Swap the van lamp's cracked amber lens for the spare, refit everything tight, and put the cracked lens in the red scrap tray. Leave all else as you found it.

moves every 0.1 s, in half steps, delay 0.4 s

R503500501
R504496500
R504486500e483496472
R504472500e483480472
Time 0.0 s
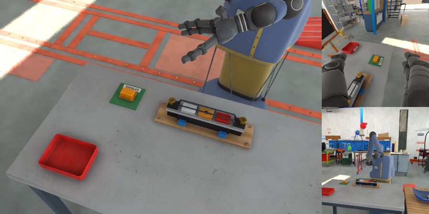C554 R517665437409541495500511599152t500408677i515590678m485590678e580558524

R504458500e482468473
R505450502e481466478
R503450503e481466478
R503454503e481468476
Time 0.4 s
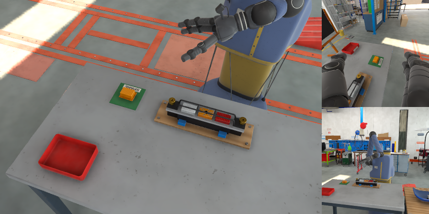C554 R517661437409541495500511599152t500408677i515590678m485590678e580555524

R503458501e482470473
R504460500e483470471
R504460500e483470471
R505460502e482470469
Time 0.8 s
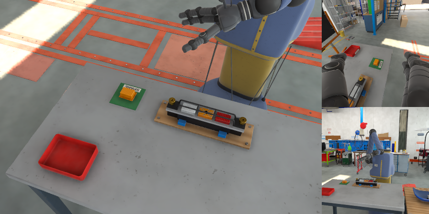C554 R518651437409541495500511599152t500408677i515590678m485590678e580545525

R505458502e481468471
R504458500e480468469
R503464501e481470467
R503476501e481476462
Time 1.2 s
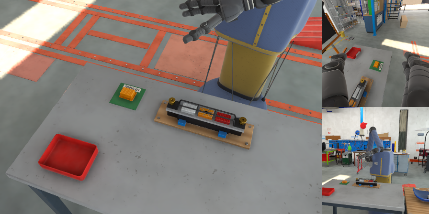C554 R517643437409541495500511599152t500408677i515590678m485590678e580538525

R505488502e482494464
hold
hold
hold
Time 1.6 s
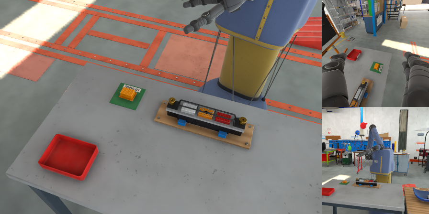C554 R517634437409541495500511599152t500408677i515590678m485590678e580527524

hold
R504500500
B506501500
B517504500
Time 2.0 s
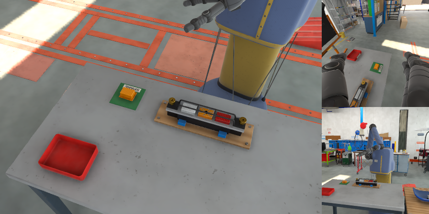C554 R518634437409541495500511599152t500408677i515590678m485590678e580527524

B529507500
B537508500
B541509500
B542509500
B539508499
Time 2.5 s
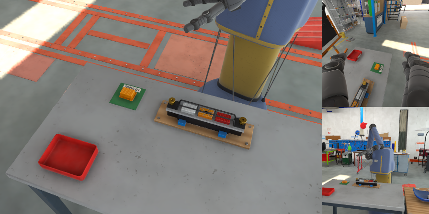C554 R517633432409541495500512599152t500408677i515590678m485590678e577527517

B531507499
B520504500
hold
hold
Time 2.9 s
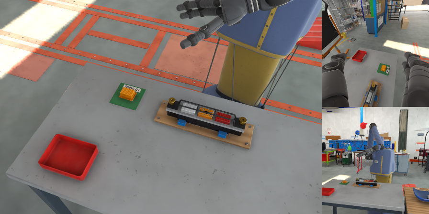C554 R511634414409541495500511599152t500408677i515590678m485590678e569526500

hold
hold
hold
hold
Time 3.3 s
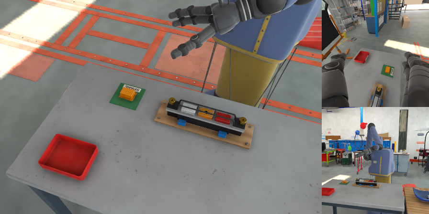C554 R508634408409541495500511599152t500408677i515590678m485590678e568528493

hold
hold
hold
hold
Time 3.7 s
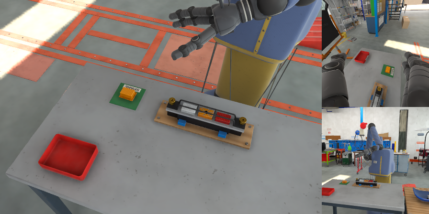C554 R508634408409541495500511599152t500408677i515590678m485590678e568528492

E497502
E481510
E457523
E439533
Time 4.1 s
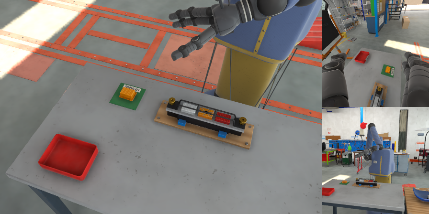C554 R508634408409541495500511599152t500408677i515590678m485590678e568528492

E440532
hold
hold
hold
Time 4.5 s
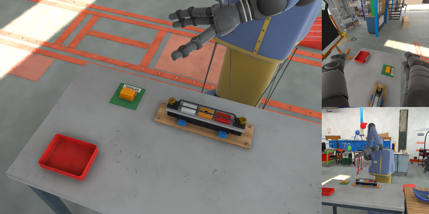C554 R508634408409541495500511599152t500408677i515590678m485590678e568528492

hold
hold
hold
hold
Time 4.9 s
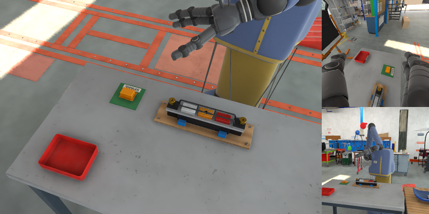C554 R508634408409541495500511599152t500408677i515590678m485590678e568528492

R501518502497502484500t500506500i500494500m500494500
R501540502496504467500t500512500i500488500m500488500
R495560504497504461500t500511500i500489500m500489500
R495572504495504460500t500509499i500490499m500490499e385504502
R500580503495506460500t500507499i500489499m500489499e382510499
R501580502497506461500t500506500i500489500m500489500
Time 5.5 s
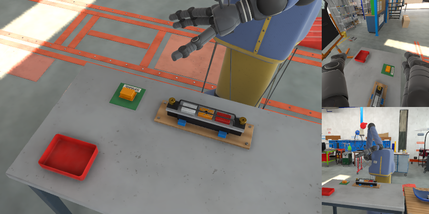C554 R508636408411545495501512599152t500410677i515588678m485588678e565527493

R500582503497506461500t500506500i500488500m500488500
R498584504495506460500t500507500i500488500m500488500
R498584504497506459500t500508500i500488500m500488500e365542503
R498582504498506460500t500508500i500488500m500488500e370548503
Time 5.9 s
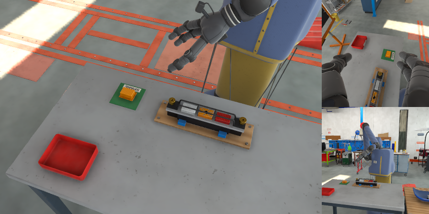C554 R507654408429571497510514598123t500425676i515570678m485570678e535529493

R500582503498506460500t500509500i500488500m500488500e369556502
R498582501498508460500t500509500i500488500m500488500e368564503
R497582503498508460500t500510500i500488500m500488500e370574506
R497580503499508462500t500510500i500488500m500488500e368584510
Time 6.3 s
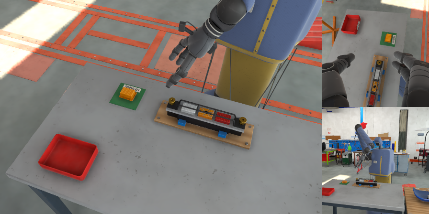C554 R507673408452588498519512597100t500434677i515556678m485556678e507537493

R498566501499508462500t500510500i500488500m500488500e356602518
R498550501501508463500t500512500i500488500m500488500e353616523
R500530503501504476500t500512500i500489500m500489500e398590517
R501514502t500512500i500495500m500495500e449552504
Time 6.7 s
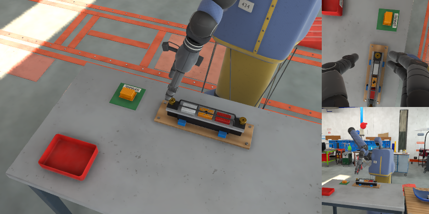C554 R507692409479598499527507596073t500445677i515541678m485541678e480552494

R507502499t500512500i500496500m500496500
Rt500512500
Rt500502499i500497499m500497499
Rt500505498i500494498m500494498
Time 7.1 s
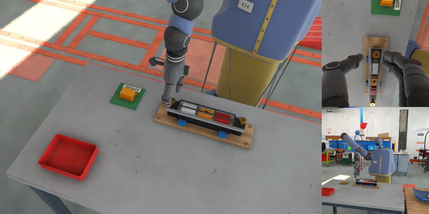C554 R506702409500600500532500595045t500460677i515527678m485527678e460569497

Rt500502500i500499500m500499500
Rt500508499i500497500m500497500
Rt500511497i500494498m500494498
Rt500500501i500502501m500502501
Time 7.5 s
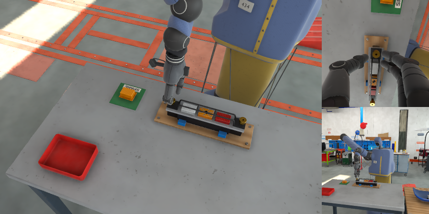C554 R507702409500600500532500595032t500470677i515525678m485525678e459570497

hold
Rt500495502
hold
Ri500501500m500501500
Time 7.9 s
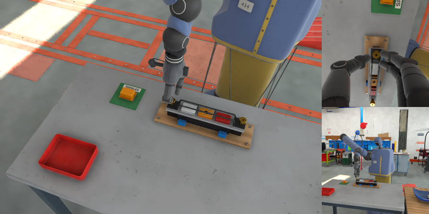C554 R506702409500600500532500595017t500479674i515519676m485519676e459570497

R506496501
R506494501
hold
hold
hold
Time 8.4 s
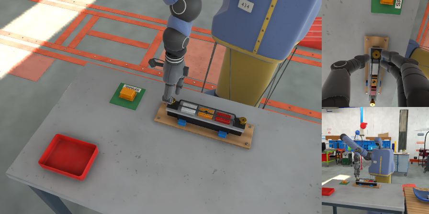C554 R507702409500600500532500595027t500474676i515524678m485524678e459570497

R503500500500540500500
R501500502500580500500
R500500503498594501500e480524501
R501500504498594501500
R504504502500576500500
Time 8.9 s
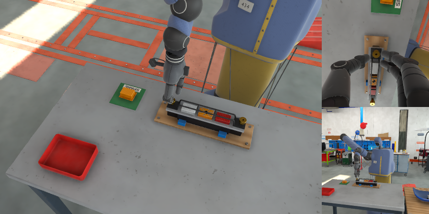C554 R507702409500600500535500594027t500474676i515524678m485524678e458571497

R503516500501540502500e491520489
R502522499e497512487
R503522500e495514491
R503518500500500500500t500505500i500495500m500495500e492514494
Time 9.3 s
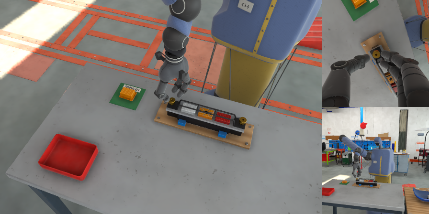C554 R506703409500600500587500550027t500474676i515524678m485524678e454576497

R504512502
R503504500t500505500i500495500m500495500
Rt500505500i500495500m500495500
Rt500499500i500499500m500495500
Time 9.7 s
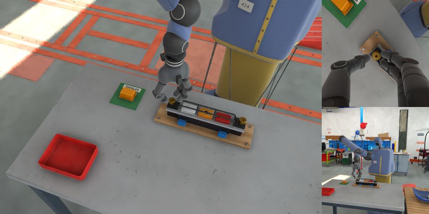C554 R506708409500600500591500541027t500474676i515524678m485524678e454578495

Rt500499500m500495500
Rt500504499i500496499m500498499
R501498502t500513495i500489496m500492496
Rt500518493i500485494m500488494
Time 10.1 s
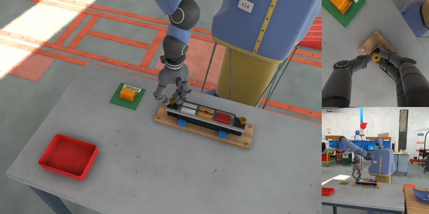C554 R506709409500600500591500541016t500480677i515520679m485518678e454578494

Rm500488495
R504498502500496500500t500515494i500486495
R504498502500464500500t500516494i500485495
R503498500500426500500t500519492i500483494m500487495e510488500
R504498499500406500500t500521490i500481492m500485494
R506498501500402500500i500480492e514482499
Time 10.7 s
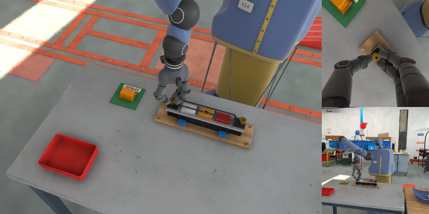C554 R506709409500600500591500542012t500482676i515518678m485515677e454578494

R506498501500402500500
R504498499500404500500e516482497
R503498500502404499500
R504500502502404499500t500516493m500487495e517482499
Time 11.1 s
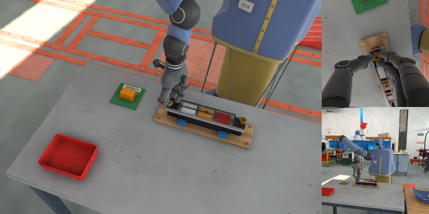C554 R507709409500600500549500587011t500483676i515518678m485514677e457574494

R504504499500404500500i500485494m500489495
R504504499500402500500
R504504499500402500500t500511496i500484494m500488495e517484496
R504504499500404500500
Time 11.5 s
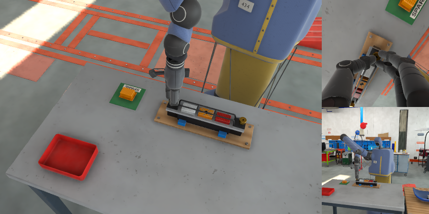C554 R507708409500600500488500599001t500491672i515517678m485512677e460571494

R504504499500404500500t500512495i500483493m500487494e520482496
R503504500500404500500
R504504499500404500500e520482496
R504504499500402500500
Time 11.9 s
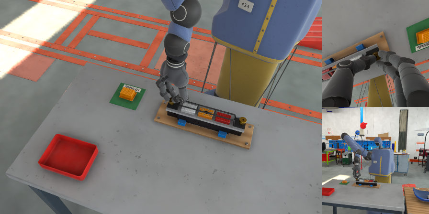C554 R508708410500600500425500566001t500491672i515516678m485512677e464566495

R504504499500402500500e522482495
R504504499500402500500
R504502499500410500500i500484494
R504492499500444500500t500506497i500489496m500492496
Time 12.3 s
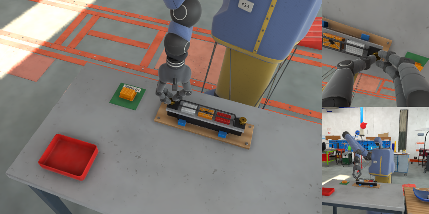C554 R508708410500600500400500490001t500491672i515516677m485512677e470560495

R506484498500486500500t500494501i500499499m500503499e485508507
R509484498498538501500t500487503i500507501m500510501e435554507
R509486498498576501500t500485504i500508501m500511502e416578505
R504496499500594500500t500490503e441562497
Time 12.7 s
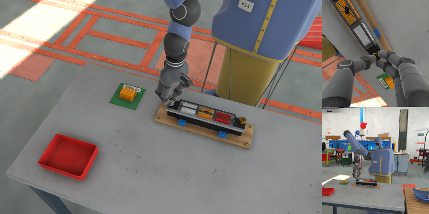C554 R507708410500600501424500435001t500490673i515515677m485512677e474557495

R503498497500598500500m500503501
R505498496498598501500t500499500
R506498498500598503500e483522496
R504498499501596502500
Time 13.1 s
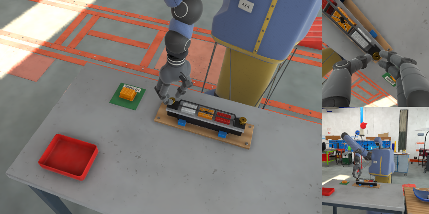C554 R508706410500600500403500475022t500477676i515522678m485522678e462568496

R502498499500596500500
R500498497498596501500e480524498
R500498500500596500500
R502496499500596500500e486520499
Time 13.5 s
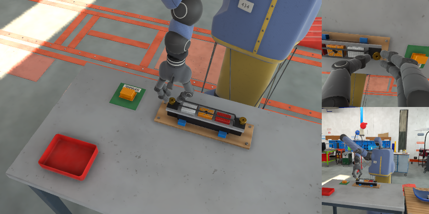C554 R508706409500600500412500547024t500476676i515522678m485523678e458572495

R500498500501596502500
R502498499500596503500
R500498500498596501500e483524498
R498498501500596500500
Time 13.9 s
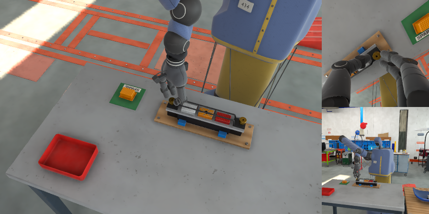C554 R507706409501600500465500594024t500476676i515522678m485523678e454577496

R501498502500596500500e486522499
R501500502501596502500
R503496503501596502500e489520499
R501498504498596501500
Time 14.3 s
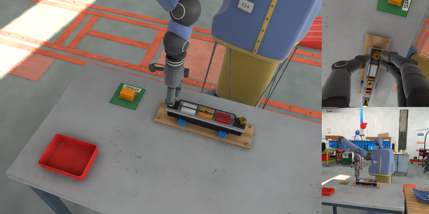C554 R507706409500600500527500596024t500476676i515522678m485523678e452580495

R503498503498596501500e486520501
R503498503500596500500
R503498503501596502500
R503500503501596502500e490520498
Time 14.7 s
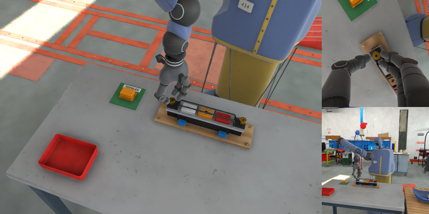C554 R506706409500600500589500546024t500476676i515522678m485523678e448585496

R504500502500596500500
R505500503498596501500e487520500
R505500503500596500500
R505500503500596500500e490520498
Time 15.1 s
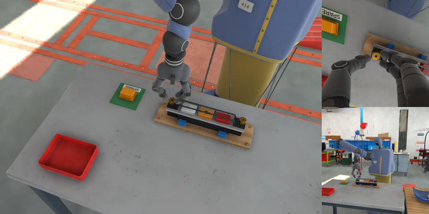C554 R506706410500600500597500475024t500476676i515522678m485523678e446589495

R504502502500596500500
R506500501500596500500e492518496
R506500501500592500500e497510497
R506502501500570503500e507486499
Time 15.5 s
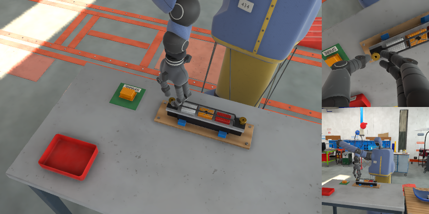C554 R507707410500600500556500417024t500476676i515522678m485523678e444593495

R504506502501548502500t500505500i500495500m500494500e508482501
R504504502500540500500
R503504500500534500500t500505500i500495500m500494499
R501502502500520500500t500505500i500495500m500499499
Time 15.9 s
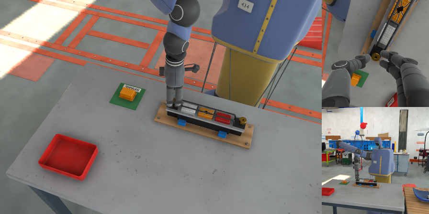C554 R507708410500600500494500400024t500476676i515522678m485523678e444593494

Rt500499500i500495500
Rt500501499i500500499m500497499
Rt500510496i500493497m500490497
R503500500498490501500t500518492i500487494m500484494
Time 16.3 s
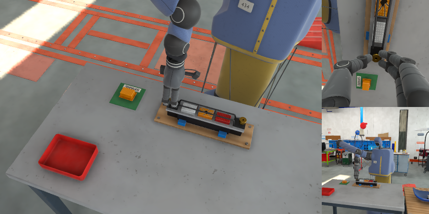C554 R507709410500600501471501404015t500480677i515517678m485519679e445593494

R501498502500456500500t500520492i500486495m500483494e501494504
R501498502500424500500t500517493i500490496m500485494
R500500500500408500500t500514494i500492497m500486495e504488505
R500504500500404500500t500507498i500496499m500490497
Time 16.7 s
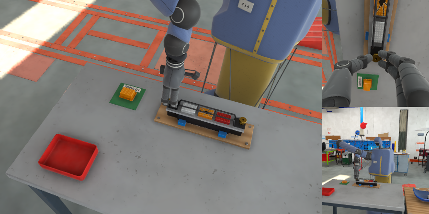C554 R507709410500600500473500404012t500482676i515514677m485518678e445593494

R498506501500404500500t500504499i500495498e504490505
R498506501500404500500
R500506500500404500500t500505498i500494498e504488505
R500506500500402500500t500506498m500491497
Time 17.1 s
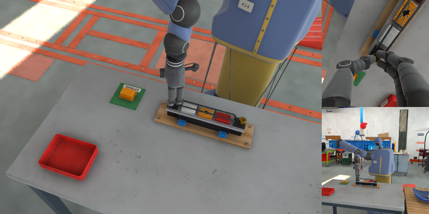C554 R507708410500600500526500403001t500490673i515512676m485515677e446590494

R500506497500402500500e507490499
R500506497500404500500
R500506497500404500500e507488499
R502506496500404500500
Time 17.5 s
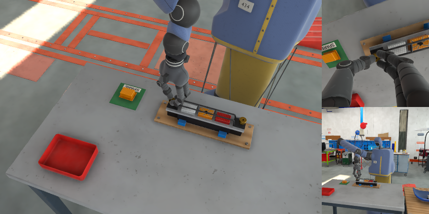C554 R506708410500600500588500452001t500490673i515512676m485515677e448586495

R503506497500404500500e509488498
R505506496502404499500
R505506496502402499500e510488497
R505506496499400498500
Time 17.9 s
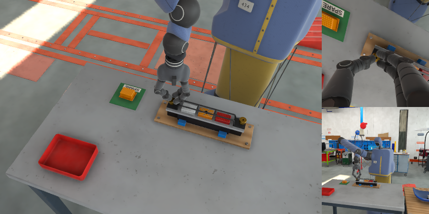C554 R506708410500600500598500520001t500490673i515512677m485515677e451582495

R507506496499400498500e512486498
R509508498500400497500e515484496
R509508498502398499500e515486496
R510508500500398500500e513488497
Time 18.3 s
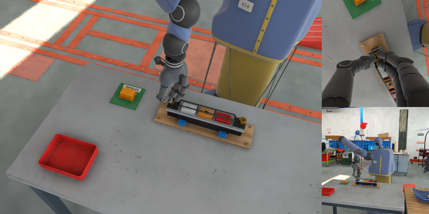C554 R506708410500600500560500580001t500490673i515512677m485515677e454578495

R510508500500400500500e513486497
R510508502500400497500e510488497
R510508502502400499500e512488498
R510508502502398499500e513488497
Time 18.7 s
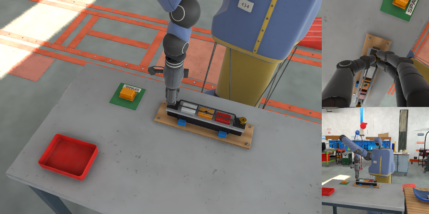C554 R506708409499600500489500599001t500490673i515512677m485515677e458573495

R509508505502398499500e513486497
R509508505502400499500e513486497
R508508506502400499500e514486499
R508508506502400499500e513488497
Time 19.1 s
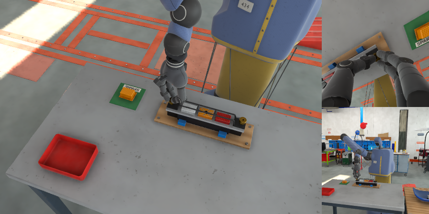C554 R507708409499600500425500566001t500490673i515512677m485515678e462568495

R506508508502400499500e513486497
R505508506502398499500e516486497
R504508507502400499500i500493497e516488497
R505498506502430499500t500502499i500495498m500493497e501500502
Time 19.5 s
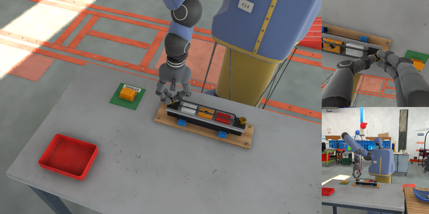C554 R507708409499600500400499507001t500490673i515513677m485515678e465565495

R504486505502470499500t500495502i500502500m500500499e477518506
R505484503500520500500t500487503i500508501m500506500e440554506
R507488502500566500500t500486503i500510501m500508501e419584499
R503496500500590500500i500508501e440574493
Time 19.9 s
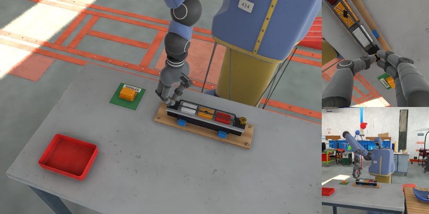C554 R508707410500600500422500437001t500490673i515513677m485515678e469560496

R502498496501596502500
R507498496501598502500i500501500
R507498499500596500500e485524494
R502498499500596500500
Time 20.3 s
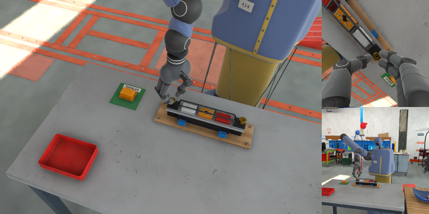C554 R507706410500600500404500471022t500477676i515522678m485521678e457573497

R500498500500596500500
R502500499500596503500e486524496
R500498497500596503500
R503498497500596500500e487520497
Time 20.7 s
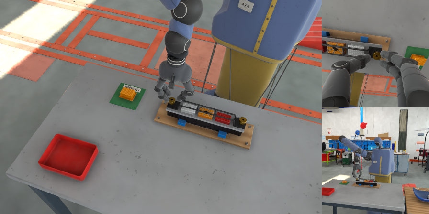C554 R508705410500600500406500533024t500476676i515523678m485522678e454577496

R500498500500596500500
R500496500500592503500
R500498500501590502500e496504501
R501498502500590500500
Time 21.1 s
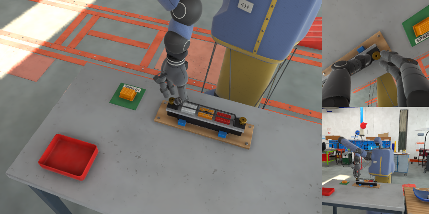C554 R507706409500600500460500592024t500476676i515523678m485522678e451582495

R501498502498594501500e491512502
R500498503498596501500
R501498502500598500500e489520499
R501498502500596500500
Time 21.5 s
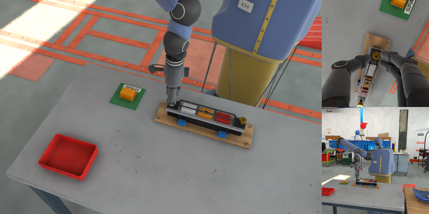C554 R507705409500600500528500596024t500476676i515523678m485522678e450584495

R503498503501596502500
R503500503501596502500e487520497
R503500503500596500500
R503498503498596501500e488518502
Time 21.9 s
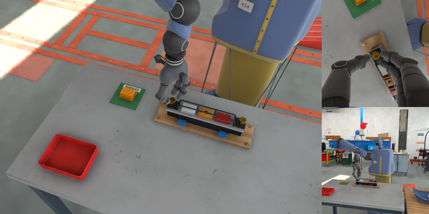C554 R506705409500600500585500553024t500476676i515523678m485523678e447587495

R504500505500596500500
R505502503500598500500e490520498
R504502502501596502500
R504500502501596502500
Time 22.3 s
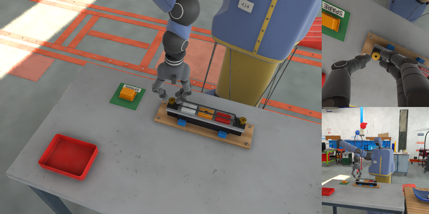C554 R506706410500600500599500484024t500476676i515523678m485523678e445591495

R505500503500596500500e490520500
R505500503498596501500
R506500501498596501500e493516498
R506502501500582500500e500498500
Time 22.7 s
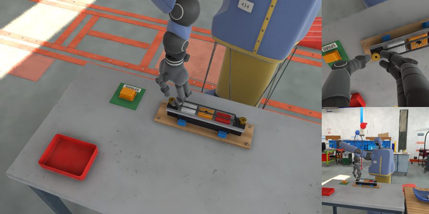C554 R507706410500600500563500422024t500476676i515523678m485523678e443595494

R504504502500558500500i500499500m500499500e514470504
R504506502500542500500t500504500i500495500m500495500e514470504
R506504501500538500500
R503502500500528500500t500504500i500495500m500499500
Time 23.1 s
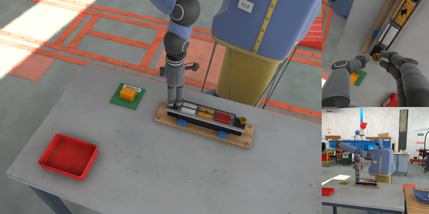C554 R507707411500600500499500400024t500476676i515523678m485523678e443596494

R501502502500512500500t500504500i500495500
Rt500499500i500495500
Rt500503499i500498499m500495498
Rt500508497i500494497m500490497
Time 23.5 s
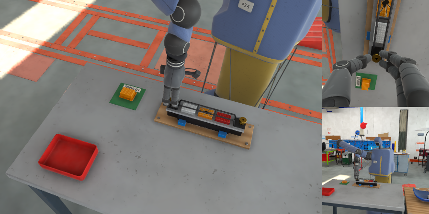C554 R507709410500600500472500404017t500480676i515518678m485521679e445593494

R501498502500476500500t500514495i500490496m500487496
R501498502500438500500t500513495i500490496e504490505
R501498502500412500500t500512496
R500498500500404500500t500513495i500490496e505488503
R500498500500406500500m500488496
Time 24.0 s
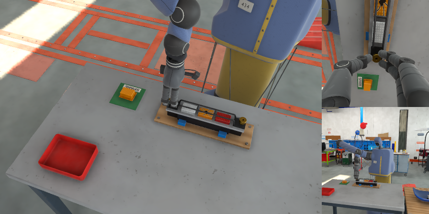C554 R507709410500600500472500404014t500481676i515516678m485519678e445593494

R500498500500406500500e505488503
R500498497500406500500
R500498497500406500500e507486502
R502500496500406500500
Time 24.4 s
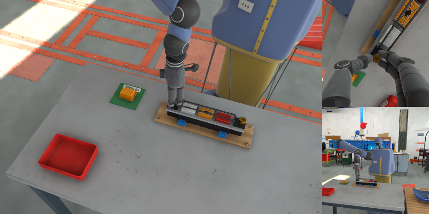C554 R507709411500600500536500407013t500482676i515516677m485519678e446589495

R502498496500404500500e508486501
R502498496499406498500
R505500496499406498500e508486501
R505498496500406500500
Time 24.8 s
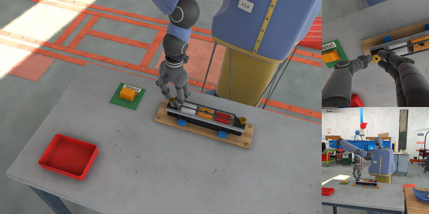C554 R506709410500600500588500452013t500482676i515515677m485519678e449586495

R505498496500406500500e513484497
R507500496500404500500
R507500496500402500500e512486498
R507498496500400497500e513484500
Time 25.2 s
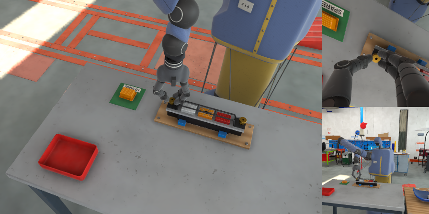C554 R506709410500600500598500521013t500481676i515515677m485518678e451581495

R509498498500402497500e513484500
R510500500500402500500e513484497
R510500500500402500500e513484497
R510500500500400500500e514484499
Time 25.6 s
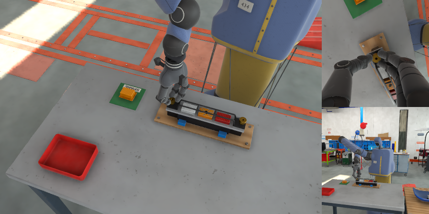C554 R506709409500600500559500581013t500481676i515515677m485518678e455577495

R510500502499400498500e513486500
R508500504502402499500e513484500
R508500504502402499500e514484499
R509500505502402499500e514484499
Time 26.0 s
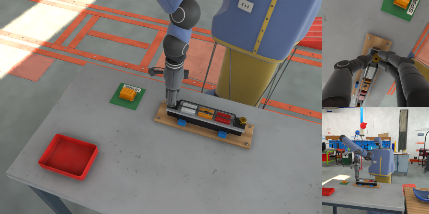C554 R507709409500600500489500599013t500482676i515516677m485518678e459572494

R508500506500400500500e516484500
R507500505500402500500e516484500
R505500506502402499500e516484500
R505500506502400499500e516484497
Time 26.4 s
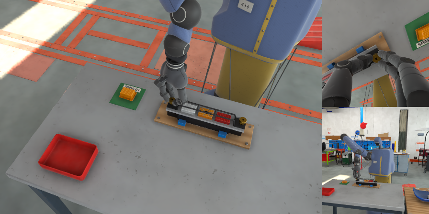C554 R507709409500600500424500565013t500482676i515516677m485518678e463568494

R505500506500402500500e517482499
R502500506500402500500e517482499
R502496506502414499500t500508497i500493498m500492498
R501484504502450499500t500502499i500498499m500498499e491506508
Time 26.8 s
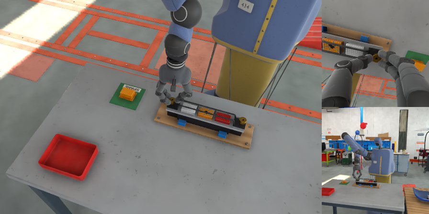C554 R508709409500600500400500497013t500482676i515516677m485519678e467563495

R503476503500496500500t500499500i500501500m500501500e461532512
R504482502500546500500t500496501i500503500m500503500e424574506
R504492499500582500500t500494501i500506501m500505501e425584494
R502500496501596502500m500504500
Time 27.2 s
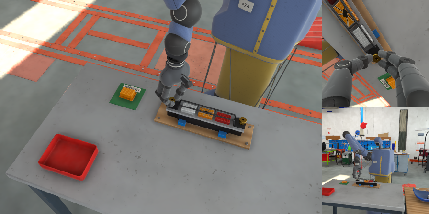C554 R508708410500600500423500436013t500482676i515516678m485519679e469560496

R505498496501598502500t500497500i500504500
R509498498500598503500
R504498499500596503500e486522496
R502498499500596500500t500499500
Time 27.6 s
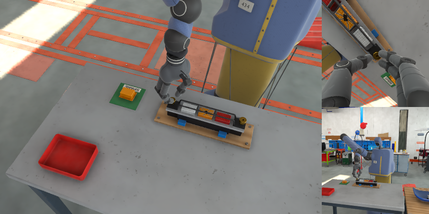C554 R507705410501600500405501470019t500479676i515519678m485521679e456573497

R500498497500596500500e485522497
R499500498500596500500m500499500
R502498499500596503500
R502498499500596503500e489520496
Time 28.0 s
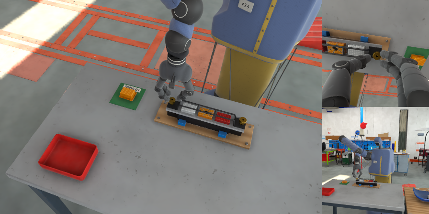C554 R508705410500600500409500542023t500477676i515522678m485523678e453578496

R502496499500594500500
R501496502500592500500e487518500
R500498503500590500500e498502501
R501498502498592501500
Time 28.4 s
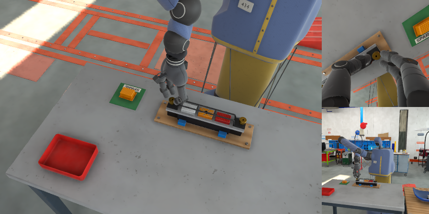C554 R507705409500600500460500592023t500476676i515522678m485522678e451582495

R501498502500594503500e492514499
R500498503501596502500
R501498502500596500500e489522496
R501500502500596500500
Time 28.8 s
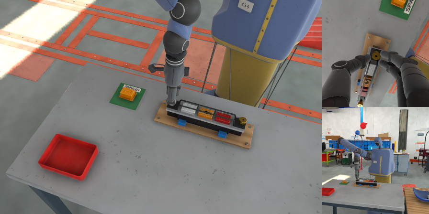C554 R507705409500600500528500596023t500476676i515522678m485522678e449584496

R503500503500596500500e487520500
R503500503500596500500
R503500503500596503500
R503500503500596503500e490520498
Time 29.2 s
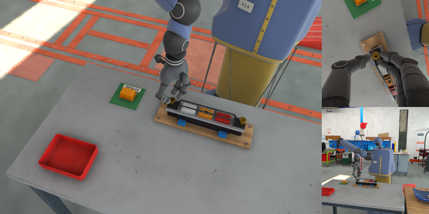C554 R506705409500600500584500554023t500476676i515522678m485522678e447588495

R503500503500596500500
R504500505500596500500e488520502
R505500503500596500500
R507500502500596500500e492518496
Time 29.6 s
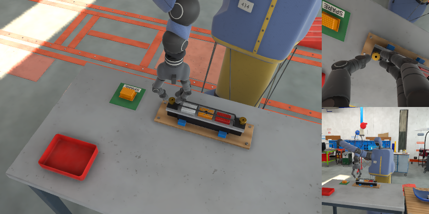C554 R506706410500600500599500484023t500476676i515522678m485522678e445591495

R506500501500596500500
R506500501498596501500e492518496
R504502502498590501500e496510498
R504504502500570500500e508484501
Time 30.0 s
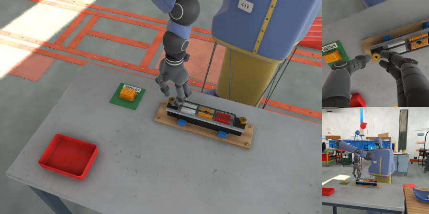C554 R507706411500600500563500422023t500476676i515522678m485522678e443595495

R506506501500550500500t500504500i500496500m500495500e517466504
R506504501500540500500
R504502502500534500500t500504501i500496501m500495500
R501502502500520500500t500504500i500496500m500500499
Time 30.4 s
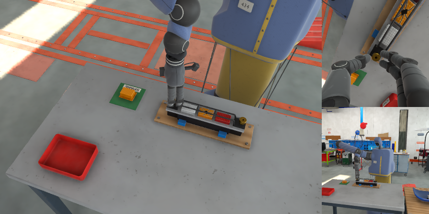C554 R507707411500600500500500400023t500476676i515522678m485522678e443595494

Rt500499500i500495500
Rt500501499i500499499m500497499
Rt500507497i500496498m500492498
R501498502500492500500t500512496i500493497m500490497e501496502
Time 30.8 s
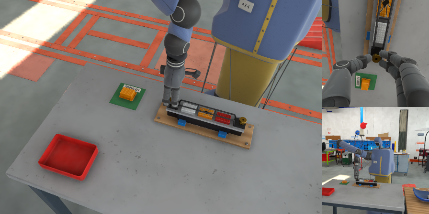C554 R507709410500600500472500404017t500480677i515519678m485521679e445593494

R501498502500458500500i500492497e503492503
R501498502500422500500m500491497
R500498500500406500500t500512496i500491497m500490497e504490505
R500498500500406500500t500513495i500490497m500488496
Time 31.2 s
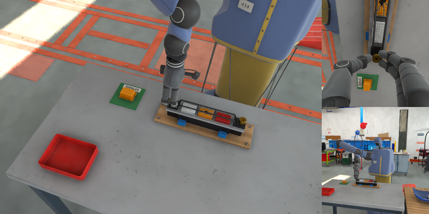C554 R507709410500600500473500404015t500481676i515517678m485519678e445592494

R502498499500406500500t500514494e507486502
R502498499500404500500i500490496
R502498499500406500500e507486502
R502498499500406500500
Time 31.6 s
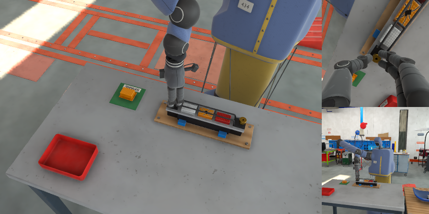C554 R507709411500600500535500406014t500481676i515517678m485519678e446590495

R503498497500406500500e508486501
R503498497500404500500
R505498496500406500500e510486500
R505498496500406500500
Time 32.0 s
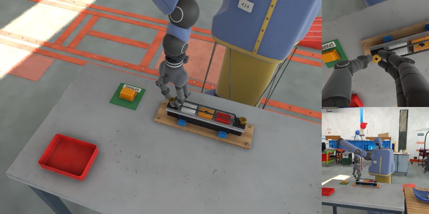C554 R506709410500600500588500452013t500481676i515516677m485518678e448586495

R505498496500406500500e512484498
R505498496502404499500
R506498498500404500500e512484498
R506498498499402498500
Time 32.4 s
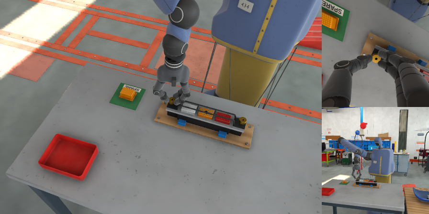C554 R506709410500600500598500522013t500481676i515516677m485518678e451582495

R507498499500402500500e513484500
R507498499500402500500
R510498500500402500500e516482497
R508498501502402499500e517480499
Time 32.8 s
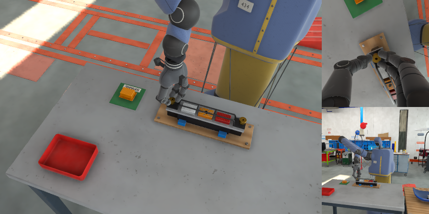C554 R506709409500600500559500581013t500481676i515516677m485518678e454578495

R508498501502402499500
R510498502500400500500e513484500
R508498504499400498500e516480500
R508498504502402499500e516482500
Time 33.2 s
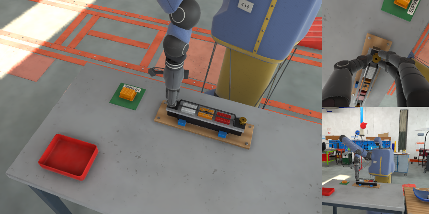C554 R507709409500600500489500599013t500481676i515517677m485518678e458573494

R507498505502402499500e516484500
R507500505500402500500e516482500
R505498506500402500500e516482500
R505498506502400499500e516484500
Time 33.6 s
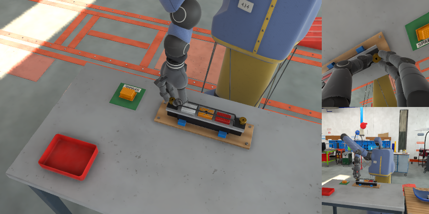C554 R507709409500600500424500565013t500482676i515517678m485518678e462568494

R504500505502400499500e516484500
R502500506500402500500
R502498506500402500500t500512496m500490497e518482500
R503488503502432499500t500505499i500495499m500495499e504494505
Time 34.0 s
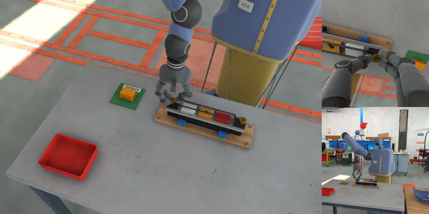C554 R508709410500600500400500496013t500482676i515517678m485518678e467563494

R503474503502472499500t500499500i500501500m500501500e479512512
R503474500500522500500t500498499i500501499m500501499e439552511
R504484499498568501500t500495500i500504500m500503500e419584502
R503498497500592500500t500496501i500505501e438574494
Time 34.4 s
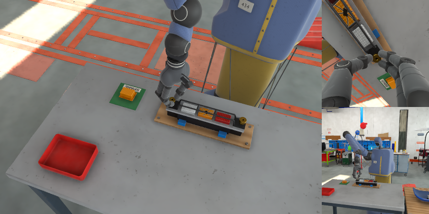C554 R508708410500600500423500436014t500482676i515518678m485519679e470560495

R503500497500598500500t500497501m500502500
R506498498501600502500t500498501
R504498499501598502500i500501500m500501500e485524491
R503498497501596502500t500499500
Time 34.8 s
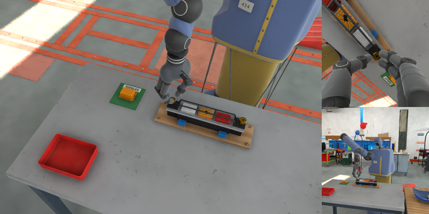C554 R508705410501600500405500470019t500479676i515520678m485521678e458572497

R502498499498596501500t500499500
R502498499498596501500e484522500
R500498500500596500500
R502496499500596500500
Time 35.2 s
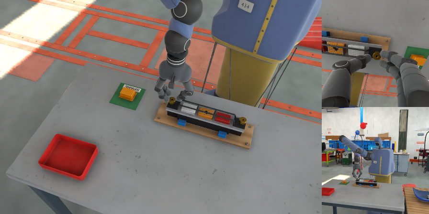C554 R508705409500600500409500542022t500477677i515522678m485522678e454577496

R500498500501596502500e488520495
R500498500501596502500
R502498499500596503500e490512500
R500498500498594501500e498504501
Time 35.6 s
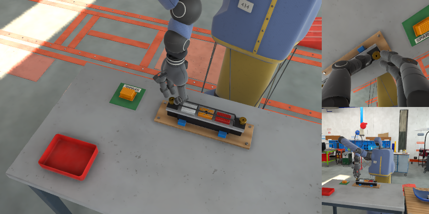C554 R507705409501600500460500592023t500476676i515522678m485522678e451581496

R501496502500590500500
R500498503500590500500e490514500
R500500503501592502500
R503500503501596502500
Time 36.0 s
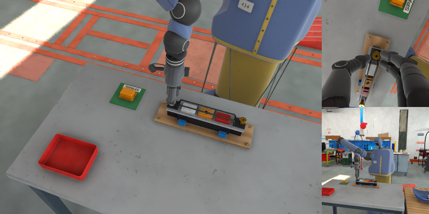C554 R507705409500600500530500595023t500476676i515522678m485522678e450583495

R503502503498596501500e487524500
R503500503498596501500
R503500503500596500500e489520499
R503500503500596500500
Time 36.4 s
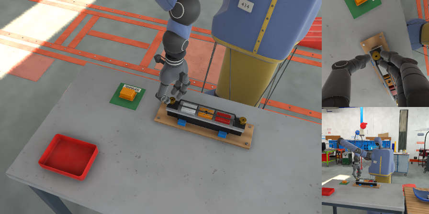C554 R506705409500600500585500553023t500476676i515522678m485522678e448587495

R503500503500596500500
R504500505500596500500e490520498
R505500503501596502500
R507498502501596502500
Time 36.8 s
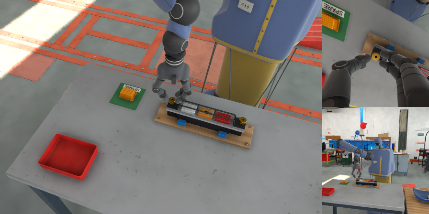C554 R506706410500600500599500484023t500476676i515522678m485522678e446590495

R506500501498596501500e492520499
R504502502498598501500
R504500502500598500500e492518499
R504502502500582500500e500498500
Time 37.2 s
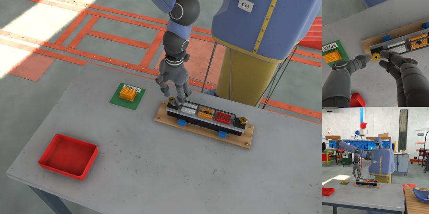C554 R507706410500600500563500423023t500476676i515522678m485522678e444594494

R506506501500558500500t500501500i500499500m500499500e514470501
R506506501500542500500t500505500i500495500m500495500e515470503
R504504502498538501500
R501502502498528501500t500505500i500495500m500499500
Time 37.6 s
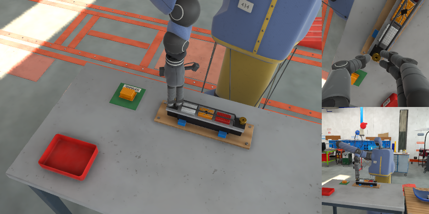C554 R507707411500600500500500400023t500476676i515522678m485522678e443596494

R501502502500512500500t500499500i500495500
Rt500503499i500497499m500495498
R504500502500500500500t500509496i500494497m500491497
Rt500515494i500491496m500488496
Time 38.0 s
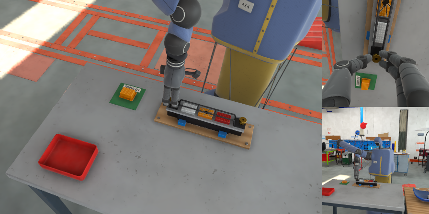C554 R507709411500600500472500404017t500480677i515518678m485521679e445592494

Rt500515494i500490496m500488496
R501498502500474500500t500511496i500492497m500490497
R501498502500434500500e504490502
R500498500500410500500t500512496i500491497m500489497
R500498500500404500500t500513495i500490496m500488496e507488502
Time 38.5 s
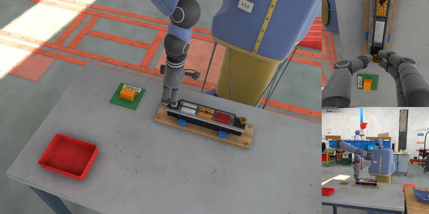C554 R507709411500600500471500404014t500481676i515517678m485519678e445592494

R500498500502404499500m500489496
R502498499500402500500e508486501
R502498499500404500500
R502498499500404500500e510484500
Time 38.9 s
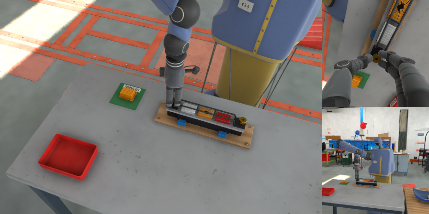C554 R507709411500600500520500402014t500481676i515516677m485519678e446589495

R503498497500404500500
R503498497500402500500e512484498
R503498497500402500500
R505498496500402500500e512486498
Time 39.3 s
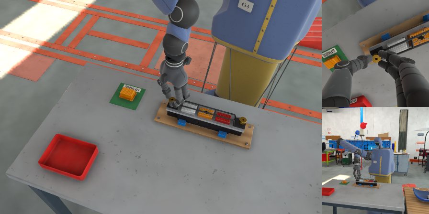C554 R506709410500600500575500433013t500481676i515516677m485518678e448587495

R505498496500402500500
R506498498500402500500e514484499
R506498498500402500500
R507498496500404500500e513484497
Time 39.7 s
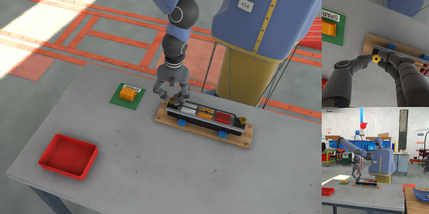C554 R506709410500600500600500509013t500481676i515516677m485518678e451582495

R506498498500404500500e513482497
R507498499500404500500
R509498498500402500500e513484500
R508498501500402497500e516482500
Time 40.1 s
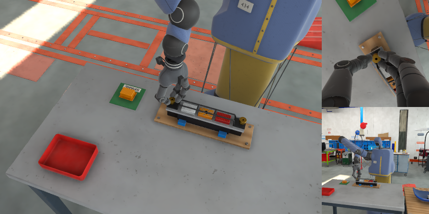C554 R506709409500600500574500567013t500481676i515516677m485518678e454578495

R508498501500402497500
R508498501500402500500
R508498504500404500500e517482499
R508498504500404500500e518480500
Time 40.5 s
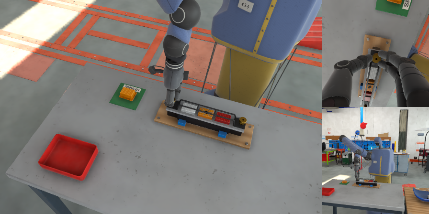C554 R507709409500600500502500600013t500481676i515517677m485518678e458573494

R508498504500402500500e516482500
R507498505500402497500e516484500
R507498505502404499500e516484500
R505500506500404500500e517484499
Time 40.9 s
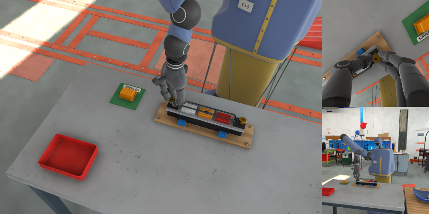C554 R507709409500600500435500576013t500481676i515517677m485518678e463568494

R504498505500402500500e518482500
R504498505502410499500
R503496503502438499500e488510502
R503492503499460498500e468526506
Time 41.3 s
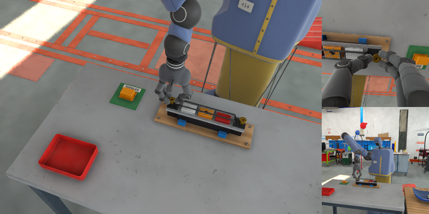C554 R508709409500600500401500513013t500482676i515517677m485519678e467563494

R503490503499470498500e464532507
R503488503500472500500e471528503
R503486500501472502500e487514500
R504484499500476500500e500498503
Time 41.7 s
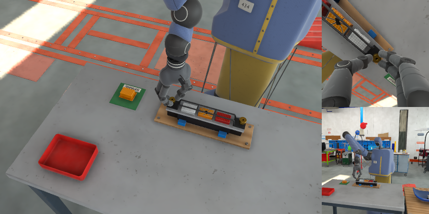C554 R508708410500600500409500458013t500482676i515517677m485519678e466563495

R504484502500486500500e504494505
R503484503
hold
hold
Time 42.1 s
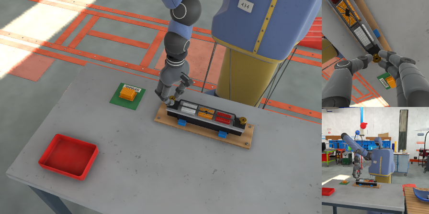C554 R508706410500600500421500439013t500482676i515517677m485519678e463566497

hold
hold
R499482486500514500500
R492472465500528500500
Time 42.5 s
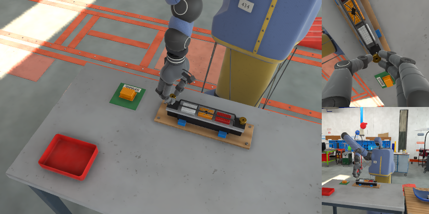C554 R508704410500600500423500436013t500482676i515517677m485519678e464565497

R485484437501534502500
R478508417501534502500
R477538413498534501500
R478560423498534501500
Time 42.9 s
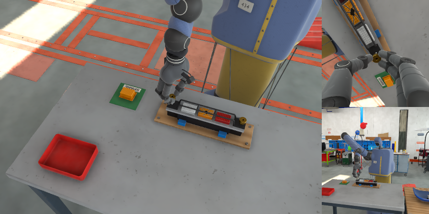C554 R507702408500600500419500442013t500482676i515517677m485519678e464565497

R484578446498534501500e495562437
R492586468498534501500e485566450
R498576488497530503500e469572466
R502556499497522503500e461572481
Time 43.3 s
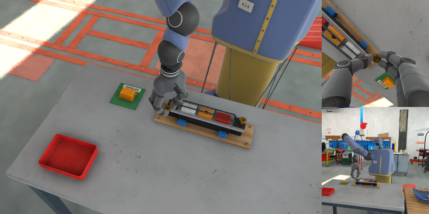C554 R502707391500600501407501464013t500482676i515517677m485519678e466573482

R504534502498512501500e471552490
R504520502t500510496i500492498m500492498e486528493
R503508500t500503499i500497499m500497499e495512497
R503502500498500501500t500499500i500501500m500501500
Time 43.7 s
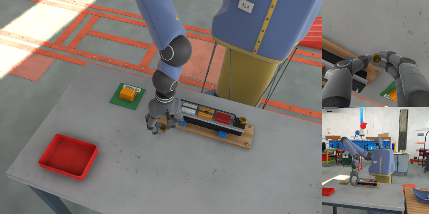C554 R499724385500600501401500487013t500482676i515517677m485519678e461587474

Rt500498500i500502500m500502500
Rt500497500i500503500m500503500
Rt500496500i500504500m500504500
Rt500493500i500507500m500506500
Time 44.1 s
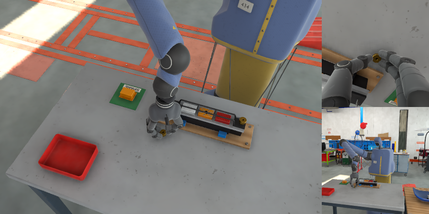C554 R499728385500600501400500490015t500481676i515518678m485519678e460590474

R504496502500502500500m500504500
R503496500500534500500e471542503
R502496499500572500500
R502498499500594500500
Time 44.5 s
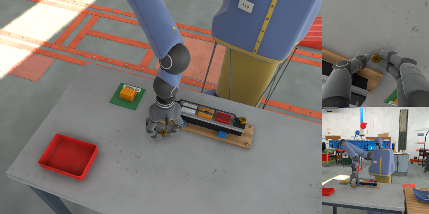C554 R499728385500600500400500491023t500477676i515521678m485523678e459590474

R503494497498600501500
R503484497500582503500t500501500i500499500m500498499
R503464500501546502500t500505498i500496499m500495498
R508440501500522500500t500501500i500499500m500498500
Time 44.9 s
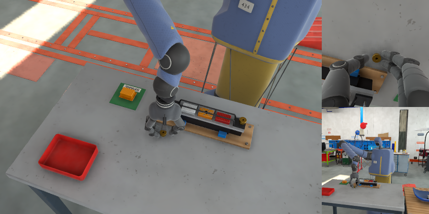C554 R499728385500600500401500517032t500472676i515526678m485526678e455596474

R523420502500524500500t500505499i500496499m500495499
R541414502500534500500t500499501i500500501m500501501
R564418502501538502500t500503500i500497500m500498500e529460491
R582432502501538502500t500498501i500501501m500503501e550440485
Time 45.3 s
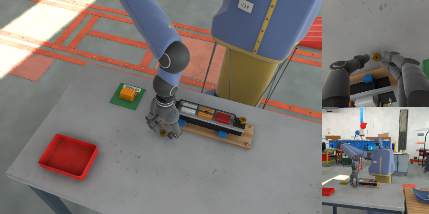C554 R499723384500600500427500569027t500475675i515524677m485524677e453598476

R595446505501536502500e553444479
R599458507500536500500e544470474
R603468506502538499500i500501500m500501500
R605476504502538499500e546482465
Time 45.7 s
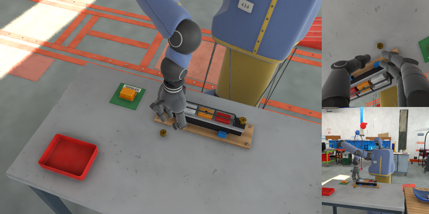C554 R509706385500600500447500585024t500476676i515523678m485522678e459588476

R608482505500538500500e559468467
R609486506500538500500e556478464
R609494506500536500500e546500459
R606500506499536498500e541514453
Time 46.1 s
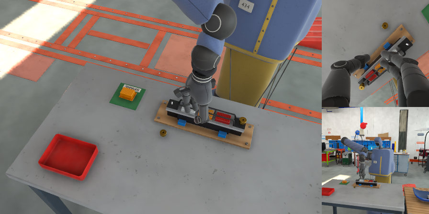C554 R531698386500600500473500596027t500474676i515524678m485525678e470581469

R603510506500538497500e542520450
R588520505502538499500
R561532504500538500500
R533532502499530498500
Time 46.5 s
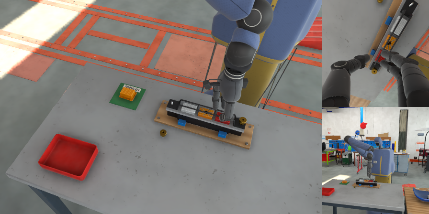C554 R551696386499600500497500600027t500474676i515524678m485525678e480578463

R514522501
R504510502500504500500
hold
hold
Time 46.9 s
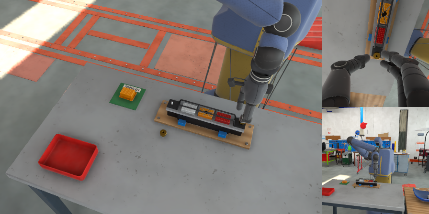C554 R570701387499600500529500596027t500474676i515524678m485525678e488584452

hold
hold
hold
hold
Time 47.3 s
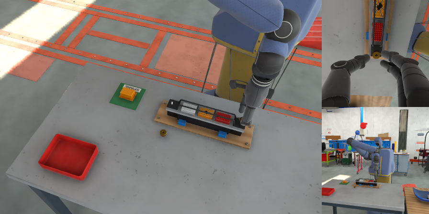C554 R571704387500600500532500595027t500474676i515524678m485525678e488585451

hold
R501500502500542500500
R501500502500582500500
R501502502498596501500e485530491
R501502502498596501500
R503508503500574500500e493514495
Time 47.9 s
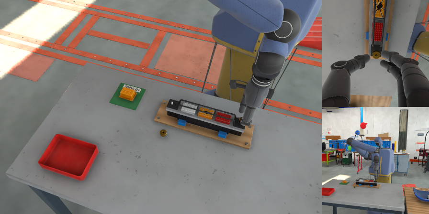C554 R571704387500600500536500593027t500474676i515524678m485525678e487587450

R501520502500536500500e507492499
R501524502t500505500i500495500m500495500e513486500
R503516500
R503506500t500505500i500495500m500495500
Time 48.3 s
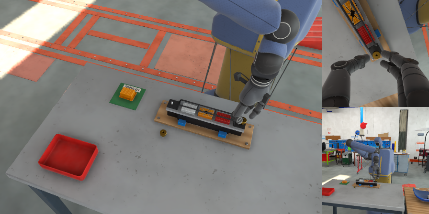C554 R570704387500600500584500555027t500474676i515524678m485525678e485591449

Rt500505500i500495500m500495500
Rt500505500i500499500m500495500
R501498502t500501500i500498499m500499500
Rt500508496i500492497m500493497
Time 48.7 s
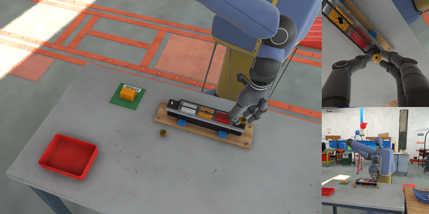C554 R570709387500600500591500541019t500478676i515521678m485521678e486590449

Rt500515493i500486495m500488495
Ri500486495m500487495
R503498500500478500500t500514494i500486495
R503498500500438500500t500515494i500485495m500487495
R504498499500410500500t500517493i500483494m500486495e518474506
R504498499500402500500t500519492i500482493m500484494
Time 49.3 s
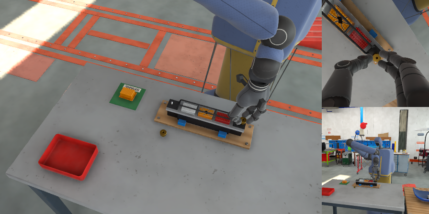C554 R570709387500600500591500541013t500483676i515519678m485518678e486590449

R504498499500400500500t500520490i500481492m500484493
R503498500500398500500e518474506
R503498500500400500500t500520491
R504498502500400500500e522472508
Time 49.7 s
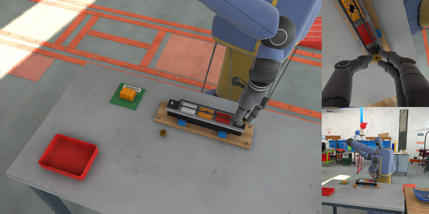C554 R570709387500600500569500573012t500483676i515519678m485517678e488587450

R504502502500400500500t500513495i500485494m500487495
R503504500500402500500e524474506
R503504500501402502500t500511495i500486495m500487495
R503504500501400502500
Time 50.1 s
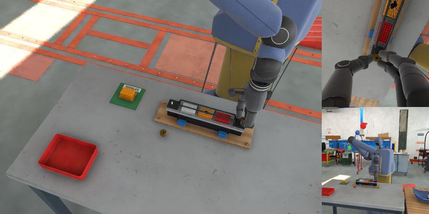C554 R571708387500600500491500600001t500491672i515515677m485514677e494578452

R503504500500400500500e526474507
R503504500500400500500
R501504502500400500500
R501506502500400500500e530474509
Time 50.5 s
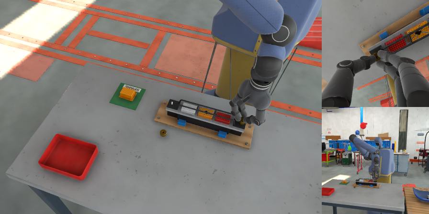C554 R571708388500600500426500567001t500491672i515515677m485514677e499572454

R501506502501402502500
R501506502501400502500
R501506502500400500500
R501506502500400500500e533476509
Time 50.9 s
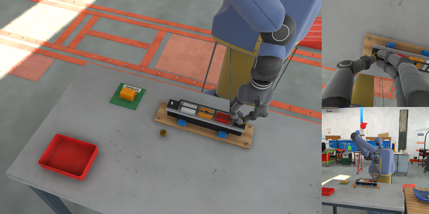C554 R571708388501600500400501498001t500490673i515515677m485514677e504565457

R501498502500422500500t500510495i500488495m500489495
R503488503500462500500t500501499i500496498m500497498
R504482502498512501500t500490503i500505501m500506501
R506484501498564501500t500486503i500508501m500510501
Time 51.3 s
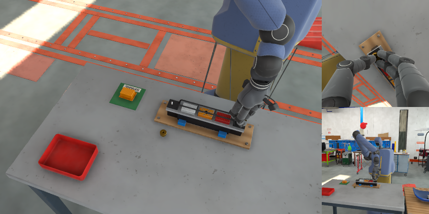C554 R571708388501600500428500430001t500490673i515514677m485513677e511559460

R506492501500592503500t500487504i500509502m500510502e473524486
R503498497501600502500t500494502i500505501e473530483
R505500496500602500500m500502500
R503500497498602501500
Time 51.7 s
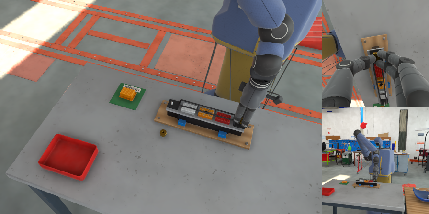C554 R571706388500600500444500417003t500488673i515514677m485513676e512557461

R503500500500600503500e473532483
R504498499501600502500
R503498497500600500500e474532485
R500498497498600501500
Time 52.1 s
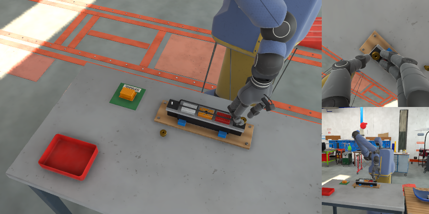C554 R571706388500600500401500485024t500476677i515522678m485523678e504564458

R502498499498600501500
R502500499500600500500
R500500500501600502500e480532485
R500498500500600503500
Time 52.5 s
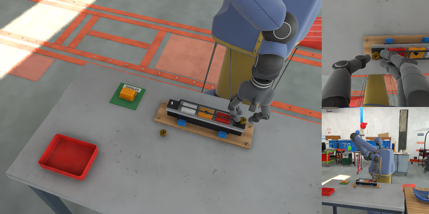C554 R571706387500600500418500557024t500476677i515522678m485523678e498571456

R501498502500600503500
R501498502500596500500e481532490
R501500502500596500500
R501498502498596501500
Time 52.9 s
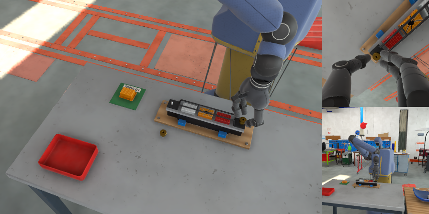C554 R571706387500600500480500598024t500476677i515522678m485523678e493577453

R500500503500596503500e485528489
R503498503501596502500
R503500503500596500500
R503500503498596501500e485530491
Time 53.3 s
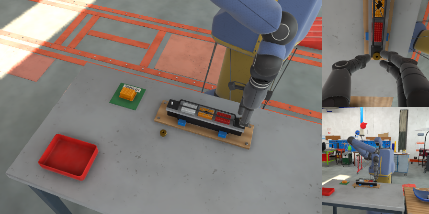C554 R570706387500600500551500586024t500476677i515522678m485523678e488584451

R503500503500596500500
R504500505500596500500e491526492
R503502503501596502500
R505500503501596502500
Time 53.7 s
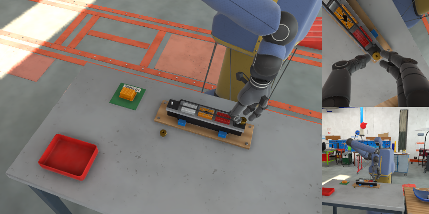C554 R570706387500600500592500539024t500476677i515522678m485523678e486589450

R505500503498596501500e490528490
R504502502498594501500
R504502502500590500500e491528492
R504502502500586500500e500502500
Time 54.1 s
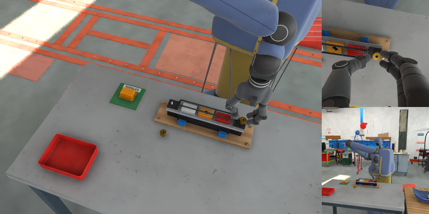C554 R570706388500600500595500468024t500476677i515522678m485523678e484594448

R504502502500568500500e513468510
R505504503498550501500t500505500i500495500m500497501e520452512
R505504503500540500500t500506500m500496501e511476507
R503504500500534500500t500506500i500494500m500495500
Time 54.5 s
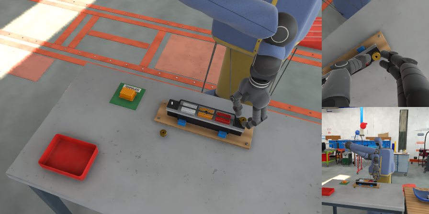C554 R570707388500600500544500410024t500476677i515522678m485523678e482599447

R502504499500522500500t500506500i500494500m500494500
Rt500502499i500499499m500498499
Rt500510495i500494497m500493497
Rt500519491i500488494m500487494
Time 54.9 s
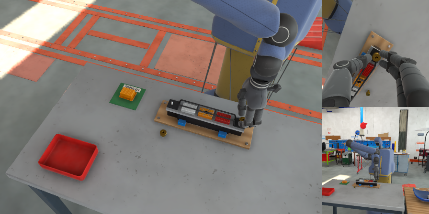C554 R571708389500600500511500401017t500480677i515519678m485521679e485592448

R501502502500492500500t500523489i500484493m500484493
R500502500500460500500t500519492i500486495m500486495
R500502500500424500500t500514494i500490497m500489496e507482505
R500506500500406500500t500504499i500493498m500493498
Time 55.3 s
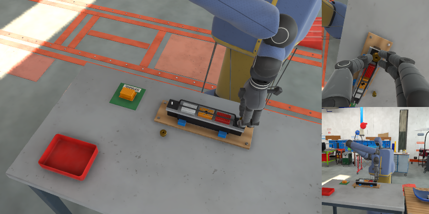C554 R571708389500600500501500400012t500482676i515516677m485518678e485593448

R500506500500402500500t500505498i500493497e511478507
R500506500500402500500t500506498i500492497m500492497
R500506500500400500500e514478507
R500506500500398500500
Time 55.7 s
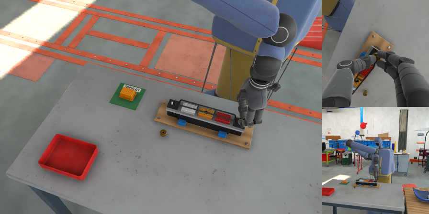C554 R571708389500600500537500407001t500491673i515514677m485514677e486590449

R502506499500398500500e515478506
R502508499500400500500
R502508499500398500500m500493497e515478506
R502508499500398500500e518476506
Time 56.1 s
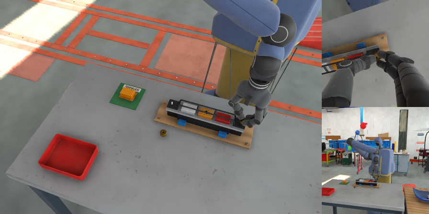C554 R570708388500600500590500456001t500491673i515514677m485514677e489583451

R503508497500398500500e521476506
R503508497502398499500e521478506
R503508497502398499500e519478505
R504508499502398499500e521478503
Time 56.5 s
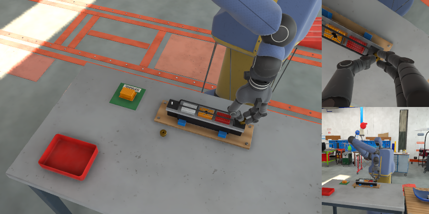C554 R570708388500600500596500528001t500491673i515514677m485515677e494577453

R504508499500398500500e522478505
R506508501500400500500e525478505
R506508501502398499500e526478507
R504508502502398499500e528478505
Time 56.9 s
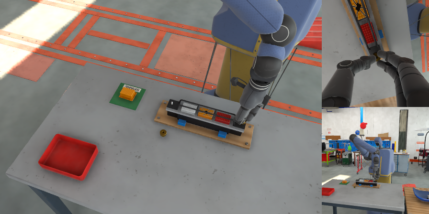C554 R570708387500600500551500586001t500491673i515514677m485515677e499570455

R504508502500398500500e531478506
R505508503500398500500e532478504
R505508503502398499500e534480506
R504508505502398499500e535480505
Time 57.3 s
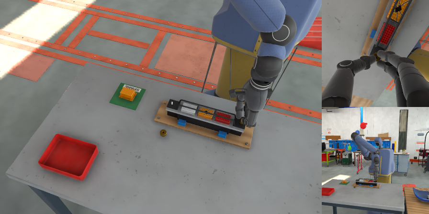C554 R571708387500600500479500598001t500491673i515514677m485515677e506564457

R504508505500398500500e537480503
R504508505501400502500e538480502
R504510505501398502500e539482504
R501510504500398500500e541482505
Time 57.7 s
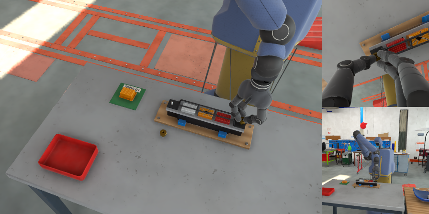C554 R572708387500600500418500557001t500491673i515514677m485515677e513558460

R501510504500398500500e541482505
R501510504501398502500e544484503
R501510504501398502500e544486503
R500508503501406502500t500505498i500492497e542486504
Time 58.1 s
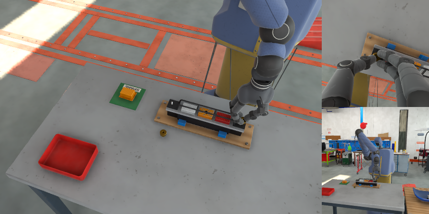C554 R572708388500600500401500487001t500491673i515514677m485515677e521552463

R500496503500440500500t500501500i500496498m500496499e528488505
R501486502500484500500t500492502i500503500m500503500e499496506
R503486503501536502500t500487503i500508501m500508501e448520491
R504490502501578502500t500487503i500509502m500509502
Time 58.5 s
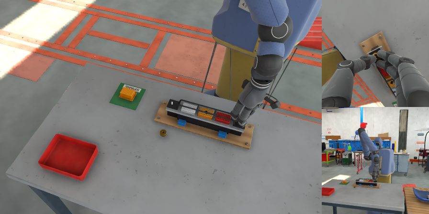C554 R572708388500600500429500429001t500491673i515514677m485515677e528548465

R503496500498596501500i500506501
R506498498498600501500
R506498498498602501500
R505500496501602502500e466530481
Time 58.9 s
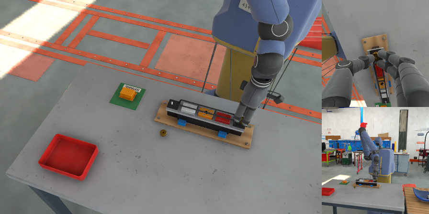C554 R572706389500600500433500426015t500481675i515518677m485519677e523550465

R503500497501602502500
R504498499498600501500
R500500500498600501500e466532484
R500500500500600500500
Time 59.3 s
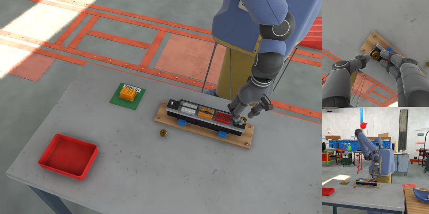C554 R572705388500600500400500492024t500476677i515522678m485523678e514556462

R502498499500600500500
R502500499501600502500e473532483
R502498499500602503500
R503498500500602503500
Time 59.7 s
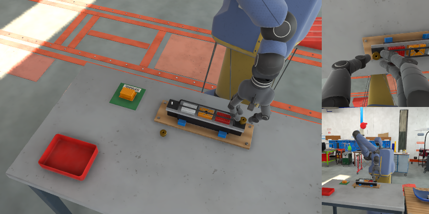C554 R571706388500600500422500563024t500476677i515522678m485523678e506562459

R500498500498600501500e471534487
R498500501500600500500
R500498503500600500500e477532488
R501500502501600502500
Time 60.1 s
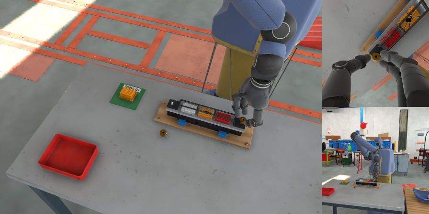C554 R571705387500600500487500599024t500476677i515522678m485523678e500569456

R503500503501598502500
R503502503498596501500e480532488
R503500503498590501500
R503500503500586500500e492516494
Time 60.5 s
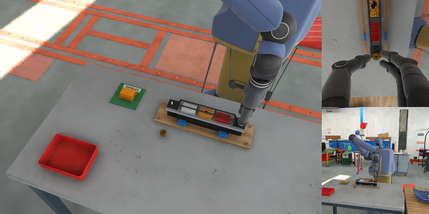C554 R570705387500600500559500581024t500476677i515522678m485523678e494575454

R503500503501588502500e496510495
R503500503501592502500
R505502503500596500500e484530490
R503502503498596501500
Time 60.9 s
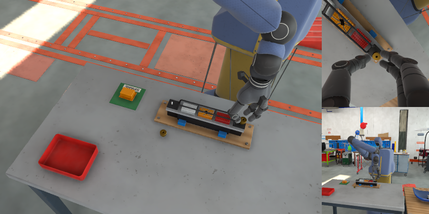C554 R570706388500600500597500524024t500476677i515522678m485523678e490581453

R504500502498596501500
R505502503500596500500e485532489
R505502503500596500500
R505502503500582500500e498512494
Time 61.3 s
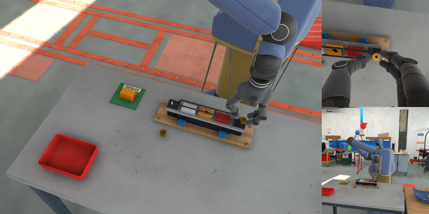C554 R570707388500600500590500455024t500476677i515522678m485523678e488585451

R504506502500558500500t500501500i500499500m500499500
R504504502498542501500t500505500i500495500m500494500e503506495
R504506502500538500500
R504504499500528500500t500505500i500495500m500494500
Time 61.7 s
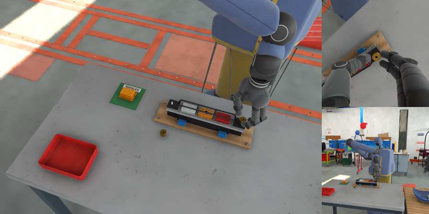C554 R571707389500600500538500408024t500476677i515522678m485523678e485590449

R503502500500512500500t500502500i500501500m500500499
Rt500506498i500497499m500495498
Rt500511495i500493497m500491496
Rt500512495i500491497m500489496
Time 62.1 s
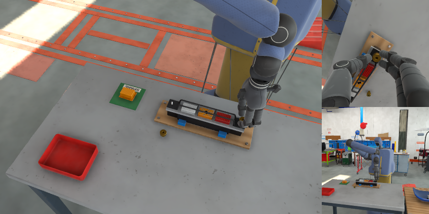C554 R571708389500600500509500400017t500480677i515519678m485520679e485591449

R503500500501474502500t500509496i500493497m500491497
R500498500500434500500i500493498e509482505
R500498500500410500500t500510496i500492497m500490497
R500498500500402500500t500512495i500492497e512476508
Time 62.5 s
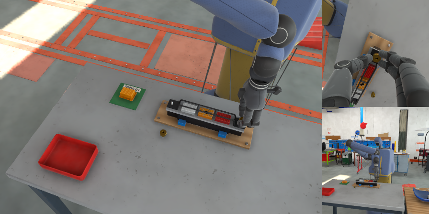C554 R571709389500600500504500400014t500482676i515518677m485518678e485592449

R502500499500400500500t500513495i500490497m500489496
R502498499500400500500e515474509
R502498499500402500500
R502500499500402500500e516474507
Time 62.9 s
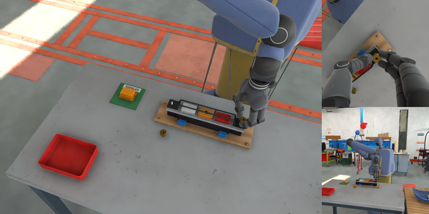C554 R570709389500600500559500420013t500481676i515517677m485518678e488587450

R503500497502402499500
R503500497502400499500e519474508
R503500497500400500500
R504500499500402500500e522472508
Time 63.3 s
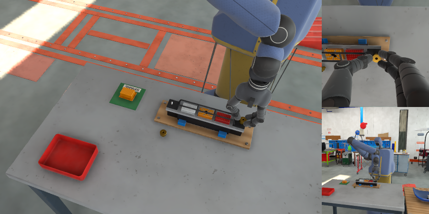C554 R570709388500600500598500481013t500481676i515517677m485518678e491581452

R504498499500402500500
R504500499500402500500e522474508
R504500499500400500500
R506500501502400499500e526474507
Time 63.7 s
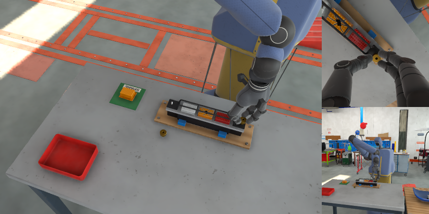C554 R570709388500600500585500553013t500481676i515517678m485517678e496574454

R506500501502402499500
R506500501499402498500e528474508
R504500502499402498500
R505500503500402500500
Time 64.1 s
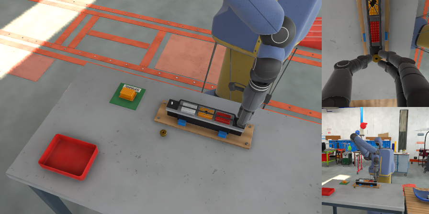C554 R571709387500600500526500597013t500481676i515517678m485517678e502568456

R505500503500402500500e535476508
R505500503502402499500
R504500505502400499500e536476509
R504500505500398500500
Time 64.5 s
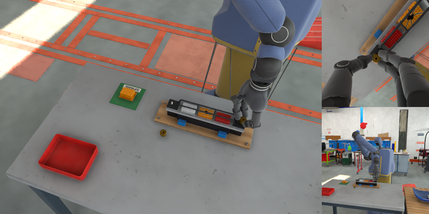C554 R571709387500600500463500593013t500481676i515517678m485517678e507563457

R504500505500398500500
R501500504500398500500e539478509
R501500504502396499500
R501500504502396499500e543478508
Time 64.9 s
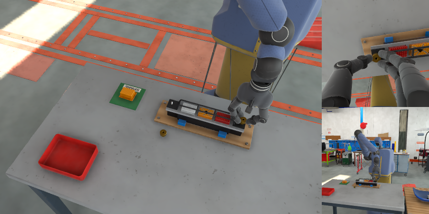C554 R572709388500600500406500533013t500481676i515517678m485517678e518555461

R501500504500398500500
R498500504500396500500
R500496503500408500500t500509497i500494498m500493498
R500484503500450500500t500502499i500498499m500498499e499496508
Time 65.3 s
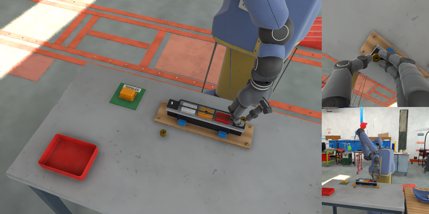C554 R572709388500600500410500457013t500481676i515517678m485517678e527550463

R501476502500498500500t500499500i500501500m500501500e467506504
R503480500500548500500t500497500i500502500m500502500e452516495
R503492500500586500500t500495501i500505501m500505501e454524486
R504498499500600500500i500505500m500505500
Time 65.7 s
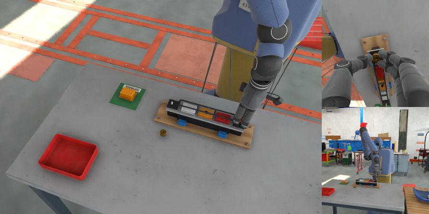C554 R571708389500600500450500413013t500482676i515517678m485518678e532546466

R506498498500602500500t500497500
R506498498500600503500t500498500i500502500
R503498497500600503500e468528483
R503498497498600501500
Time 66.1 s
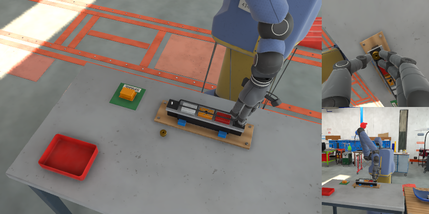C554 R571705389500600500413500450020t500478676i515521678m485521678e522550465

R503498497500600500500e465530482
R502498499500600500500
R502500499500600503500
R502500499500600503500e470534483
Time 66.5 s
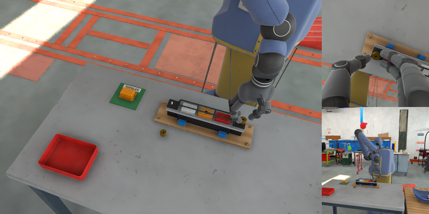C554 R572705388500600500403500523023t500476676i515522678m485523678e514556462

R502498499500602500500
R501498502500602500500e469532487
R498498501500600503500
R501498502500600503500
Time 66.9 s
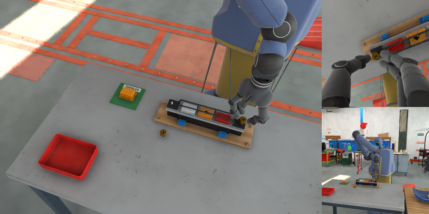C554 R571705387500600500446500584023t500476676i515522678m485523678e506562459

R501500502500600500500e470534486
R501500502500602500500
R501500502498600501500
R501502502500598503500e480532488
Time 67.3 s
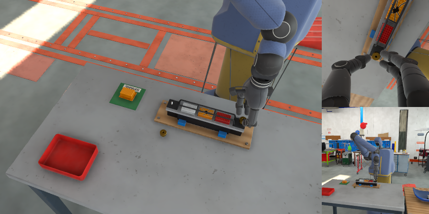C554 R571705387500600500518500598023t500476676i515522678m485523678e499569456

R503500503501596502500
R503500503500596500500e480532488
R503500503500596500500
R503502503500590500500e492516494
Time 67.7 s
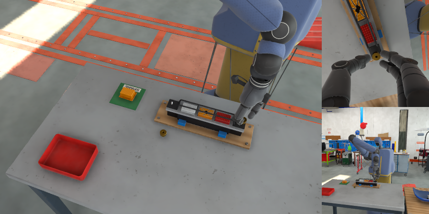C554 R570706388500600500581500559023t500476676i515522678m485523678e494576454

R503502503500586503500
R504500505500588503500e491518492
R505500503500592500500
R504500502500594500500e482530491
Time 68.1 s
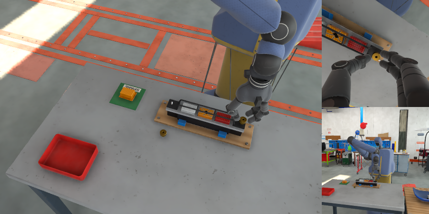C554 R570706388501600500600499492023t500476676i515522678m485523678e490581453

R504502502500596500500
R504502502498594501500e487530490
R506502501498576501500
R505506503500554500500t500502500i500498500m500498500
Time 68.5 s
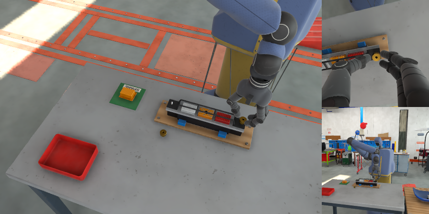C554 R570707389500600500578500438023t500476676i515522678m485523678e488584451

R504508502500542500500t500504500i500496500m500496500
R503506500500538500500i500496500e496514493
R504504502500524500500t500504500i500496500m500496500
R504500502t500499500i500501500m500496500
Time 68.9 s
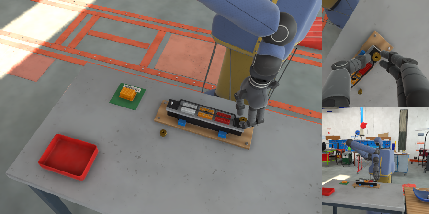C554 R571708389500600500523500403023t500477676i515522678m485522678e485591449

R504500502501502502500t500501500i500499500m500499500
Rt500506498i500495498m500496498
R503500500500496500500t500512496i500491497m500492497
R501498502500466500500t500513495i500490496m500490496
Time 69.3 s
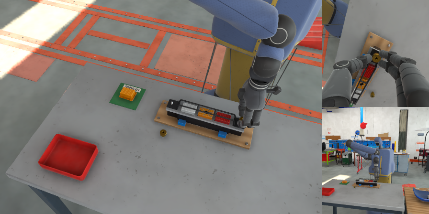C554 R571709389500600500505500400017t500480676i515519678m485519678e485593448

R501498502500428500500t500509497i500493498m500493498e505484506
R502498499500406500500
R502498499500402500500t500510496i500491497m500492497e510476510
R502498499500402500500t500513495i500490497m500490497
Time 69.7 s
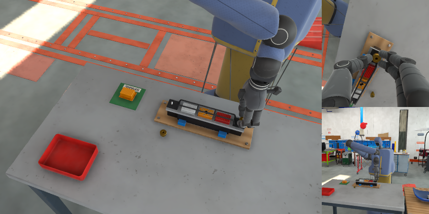C554 R571709389500600500514500401014t500481676i515518677m485518677e485592448

R502498499500402500500m500491497e512474508
R502498499502400499500
R502498499502400499500e515474509
R502498499500402500500
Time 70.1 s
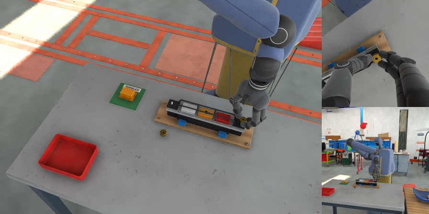C554 R570709389500600500576500435014t500481676i515517677m485518677e488587450

R504498499500402500500e519474508
R504498499500402500500
R504498499500402500500e522474508
R504498499500402500500
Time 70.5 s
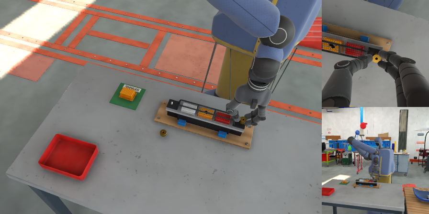C554 R570709388500600500600500504013t500481676i515518678m485517677e492580452

R504498499500400500500e525472508
R506498501500400500500
R506500501500400500500e526472507
R504500502502402499500
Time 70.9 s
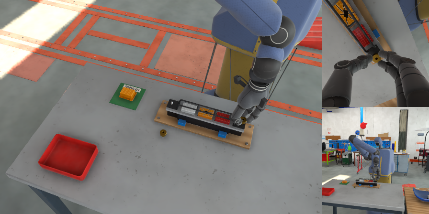C554 R570709387500600500571500570013t500481676i515518678m485517677e497574454

R504498502502402499500e528472508
R504500502500402500500
R505498503500400500500e532474510
R503498503500400500500
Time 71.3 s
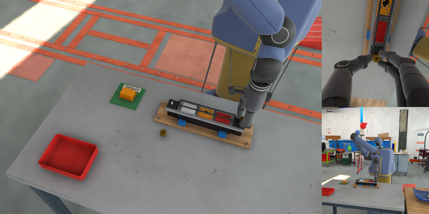C554 R571709387500600500505500600013t500481676i515518678m485517677e503567456

R503500503499402498500e532474510
R503500503502400499500
R503500503502398499500
R503498503500398500500e536476512
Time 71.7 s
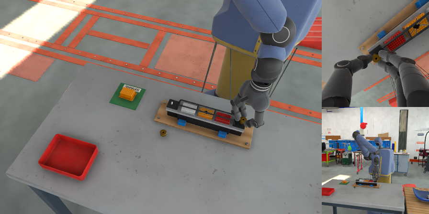C554 R571709387499600500436500577013t500481676i515518678m485517677e510561458

R501500504500396500500
R501500504500398500500e540476511
R501500504502396499500
R500500503502396499500e542480510
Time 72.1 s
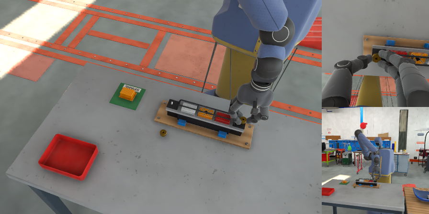C554 R572709388500600500401500511013t500481676i515518678m485517677e518555461

R500500503502398499500
R500492503500416500500t500507497i500494498m500496499
R501478502500456500500t500501500i500499500m500499500
R501472502500508500500t500499500i500501500m500501500
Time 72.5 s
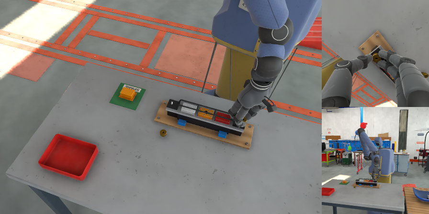C554 R572709388500600500416500446013t500481676i515518678m485517677e525550463

R503480500500560500500t500497500i500502500m500503500e474504500
R504494499500592500500t500495500i500505500m500505500e463518487
R506500498500602500500t500496500
R506500498498602501500
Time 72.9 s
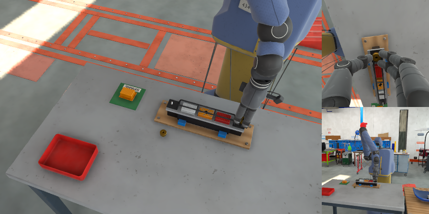C554 R571706389500600500446500416012t500482676i515518678m485517677e532546467

R503498497498602501500e460528483
R503498497498602501500
R504498499501602502500
R502498499501602502500e462532482
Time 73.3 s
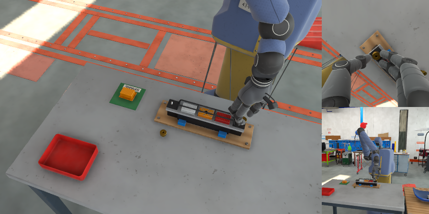C554 R572705388500600500404500472022t500477676i515522678m485521677e522550464

R500500497498602501500
R502498499498602501500e466530484
R503498500500602500500
R501498502501602502500
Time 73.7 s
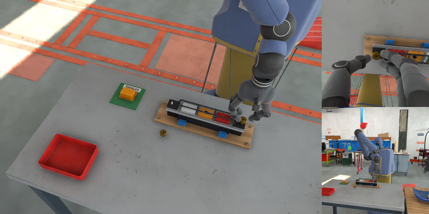C554 R571705388500600500412500548023t500477676i515522678m485522677e514556462

R500500500501600502500e472532485
R500500500500598503500
R501498502500598503500
R501500502498598501500e471534487
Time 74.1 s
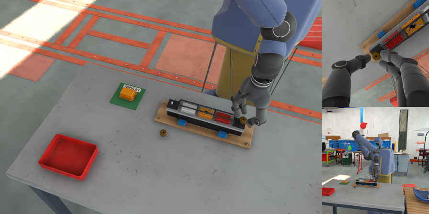C554 R571705387500600500470500596023t500477676i515522678m485522677e505563459

R500502500498596501500
R501502502500596500500e476532486
R503500503500598500500
R503500503500598500500
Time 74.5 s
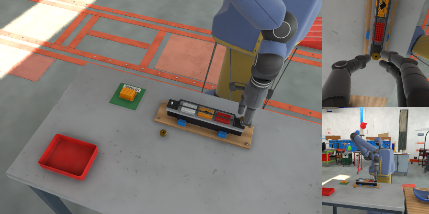C554 R570705387500600500543500590023t500477676i515522678m485522677e499569457

R501502504501598502500e480532488
R501502504501598502500
R505500503498596501500
R504502502498596501500e483532488
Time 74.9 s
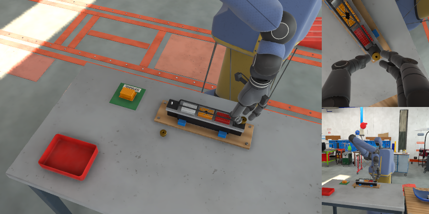C554 R570706388500600500589500546023t500477676i515522678m485522677e495574455

R503500503501598502500
R504500505501598502500e484532487
R505500503500598500500
R504504502498586501500e488528489
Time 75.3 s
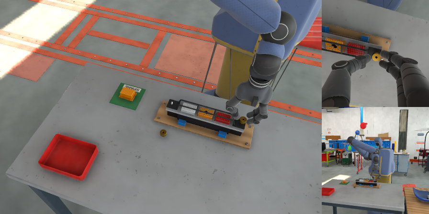C554 R570707388500600499594500467023t500477676i515522678m485522677e489582452

R506506501498564501500
R507508502500546500500t500504500i500495500m500496500
R504508502500538500500
R503504500500530500500t500504500i500495500
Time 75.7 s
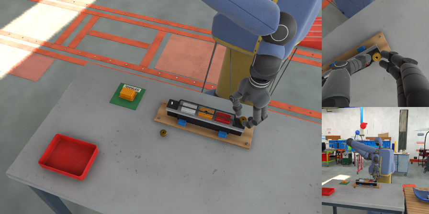C554 R570707389500600500550500413023t500477676i515522678m485522677e486589450

R503500500500516500500t500499500i500499500m500501500
Rt500504499i500497499m500497499
Rt500510496i500493497m500493497
Rm500492497
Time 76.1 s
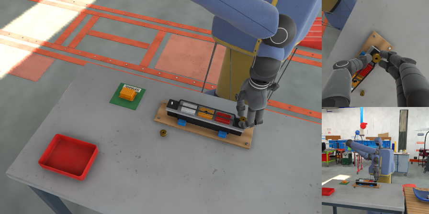C554 R571709389500600500523500403017t500479676i515519678m485520678e485592449

Rm500493498
R501498502500494500500t500509497m500493498e504494502
R501498502500462500500i500493498e508486504
R500498500500426500500t500510497i500492498m500492498
R500498500500406500500t500512496i500491497m500490497e512478505
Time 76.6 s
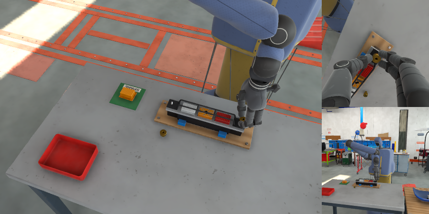C554 R571709389500600500519500402014t500481676i515517677m485519677e485593448

R500498500500402500500t500513495i500491497
R502500499500402500500t500512495e516474507
R500500497500402500500
R503498497500402500500
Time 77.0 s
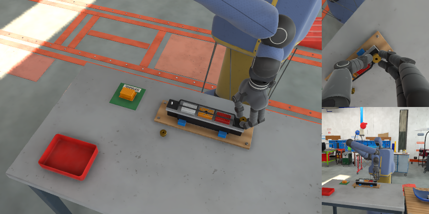C554 R570709389500600500561500421013t500482676i515517678m485518677e487588450

R503498497500402500500e518474506
R503500497500402500500
R503500497500402500500e524472506
R503498497500402500500
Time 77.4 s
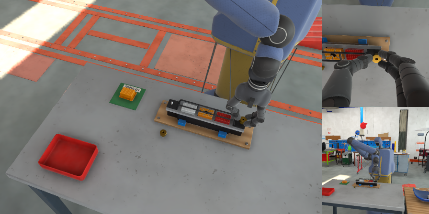C554 R570709388500600500599500483013t500482676i515517677m485518677e490583451

R504500499500402500500
R504500499500402500500e526474507
R507500499500402500500
R506500501500402500500e529472507
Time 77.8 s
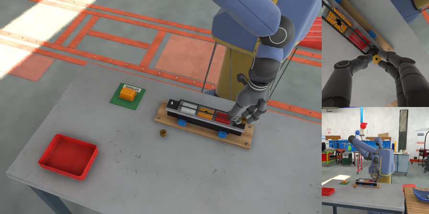C554 R570709388500600500584500554013t500482676i515517677m485518677e495576453

R506500501500402500500
R506500501500402500500
R507500502500400500500e530474509
R505500503500398500500
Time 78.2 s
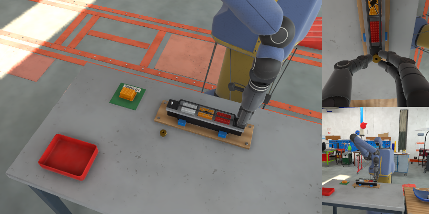C554 R570709387500600500535500594013t500481676i515517677m485518677e499571455

R505500503500398500500e533472509
R505500503502398499500
R504500505502396499500e535474510
R504500505502396499500
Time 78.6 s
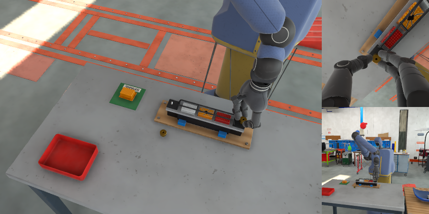C554 R571709387500600500452500588013t500482676i515517677m485518677e508563457

R502500506500398500500e537474511
R502500506499398498500
R502500506499396498500e537476511
R501500504502404499500
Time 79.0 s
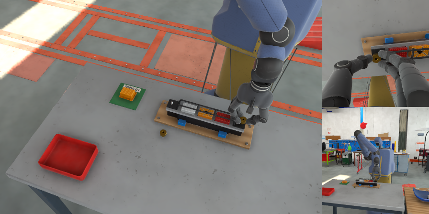C554 R572709388500600501405500530013t500482676i515517677m485518677e516557460

R501496504500428500500e510496502
R500494503500450500500e482510497
R500492503500462500500
R501488502500464500500
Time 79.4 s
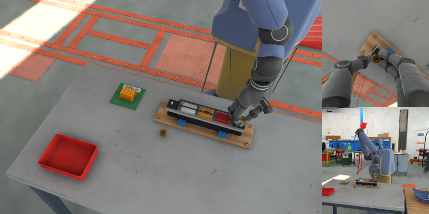C554 R572709388500600500410500456013t500481676i515517677m485518677e525551463

R503486503500464500500
R503484503501466502500
R501484502501480502500
R503484500
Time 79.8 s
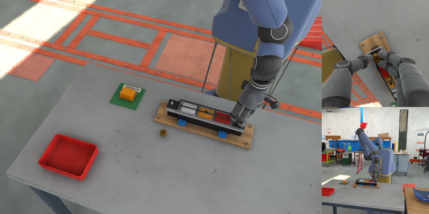C554 R571708388500600500427500432013t500481676i515517677m485518678e523551463

Rt500510496i500493498m500491497
Rt500508497i500495498m500493497
Rt500509497i500494498m500492497
Rt500510496i500493498m500491497
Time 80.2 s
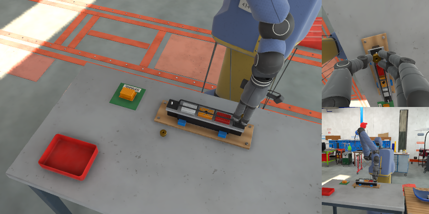C554 R571705389500600500442500419013t500482676i515517677m485518678e526548465

R502494496500504500500t500512495i500491497m500489496
R497482484500516500500
R492474465500528500500
R483488436500534500500
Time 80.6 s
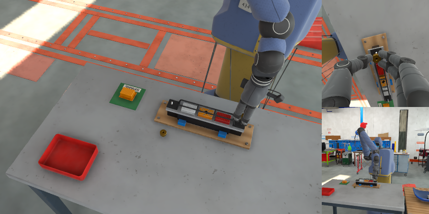C554 R571705389500600500442500419014t500481676i515517678m485519678e526548466

R478512417500534500500
R476540414498534501500
R479562424498534501500
R486580449498534501500e496570436
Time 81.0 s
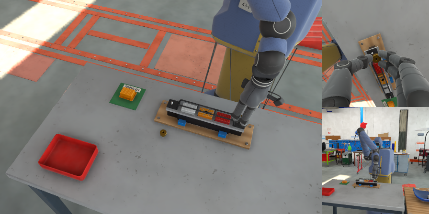C554 R569701381500600500428500431013t500482676i515517678m485518678e524550464

R493584472498532501500e488570442
R498572488497528503500e469568453
R502554499497522503500e458564465
R501534502498512501500e462550477
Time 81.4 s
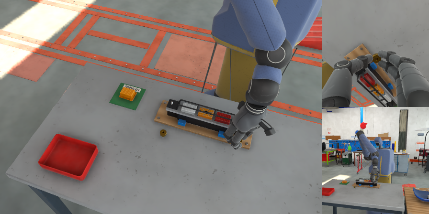C554 R564714365501600501413501451013t500482676i515517678m485518678e523564450

R501518502t500507498i500495499m500493498e476532486
R504508502t500502499i500499499m500498499
Rt500499500i500501500m500501500
Rt500498500i500502500m500502500
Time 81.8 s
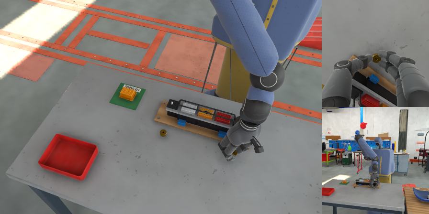C554 R563727363500600501406500466013t500482676i515517678m485518678e516576443

Rt500497500i500503500m500503500
Rt500496500i500505500m500504500
Rt500494500i500508500m500507500
R503498500500502500500i500506500m500504500
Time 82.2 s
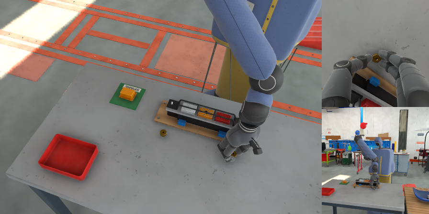C554 R563728363500600500406500466016t500480676i515518678m485520678e515578442

R503498500500532500500
R502496499498572501500
R500496497498598501500t500499500
R502494499498604501500
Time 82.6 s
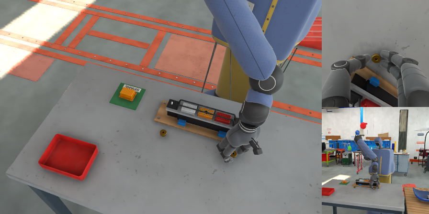C554 R563728363500600500406500466029t500474676i515525678m485526678e515578442

R503496500500604500500
R503496497500604500500e468540490
R503486497501584502500t500492500i500508500m500508500
R503464500500546503500t500483500i500517500m500517500
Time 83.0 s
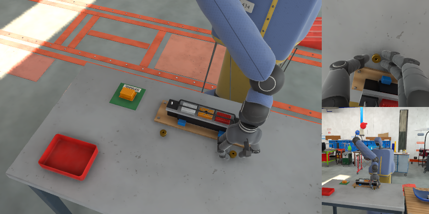C554 R563728363500600500405500530031t500472676i515527678m485526678e506585441

R501442504498522501500t500482500i500518500m500519500
R498424510500526500500
R490418519500534500500i500506500
R483422530501538502500
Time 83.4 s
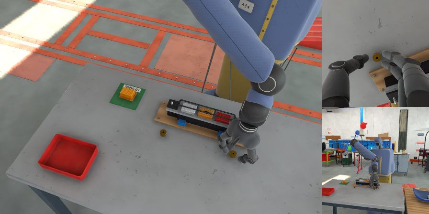C554 R563725362500600500438500578047t500464676i515534678m485534678e501589441

R473430543501538502500
R467442554501538502500
R461454563500538500500e447480552
R458466568502540499500e441486554
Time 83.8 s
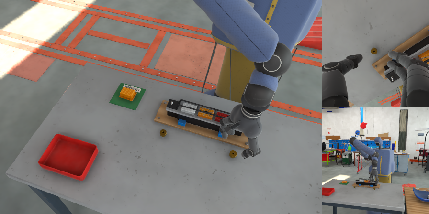C554 R561710365500600499455501589070t500453676i515546678m485546678e498583446

R456478573503540500500
R455492574503538500500
R455508571503538500500
R457526567503538500500
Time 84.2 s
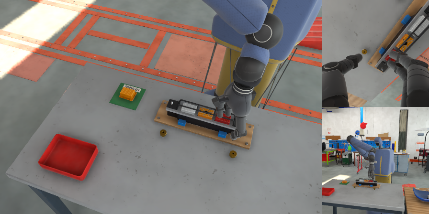C554 R552698379500600499486501599071t500453676i515546678m485546678e484576460

R468544552501536502500e453532521
R484564531501532502500e469542497
R497570513503522500500e483546480
R501558502e491538479
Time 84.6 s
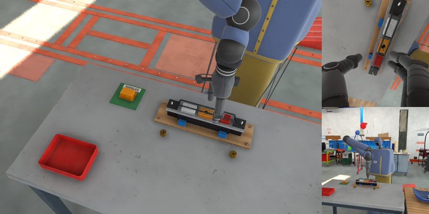C554 R541699395500600499516500599071t500453676i515546678m485546678e470579471

R503538500500502500500t500507500i500492500m500492500
R503520503t500512500i500488500m500488500
R503510503t500512500i500488500m500488500
Rt500502500i500498500m500499500
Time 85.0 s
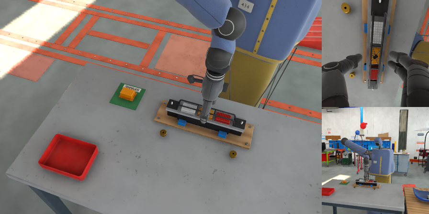C554 R539713398500600501532499595071t500453676i515546678m485546678e466587469

R503500500t500507499i500495499m500496499
Rt500514496i500490497m500490497
Rt500518495i500486497m500487497
hold
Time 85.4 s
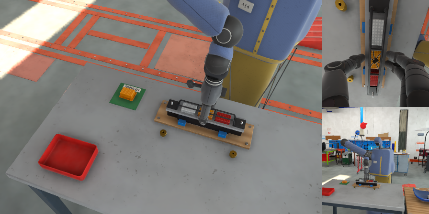C554 R539716399500600500532500595055t500461677i515538678m485538678e465589468

Rt500519495i500484497m500484497
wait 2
R503490500
R503482500
R503470500
R503462500
R503454500500496500500
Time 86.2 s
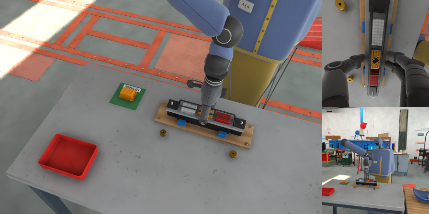C554 R539716399500600500532500595052t500462676i515537678m485537678e465589468

R503452497500490500500
R497458484500478500500e515472509
R494466471501468502500
R492476462503462500500
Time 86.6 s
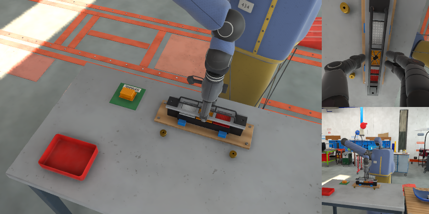C554 R539709399500600500531500595052t500462676i515537678m485537678e465585471

R490484459502460499500
R487488456500460500500
R487490459500462500500
R488492458500462500500
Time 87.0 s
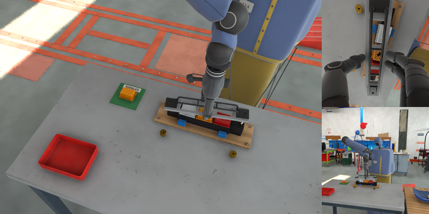C554 R537702393500600501510499600052t500462676i515537678m485537678e470580471

R488494458500462500500e523494484
R487496456500462500500e524494482
R489496455499462498500e525496480
R490500456499462498500
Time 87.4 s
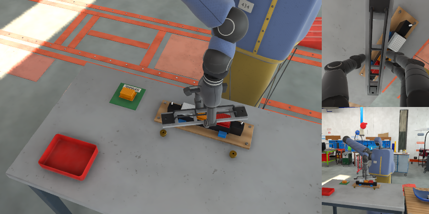C554 R534701384501600502480498598052t500462676i515537678m485537678e474579468

R488502458500462500500
R488504458500462500500
R488504458499462498500
R490506459499462498500
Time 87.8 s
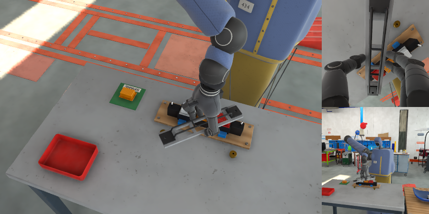C554 R531701375501600502456498590052t500462676i515537678m485537678e478577465

R487508459500462500500
R490514459500462500500
R491518464499462498500
R493526470499462498500
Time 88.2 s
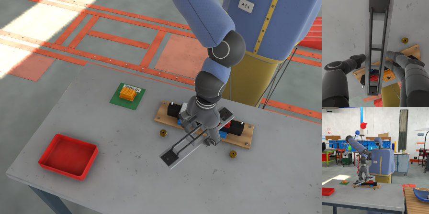C554 R527703365501600503429498570052t500462676i515537678m485537678e485578459

R494532477499464498500
R499538486499472498500e504530476
R502540496500480500500e485544479
R501542502500490500500e482546481
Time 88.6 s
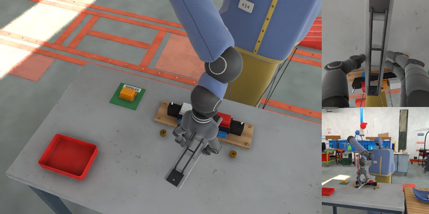C554 R524708357501600504412499547052t500462676i515537678m485537678e491580453

R501542502e489536483
R503540500
R506536501
R504526502
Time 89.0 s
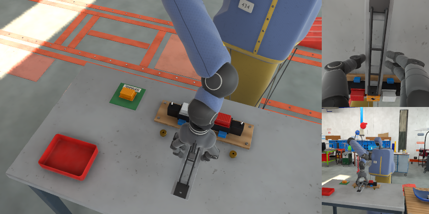C554 R524716355501600505405500532052t500462676i515537678m485537678e490585450

R501512502
R501502502
hold
hold
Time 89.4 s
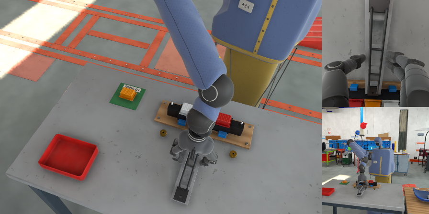C554 R524725355501600505405500532052t500462676i515537678m485537678e489591447

R503502500
R503508500
R501510502
R501508502
R503504500
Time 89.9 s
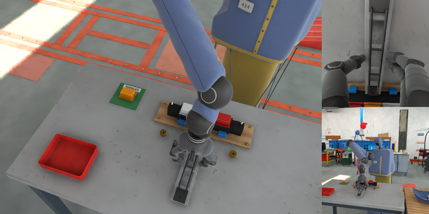C554 R524727355501600504405500532052t500462676i515537678m485537678e488592446

R503504500t500515497i500488498m500489498
Rt500505499i500496499m500496499
Rt500499500i500501500m500501500
Rt500498500i500502500m500502500
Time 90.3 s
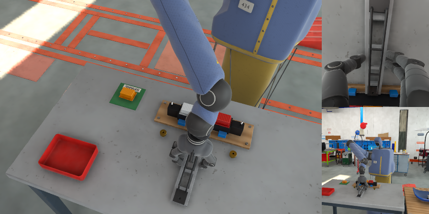C554 R524730355501600505405500532052t500462676i515537678m485537678e488594445

R504500502t500497500i500503500m500503500
Rt500496500i500504500m500504500
Rt500492500i500507500m500507500
Rt500494500
hold
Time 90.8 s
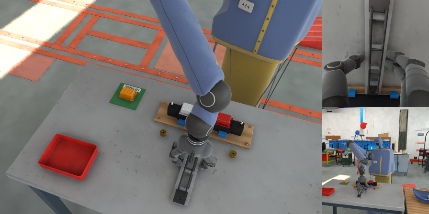C554 R524730355501600504405500532056t500460676i515539678m485539678e488594445

hold
hold
hold
R501478502t500508500i500492500m500492500
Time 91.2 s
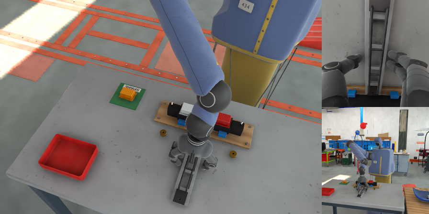C554 R524730355501600504405500532070t500453676i515546678m485546678e488594445

R503458500t500502500i500498500m500499500
R503448500t500507500i500495500m500495500
R504448502500502500500i500495500m500495500
R503448500498516501500m500495500
R503448503500530503500t500504500i500495500m500495500
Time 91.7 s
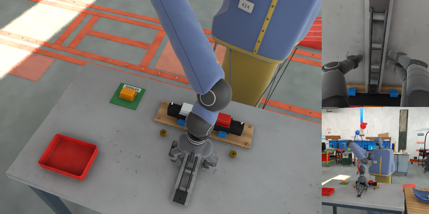C554 R524728355501600504405500532064t500456676i515543678m485543678e488593446

R506450511501536502500t500504500m500497500
R510452518501538502500t500510498i500493498m500493499
R512456527500538503500t500502500i500498500m500498500
R514462535500538503500t500498501i500501501m500500501
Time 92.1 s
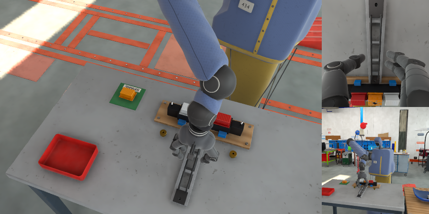C554 R524715355501600503410499543053t500461676i515537678m485538678e488587450

R516468538498536501500m500502501
R516472541500536500500i500501500e479492522
R516476544501538502500
R519480544501538502500t500499500
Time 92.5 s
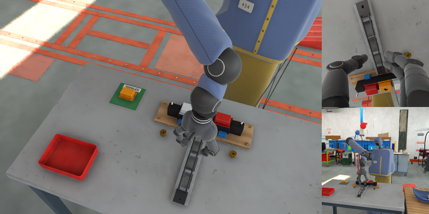C554 R526706360501600503426499567046t500466676i515534678m485534678e484583455

R518484547501536502500
R518486547500536500500
R520490549500538500500
R520492549501538502500
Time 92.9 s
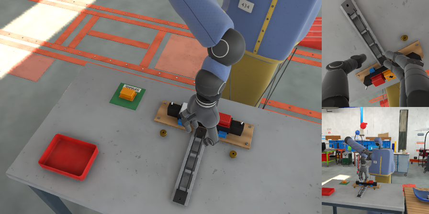C554 R529701370501600502448499585049t500464677i515535678m485535678e478581461

R520496549501536502500
R518498547501536502500
R518500547500538500500e480506517
R520504549500538500500e479508515
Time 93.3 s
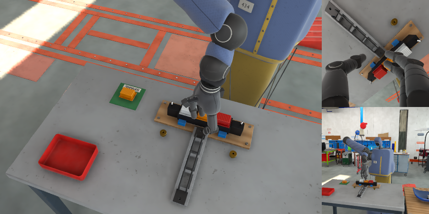C554 R533699380501600501474499596049t500463677i515535678m485535678e472582466

R520508549500536500500
R517514546500536500500
R515524537501538502500
R512530527501536502500
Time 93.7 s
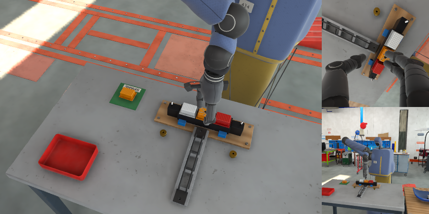C554 R536700390500600500502500600049t500463677i515535678m485535678e468583470

R507524512500522500500
R504512505
R503504503
hold
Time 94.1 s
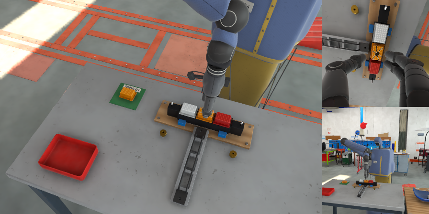C554 R539705398500600500530500596049t500463677i515535678m485535678e464587470

R503498500
hold
R503500500
R503510500
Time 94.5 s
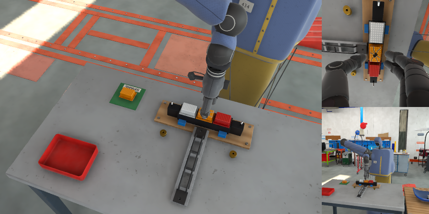C554 R539707399500600500532500595049t500463677i515535678m485535678e463589470

R503522503
R503526503e499512493
R503526500t500504500i500496500m500495500e498516491
R503518500t500512500i500488500m500488500e496516493
R501512502t500512500i500488500m500487500
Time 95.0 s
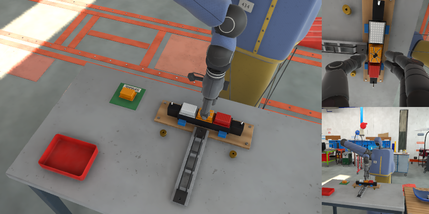C554 R539710399500600500532500595049t500463677i515535678m485535678e463591469

Rt500502500i500499500m500498500
Rt500505498i500497499m500496498
R503500500t500512496i500492498m500491497
Rt500515495i500489497m500489497
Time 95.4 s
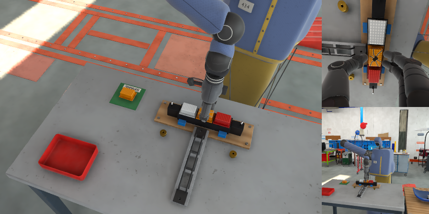C554 R539714399500600500532500595032t500472677i515527678m485527679e463593468

Rm500489497
Rt500514496i500489497m500488497
hold
hold
R503490500t500514495
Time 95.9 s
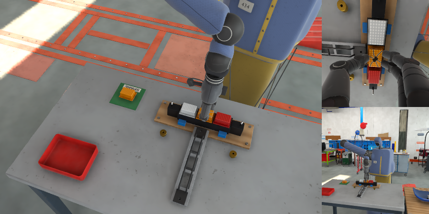C554 R539715399500600500532500595030t500473676i515526678m485526678e463593468

R503480500
R504464502
R500450500498500501500
R482440494484500503500
R460438489471500506500
R433450485465500508500e451480582
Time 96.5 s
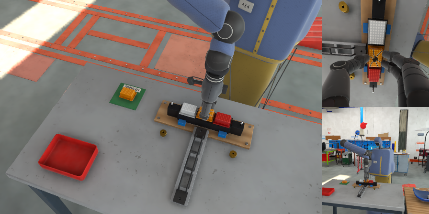C554 R539711399500600500532500595030t500473676i515526678m485526678e463591469

R416462476464500509500e447494583
R409476471465500511500e446508576
R406482468466500512500e449516570
R406486468467500517500
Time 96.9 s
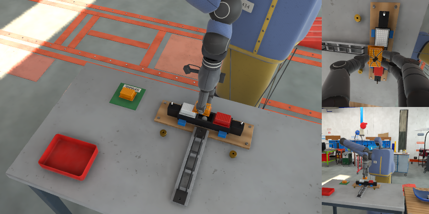C554 R530699396496598482532518593030t500473676i515526678m485526678e457585482

R406490471466500518500
R406492471467502520500
R403496471470502520500e460536549
R405498467474502519500e465536542
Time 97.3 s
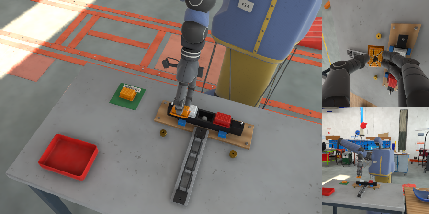C554 R509695389488590459529543586030t500473676i515526678m485526678e447587497

R405500467477504519500e465540536
R405500467487504516500e470538530
R402502467499502511500e477532522
R403502464511502504500e486522509
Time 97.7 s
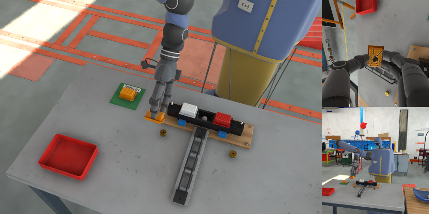C554 R487693382476577441523563574030t500473676i515526678m485526678e438593508

R403504464522502498500e496512495
R403504464528502493500e503508479
R403504464528504490500e511506463
R404508462529502489500
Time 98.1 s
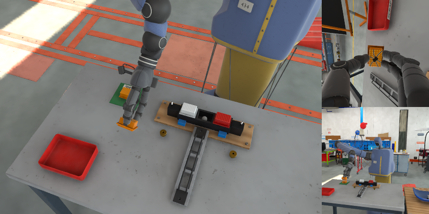C554 R465694375469575441520566573030t500473676i515526678m485526678e434599512

R404512462531502487500
R405516464533502486500
R407520466531500485500
R418526469527500486500
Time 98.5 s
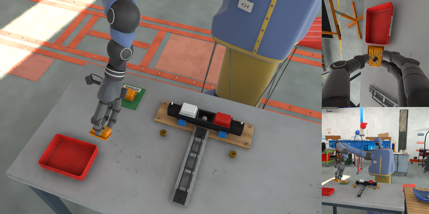C554 R443696367475588459525547585030t500473676i515526678m485526678e437599505

R429530473525502487500e556530392
R444534479524502488500e571526382
R464534485523500487500e577534379
R477534491521500488500
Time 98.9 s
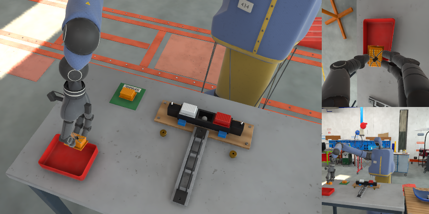C554 R423702360487597480529523593030t500473676i515526678m485526678e444603486

R489526493515500493500
R500518497
R503508503
hold
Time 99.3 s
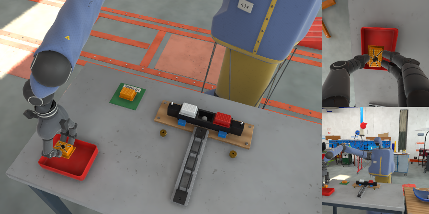C554 R413710357499600497531503595030t500473676i515526678m485526678e459610462

hold
hold
R506520511
R508540519
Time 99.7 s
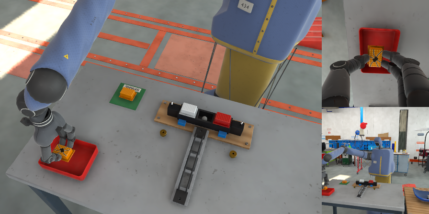C554 R413713357500600500531500595030t500473676i515526678m485526678e461613457

R507550518
R505546506
R504532502
R504516502t500510497i500491498m500490497
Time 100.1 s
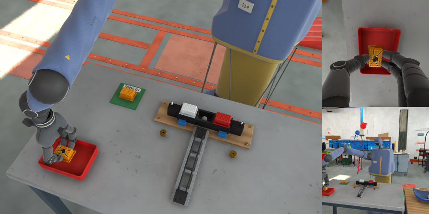C554 R413718358500600500531500595030t500473676i515526678m485526678e459614460

R504504502t500503499i500497499m500497499
R504500502t500499500i500501500m500501500
Rt500498500i500502500m500502500
Rt500497500i500504500m500504500
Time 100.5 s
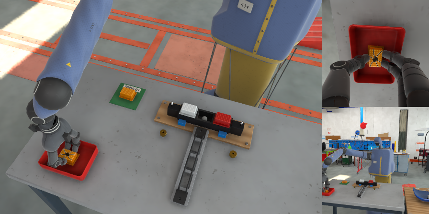C554 R414726359500600501531500595030t500473676i515526678m485526678e456618460

Rt500496500i500504500m500504500
Rm500504500
hold
hold
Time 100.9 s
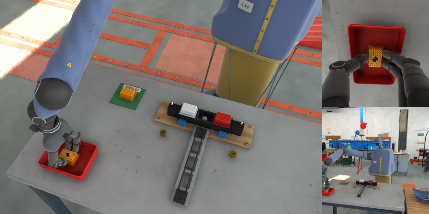C554 R414726359500600500531500595036t500470676i515529678m485528678e456619460

hold
R503474503t500496500i500504500m500504500
R503452503498500501500t500495500i500505500
R509436511491500508500
R514430520480502514500
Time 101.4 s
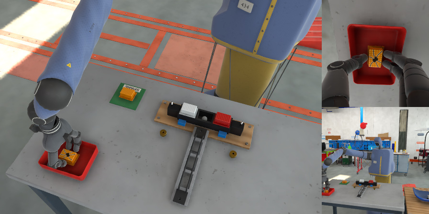C554 R414726359500600500531500595042t500467676i515532678m485532678e456618461

R520432533476502518500
R530444545476500518500
R540454555476500518500e444466624
R546462565473500517500e447474627
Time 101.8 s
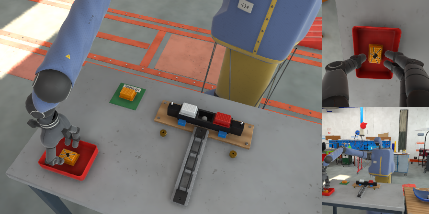C554 R414717360496600496531505595051t500462677i515536678m485536678e450609472

R551468574473500517500
R555476582473502517500
R559484587473502517500
R558490589477500516500e457540605
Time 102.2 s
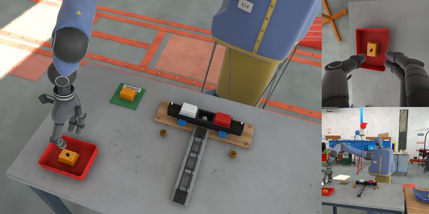C554 R420706370482596477529528592051t500462677i515536678m485536678e438600500

R557492588483500514500
R556498586495500504500
R557498585508502494500
R556504583520502486500e499492530
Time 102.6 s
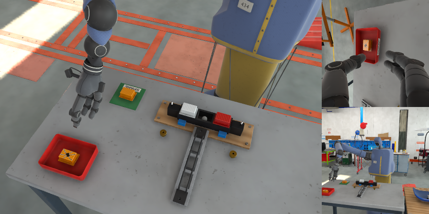C554 R432701387468585458525550583052t500462677i515537678m485536678e429602526

R553508583527502480500e504486520
R552514582531502477500e509478514
R549522581532502476500e508482506
R547532573534502475500e502496496
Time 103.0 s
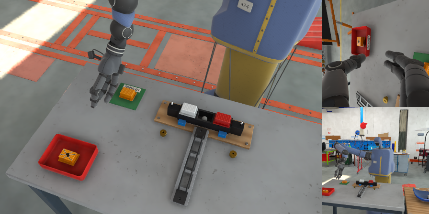C554 R442700404466583455524554581052t500462677i515537678m485536678e427604536

R542544566535502473500e496512485
R530550545535500474500e496518470
R515548521534500475500e499518452
R506536508526502481500
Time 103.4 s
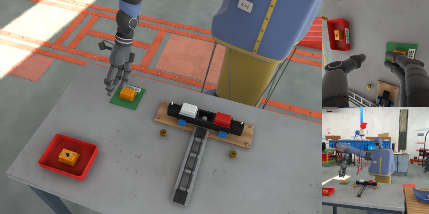C554 R455705424480595475532531590052t500462677i515537678m485536678e428599540

R504520502
hold
R503498503
hold
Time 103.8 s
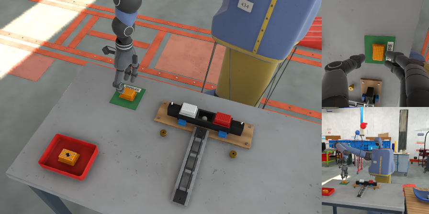C554 R460716432498600497535503593052t500462677i515537678m485536678e428602533

hold
hold
hold
R506512501500498500500
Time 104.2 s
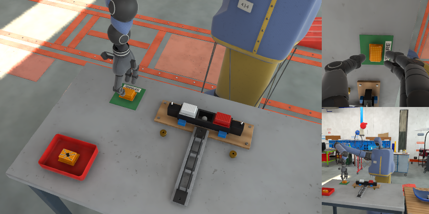C554 R460718433500600500536500593052t500462677i515537678m485536678e428603532

R506524501500496500500
R503530500
R503528500t500504500i500496500m500495500
R504520502t500512500i500488500m500487500
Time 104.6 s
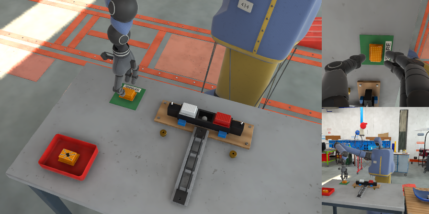C554 R460718433500600500536500593052t500462677i515537678m485536678e428604531

R504512502t500512500i500488500
Rt500504500i500497500m500499500
Rt500504499i500497499m500496499
Rt500509496i500493497m500492497
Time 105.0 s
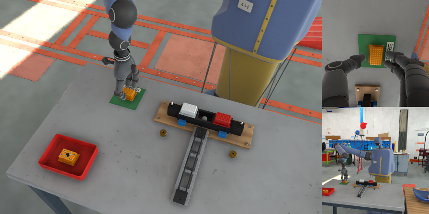C554 R461725433500600500534500594047t500464677i515534678m485533678e427607530

Rt500514495i500488496m500488496
Ri500489497
Rt500513496m500489497
hold
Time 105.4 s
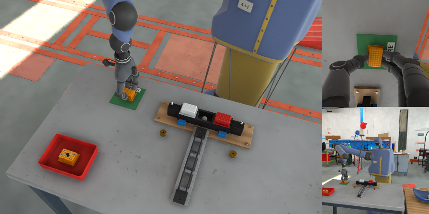C554 R461726433500600500534500594032t500472676i515527678m485526678e426607530

hold
R501484502
R503468500497500503500e503484513
R508448501488500510500
R518432500477498519500
R536422493469498523500
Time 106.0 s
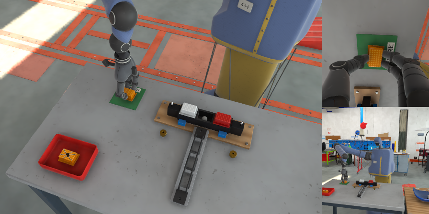C554 R461726433500600500534500594031t500473676i515526678m485525678e426607530

R556422483468498521500e510466525
R572434474467498520500e515464503
R583446468467498517500e517468486
R590458467466498512500e517474473
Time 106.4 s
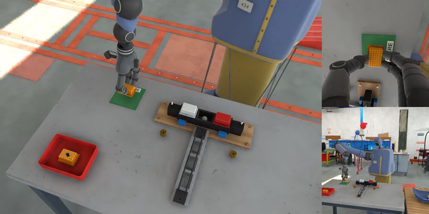C554 R463714432491599488533514593031t500473676i515526678m485525678e428601538

R591466466466496510500e518476462
R593474468471496506500e519478451
R596478465477496501500e523480440
R596484462492494494500e526480437
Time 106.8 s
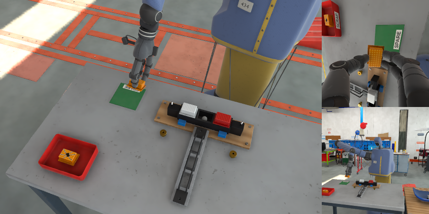C554 R478701425477591464528541587031t500473676i515526678m485525678e432592533

R596488459509494485500e529480437
R595494458520496481500e533482434
R592496458527496480500e538486427
R592502458532496482500e544492415
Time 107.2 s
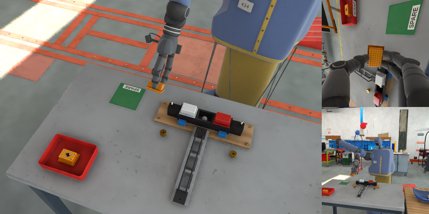C554 R498696417476582447525558578031t500473676i515526678m485525678e440585519

R594508456536496483500e547498404
R592520458537498485500e557508393
R585530461537498488500e559516392
R560542472538498492500
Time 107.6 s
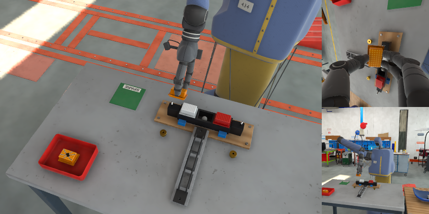C554 R516695409487590458528544585031t500473676i515526678m485525678e447580506

R533550483535498495500
R513544494520500496500
R504528499506500498500
R503514503
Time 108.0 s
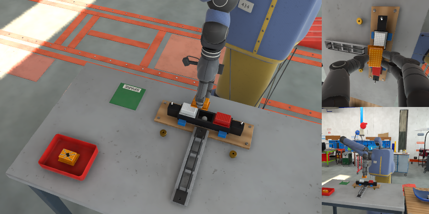C554 R537701400498599487530513595031t500473676i515526678m485525678e463581477

R503506503
R503502500
hold
hold
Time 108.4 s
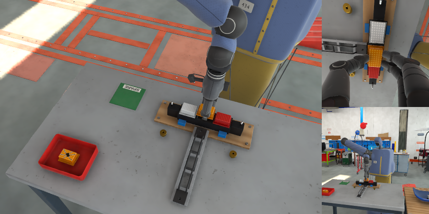C554 R539709399500600500530500595031t500473676i515526678m485525678e465586470

hold
hold
R503502500
R503508500
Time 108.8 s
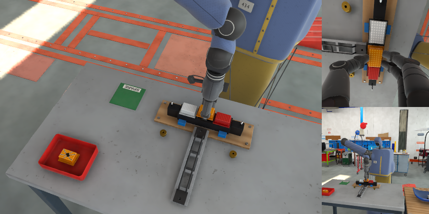C554 R539711399500600500529500596031t500473676i515526678m485525678e465587470

R503512500
R503510500
R504508502
R504506502
R503506500
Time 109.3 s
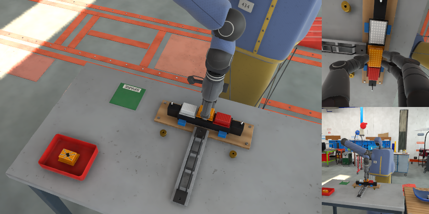C554 R539712399500600500530500596031t500473676i515526678m485525678e465588469

R503504500
R503502500
hold
hold
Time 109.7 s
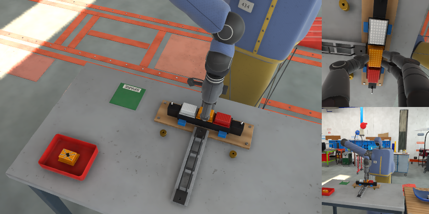C554 R539714399500600500530500596031t500473676i515526678m485525678e465589468

R503498500t500507498i500495499m500495499
R503496500t500501500i500499500m500499500
Rt500498500i500501500m500501500
Rt500497500i500503500m500503500
Rt500497500i500504500m500504500
Rt500494500i500507500m500508500
hold
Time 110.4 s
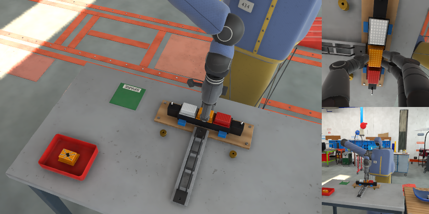C554 R539715399500600500530500596033t500471676i515527678m485526678e465590468

R504492502t500495500i500504500m500505500
R504476502t500489500i500511500m500511500e505484509
R503458500500496500500t500488500i500512500m500512500
R502450496501482502500
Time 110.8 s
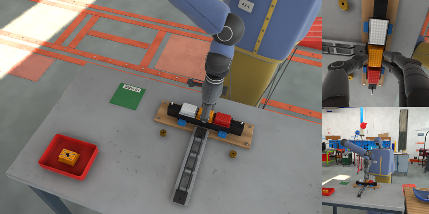C554 R539715399500600500530500596044t500466676i515533678m485532678e465590468

R498450488503468500500
R495456478502464499500
R492462468502464499500
R489470462502464499500
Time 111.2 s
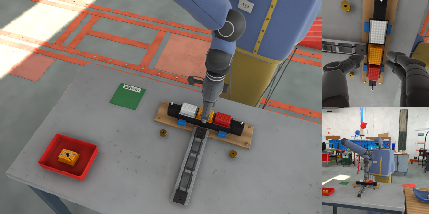C554 R539709399500600500527500596066t500455676i515544678m485544678e466584471

R488478458500462500500e524482491
R487482456500462500500
R487484453500464500500
R487490453500464500500
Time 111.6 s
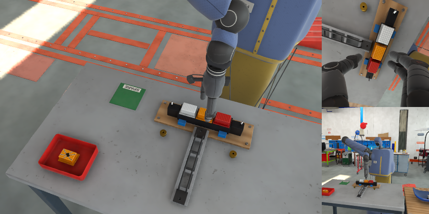C554 R537700393501600501500499600071t500452676i515546678m485546678e470580471

R486494452500464500500
R486498452500464500500
R487500453500464500500
R487504453499464498500
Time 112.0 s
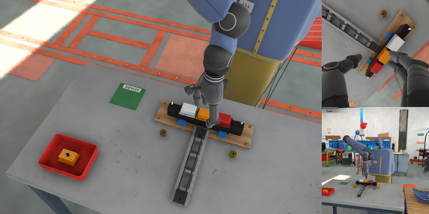C554 R534697383501600502472498596071t500452676i515546678m485546678e475576468

R487508453499464498500e528502474
R486512455500464500500
R489514455500464500500
R488520458499464498500
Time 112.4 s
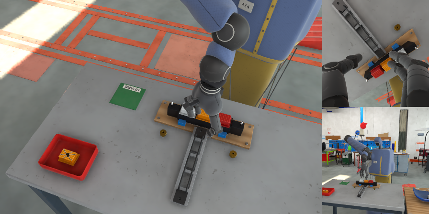C554 R530697373501600503446498584071t500452676i515546678m485546678e481576463

R489526462499464498500
R490530466499462498500
R493536472499462498500
R496542483499464498500
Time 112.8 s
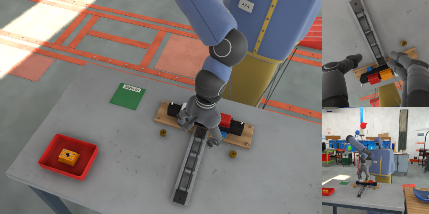C554 R527700363501600504425498566071t500452676i515546678m485546678e488577457

R500546490499468498500
R502544496
R503538500498496501500
R501526502
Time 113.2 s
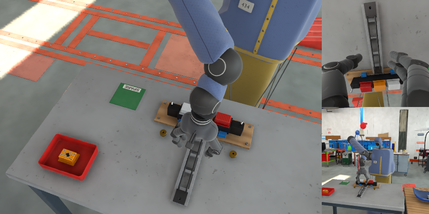C554 R524708356502600505410500543071t500452676i515546678m485546678e491581452

R503512500
R503502500
hold
hold
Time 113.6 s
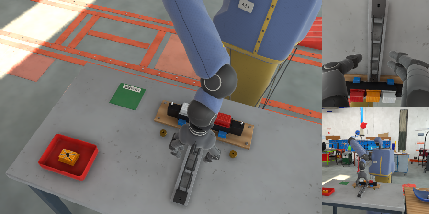C554 R524718355501600505405500532071t500452676i515546678m485546678e491585449

R503516500e490528490
R504536499e479550484
R503546500e480550483
R503540500t500504500i500496500m500496500
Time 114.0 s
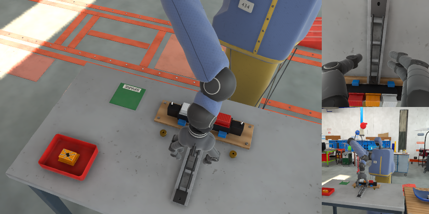C554 R524719355501600504405500532071t500452676i515546678m485546678e491586449

R504528502t500512500i500488500m500488500
R504516502t500512500i500488500m500488500
Rt500501500i500499500m500498500
Rt500506499i500496499m500496499
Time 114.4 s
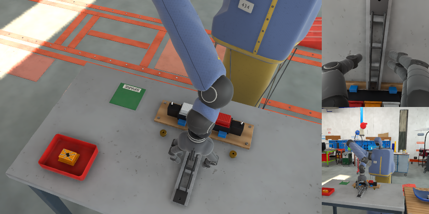C554 R524728354501600504405500533070t500453676i515546678m485546678e488594446

Rt500514497i500490498m500490498
Rt500519495i500486497m500486497
Rm500486497
Rt500520495i500484497m500484497
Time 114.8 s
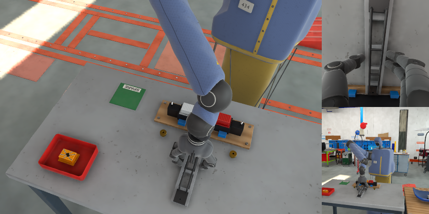C554 R524730355501600504405500532055t500460676i515539678m485539678e487595445

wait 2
R503490500
R503480500
R503466500
R503456500
R503448500
R504448502
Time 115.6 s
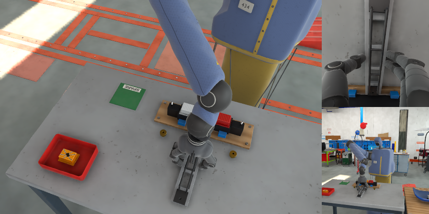C554 R524729354501600504405500532052t500463676i515537678m485537678e487594446

R503448500
R503450500500502500500
R504452505500516500500
R505452509501530502500
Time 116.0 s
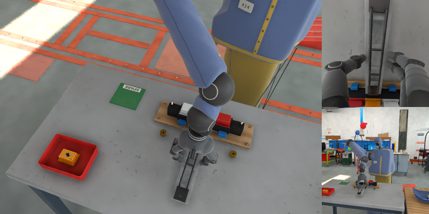C554 R524720354501600504405500532052t500463676i515537678m485537678e488589448

R508456519500536503500
R513464531500538503500
R515472540500538503500
R516478541501538502500
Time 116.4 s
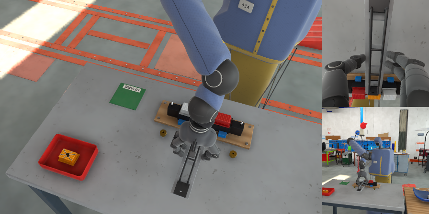C554 R524712355502600504407500537052t500463676i515537678m485537678e488585451

R516482541500536500500
R517486543500536503500
R517488546500538503500e478500518
R520488543500538500500e478502518
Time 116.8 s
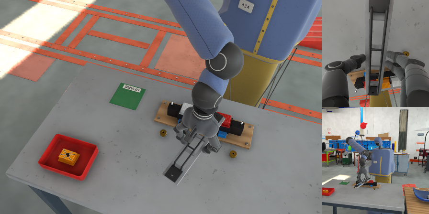C554 R526704362501600503423499564052t500463676i515537678m485537678e482582457

R516490544500536500500
R517492546501536502500
R517494546501538502500
R519496544500538500500
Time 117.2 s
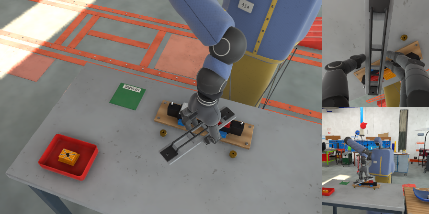C554 R530701371500600502445499583052t500463676i515537678m485537678e477582462

R519498544500536500500
R516498544501536502500
R517500546501536502500
R519502544500538500500e480508514
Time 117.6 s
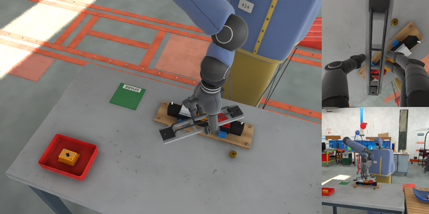C554 R532701379500600501467499594052t500463676i515537678m485537678e473583465

R516506544500538500500
R516510541500536500500
R514520533500536500500
R511524522498534501500
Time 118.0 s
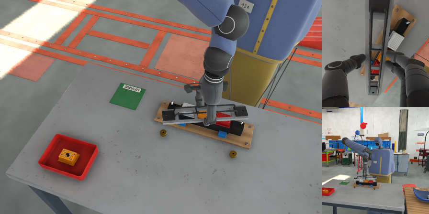C554 R536701390500600501498499600052t500463676i515537678m485537678e467585470

R506522513501522502500
R504514505
hold
hold
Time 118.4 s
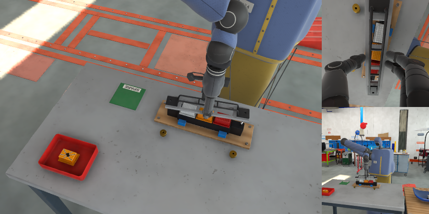C554 R539705398500600500526500596052t500463676i515537678m485537678e463589471

hold
hold
hold
R503500500
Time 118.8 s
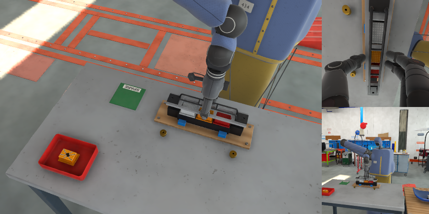C554 R539708399500600500532500595052t500463676i515537678m485537678e463590469

R503504500
R503508500
R503508500
R504508502
R504510502
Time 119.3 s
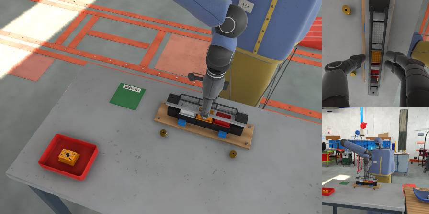C554 R539709399500600500532500595052t500463676i515537678m485537678e463591469

R503510500
R503508500
R503508500e497504500
R503506500
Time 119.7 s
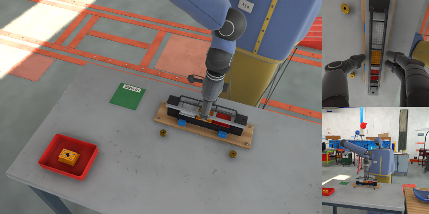C554 R539711399500600501532500595052t500463676i515537678m485537678e463592468

R503502500
hold
hold
hold
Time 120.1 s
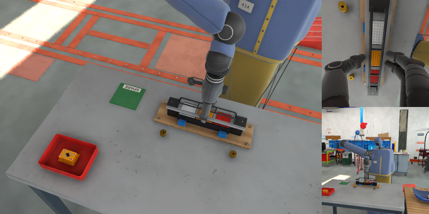C554 R539714399500600501532500595052t500463676i515537678m485537678e463593468

R504500502
R506504501
R504506499
R504508499t500515497i500488498m500488498
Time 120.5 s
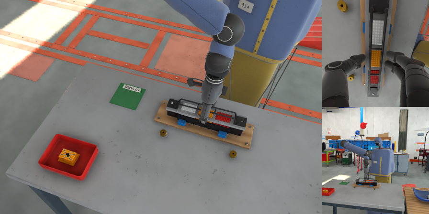C554 R539714399500600500532500595052t500463676i515537678m485537678e463594468

R504508499t500505499i500496499m500496499
R503502500t500499500i500501500m500501500
Rt500498500i500502500m500502500
Rt500497500i500503500m500503500
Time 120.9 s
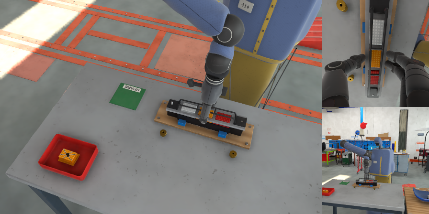C554 R539716399500600500532500595052t500462676i515537678m485537678e463595467

Rt500496500i500504500m500504500
Rt500492500i500507500m500507500
hold
hold
hold
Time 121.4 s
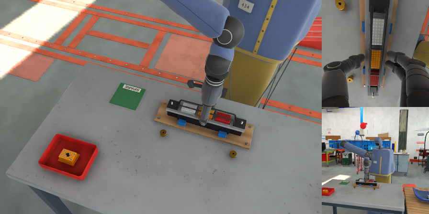C554 R539717399500600500532500595058t500459676i515540678m485540678e463595466

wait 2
R503474500t500508500i500492500m500492500
R504448499t500512500i500488500m500488500
R509428492t500512500i500488500m500488500e510460518
R517422480t500512500i500488500m500488500e533436514
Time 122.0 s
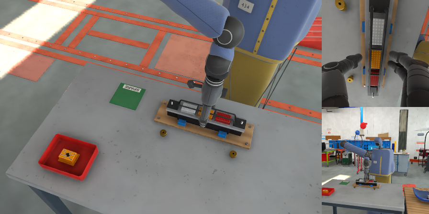C554 R539717399500600501532500595071t500452676i515546678m485546678e463595466

R534438454500500500500t500501500i500499500m500499500e561434489
R554462427t500504499i500496499m500496499e574462457
R561488411t500503500i500496500m500496500e574494436
R560506409
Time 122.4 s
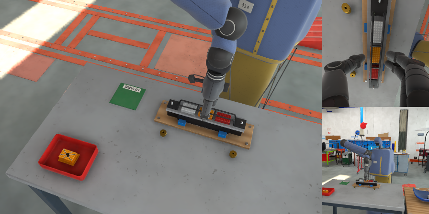C554 R540705397500600500532500595048t500464676i515535678m485535678e466585470

R556524414t500504500i500496500m500496500
R556540423
R550562435t500508498i500494498m500493498
R539576450t500501500i500499500m500498500
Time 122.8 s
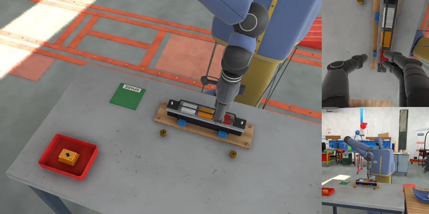C554 R551699381500600501532499595037t500469676i515529678m485530678e483581457

R521576472t500505499i500495499m500495499e519548461
R508564491t500497501i500501501m500502501
R503538500
R501520504t500497501
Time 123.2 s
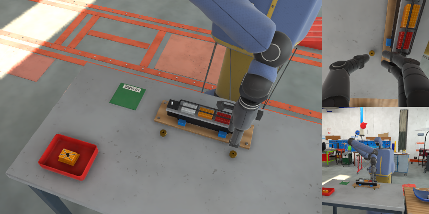C554 R561710365500600501532499595026t500475675i515525677m485524677e495591443

R501506502
R503502500
hold
hold
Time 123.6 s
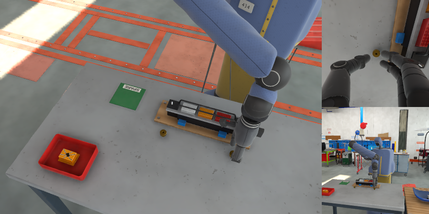C554 R563721362500600501532499595028t500474676i515525678m485525678e495596440

hold
hold
hold
R501510502t500502500i500499500m500499500
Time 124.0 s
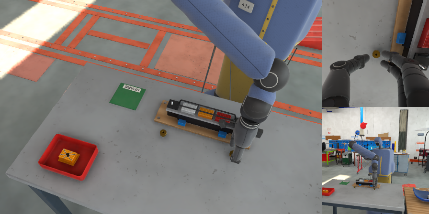C554 R563722362500600500532500595029t500473676i515525678m485525678e495596440

R498520501t500506499i500495499m500495499
R498524501t500502500i500498500m500498500
R501520502t500502500i500497500m500497500
R503512500t500503501i500496501m500496501
R503506500
Rt500504500i500495500m500495500
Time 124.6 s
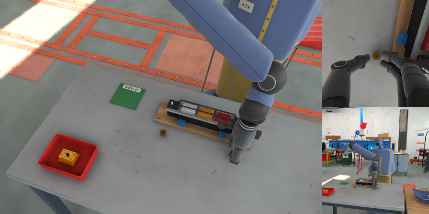C554 R562726363500600500532500595023t500477676i515522677m485523678e494599439

Rt500505500i500499500m500498500
Rt500505498i500496498m500496498
Rt500510496i500492497m500492497
Rt500514493i500488495m500488495
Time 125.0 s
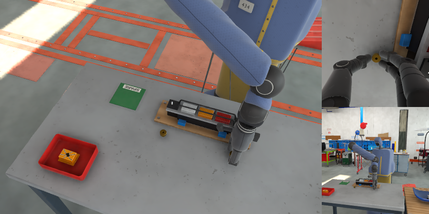C554 R562728363500600500532500595017t500479677i515519679m485519679e494600438

Rt500513494
Rt500513495i500488496m500488496
hold
R503494500
R503478500
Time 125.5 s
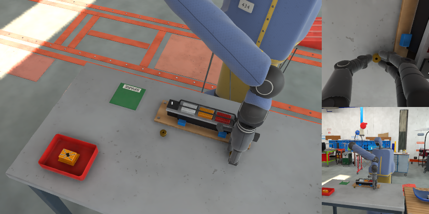C554 R562728362500600500532500595014t500481676i515518678m485518678e494600438

R504456502
R504434505
R505420509e505454522
R509412524e505446527
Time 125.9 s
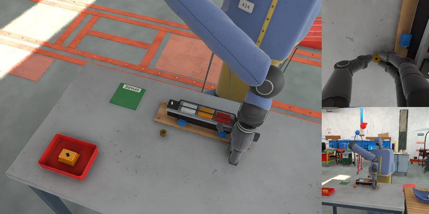C554 R562727362500600500532500595013t500481676i515518678m485517678e494599439

R516414538
R522430557
R526448572
R528476578
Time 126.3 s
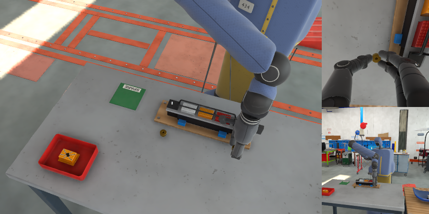C554 R562713364500600500532500595013t500481676i515517678m485517678e494589444

R528498575e484494516
R522520555
R513528531
R507524512
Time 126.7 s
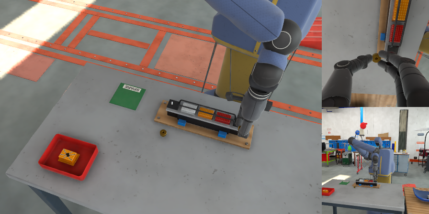C554 R566700375500600499532501595013t500481676i515517678m485517678e492583450

R504514505
hold
hold
hold
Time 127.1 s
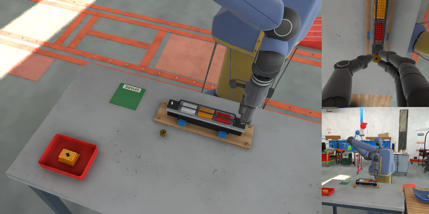C554 R570704387500600500532500595013t500481676i515517678m485517678e489584451

R503502500
R503504500
R504506502
R504506502
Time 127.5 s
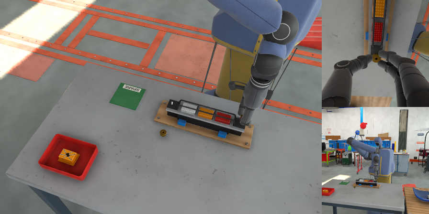C554 R571705387500600500532500595013t500481676i515517678m485517678e489584451

R501504502
R501502502
R503502500
hold
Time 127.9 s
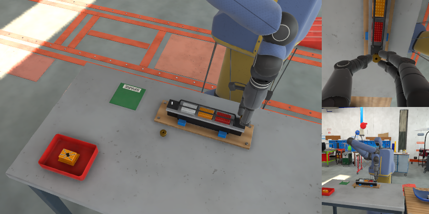C554 R571707387500600500532500595013t500481676i515517678m485517678e489585451

hold
hold
R504496502500460500500
R506498501500418500500e517476504
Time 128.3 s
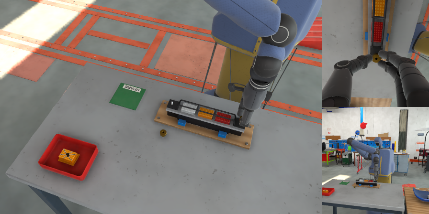C554 R570708388500600500532500595013t500481676i515517678m485517678e488586450

R506498501500404500500
R506498501500404500500
R505498503500404500500e519474510
R504498502500402500500
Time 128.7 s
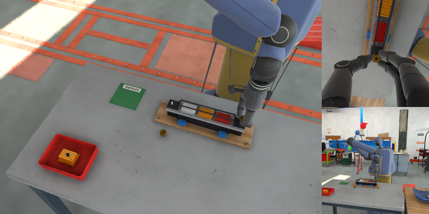C554 R571708387500600500512500599013t500481676i515517678m485517678e489585451

R504496502500402500500
R504496502502404499500e519472510
R505498503502404499500
R503498503499404498500
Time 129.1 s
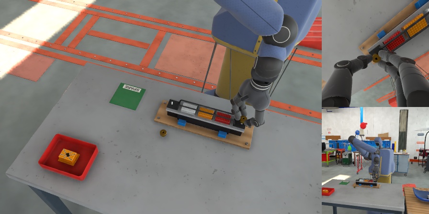C554 R571708388500600500435500576013t500481676i515517678m485517678e495577453

R503498503499404498500e520472512
R501498504500404500500
R503496503500404500500
R501498504502402499500
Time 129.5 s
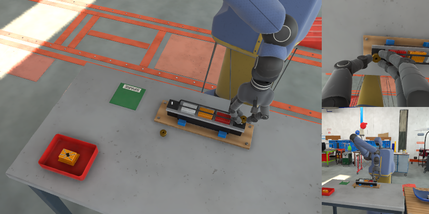C554 R572708388500600500401500514013t500481676i515517678m485517678e500570455

R501498504502402499500e529474510
R501498502500410500500
R501500502500446500500
R503504503500480500500
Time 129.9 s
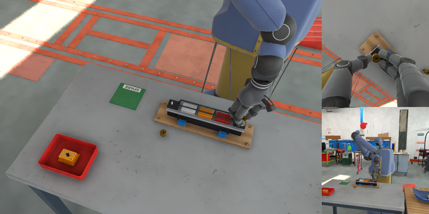C554 R571708389500600500417500444013t500481676i515517678m485517678e505564458

R501506502
R501506502
hold
hold
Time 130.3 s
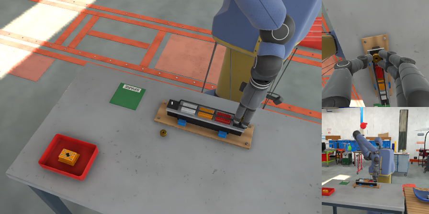C554 R571709389500600500448500414013t500481676i515518678m485518678e510560459

R503502500500542500500
R504502499500584500500
R504502499500600500500
R504502499500602500500e473534483
R504502499500600500500
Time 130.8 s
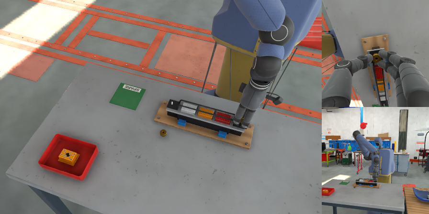C554 R571709389500600500446500416013t500482676i515518678m485517678e508561458

R504500499501600502500
R502500499501600502500
R502500499500602500500e476534486
R502500499498602501500
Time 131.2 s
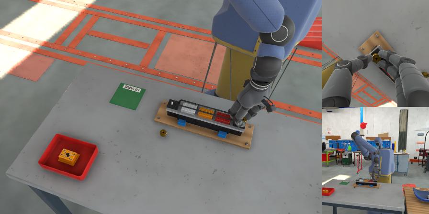C554 R572709388500600500404500473013t500481676i515517678m485517678e502568456

R502500499498600501500
R502500499500600500500
R500500500500600500500e479534487
R500500500501600502500
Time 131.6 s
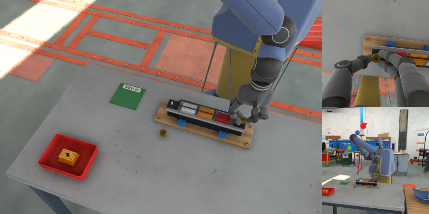C554 R571709388500600500411500545013t500481676i515517678m485517678e497574453

R500500500501598502500
R500500500500598500500e481534490
R501498502498598501500
R500500503498598501500
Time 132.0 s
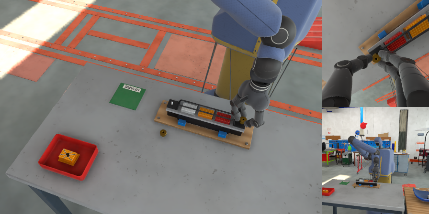C554 R571709387500600500457500590013t500481676i515517678m485517678e492580452

R500500503500598500500e485532491
R500498503501598502500
R501498504501598502500
R501498504498598501500
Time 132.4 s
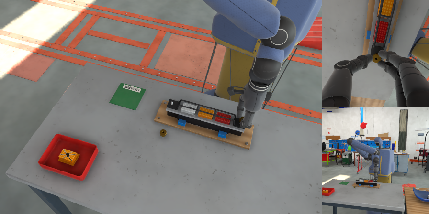C554 R571709387500600500538500593013t500481676i515517678m485517678e487588449

R501498504498598501500e488526492
R503498503500598500500
R504498505501598502500
R504498505501596502500e494524492
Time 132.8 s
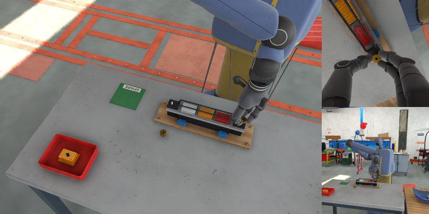C554 R570709388500600500590500543013t500481676i515517678m485517678e484594448

R504498505500594500500
R504498505498592501500e496512498
R505498503501590502500e510484502
R505498503501588502500e507486502
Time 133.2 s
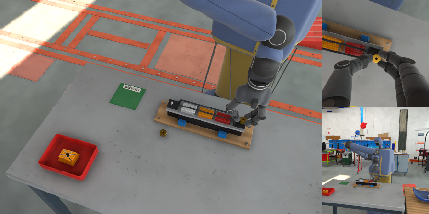C554 R570709388500600500596500471013t500481676i515517678m485517678e482599446

R505498503500590500500
R505496503498590501500t500512495i500490496m500491497e492522494
R504488502500564500500t500506498i500495499m500496499e503494500
R504474502500526500500t500499500i500499500m500501500e511458514
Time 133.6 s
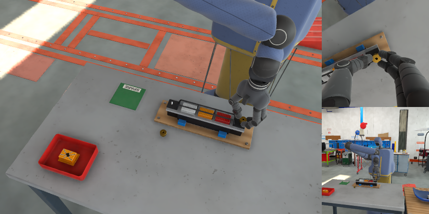C554 R570709389500600500562500422013t500481676i515517678m485517678e482599447

R504470502500478500500t500498500i500501500m500501500e515450518
R503480500500432500500t500496500i500502499m500503500e511462514
R499496498500410500500t500496500i500505500m500505500e508476509
R499500498500404500500t500497500
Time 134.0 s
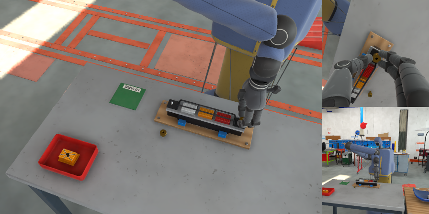C554 R571708389500600500505500400014t500481676i515518679m485518678e483597447

R500500500502402499500e509478508
R502498499502404499500
R503496497500404500500
R502498499500404500500e515476509
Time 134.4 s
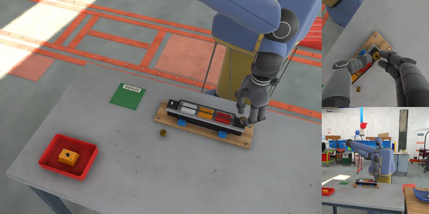C554 R570705389500600500552500415021t500477676i515521678m485521678e485589450

R502498499500404500500
R502498499500406500500
R503496497500410500500
R503498497500414500500
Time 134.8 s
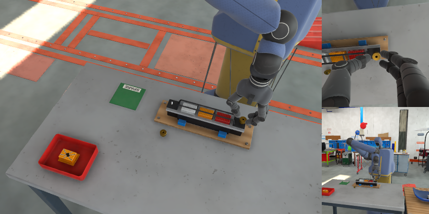C554 R570705388500600500593500463023t500476676i515522678m485522678e487585451

R504498499500412500500
R504498499500406500500
R506498501500404500500
R506498501500402500500e518476506
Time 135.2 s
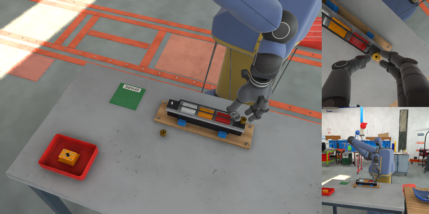C554 R570705388500600500592500540023t500476676i515522678m485523678e491579453

R506498501502400499500
R504498499502400499500e523474509
R504500499500398500500
R505500503500398500500
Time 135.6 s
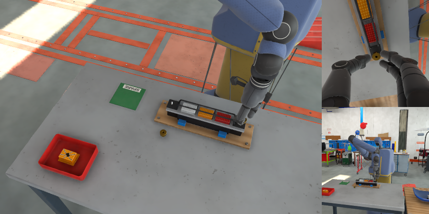C554 R570705388500600500552500585023t500476676i515522678m485523678e494576454

R505500503499400498500e523472509
R504500502500400497500
R504500502500400500500
R504502502500400500500e530476509
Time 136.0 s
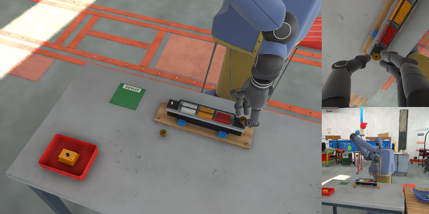C554 R571706387500600500469499595023t500476676i515522678m485523678e501568456

R504500505500400500500
R502500506502400499500e530474511
R501500504502400499500
R501500502500400500500
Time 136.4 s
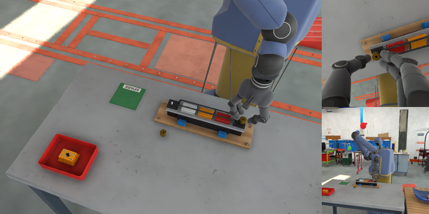C554 R572706388500600500412500548023t500476676i515522678m485523678e508561459

R501500502499400498500e535476510
R503502503502408499500
R501504504500430500500
R501506502500452500500t500504500i500495500m500495500
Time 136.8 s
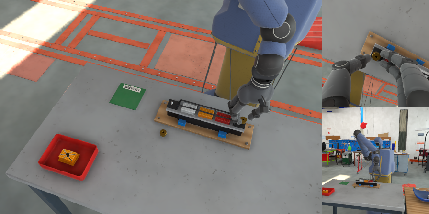C554 R572707388500600500401500484023t500476676i515522678m485523678e514557461

R500506500500460500500
R501506502500466500500t500504500i500495500m500495500
R501502502500482500500t500499500i500500499m500495500
Rt500503499i500496499m500498499
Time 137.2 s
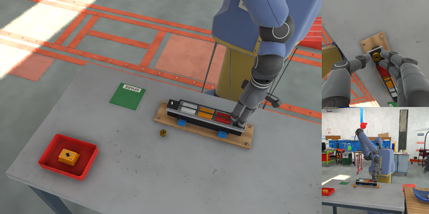C554 R572708389500600500432500427023t500476676i515522678m485522678e521552463

Rt500508497i500492497m500495498
Rt500512496i500489497m500493497
R504498502500512500500t500510497i500492498m500494498
R506498501500550500500i500491497
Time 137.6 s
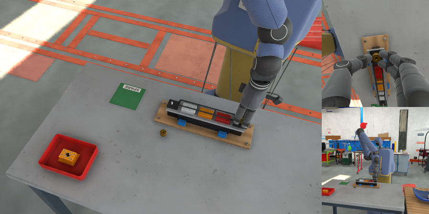C554 R571709389500600500451500413017t500479677i515520678m485518678e523551463

R504498499500586500500m500494498e469524487
R504498499500602500500t500510496i500490496m500492497
R504498499498604501500t500512495i500488496m500491497
R503498497498602501500t500513495
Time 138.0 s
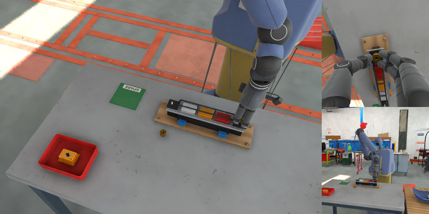C554 R571709389500600500438500422014t500481676i515519678m485517678e521553462

R503498497500602500500e468532483
R503498497501602502500m500492497
R503498497500602503500
R500498497498602501500
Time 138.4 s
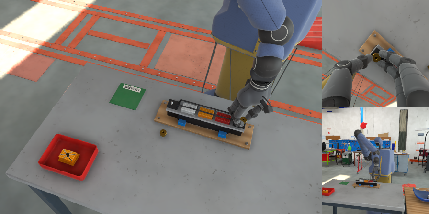C554 R572709388500600500401500487013t500481676i515518678m485516678e512559460

R500498497498602501500e469532487
R499498498500602500500
R499498498501602502500
R499498498501602502500e476532486
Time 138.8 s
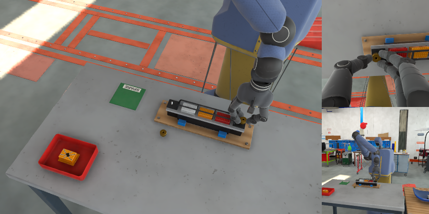C554 R572709388500600500420500560013t500481676i515518678m485516678e505565457

R500498500498598501500
R498498501498598501500
R498498501500598503500e478530489
R498498501501598502500
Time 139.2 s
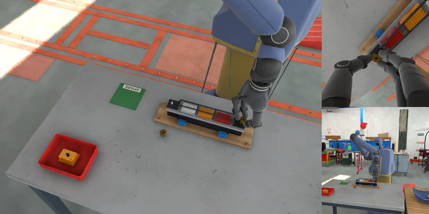C554 R571709387500600501484500599013t500481676i515518678m485516678e498572454

R500498503501596502500e480528491
R498498504500598500500
R499498506498598501500
R499498506500598503500e484528490
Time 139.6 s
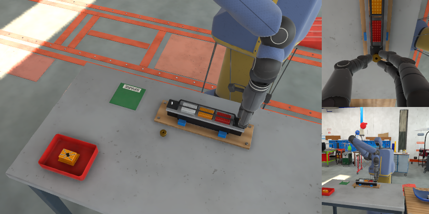C554 R571709387500600500554500584013t500481676i515518678m485516678e493579452

R502496506501598502500
R502498506501596502500e487528490
R502498506500596500500
R505498506498598501500e487528490
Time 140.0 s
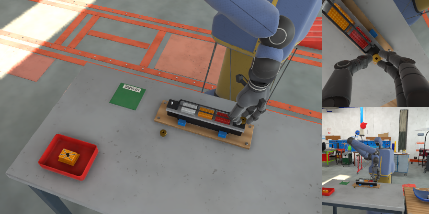C554 R570709388500600500597500525013t500481676i515518678m485516678e489585451

R505498506500598500500e490526490
R507498505501598502500e492526491
R507498505501596502500e491530489
R508498504500596500500e492526491
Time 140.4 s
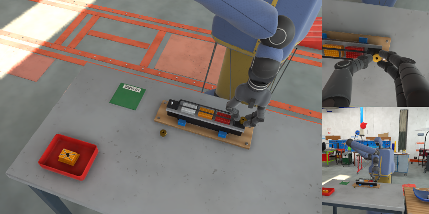C554 R570709388500600500589500454013t500482676i515518678m485517678e485591449

R508494504500590500500t500509496i500490496m500493497e494520492
R507484502500556500500t500503499i500497499m500498499e505490503
R506472501500514500500t500499500i500501500m500501500e516456516
R504474502500462500500t500498500i500502500m500502500e517452517
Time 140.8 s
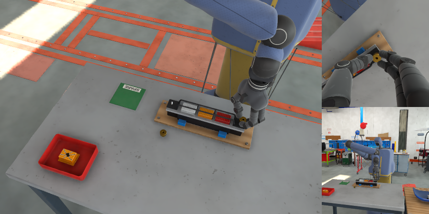C554 R570709389500600500535500406013t500482676i515518678m485516678e483596448

R501488502500422500500t500495500i500505500m500506500e512468511
R500500500500406500500i500504500e511478507
R500500497500404500500t500497500m500504500
R500498497500404500500e512478508
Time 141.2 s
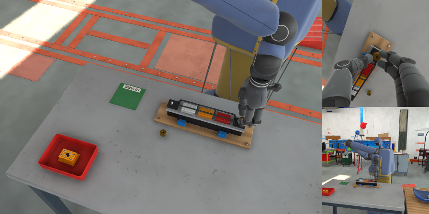C554 R571705389500600500523500403014t500481676i515519678m485517678e485589450

R502496499500404500500
R500496500500404500500e515474509
R502498499502408499500e508486504
R503498497500414500500
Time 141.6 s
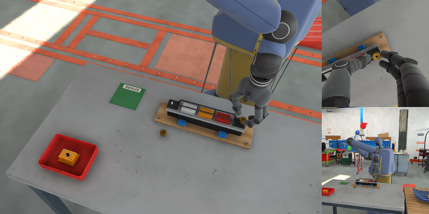C554 R570706388500600500581500442023t500477676i515523678m485522678e488584452

R503500497500414500500
R503496497500408500500
R504498499500404500500
R506498501500404500500e521476506
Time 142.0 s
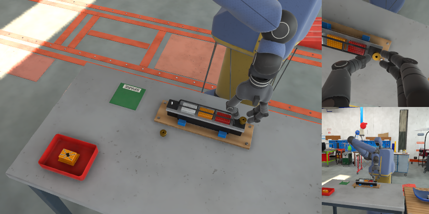C554 R570706388500600500600500507024t500476676i515523678m485523678e491580453

R506498501500404500500
R504496499500402500500e523472509
R504498499500400500500
R504498499500400500500e526472510
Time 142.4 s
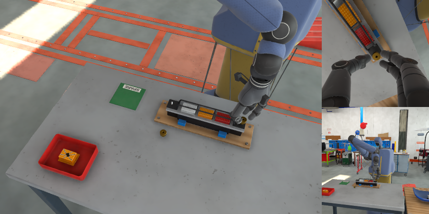C554 R570706388500600500571500570024t500476676i515523678m485523678e495575454

R504498502502400499500
R504498502502400499500e527472511
R504500502500400500500
R505500503500400500500
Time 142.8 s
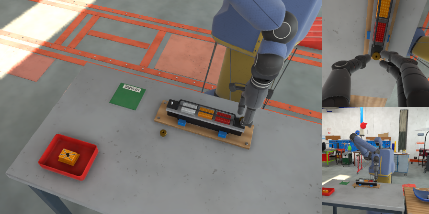C554 R571706387500600500505500600024t500476676i515523678m485523678e501568456

R505500503500398500500e529474510
R504500502500400497500
R503500503502400499500e532474510
R501502504500400500500
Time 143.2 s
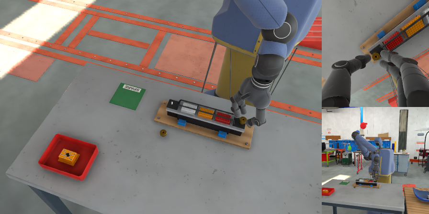C554 R571706388499600500442499582024t500476676i515523678m485523678e506563458

R504500505500398500500
R504500505502400499500e535478510
R503500503502400499500
R501500502499400498500
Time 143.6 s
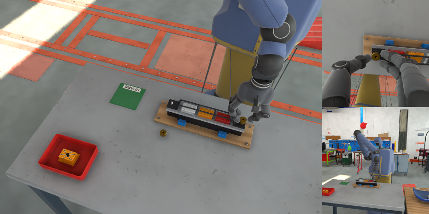C554 R571706388500600500400500510024t500476676i515523678m485523678e515556461

R498500501499414498500e532482507
R500504503500438500500
R503506503500456500500t500504501i500494500m500496501
R501508502500462500500
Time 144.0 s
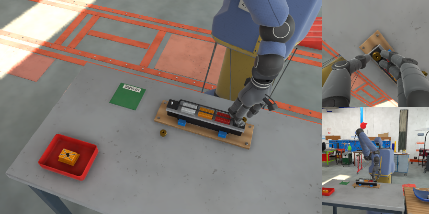C554 R572707389500600500421500438024t500476676i515523678m485523678e523551464

R501504502500470500500t500505500i500494500m500495500
Rt500501499i500500499m500494499
Rm500494499
R503500500t500505498i500494498m500497499
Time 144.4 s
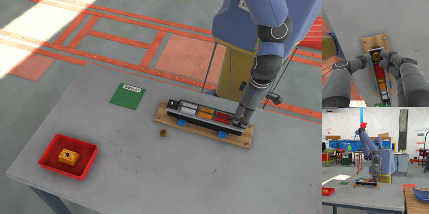C554 R571708389500600500448500415020t500478677i515521679m485521678e527548464

Rt500510497i500490497m500495498
R504498502500522500500t500512496i500489497m500493497
R506498501500564500500
R504498499500594500500e462526485
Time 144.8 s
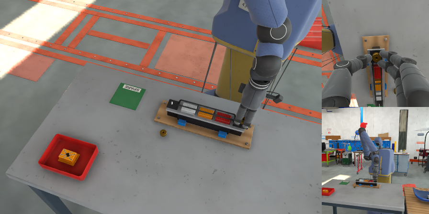C554 R571709389500600500457500410016t500480676i515520678m485517678e529548464

R503498497500602500500t500511496i500489497m500491497
R504498499498602501500t500514495i500488496m500490497
R503498497498602501500t500515494i500487495m500490496e462530482
R503500497500604500500
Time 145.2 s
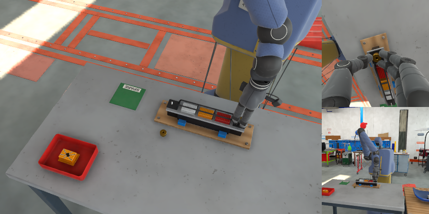C554 R571709389500600500424500435014t500481676i515519678m485517678e524551463

R503498497501604502500
R500498497501602502500e469530484
R500498497498602501500
R502498499498604501500
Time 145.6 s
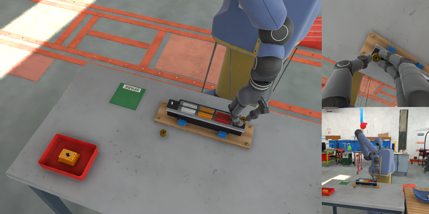C554 R572709388500600500400500496013t500481676i515518678m485516678e517555461

R499498498500600503500e469532484
R499498498501598502500
R500498500501598502500e474530488
R498498501498598501500
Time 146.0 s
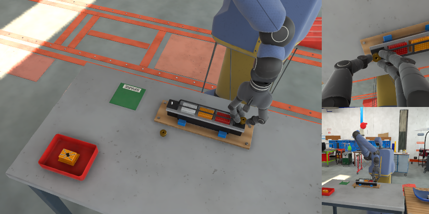C554 R572709388501600500433501575013t500481676i515518678m485516678e506564457

R498498501500598503500
R498498501501598502500e476530486
R500498503500598500500
R501498504498598501500
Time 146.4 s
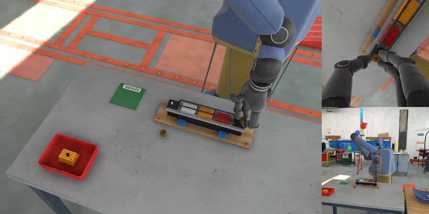C554 R571709387500600500501500600013t500481676i515518678m485516678e500570455

R501498504501598502500e481532490
R501498504501596502500
R501498504501596502500e481530490
R502496506500598500500
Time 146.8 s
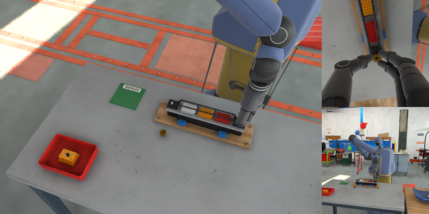C554 R570709387500600499569500573013t500481676i515518678m485517678e494577453

R502498506498598501500e481530490
R504498505501598502500
R505498506501598502500e487530490
R507498505500596500500e486528493
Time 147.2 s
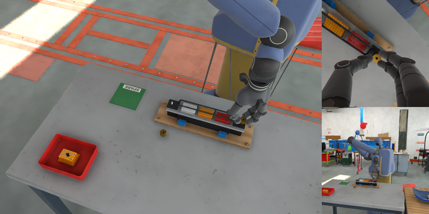C554 R570709388500600500600500508013t500482676i515518678m485517678e489583451

R507496505500598500500e487528490
R507496505500598500500e487530490
R507498502498598501500e490528490
R507494502498586501500t500509497i500492498m500493498e495516494
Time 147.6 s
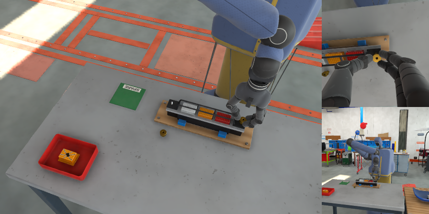C554 R570709388500600500579500439013t500482676i515518678m485517678e486589450

R507482502500548500500t500502499i500498499m500498499e507482505
R506474501500502500500t500499500i500501500m500501500e516456516
R503478500500454500500t500497500i500502500m500503500e517456517
R500492500500418500500t500494500i500505500m500506500e513470513
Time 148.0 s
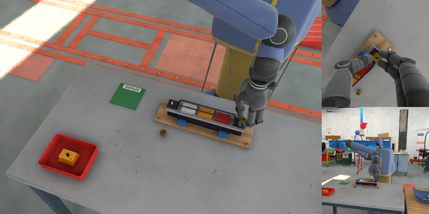C554 R570709389500600500520500402013t500482676i515519678m485517678e484594448

R499500498502404499500t500495500m500504500e510478510
R500500497502404499500
R499498498500408500500m500501500e514478507
R502496499500412500500e507486505
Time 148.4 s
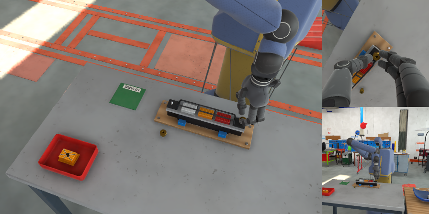C554 R571705389500600500537500407016t500480676i515520678m485519678e487586451

R503496500500412500500
R502498499500410500500
R503498497500406500500
R504498499500404500500
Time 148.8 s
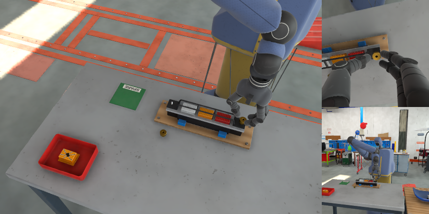C554 R570706388500600500589500453023t500476676i515522678m485522678e490581453

R504498499500404500500e521474506
R504498499500402500500
R504498499500400500500e525472508
R504498499500400500500
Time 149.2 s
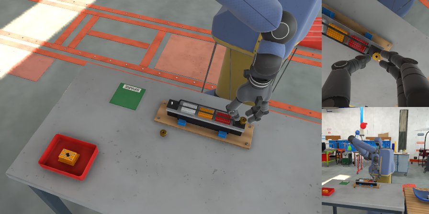C554 R570706388500600500598500521023t500476676i515523678m485522678e492577454

R504496499502400499500e526472510
R504498499502400499500
R506498501500400500500e529472510
R504498502500400500500
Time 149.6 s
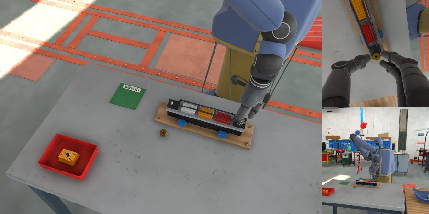C554 R570706387500600500558500581023t500476676i515523678m485522678e497571455

R504496502500400500500e530472511
R504498502499400498500
R505500503502400499500e532474510
R505500503502398499500
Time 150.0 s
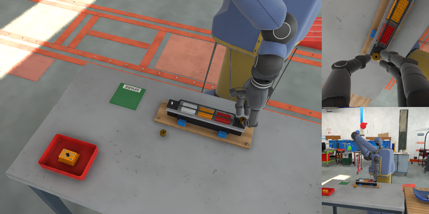C554 R571706387500600500477500597023t500476676i515523678m485522678e506563458

R505500503500400500500
R501500504500400500500e535476510
R501500504500400500500
R503500503502400499500e539478509
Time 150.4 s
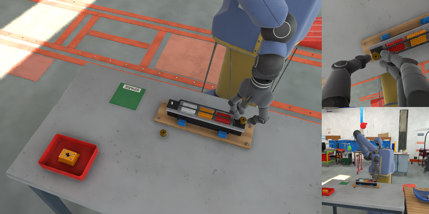C554 R572706388500600501416500554023t500476676i515523678m485522678e514557461

R503500503502400499500
R501500502499400498500
R500502503499402498500e539482509
R500502503500420500500
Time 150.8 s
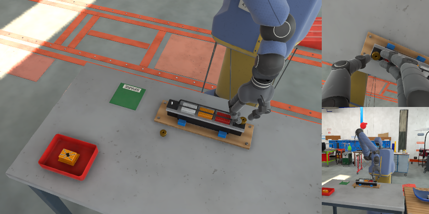C554 R572707388500600500402500482023t500476676i515523678m485522678e522551463

R503506503500444500500t500501500i500498500m500499500
R501506502502458499500t500504500i500495500m500496500
R500506500502464499500
R503504500500476500500t500504500i500501500m500496500
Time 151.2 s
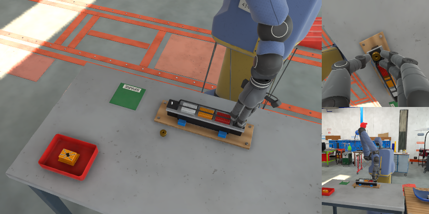C554 R571707389500600500436500423023t500476676i515523678m485522678e531547466

Rt500499501m500496501
R503498503500498500500t500499500i500498499m500501500
Rt500505498i500494498m500497498
R503500500500502500500t500506498i500493499m500496498
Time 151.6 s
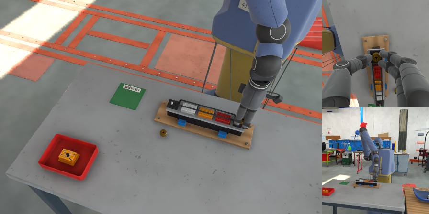C554 R571709389500600500459500409017t500480676i515520678m485519678e533546465

R503500500498534501500t500506498i500493498m500495498e456522484
R506498501498574501500t500507497i500493498m500495498
R504498499500596500500t500508497i500492498m500494498
R504498499500600500500t500510497i500491497m500493498
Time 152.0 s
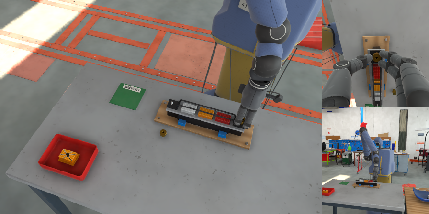C554 R571709389500600500459500409015t500481676i515519678m485518677e533546465

R504498499501602502500t500512495i500490496m500491497
R503498497500604503500i500490496
R503500497498604501500t500513495i500489496m500491497e463532484
R502498499498602501500
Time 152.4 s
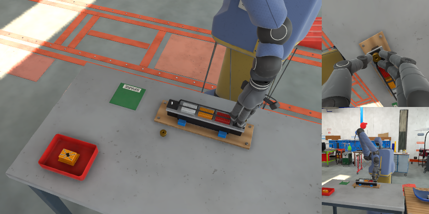C554 R572709389500600500418500443014t500481676i515518678m485517677e524551463

R502498499500602500500
R502500499500602500500e465534482
R502498499500602503500
R502498499500602503500
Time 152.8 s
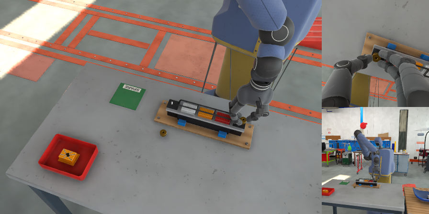C554 R572709388500600500401500517013t500481676i515518677m485517677e514557460

R500500500501600502500e470534486
R498500501500598500500
R498498501500598503500
R498498501500598503500e476530486
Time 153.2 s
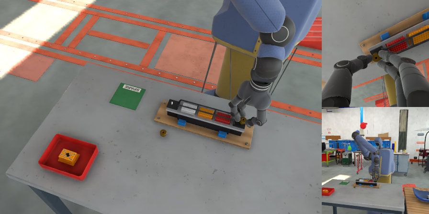C554 R571709387500600500449500586013t500481676i515518677m485517677e504566457

R501500502500598500500
R500500503500598500500e475532489
R500498503501598502500
R501498504501598502500
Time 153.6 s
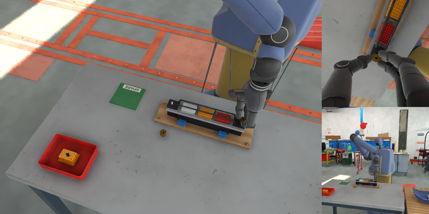C554 R571709387500600500511500599013t500481676i515517677m485517677e499571455

R501500504498598501500e478532489
R501500504498598501500
R501498504501592502500e490522490
R503500503501588502500e496510495
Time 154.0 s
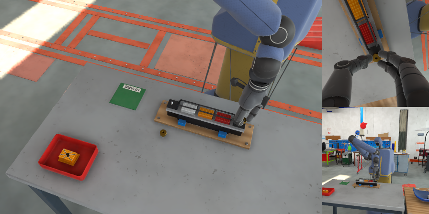C554 R570709388500600500581500559012t500482676i515517677m485517677e492579453

R504500505500590500500e493514495
R504498505500594500500
R504500505500596500500e485530489
R505500503500598500500
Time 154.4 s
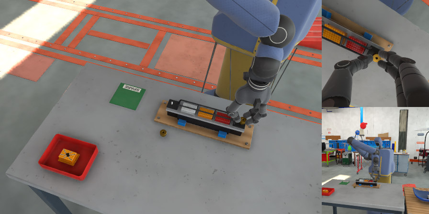C554 R570709388500600500600500492012t500483675i515517677m485518678e490583451

R505500503500600500500
R507500502500598500500e490530490
R507496502501588502500t500508497i500493498m500492498
R506486501500554503500t500502499i500498499m500498499e503496500
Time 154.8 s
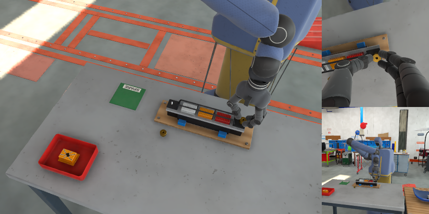C554 R570709389500600500570500428012t500483675i515517677m485518678e486588450

R503480500498510501500t500499500i500501500m500501500e508474509
R501482502500458500500t500496500i500504500m500503500e510468512
R501492502502420499500t500495501i500505501m500505501e509474511
R502498499502406499500t500495501i500504501e512476508
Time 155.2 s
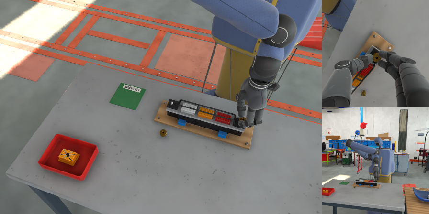C554 R571708389500600500517500401010t500484675i515516677m485517678e485591449

R500498497500404500500t500496501m500503500
R502498499500404500500i500502500e512476508
R502498499500404500500t500498501
R502498499500404500500i500501500e515476509
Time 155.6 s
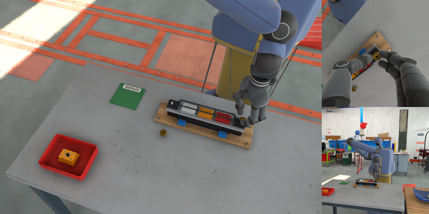C554 R570706389500600500560500420018t500480676i515520678m485521678e488584451

R502498499500404500500
R503496497500404500500e518474509
R503498497502404499500
R504498499502400499500e523472509
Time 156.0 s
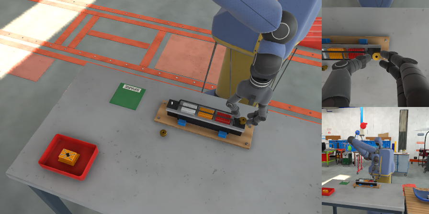C554 R570706388500600500598500480023t500476677i515522678m485522678e492579453

R504498499500400500500
R504496499500400500500e526470510
R504498499500400500500
R504498499500400500500e528472508
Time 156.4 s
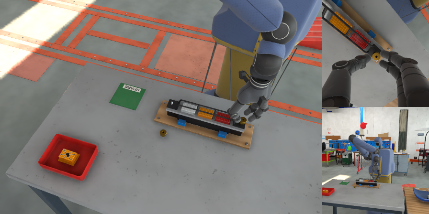C554 R570706388500600501586499551023t500476677i515522678m485522678e496573455

R506498501500400500500
R506496501499400498500e527472511
R504498502502400499500
R504498502502400499500e532474510
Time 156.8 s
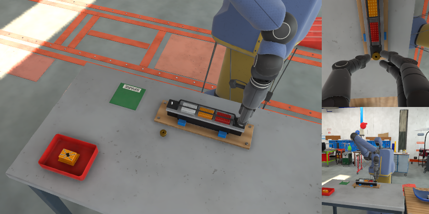C554 R571706387500600500527500596023t500476677i515522678m485522678e503566457

R505500503500400500500
R505498503499402498500
R505498503502402499500e535476510
R501500502500400500500
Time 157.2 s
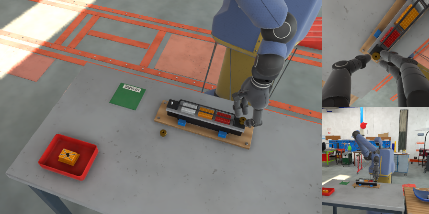C554 R571706387500600501454499589023t500476677i515522678m485522678e510559460

R503500503500400500500
R504500505502400499500e536478509
R503500503502400499500
R503500503499400498500e540480508
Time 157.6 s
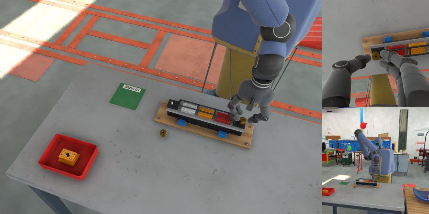C554 R572706388500600500406500533023t500476677i515522678m485522678e518553462

R500500503499402498500
R500500503500406500500
R501504502500428500500e513500497
R501506502500452500500t500505500i500496500m500496500
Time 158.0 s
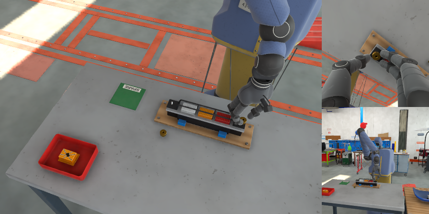C554 R572707388500600500405500468023t500476677i515522678m485522678e525550464

R501508502502460499500
R501504502500466500500t500506500i500495500m500496500
R503502503500480500500t500502500i500501500m500496500
R503500503t500500499i500501500m500496500
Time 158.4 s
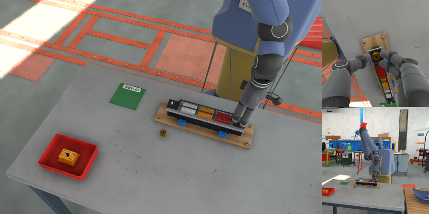C554 R571708389500600500444500417021t500477677i515521678m485522678e532546466

Rt500504499i500496499m500498500
Rt500509497i500491498m500495498
R503500500500510500500t500515495i500487496m500491496
R504500499500546500500t500515494m500490496
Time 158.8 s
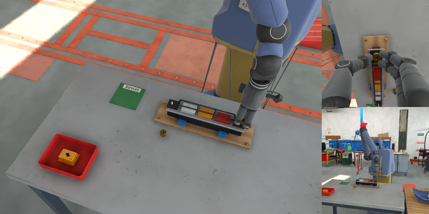C554 R571709389500600500459500409016t500481677i515521678m485518678e534546466

R504500499498584501500i500487495
R504500499498600501500e462524485
R503500497501604502500
R503500497501604502500
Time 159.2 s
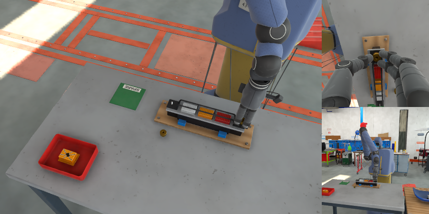C554 R571709389500600500446500416012t500483676i515519678m485516677e531547465

R503500497498604501500e458530483
R500500497498602501500
R500500497498604501500
R500500497498604501500e462532482
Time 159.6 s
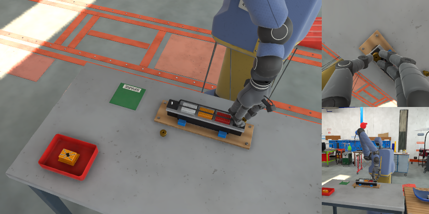C554 R572709388500600500403500476011t500483676i515518678m485515677e522552462

R500500497501604502500
R499500498501604502500e466532484
R497500500498602501500
R497500500500602503500
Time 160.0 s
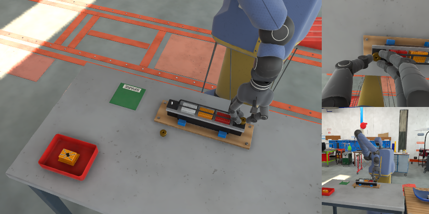C554 R572709388500600500413500550011t500483676i515518678m485515677e513558460

R498500501501604502500e469534484
R498500501501604502500t500511496i500491497m500496499
R497500503500604503500t500508497i500493498m500499500
R498500504500602503500t500505499i500496499m500501501e471534487
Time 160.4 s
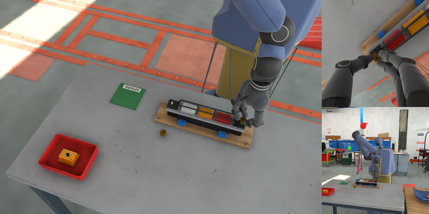C554 R571708387500600500472500596011t500483676i515518678m485515677e505565457

R498500504498600501500
R499500506500598500500e475532489
R499500506501598502500t500505498
R501502504501598502500
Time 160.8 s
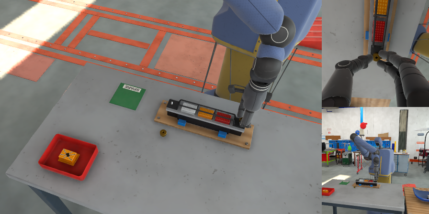C554 R571708387500600500547500588012t500482677i515518678m485516677e499571455

R502502506501598502500m500498499e479534487
R502502506501600502500
R504500505500598500500e483532488
R504502502500598500500
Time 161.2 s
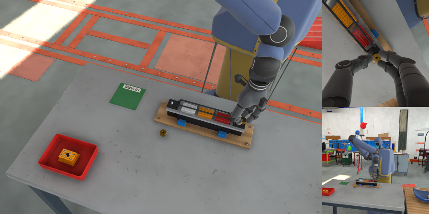C554 R570708388500600500594500535013t500482677i515518678m485517678e493578453

R504502502500598500500i500499500m500495498
R504502502500600503500e485532489
R504502502500600503500
R506502501500598500500e488528489
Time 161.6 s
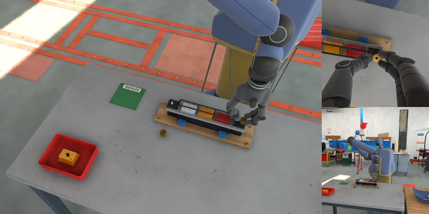C554 R570708389500600500593500463012t500483677i515515677m485519678e489584451

R503502500500590500500
R503502500500556500500i500502500m500494498
hold
R500502500
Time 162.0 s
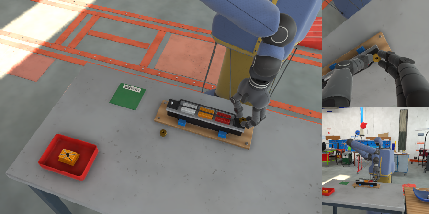C554 R571708389500600500553500415011t500483676i515515677m485519678e487588450

hold
R502500499t500503499m500496499
R502490499t500501500i500500501m500499500
R500482500500492503500t500499500i500501500m500501500
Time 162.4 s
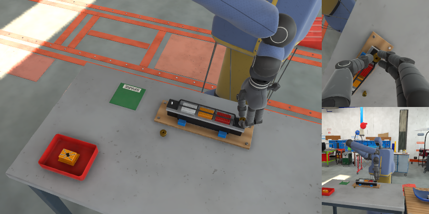C554 R571708389501600500522500402011t500483676i515515676m485519678e485592449

R500484500498456501500t500497500i500501499m500504500
R503492500500422500500t500493500i500504500m500505500e510476510
R503498500502408499500i500505501m500503500e515474509
R502500499500404500500
R500500497500404500500i500503501
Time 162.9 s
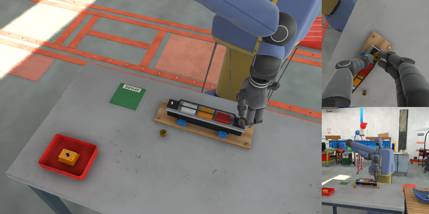C554 R570706389500600500529500404012t500483676i515516677m485519678e485589450

R499502498500404500500i500502501e515478506
R502502499500404500500
R503500500500404500500e518474506
R504500499500406500500i500501500
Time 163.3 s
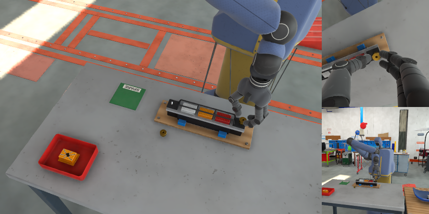C554 R570706389500600500583500444022t500477676i515520677m485522678e488584452

R503502497500426500500
R502506499500448500500t500503500i500497500m500498500e511492501
R502506499500460500500t500504500i500495500m500496500
R503504500500464500500t500504500i500495500
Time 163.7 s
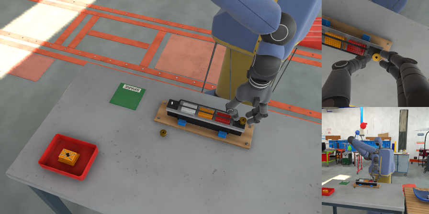C554 R570707388500600500599500514023t500477676i515522678m485522678e492578453

R506502501500476500500t500504500i500495500m500496500
R503500500t500499500i500499500m500501500
Rt500505498i500497498m500498499
Rt500510496i500493497m500494498
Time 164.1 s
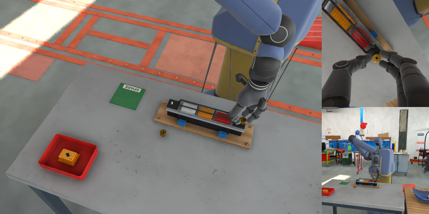C554 R570708388500600500586500551017t500480676i515519678m485520678e495576454

Rt500514495i500489496m500490497
hold
R504498502500520500500t500512495m500490497
R503500503500558500500e486520493
R503500503500588500500t500508497i500495498m500493498
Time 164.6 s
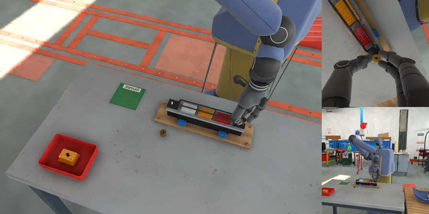C554 R570709388500600500582500557012t500482676i515516677m485518677e495576453

R503500503498598501500t500503499i500499500m500496499e478534489
R504504502498600501500t500499501m500499500
R504504502500602500500e481534487
R503504500500600500500t500500501m500498500
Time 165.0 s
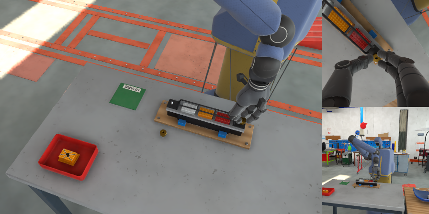C554 R570708388500600500597500523006t500486674i515513676m485517677e492579453

R503504500500602500500m500497499
R502504499498600501500m500495499e485534489
R502504499500600503500i500506502m500494498
R502504496501596502500e491528489
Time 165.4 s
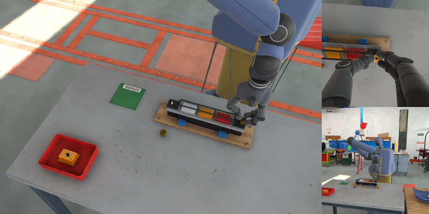C554 R570708389500600500587500451006t500485675i515510675m485519678e488585451

R500504497500564500500t500502499i500509503m500492497
R499502498498528501500
Rt500503499i500511505m500492498
hold
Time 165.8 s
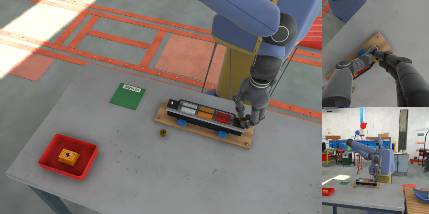C554 R571708389500600501533500406006t500485676i515506674m485521678e486591449

Rt500502499i500509504m500493498
R497498497t500501500i500504502m500497499
R497490497t500499500i500501500m500501500
R497484497t500498500i500502500m500502500
R496480498498498501500t500501500i500500499m500499500
R496482498500470500500t500498500i500503500m500501500
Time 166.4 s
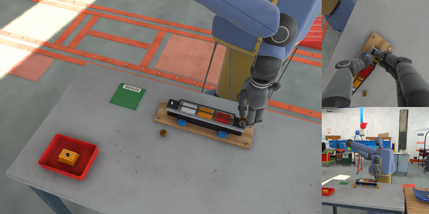C554 R571708389500600500522500403006t500485675i515506674m485521678e485591449

R501490502500432500500t500493501i500512502m500503500e511478507
R503496500500410500500i500513503m500501500e514474507
R504496499500404500500t500495501i500511503
R499490498500412500500t500495501i500509502m500502500
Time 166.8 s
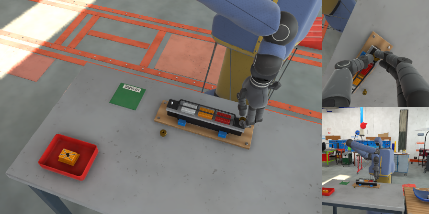C554 R570706389500600500526500403007t500484675i515507674m485522678e485589450

R490476500500436500500e505472519
R474466500500456500500t500497500i500504501e495468528
R446468498500464500500e475476536
R421476495500466500500e460484543
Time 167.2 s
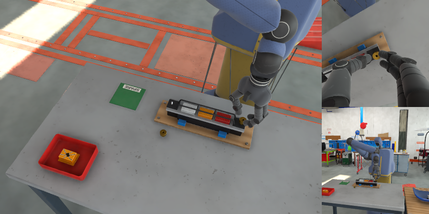C554 R570705389500600500579500439022t500477676i515520677m485523678e488584452

R407486494500466500500i500501500e455490545
R403492492500466500500e456494544
R402498495501466502500e459496539
R405504495501464502500e462500536
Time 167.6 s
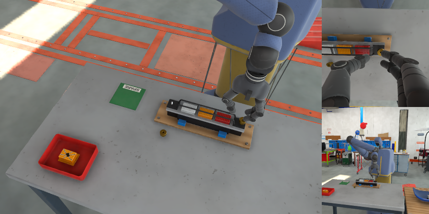C554 R564699388500600500594500467029t500474677i515525678m485526678e486578458

R404508494500464500500e464502535
R404512494498466501500
R405516495498466501500
R405522495500466503500
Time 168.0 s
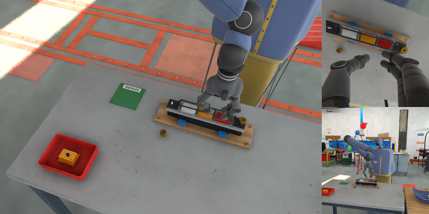C554 R542698387501600500600499493029t500473677i515525678m485526678e476576468

R410532494500466503500e474514516
R418544495500464503500e476518509
R432556496498464501500e477528501
R449562498500466500500e466550494
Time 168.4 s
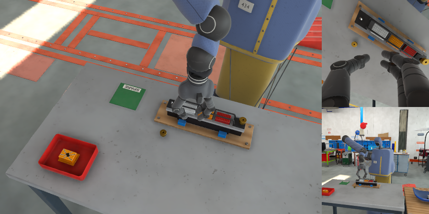C554 R521701386501600500598499519029t500473677i515526678m485526678e468577476

R474558500500466500500e467560488
R493546501498470501500e481542487
R503528500498482501500e494522489
R506510501e496512493
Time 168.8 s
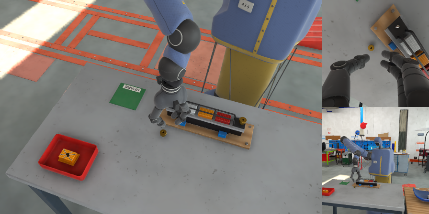C554 R502711385500600500589500545030t500473677i515526678m485526678e462581478

R503502500
hold
hold
hold
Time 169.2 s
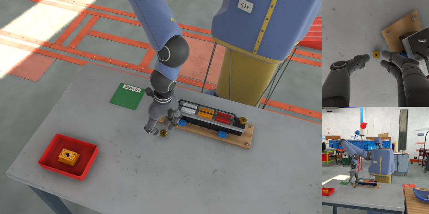C554 R498722384501600500578499563030t500473677i515526678m485526678e458589476

hold
hold
hold
R501508502t500501500i500499500m500499500
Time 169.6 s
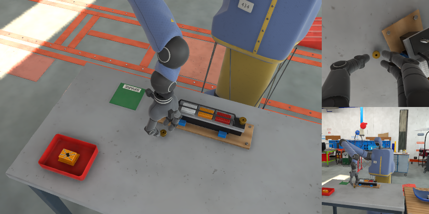C554 R498722384500600500578500562030t500473677i515526678m485526678e458590476

R501520502
R501524502
R501520502t500504500i500496500m500495500
R503512500t500505500i500495500m500494500
R503506500t500505500i500495500m500494500
Rt500505500i500495500m500494500
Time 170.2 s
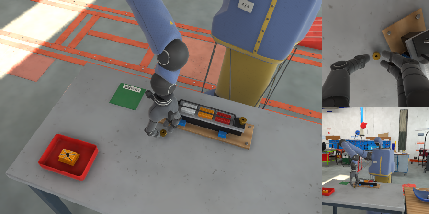C554 R498726384501600500578499562028t500474676i515525678m485525678e457592475

Rt500505500i500495500m500494500
Rt500502499i500498499m500497499
Rt500507497i500494498m500494497
Rt500513494i500490496m500490495
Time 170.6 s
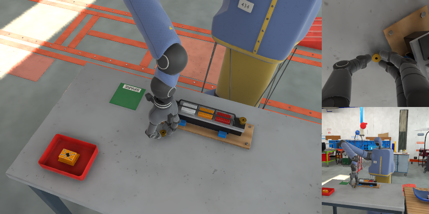C554 R498728384500600500578500562017t500480677i515520678m485519679e457593474

Rt500514494i500489496m500489495
Rt500514494
R504496502i500489496
Rt500513495m500490497
hold
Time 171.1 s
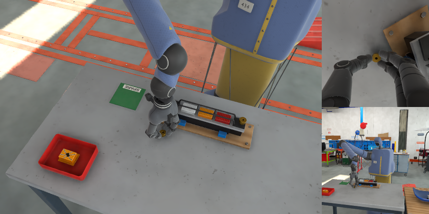C554 R498728384500600500578499562013t500481676i515518678m485516678e457593474

R503486500
R503468500
R503444503498494501500
R504424505500482500500e515454521
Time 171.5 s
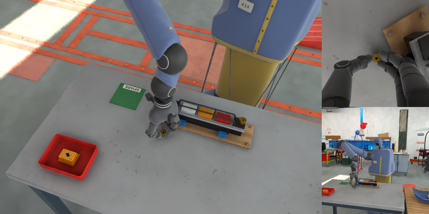C554 R498728385500600500578500562013t500482676i515518678m485516678e457593475

R507414515501472502500
R514412530501470502500
R520422549500470500500
R525436565502470499500e496456555
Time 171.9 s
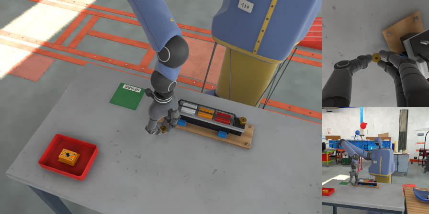C554 R498718385500600500574500567013t500482676i515518678m485516678e458587478

R528460575502468499500e494466552
R531484578503468500500e487480547
R526508566503470500500e486496530
R518524540502470499500e488508510
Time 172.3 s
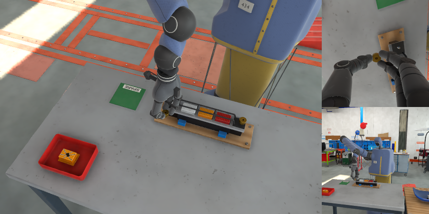C554 R502701395500600499557500582013t500482676i515518678m485516678e459575489

R511528520502478499500e492512499
R506520508502490499500
hold
R501500502
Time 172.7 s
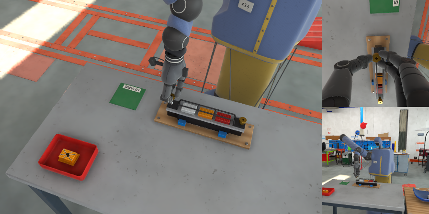C554 R506702408500600500537500593013t500482676i515518678m485516678e457572497

hold
hold
hold
R503500500
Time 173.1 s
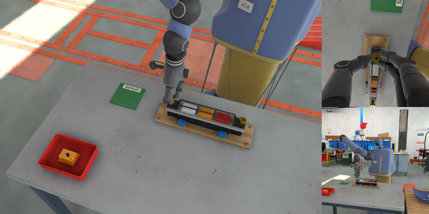C554 R507705409500600500532500595013t500482676i515518678m485516678e457573496

R504502502
R504504502
R504504502
R503504500
R503504500
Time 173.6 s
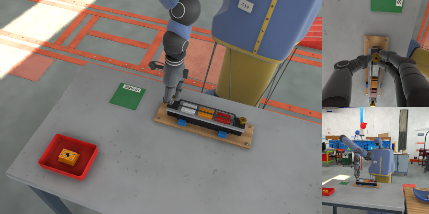C554 R507706409500600500533500595013t500482676i515518678m485516678e457574496

hold
Ri500488495
hold
hold
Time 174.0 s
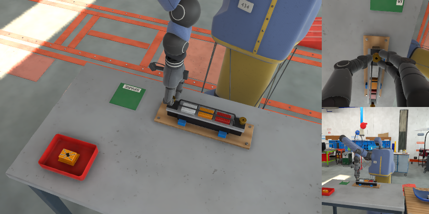C554 R507707409500600500533500595013t500482676i515518678m485516678e456575495

R504498502498458501500t500508497i500492497m500493497
R506498501500416500500e513484497
R506496501500402500500t500509497i500491497
R506496501500402500500t500511496i500490496m500492497e517480499
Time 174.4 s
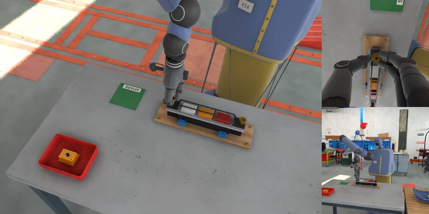C554 R507707409500600500533500595013t500481676i515518678m485516678e456575495

R504498502500400500500t500513495i500489496m500491497
R504498502500400500500t500514495m500490497e517482499
R504498502500402500500
R505496503499402498500t500513495i500488496e517482502
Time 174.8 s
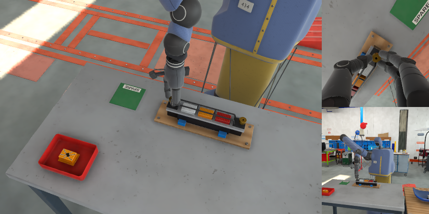C554 R507708409500600500467500594014t500481676i515518678m485516678e460570495

R505496503499402498500
R503496503500402500500
R503498503500400500500e522482498
R504498502500402500500
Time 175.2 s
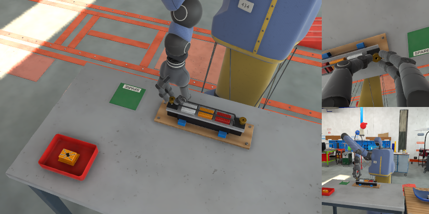C554 R508708409500600500416500554013t500482676i515518678m485516678e463567495

R503496503500402500500
R503496503502408499500e517486499
R503500503502444499500
R503504500500480500500e483516496
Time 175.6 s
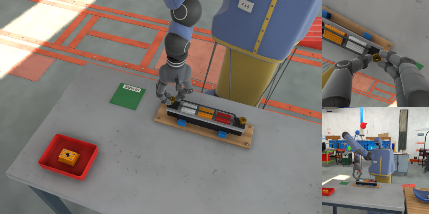C554 R508708410500600500403500474013t500482676i515518678m485516678e469561495

R503506500e469530497
R504506502e472528497
Re483518498
hold
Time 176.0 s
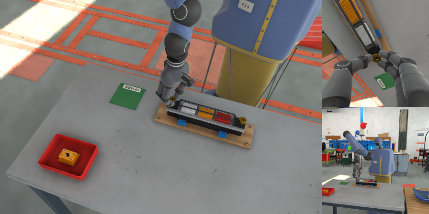C554 R508708410500600500424500435013t500482676i515518678m485516678e472558495

hold
R504500499500542500500e471530496
R506500498500584500500
R506502498499600498500
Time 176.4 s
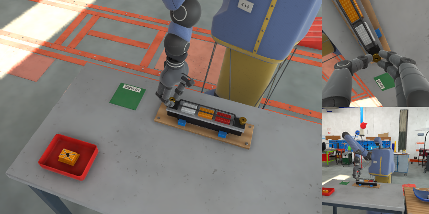C554 R507709410500600500424500435013t500482676i515518678m485516678e467563495

R506500498500602500500e476530496
R505500496500602500500
R505500496500602500500e482528494
R503500497500602500500
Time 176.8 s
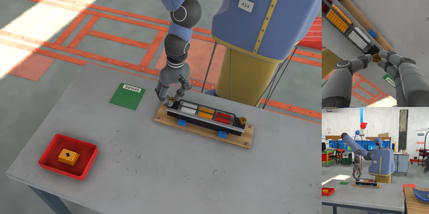C554 R508709410500600500403500478013t500482676i515518678m485517678e462568495

R503500497500602500500
R502500496498602501500e481526495
R500500497498602501500
R502500499500602500500e483528496
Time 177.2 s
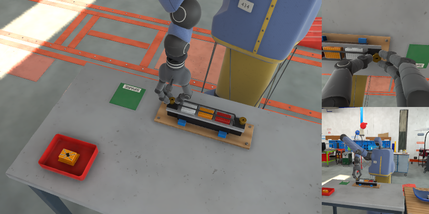C554 R508709410500600500413500549013t500482676i515518678m485516678e458573495

R500500500500602500500
R500498500500602500500e484524500
R501498502500600500500
R501498502501598502500
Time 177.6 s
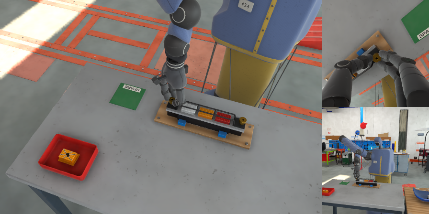C554 R507709409500600500462500592013t500482676i515518678m485516678e455576494

R501498502501596502500e485524497
R501498502498596501500
R503498503498594501500e486520501
R503498503500596500500
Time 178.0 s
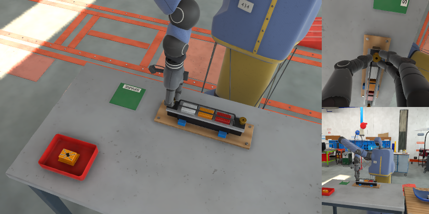C554 R507709409500600500543500590013t500481676i515518678m485516678e451582494

R503498503501596502500
R503498503501594502500e489520499
R504498505500594500500
R504498505498596501500e488518502
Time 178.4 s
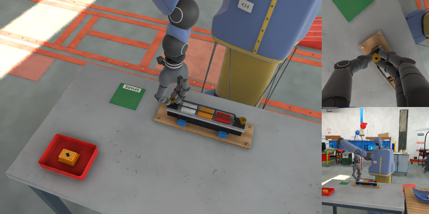C554 R506709409500600500592500540013t500481676i515518678m485515678e448586495

R504498505501596502500
R505496503500596500500
R505498503500594500500e489520499
R507498505500594500500
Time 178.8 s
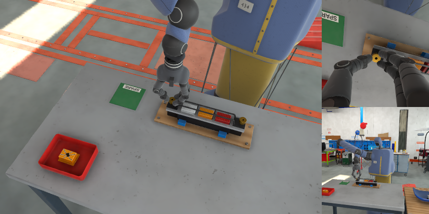C554 R506709410500600500595500470013t500481676i515517678m485516678e446590495

R508496504501594502500e493514498
R507496502500596500500e495516497
R508496501500596500500
R508496501500594500500
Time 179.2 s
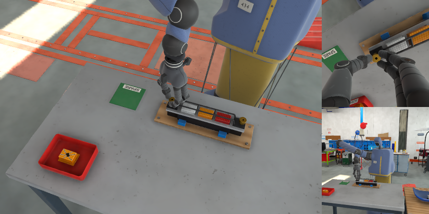C554 R506709410500600500552500415013t500481676i515517678m485516678e444593494

R508490501501576502500t500508497i500494498m500495498e498500501
R508476501501538502500t500501500i500499500m500499500e515466506
R507470502498492501500t500498500i500501500m500501500e519454513
R504478502500444500500t500496500i500502499m500502499e512468511
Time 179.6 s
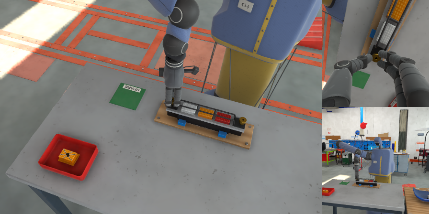C554 R507709410500600500483500401013t500481676i515517678m485516678e443597494

R498492501500414500500t500495500i500505500m500507500e506484508
R496498498500404500500m500506500e504488507
R497498500502404499500
R500498500502404499500e505488503
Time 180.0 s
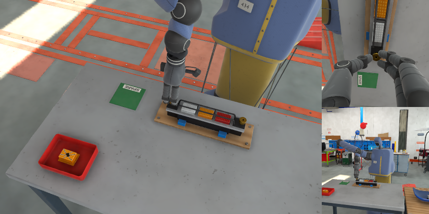C554 R508705411500600500485500401015t500479676i515518678m485517678e446589495

R502498499500404500500i500501500
R503496500500406500500e508484504
R503498500500408500500
R503496497500410500500e497504500
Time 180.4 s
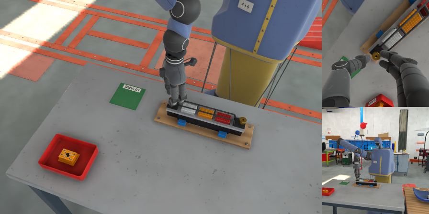C554 R506705410500600500554500416023t500476676i515522678m485523678e448586496

R500498497500408500500
R500498497500406500500e503494500
R504496499500404500500
R504496499500404500500e511484501
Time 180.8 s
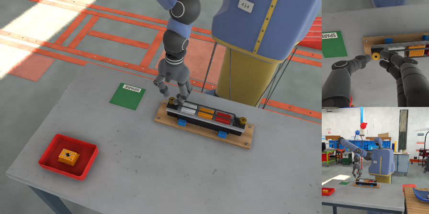C554 R506705410500600500596500470023t500476676i515522678m485523678e449583496

R504498499500404500500
R504498499500404500500e513484500
R504498499500404500500
R504496499500404500500e512484498
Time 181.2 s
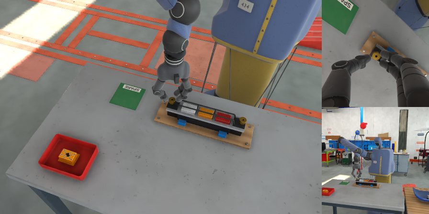C554 R506705409500600500591500541023t500476676i515522678m485523678e451580496

R506498501500404500500
R507500499500404500500e513484500
R504500502500404500500
R506498501502402499500e513484500
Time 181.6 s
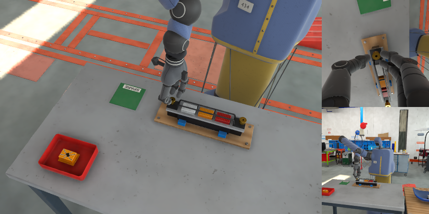C554 R507705409500600500541500591023t500476676i515522678m485523678e455576496

R505500503502404499500
R506500501500404500500e513482500
R504500502499404498500
R505500503499404498500e514484501
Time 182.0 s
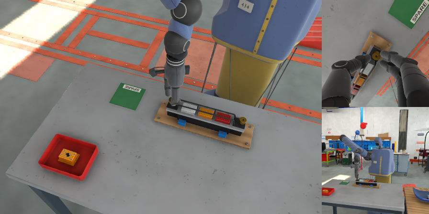C554 R507706409500600500470500595023t500476676i515522678m485523678e458572496

R504500505500404500500
R503498503500404500500e518482500
R503500503500404500500
R503500503500404500500e516484500
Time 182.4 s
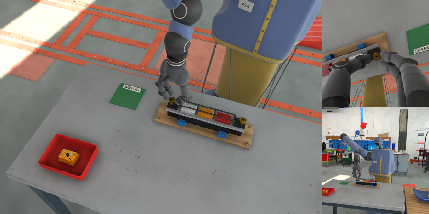C554 R508706409500600500414500551023t500476676i515522678m485523678e462568496

R503500503500412500500e506494498
R503504503500436500500e477524498
R503508503502454499500t500504501i500495500m500495500e463542497
R500508503502460499500e478528495
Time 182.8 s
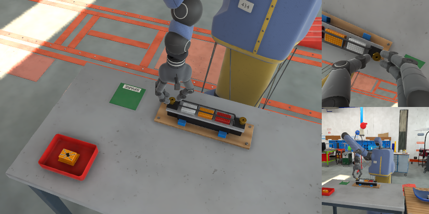C554 R508707410500600500402500481023t500477676i515522678m485523678e466563496

R501504502500468500500t500504500m500495500
R506500501498484501500t500501500i500501500m500495500
Rt500503499i500498499m500498499
R503498500500500500500t500508497i500493498m500494498
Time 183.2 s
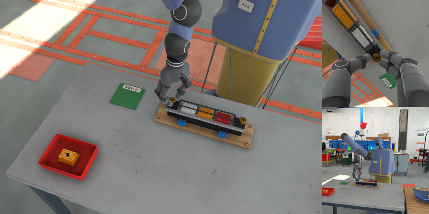C554 R507709410500600500418501443018t500479677i515520678m485520678e462568495

Rt500513495i500488496m500490496
Rt500513495m500489496
R504498499500514500500t500510496i500493497m500492497e480522498
R504498499500552500500i500492497e461546496
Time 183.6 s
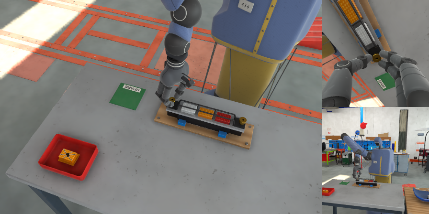C554 R507709410500600500422500437015t500481677i515519678m485518678e462568495

R504498499500582500500t500511496i500491497m500491497
R505498496500596500500t500513495i500490496m500489496
R505498496500600503500i500489496
R505498496500600503500t500513495e485524494
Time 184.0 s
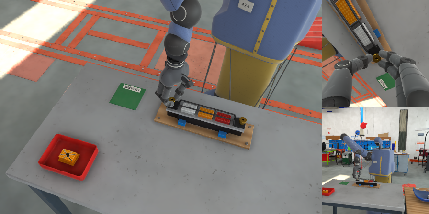C554 R508709410500600500413500451014t500481676i515518678m485518678e458572495

R503498495498602501500i500488496
R502498496498600501500e484524500
R500498497500600500500
R500498497500600500500e485524497
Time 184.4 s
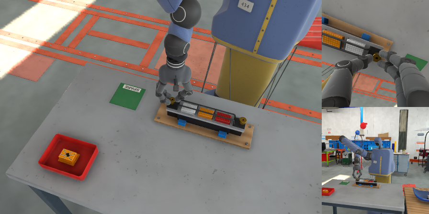C554 R508709410500600500402500521012t500483676i515519678m485517678e454578494

R499498498501600502500
R500498500500600503500e489520496
R500498500500600503500
R501496502500600500500e487522500
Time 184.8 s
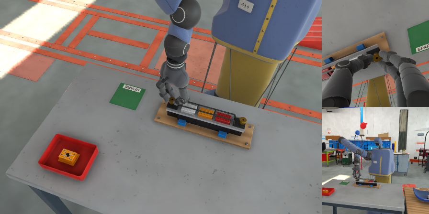C554 R507709409501600500443500582012t500483676i515519678m485517678e451582494

R500498503500596500500e494506502
R500498503498592501500
R503496503500592503500e493512498
R503498503501594502500
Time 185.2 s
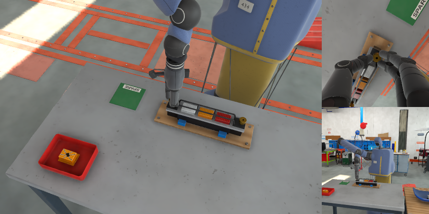C554 R507709409500600500514500599013t500482676i515519678m485517678e449586494

R503498503500594500500e490518500
R503498503500594500500
R504496505500594500500e487518503
R504496505500594500500
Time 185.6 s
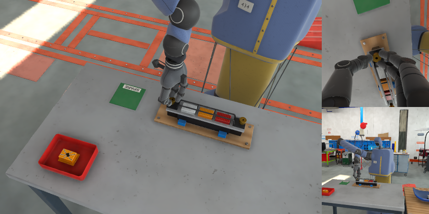C554 R506709409500600500575500566013t500482676i515518678m485516677e448588494

R504498505500594500500
R505496503500596500500e488518502
R507496505500596500500
R508496504500594500500
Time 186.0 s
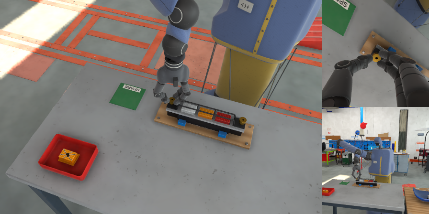C554 R506709410500600500600500501013t500482676i515518678m485516677e445591494

R508496504500594500500e493520495
R508498504500594500500e495514497
R510496502500594500500e493516498
R508496501500594500500e493518498
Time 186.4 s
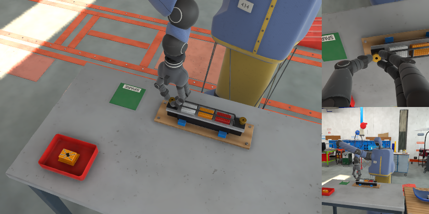C554 R506709410500600500576500435013t500481676i515518678m485516678e443595494

R508496501500596500500
R510496500500596500500e492518496
R510490500500574500500t500507498i500494498m500496499e500498500
R507476499498534501500t500499500i500499500m500499500e512468508
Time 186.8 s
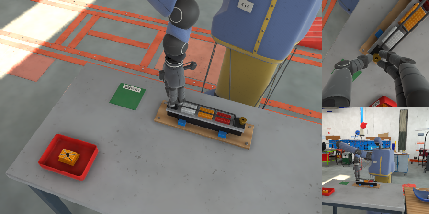C554 R506709411500600500516500401013t500481676i515518678m485516678e442598494

R506472501498486501500t500498500i500501500m500501500e516458513
R504478502500440500500t500497500i500503500m500503500e512468511
R500494500502412499500t500495500i500505500m500506500e504486507
R497500500502402499500
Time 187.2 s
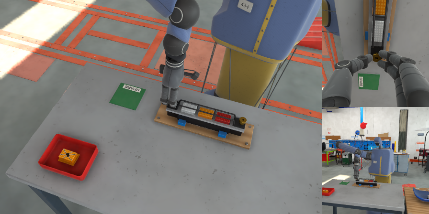C554 R507708411500600500465500406013t500481677i515518678m485517678e443596494

R499500498500404500500e504490505
R500498500500404500500
R503496500500404500500m500501500e507486502
R502496499500404500500
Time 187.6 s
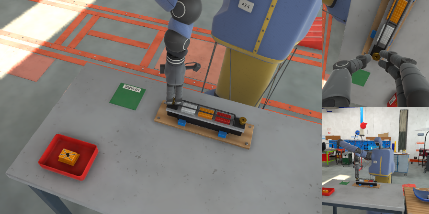C554 R507705410500600500521500402022t500477676i515522678m485521678e445591495

R502496499500404500500e507486502
R502498499502402499500
R503496497500402500500e510484502
R502498499500404500500
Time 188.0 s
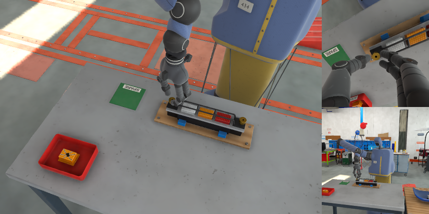C554 R506705410500600500580500440023t500476676i515522678m485522678e447587496

R504496499500408500500
R503498497500412500500
R503498497500410500500
R504498499500406500500
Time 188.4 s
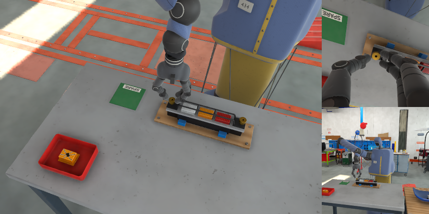C554 R506705410500600500600500509024t500476676i515522678m485522678e450583496

R504496499500404500500
R506496501500404500500e508486501
R506498501500404500500
R506498501500404500500e510486500
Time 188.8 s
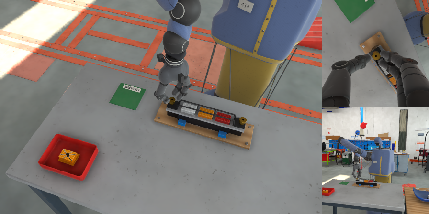C554 R506705409500600500571500570024t500476676i515522678m485522678e451582495

R506500501502404499500
R504500502500404500500e511484501
R504500502499406498500
R504498502500404500500e513482503
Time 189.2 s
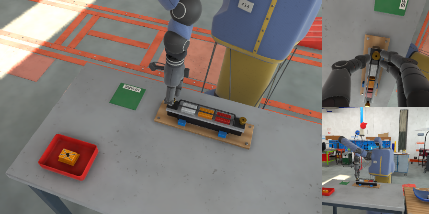C554 R507705409500600500506500600024t500476676i515522678m485523678e454578495

R505500503500402500500
R507500502500404500500e514484499
R504500505502404499500
R503498503502404499500e514484501
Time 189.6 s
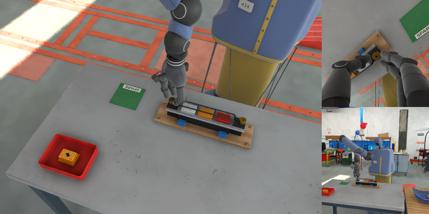C554 R507706409500600500439500579024t500476676i515522678m485523678e457574495

R503500503500404500500
R503500503500404500500e514484501
R503502503500414500500e503496500
R503504503500436500500
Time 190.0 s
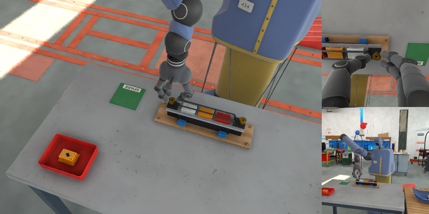C554 R508706410500600500402500518024t500476676i515522678m485523678e460570495

R503508503500456500500t500504501i500495500m500495500
R503506500500462500500t500504500
R503502500500468500500t500505500i500495500m500495500
Rt500502500i500500499m500501500
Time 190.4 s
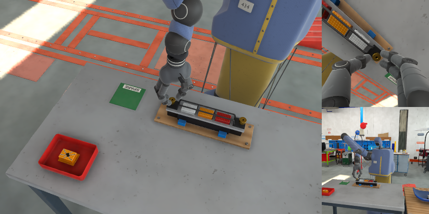C554 R508708410500600500409500458023t500477676i515522678m485523678e462568495

Rt500505498i500496498m500497498
Rt500510496i500492497m500492497
Rt500514494i500488496m500488496
R503498500500518500500t500509497i500493498m500492498e472530500
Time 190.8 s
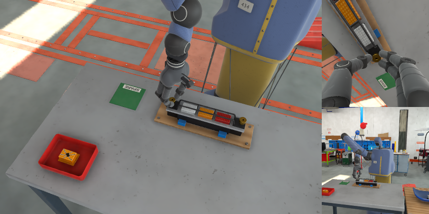C554 R508709410499600500421500439016t500480677i515519678m485519678e463567495

R504498499500556500500e455552499
R503498497500586500500t500509496i500493497m500491497
R504498499500598500500t500511495i500491497
R505498496498600501500t500513495i500490497m500490497e481526495
R503498497500600503500
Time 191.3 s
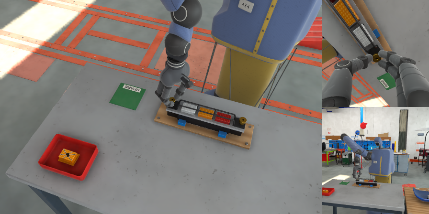C554 R508709410500600500410500455014t500482676i515518678m485519678e458572495

R504500499500598503500m500490496e486522496
R502500499500598500500t500512495m500489496
R502498499500598500500e483524498
R501498502500600500500
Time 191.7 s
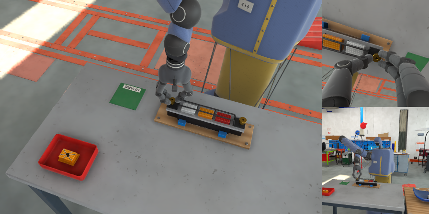C554 R508709409500600500402500518013t500482676i515517678m485518678e455577495

R503498500500600503500e485522497
R503498500500598503500
R503498500500598500500e486522499
R501498502500598500500
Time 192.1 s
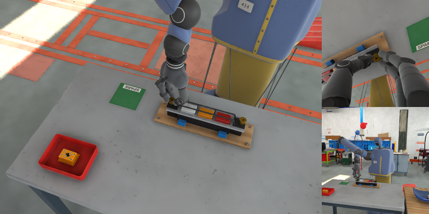C554 R507709409500600500448500585013t500482676i515517678m485518678e451582494

R503498503500594500500e497504503
R504498502500592500500
R504498502500594503500e492514499
R503498503500596500500
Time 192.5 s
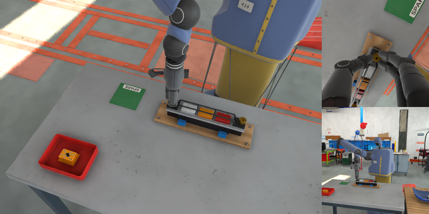C554 R506709409500600500519500598013t500482676i515517678m485518678e448586494

R504498502500596500500e487520500
R504498502500596500500
R504498502500594500500e492520496
R504498502500594500500
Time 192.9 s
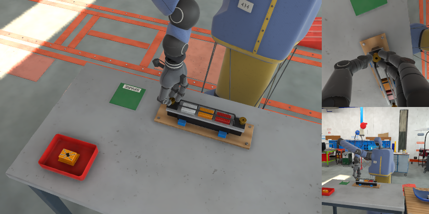C554 R506709409500600500578500562013t500482676i515517678m485517678e447588494

R504498502500594500500e490518500
R504498502500594500500
R507498502500594500500
R507498502500594500500e490518500
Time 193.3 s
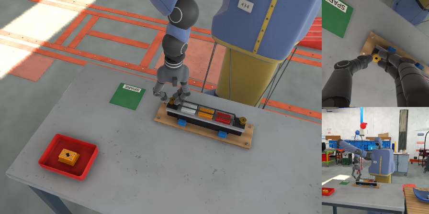C554 R506709410500600500600500496012t500482676i515516678m485517678e445592494

R506498501498594501500
R506498501500594503500
R506498501500594500500e493516498
R507498499500596500500
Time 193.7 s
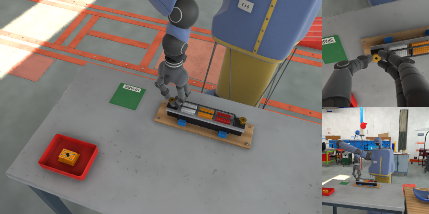C554 R506709410500600500573500432012t500482676i515516678m485517678e443595494

R506498501500596500500
R506498501500592500500t500511496i500493497m500492497e493518498
R506488501498562501500t500505499i500497499m500497499e502488506
R506476501t500499500i500501500m500501500e513460513
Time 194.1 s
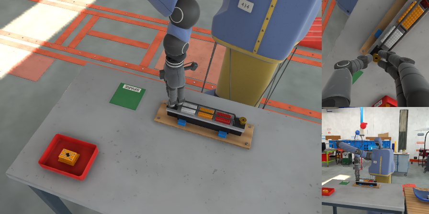C554 R507709411500600500510500401012t500482676i515516678m485517678e443598493

R504476502500472500500t500498500i500502500m500502500e513462513
R501488502500428500500t500494501i500507501m500505501e508478509
R497496500502406499500e504488507
R497498500502404499500t500497500m500503500
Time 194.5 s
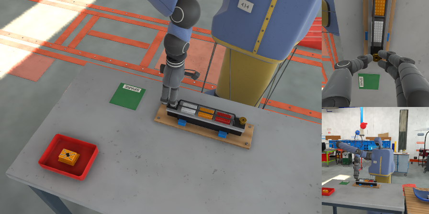C554 R507707410500600500466500406010t500483676i515515677m485517677e444595494

R500498500500404500500t500498500m500502500e504488505
R500498500500404500500
R502496499500404500500e505486503
R502498499500404500500
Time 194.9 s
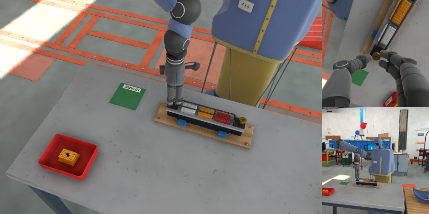C554 R507705410500600500518500402020t500478676i515521678m485521678e445591495

R502498499500404500500e507486502
R503498497500404500500
R503496497500404500500e510484502
R503496500500404500500
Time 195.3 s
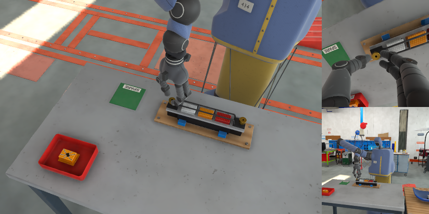C554 R506705410500600500584500446023t500477676i515522678m485522678e447587496

R504496499500406500500e499502498
R503498497500410500500
R503498497502410499500
R504498499500408500500e512488498
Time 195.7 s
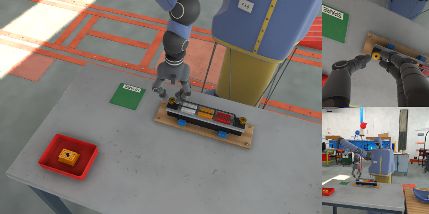C554 R506705410500600500599500515023t500477676i515522678m485522678e450583496

R506498501500404500500
R506496501500402500500e511482501
R504496499500404500500
R506498501500404500500e511484501
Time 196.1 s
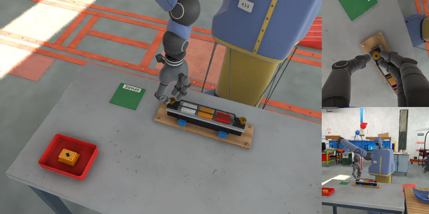C554 R506706409500600500567500574023t500476676i515522678m485522678e451582495

R506498501500404500500
R504498502500404500500e513484503
R504500502499404498500
R505500503500404500500e511484501
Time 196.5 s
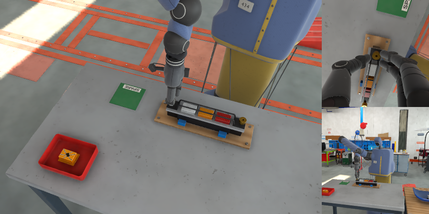C554 R507706409500600500500500600023t500477676i515522678m485522678e454577495

R505500503500402500500
R505500503502404499500e514484499
R505500503502404499500
R503498503500404500500e514482501
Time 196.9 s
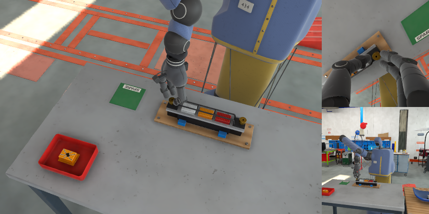C554 R507706409500600500434500575023t500477676i515522678m485522678e457573496

R503500503500404500500
R503500503500404500500
R503502503500422500500e494506502
R503504503500444500500t500500501i500498499m500499500e470534499
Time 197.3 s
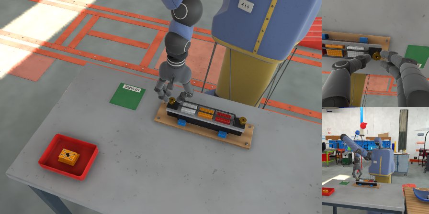C554 R508706410500600500401500512023t500477676i515522678m485522678e461569495

R501508502500458500500t500504500i500494499m500495500e469538497
R501508502502462499500t500505500i500495500
R503502500500474500500t500505500i500496500m500495500
R504498502500488500500t500501500i500499500m500499500
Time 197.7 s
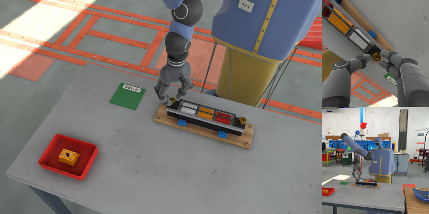C554 R508707410500600500411500455022t500477676i515522678m485522678e460570496

R504498502t500506497i500495498m500496498
Rt500511495i500491496m500491496
R503498500500502500500t500512495i500489496m500489496
R504498499500530500500t500508497i500493497m500492497
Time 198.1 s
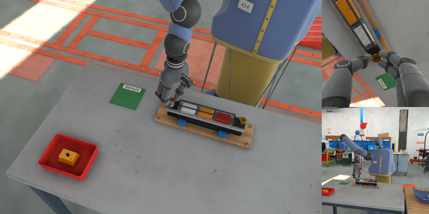C554 R507709410500600500421500439016t500480677i515519678m485519678e459572495

R504498499498568501500m500493498
R504498499498588501500m500492498e485520497
R504498499500594500500t500510496i500492497m500491497
R504498499500596500500t500511496i500491497m500490496
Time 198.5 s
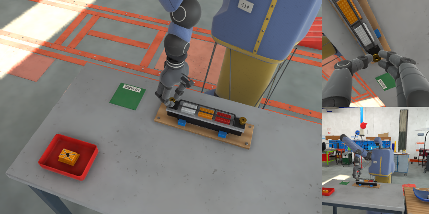C554 R508709410500600500420500441013t500482676i515517677m485518678e459572495

R503498497501596502500i500490497m500489496e485524494
R503498497501598502500
R504498499498600501500e485522497
R503498500498598501500
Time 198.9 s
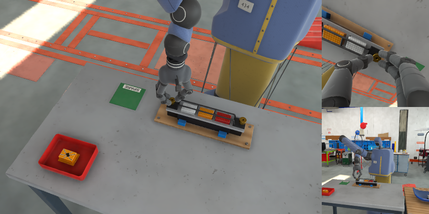C554 R508709410500600500401500511013t500482676i515517677m485518678e455577495

R503498500500598500500
R503498500500600500500e487524497
R503498500500600503500
R503498500500600503500
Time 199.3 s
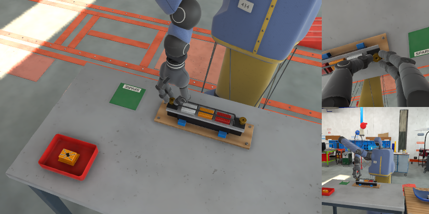C554 R507709409500600500434500575013t500482676i515517678m485518678e452581494

R503498500500598500500e484524500
R501498502500596500500
R503498500500596500500e487520500
R504498502500594500500
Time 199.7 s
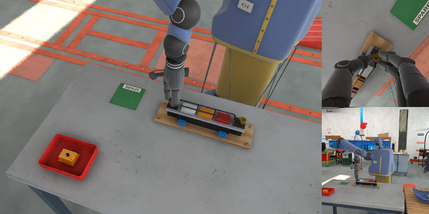C554 R507709409500600500494500600012t500482676i515517678m485518678e450584494

R504498502500594500500
R504498502500594500500e489520499
R504498502500594500500
R504498502500594500500
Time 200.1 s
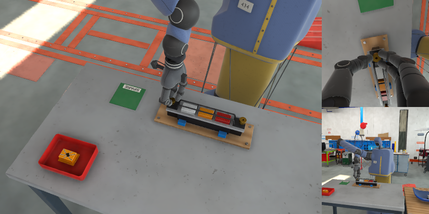C554 R506709409500600500569500573012t500482676i515517678m485518678e447589494

R504498502500594500500e490520500
R504498502500596500500
R504498502500596500500
R504498502500594500500e492518499
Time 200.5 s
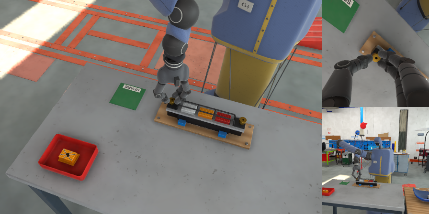C554 R506709410500600500598500519012t500481676i515516677m485517677e445592494

R506498501501594502500
R507498502500596503500
R507498502498594501500e490518500
R506498501499594498500t500513495
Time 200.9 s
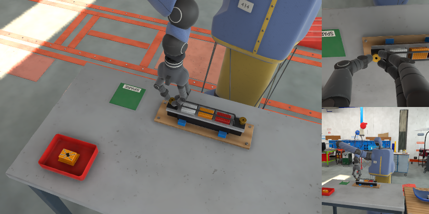C554 R506709410500600500582500443012t500482676i515516677m485517677e443596494

R506498501500594500500e491514502
R506498501500594500500e504492502
R506496501498590501500t500511496i500494497m500492497e508478506
R506488501498560501500t500504498i500497499m500497499e508478506
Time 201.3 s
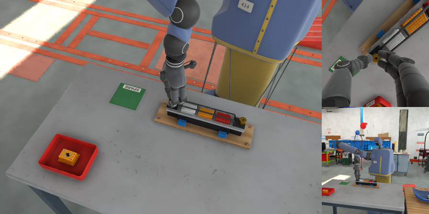C554 R507709410500600500524500403012t500482676i515516677m485517677e442599493

R504478502500522500500t500499500i500501500m500501500e510472510
R503480500500476500500t500497501i500503501m500502500e516458513
R501490502500438500500t500493501i500507501m500505500e513468510
R501496502500416500500i500506501m500505501e506482508
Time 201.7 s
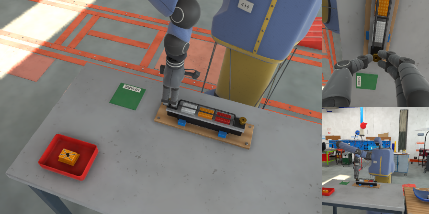C554 R507708410500600500465500406011t500483676i515515677m485517678e444596494

R500498500502408499500t500496500
R498498501502406499500i500503500e504488505
R500498500500404500500
R502496499500404500500i500501500e505484506
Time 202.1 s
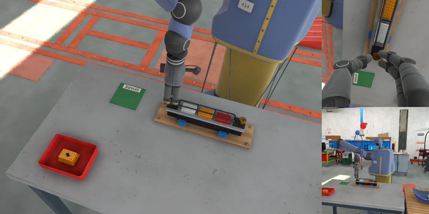C554 R507706411500600500493500400018t500479676i515519678m485520677e446589495

R502496499500408500500
R502496499500410500500
R502498499500410500500
R502498499500408500500
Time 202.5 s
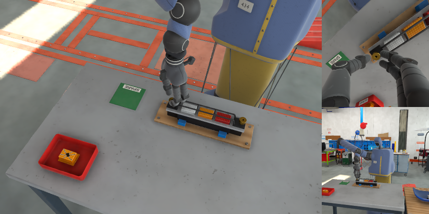C554 R506706410500600500567500426023t500476676i515522678m485522678e449585496

R502498499500406500500
R503496497500404500500
R503496497500404500500e510486500
R504498499500404500500
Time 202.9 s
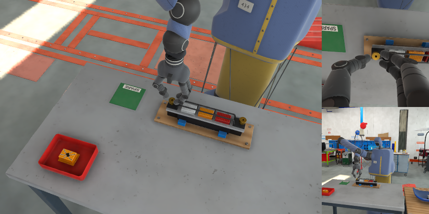C554 R506706410500600500599500485023t500476676i515522678m485522678e450583496

R504498499500404500500e512484498
R506498498500406500500
R504496499500404500500e513484500
R506498501500404500500
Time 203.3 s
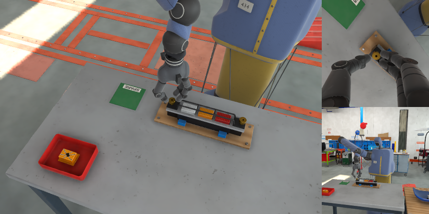C554 R506706409500600500584500555023t500476676i515522678m485522678e452580496

R506496501500404500500e514482501
R504498502500404500500
R506498501500404500500e513482500
R505500503502404499500
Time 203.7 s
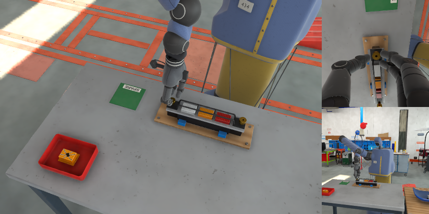C554 R507706409500600500527500596023t500476676i515522678m485522678e455576495

R507498502502404499500e514482501
R504500502500404500500
R504500502499404498500e514484501
R503500503499404498500
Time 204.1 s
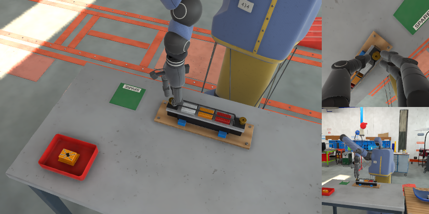C554 R507706409500600500456500590023t500476676i515522678m485522678e459571495

R504500505500406500500
R504500505500406500500e517484499
R503502503500422500500e499504498
R504504502500444500500t500500501i500499500m500498500e469536497
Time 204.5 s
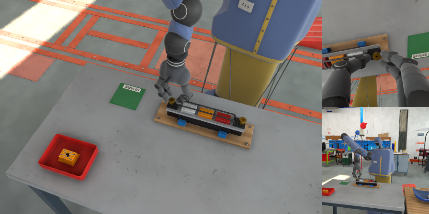C554 R508707409500600500411500546023t500476676i515523678m485522678e462568495

R501506502500458500500t500503501i500496500m500495500e452558495
R501508502500462500500t500503501i500496500m500495500e456552494
R504506502500474500500t500504501i500496501m500495500e478530495
R506500501500488500500t500499500i500496500m500499499
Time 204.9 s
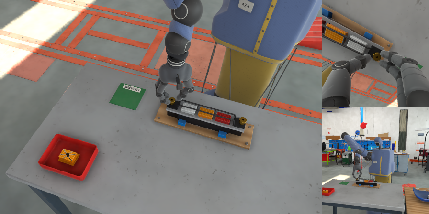C554 R508707410500600500402500481021t500478676i515522678m485522678e462567495

Rt500501500i500499500m500499500
Rt500506498i500495498m500494498
R503500500500504500500t500512496i500491497m500490497
R503500500500532500500t500514494i500488495m500487495
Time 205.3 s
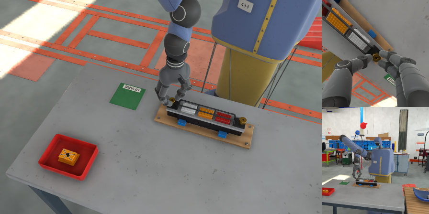C554 R508708410500600500407500462015t500481677i515519679m485518679e457573495

R504500499501570502500
R503500497501592502500t500513494m500487495e486522493
R503500497500600500500t500513495
R504500499498602501500t500512495i500492497m500488496
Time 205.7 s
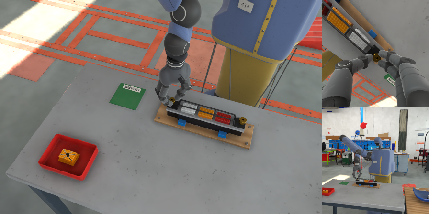C554 R508708410500600500404500470012t500483676i515517678m485518678e457574495

R502500499498600501500t500507497i500495498m500491497e483524496
R502500499500600500500t500503499i500498500m500494498
R503500500500602500500
R503500500501602502500e486524496
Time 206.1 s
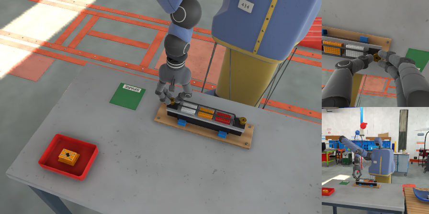C554 R508708409500600500408500539011t500484676i515516677m485518678e453579494

R503500500501600502500
R503500500500600500500i500499500e487522497
R503500500498600501500
R501500502498600501500
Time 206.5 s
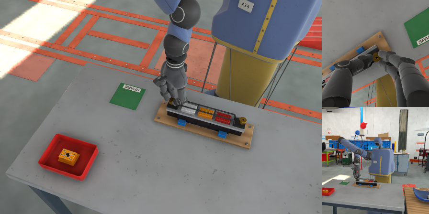C554 R507708409500600500458500591012t500483676i515517678m485518678e451583494

R501500502500600500500e487526497
R501500502500600500500
R503502503501600502500i500498499m500497499e487522497
R503502503500600500500
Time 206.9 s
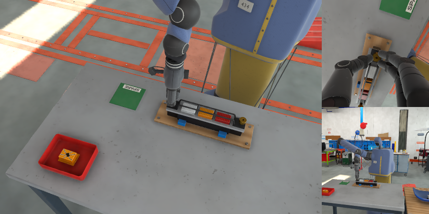C554 R506708409500600500530501595011t500483676i515516678m485517678e448587494

R503502503500602500500e487522500
R503504503500602500500
R504502502500600500500
R504502502500600500500e489522499
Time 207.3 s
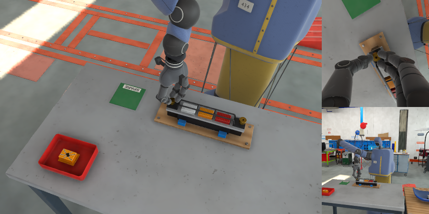C554 R506708409500600500586500551009t500483676i515515677m485515677e446591494

R504504502500598500500
R504502502500598500500e490520500
R504502502500596500500
R506502501501596502500
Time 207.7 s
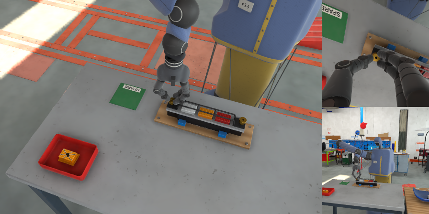C554 R506708410500600500598500480008t500484675i515514676m485515677e444594494

R506502501501596502500e493518495
R506504501500596500500
R507502502498596501500e492516499
R507504502498596501500m500497500e504488502
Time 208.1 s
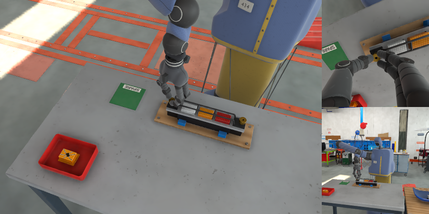C554 R506708410500600500561500421008t500484675i515513676m485515677e442598494

R506504501500590500500e508482504
R506502501500562500500
R503502500500526500500
hold
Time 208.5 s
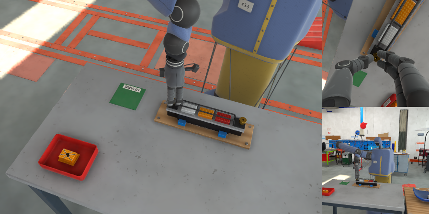C554 R507708410500600500504500400007t500485675i515514676m485516677e442599493

hold
R504492502e501490504
R504484502500496500500t500500501i500502501m500498499e510468510
R503484500500464500500t500495501i500505501m500503500e516458513
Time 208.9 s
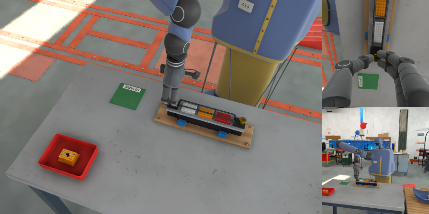C554 R507708410500600500469500405007t500485675i515513676m485516678e443596493

R501492502500430500500t500491501i500508501m500507500e512472508
R500496503500414500500t500492501i500507501e505486506
R498500501500408500500
R500502500500406500500e505490503
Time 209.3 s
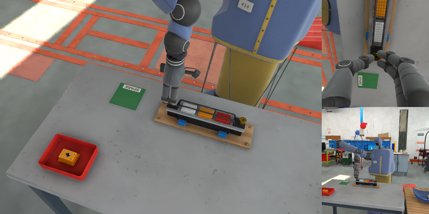C554 R507706410500600500480500402009t500484676i515516677m485516678e446590495

R502500499500404500500
R502498499500404500500e508486501
R502500499500404500500
R502500499500404500500e509488498
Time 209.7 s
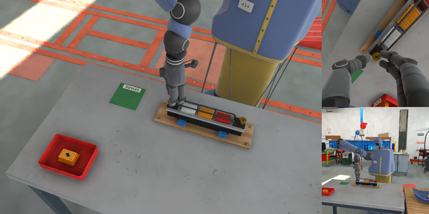C554 R507707410500600500546500411023t500477677i515522678m485522678e447587496

R502502499500418500500e500504497
R502504499500442500500t500501500i500499500
R502506499500458500500t500505500i500495500m500495500
R503504500500462500500
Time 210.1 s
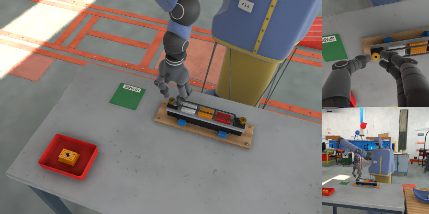C554 R506707410500600500593500464023t500477677i515522678m485522678e450583496

R504504502500472500500t500505500i500495500m500496500
R503500500500488500500t500501500i500495500m500496500
Rt500504499i500498500m500499500
Rt500509496i500495497m500495498
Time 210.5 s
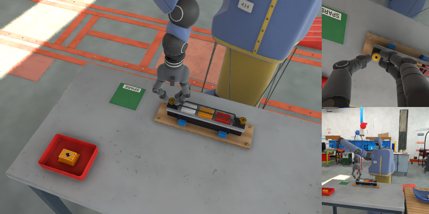C554 R506708410500600500600500498017t500479677i515520678m485519678e449584495

R503500500t500514494i500491496m500491496
R504500502500526500500
R504500502500564500500t500508497i500496498m500495498e490516498
R504500502500588500500t500503499i500499500m500498499
R504500502501594502500m500499500e487522497
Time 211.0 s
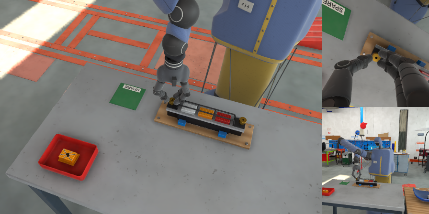C554 R506708410500600500600500507011t500482676i515516677m485516677e449584495

R505502503501596502500
R507504502498598501500e489522499
R505504503498598501500
R504502502500596500500e487522497
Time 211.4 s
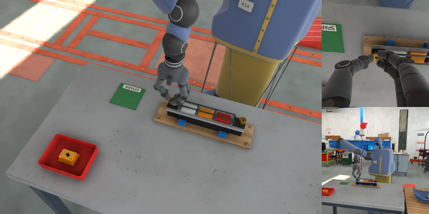C554 R506708410500600500588500453008t500484675i515514677m485515677e448587495

R504504502500596500500
R506502501500596500500e489522496
R506502501500598500500
R504504502500574500500
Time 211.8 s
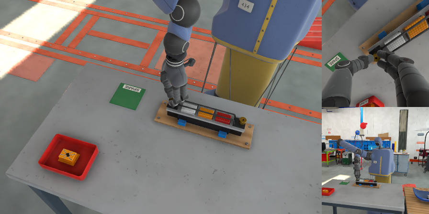C554 R507708410500600500544500410007t500484675i515513677m485516677e446590495

R504502502500534500500
hold
hold
R503496500e507488502
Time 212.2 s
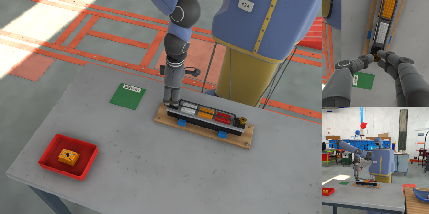C554 R507708410500600500472500404008t500484675i515513677m485517678e444594494

R501488502t500501500i500501500m500499500e514474507
R504484502t500499500m500501500e512472508
R504482502500496500500t500497500i500503500m500503500e510474510
R501486502500462500500t500493501i500507501m500506501e509478508
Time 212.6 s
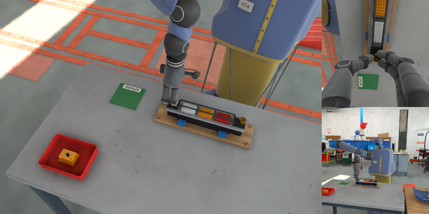C554 R507708410500600500469500405008t500484675i515513677m485517678e445593494

R498492501500426500500t500493501i500507501e507484505
R500494500500408500500i500506501e505486503
R500494500500404500500t500497501m500502500
R501496502500406500500e508486504
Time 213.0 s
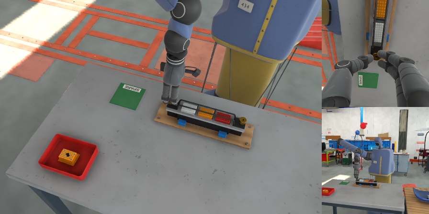C554 R507705411500600500481500402014t500481675i515517677m485519678e448586496

R502496499500406500500
R502494499500404500500e510484502
R502494499500404500500
R502494499500408500500t500497500i500503500m500502500e511484504
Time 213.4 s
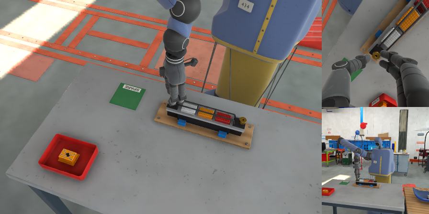C554 R507705410500600500548500413023t500476676i515522678m485523678e450583497

R500484500495434504500t500489500i500511500m500511500
R503466500487468506500t500481500i500519500m500519500
R504456502478484508500t500481500i500520500m500519500
R504454502472486510500i500513500
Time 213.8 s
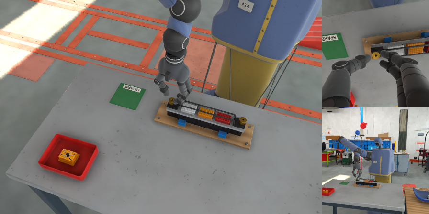C554 R506704410500600500594500466025t500475677i515523678m485523678e452579497

R503456497472486513500e492480550
R504456492472486513500e496482545
R505458488470484514500e493486542
R504460486472484516500m500501500
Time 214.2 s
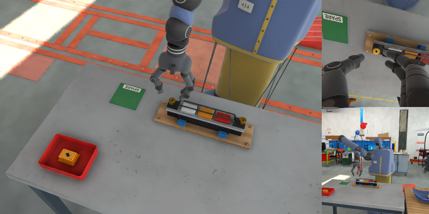C554 R506696410495599485599503484065t500455677i515543678m485543678e451574506

R502460483472486516500
R502462480472486516500
R503466479473486517500
R504468476473486517500
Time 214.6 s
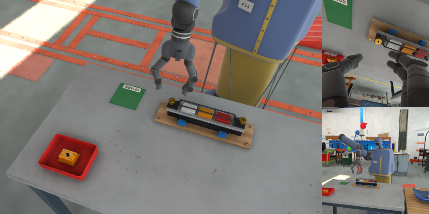C554 R506687407487592464599511494069t500453677i515545678m485545678e451570514

R502470475473488520500e498500510
R502474477473488520500e499500506
R504482486480492514500
hold
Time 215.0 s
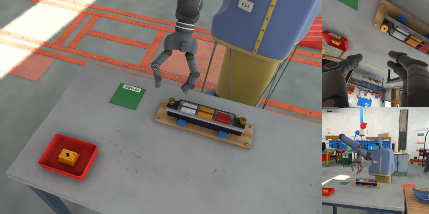C554 R506680402482583447598521500069t500453677i515545678m485545678e451569518

R503498500
hold
hold
hold
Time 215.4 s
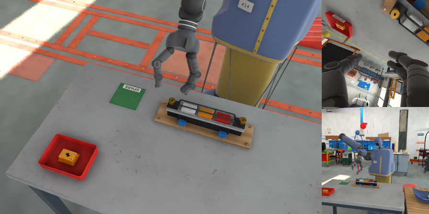C554 R506676398477571433594533503069t500453677i515545678m485545678e452568518

hold
hold
hold
hold
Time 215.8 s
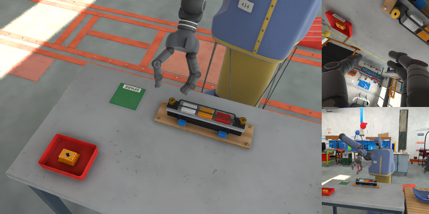C554 R506676398477571433594533503069t500453677i515545678m485545678e452568518

hold
hold
hold
hold
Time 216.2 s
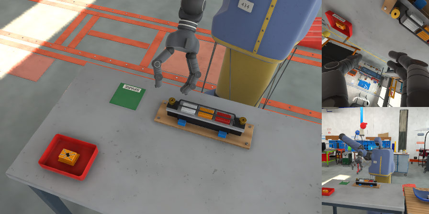C554 R506676398477571433594533503069t500453677i515545678m485545678e452568518

done
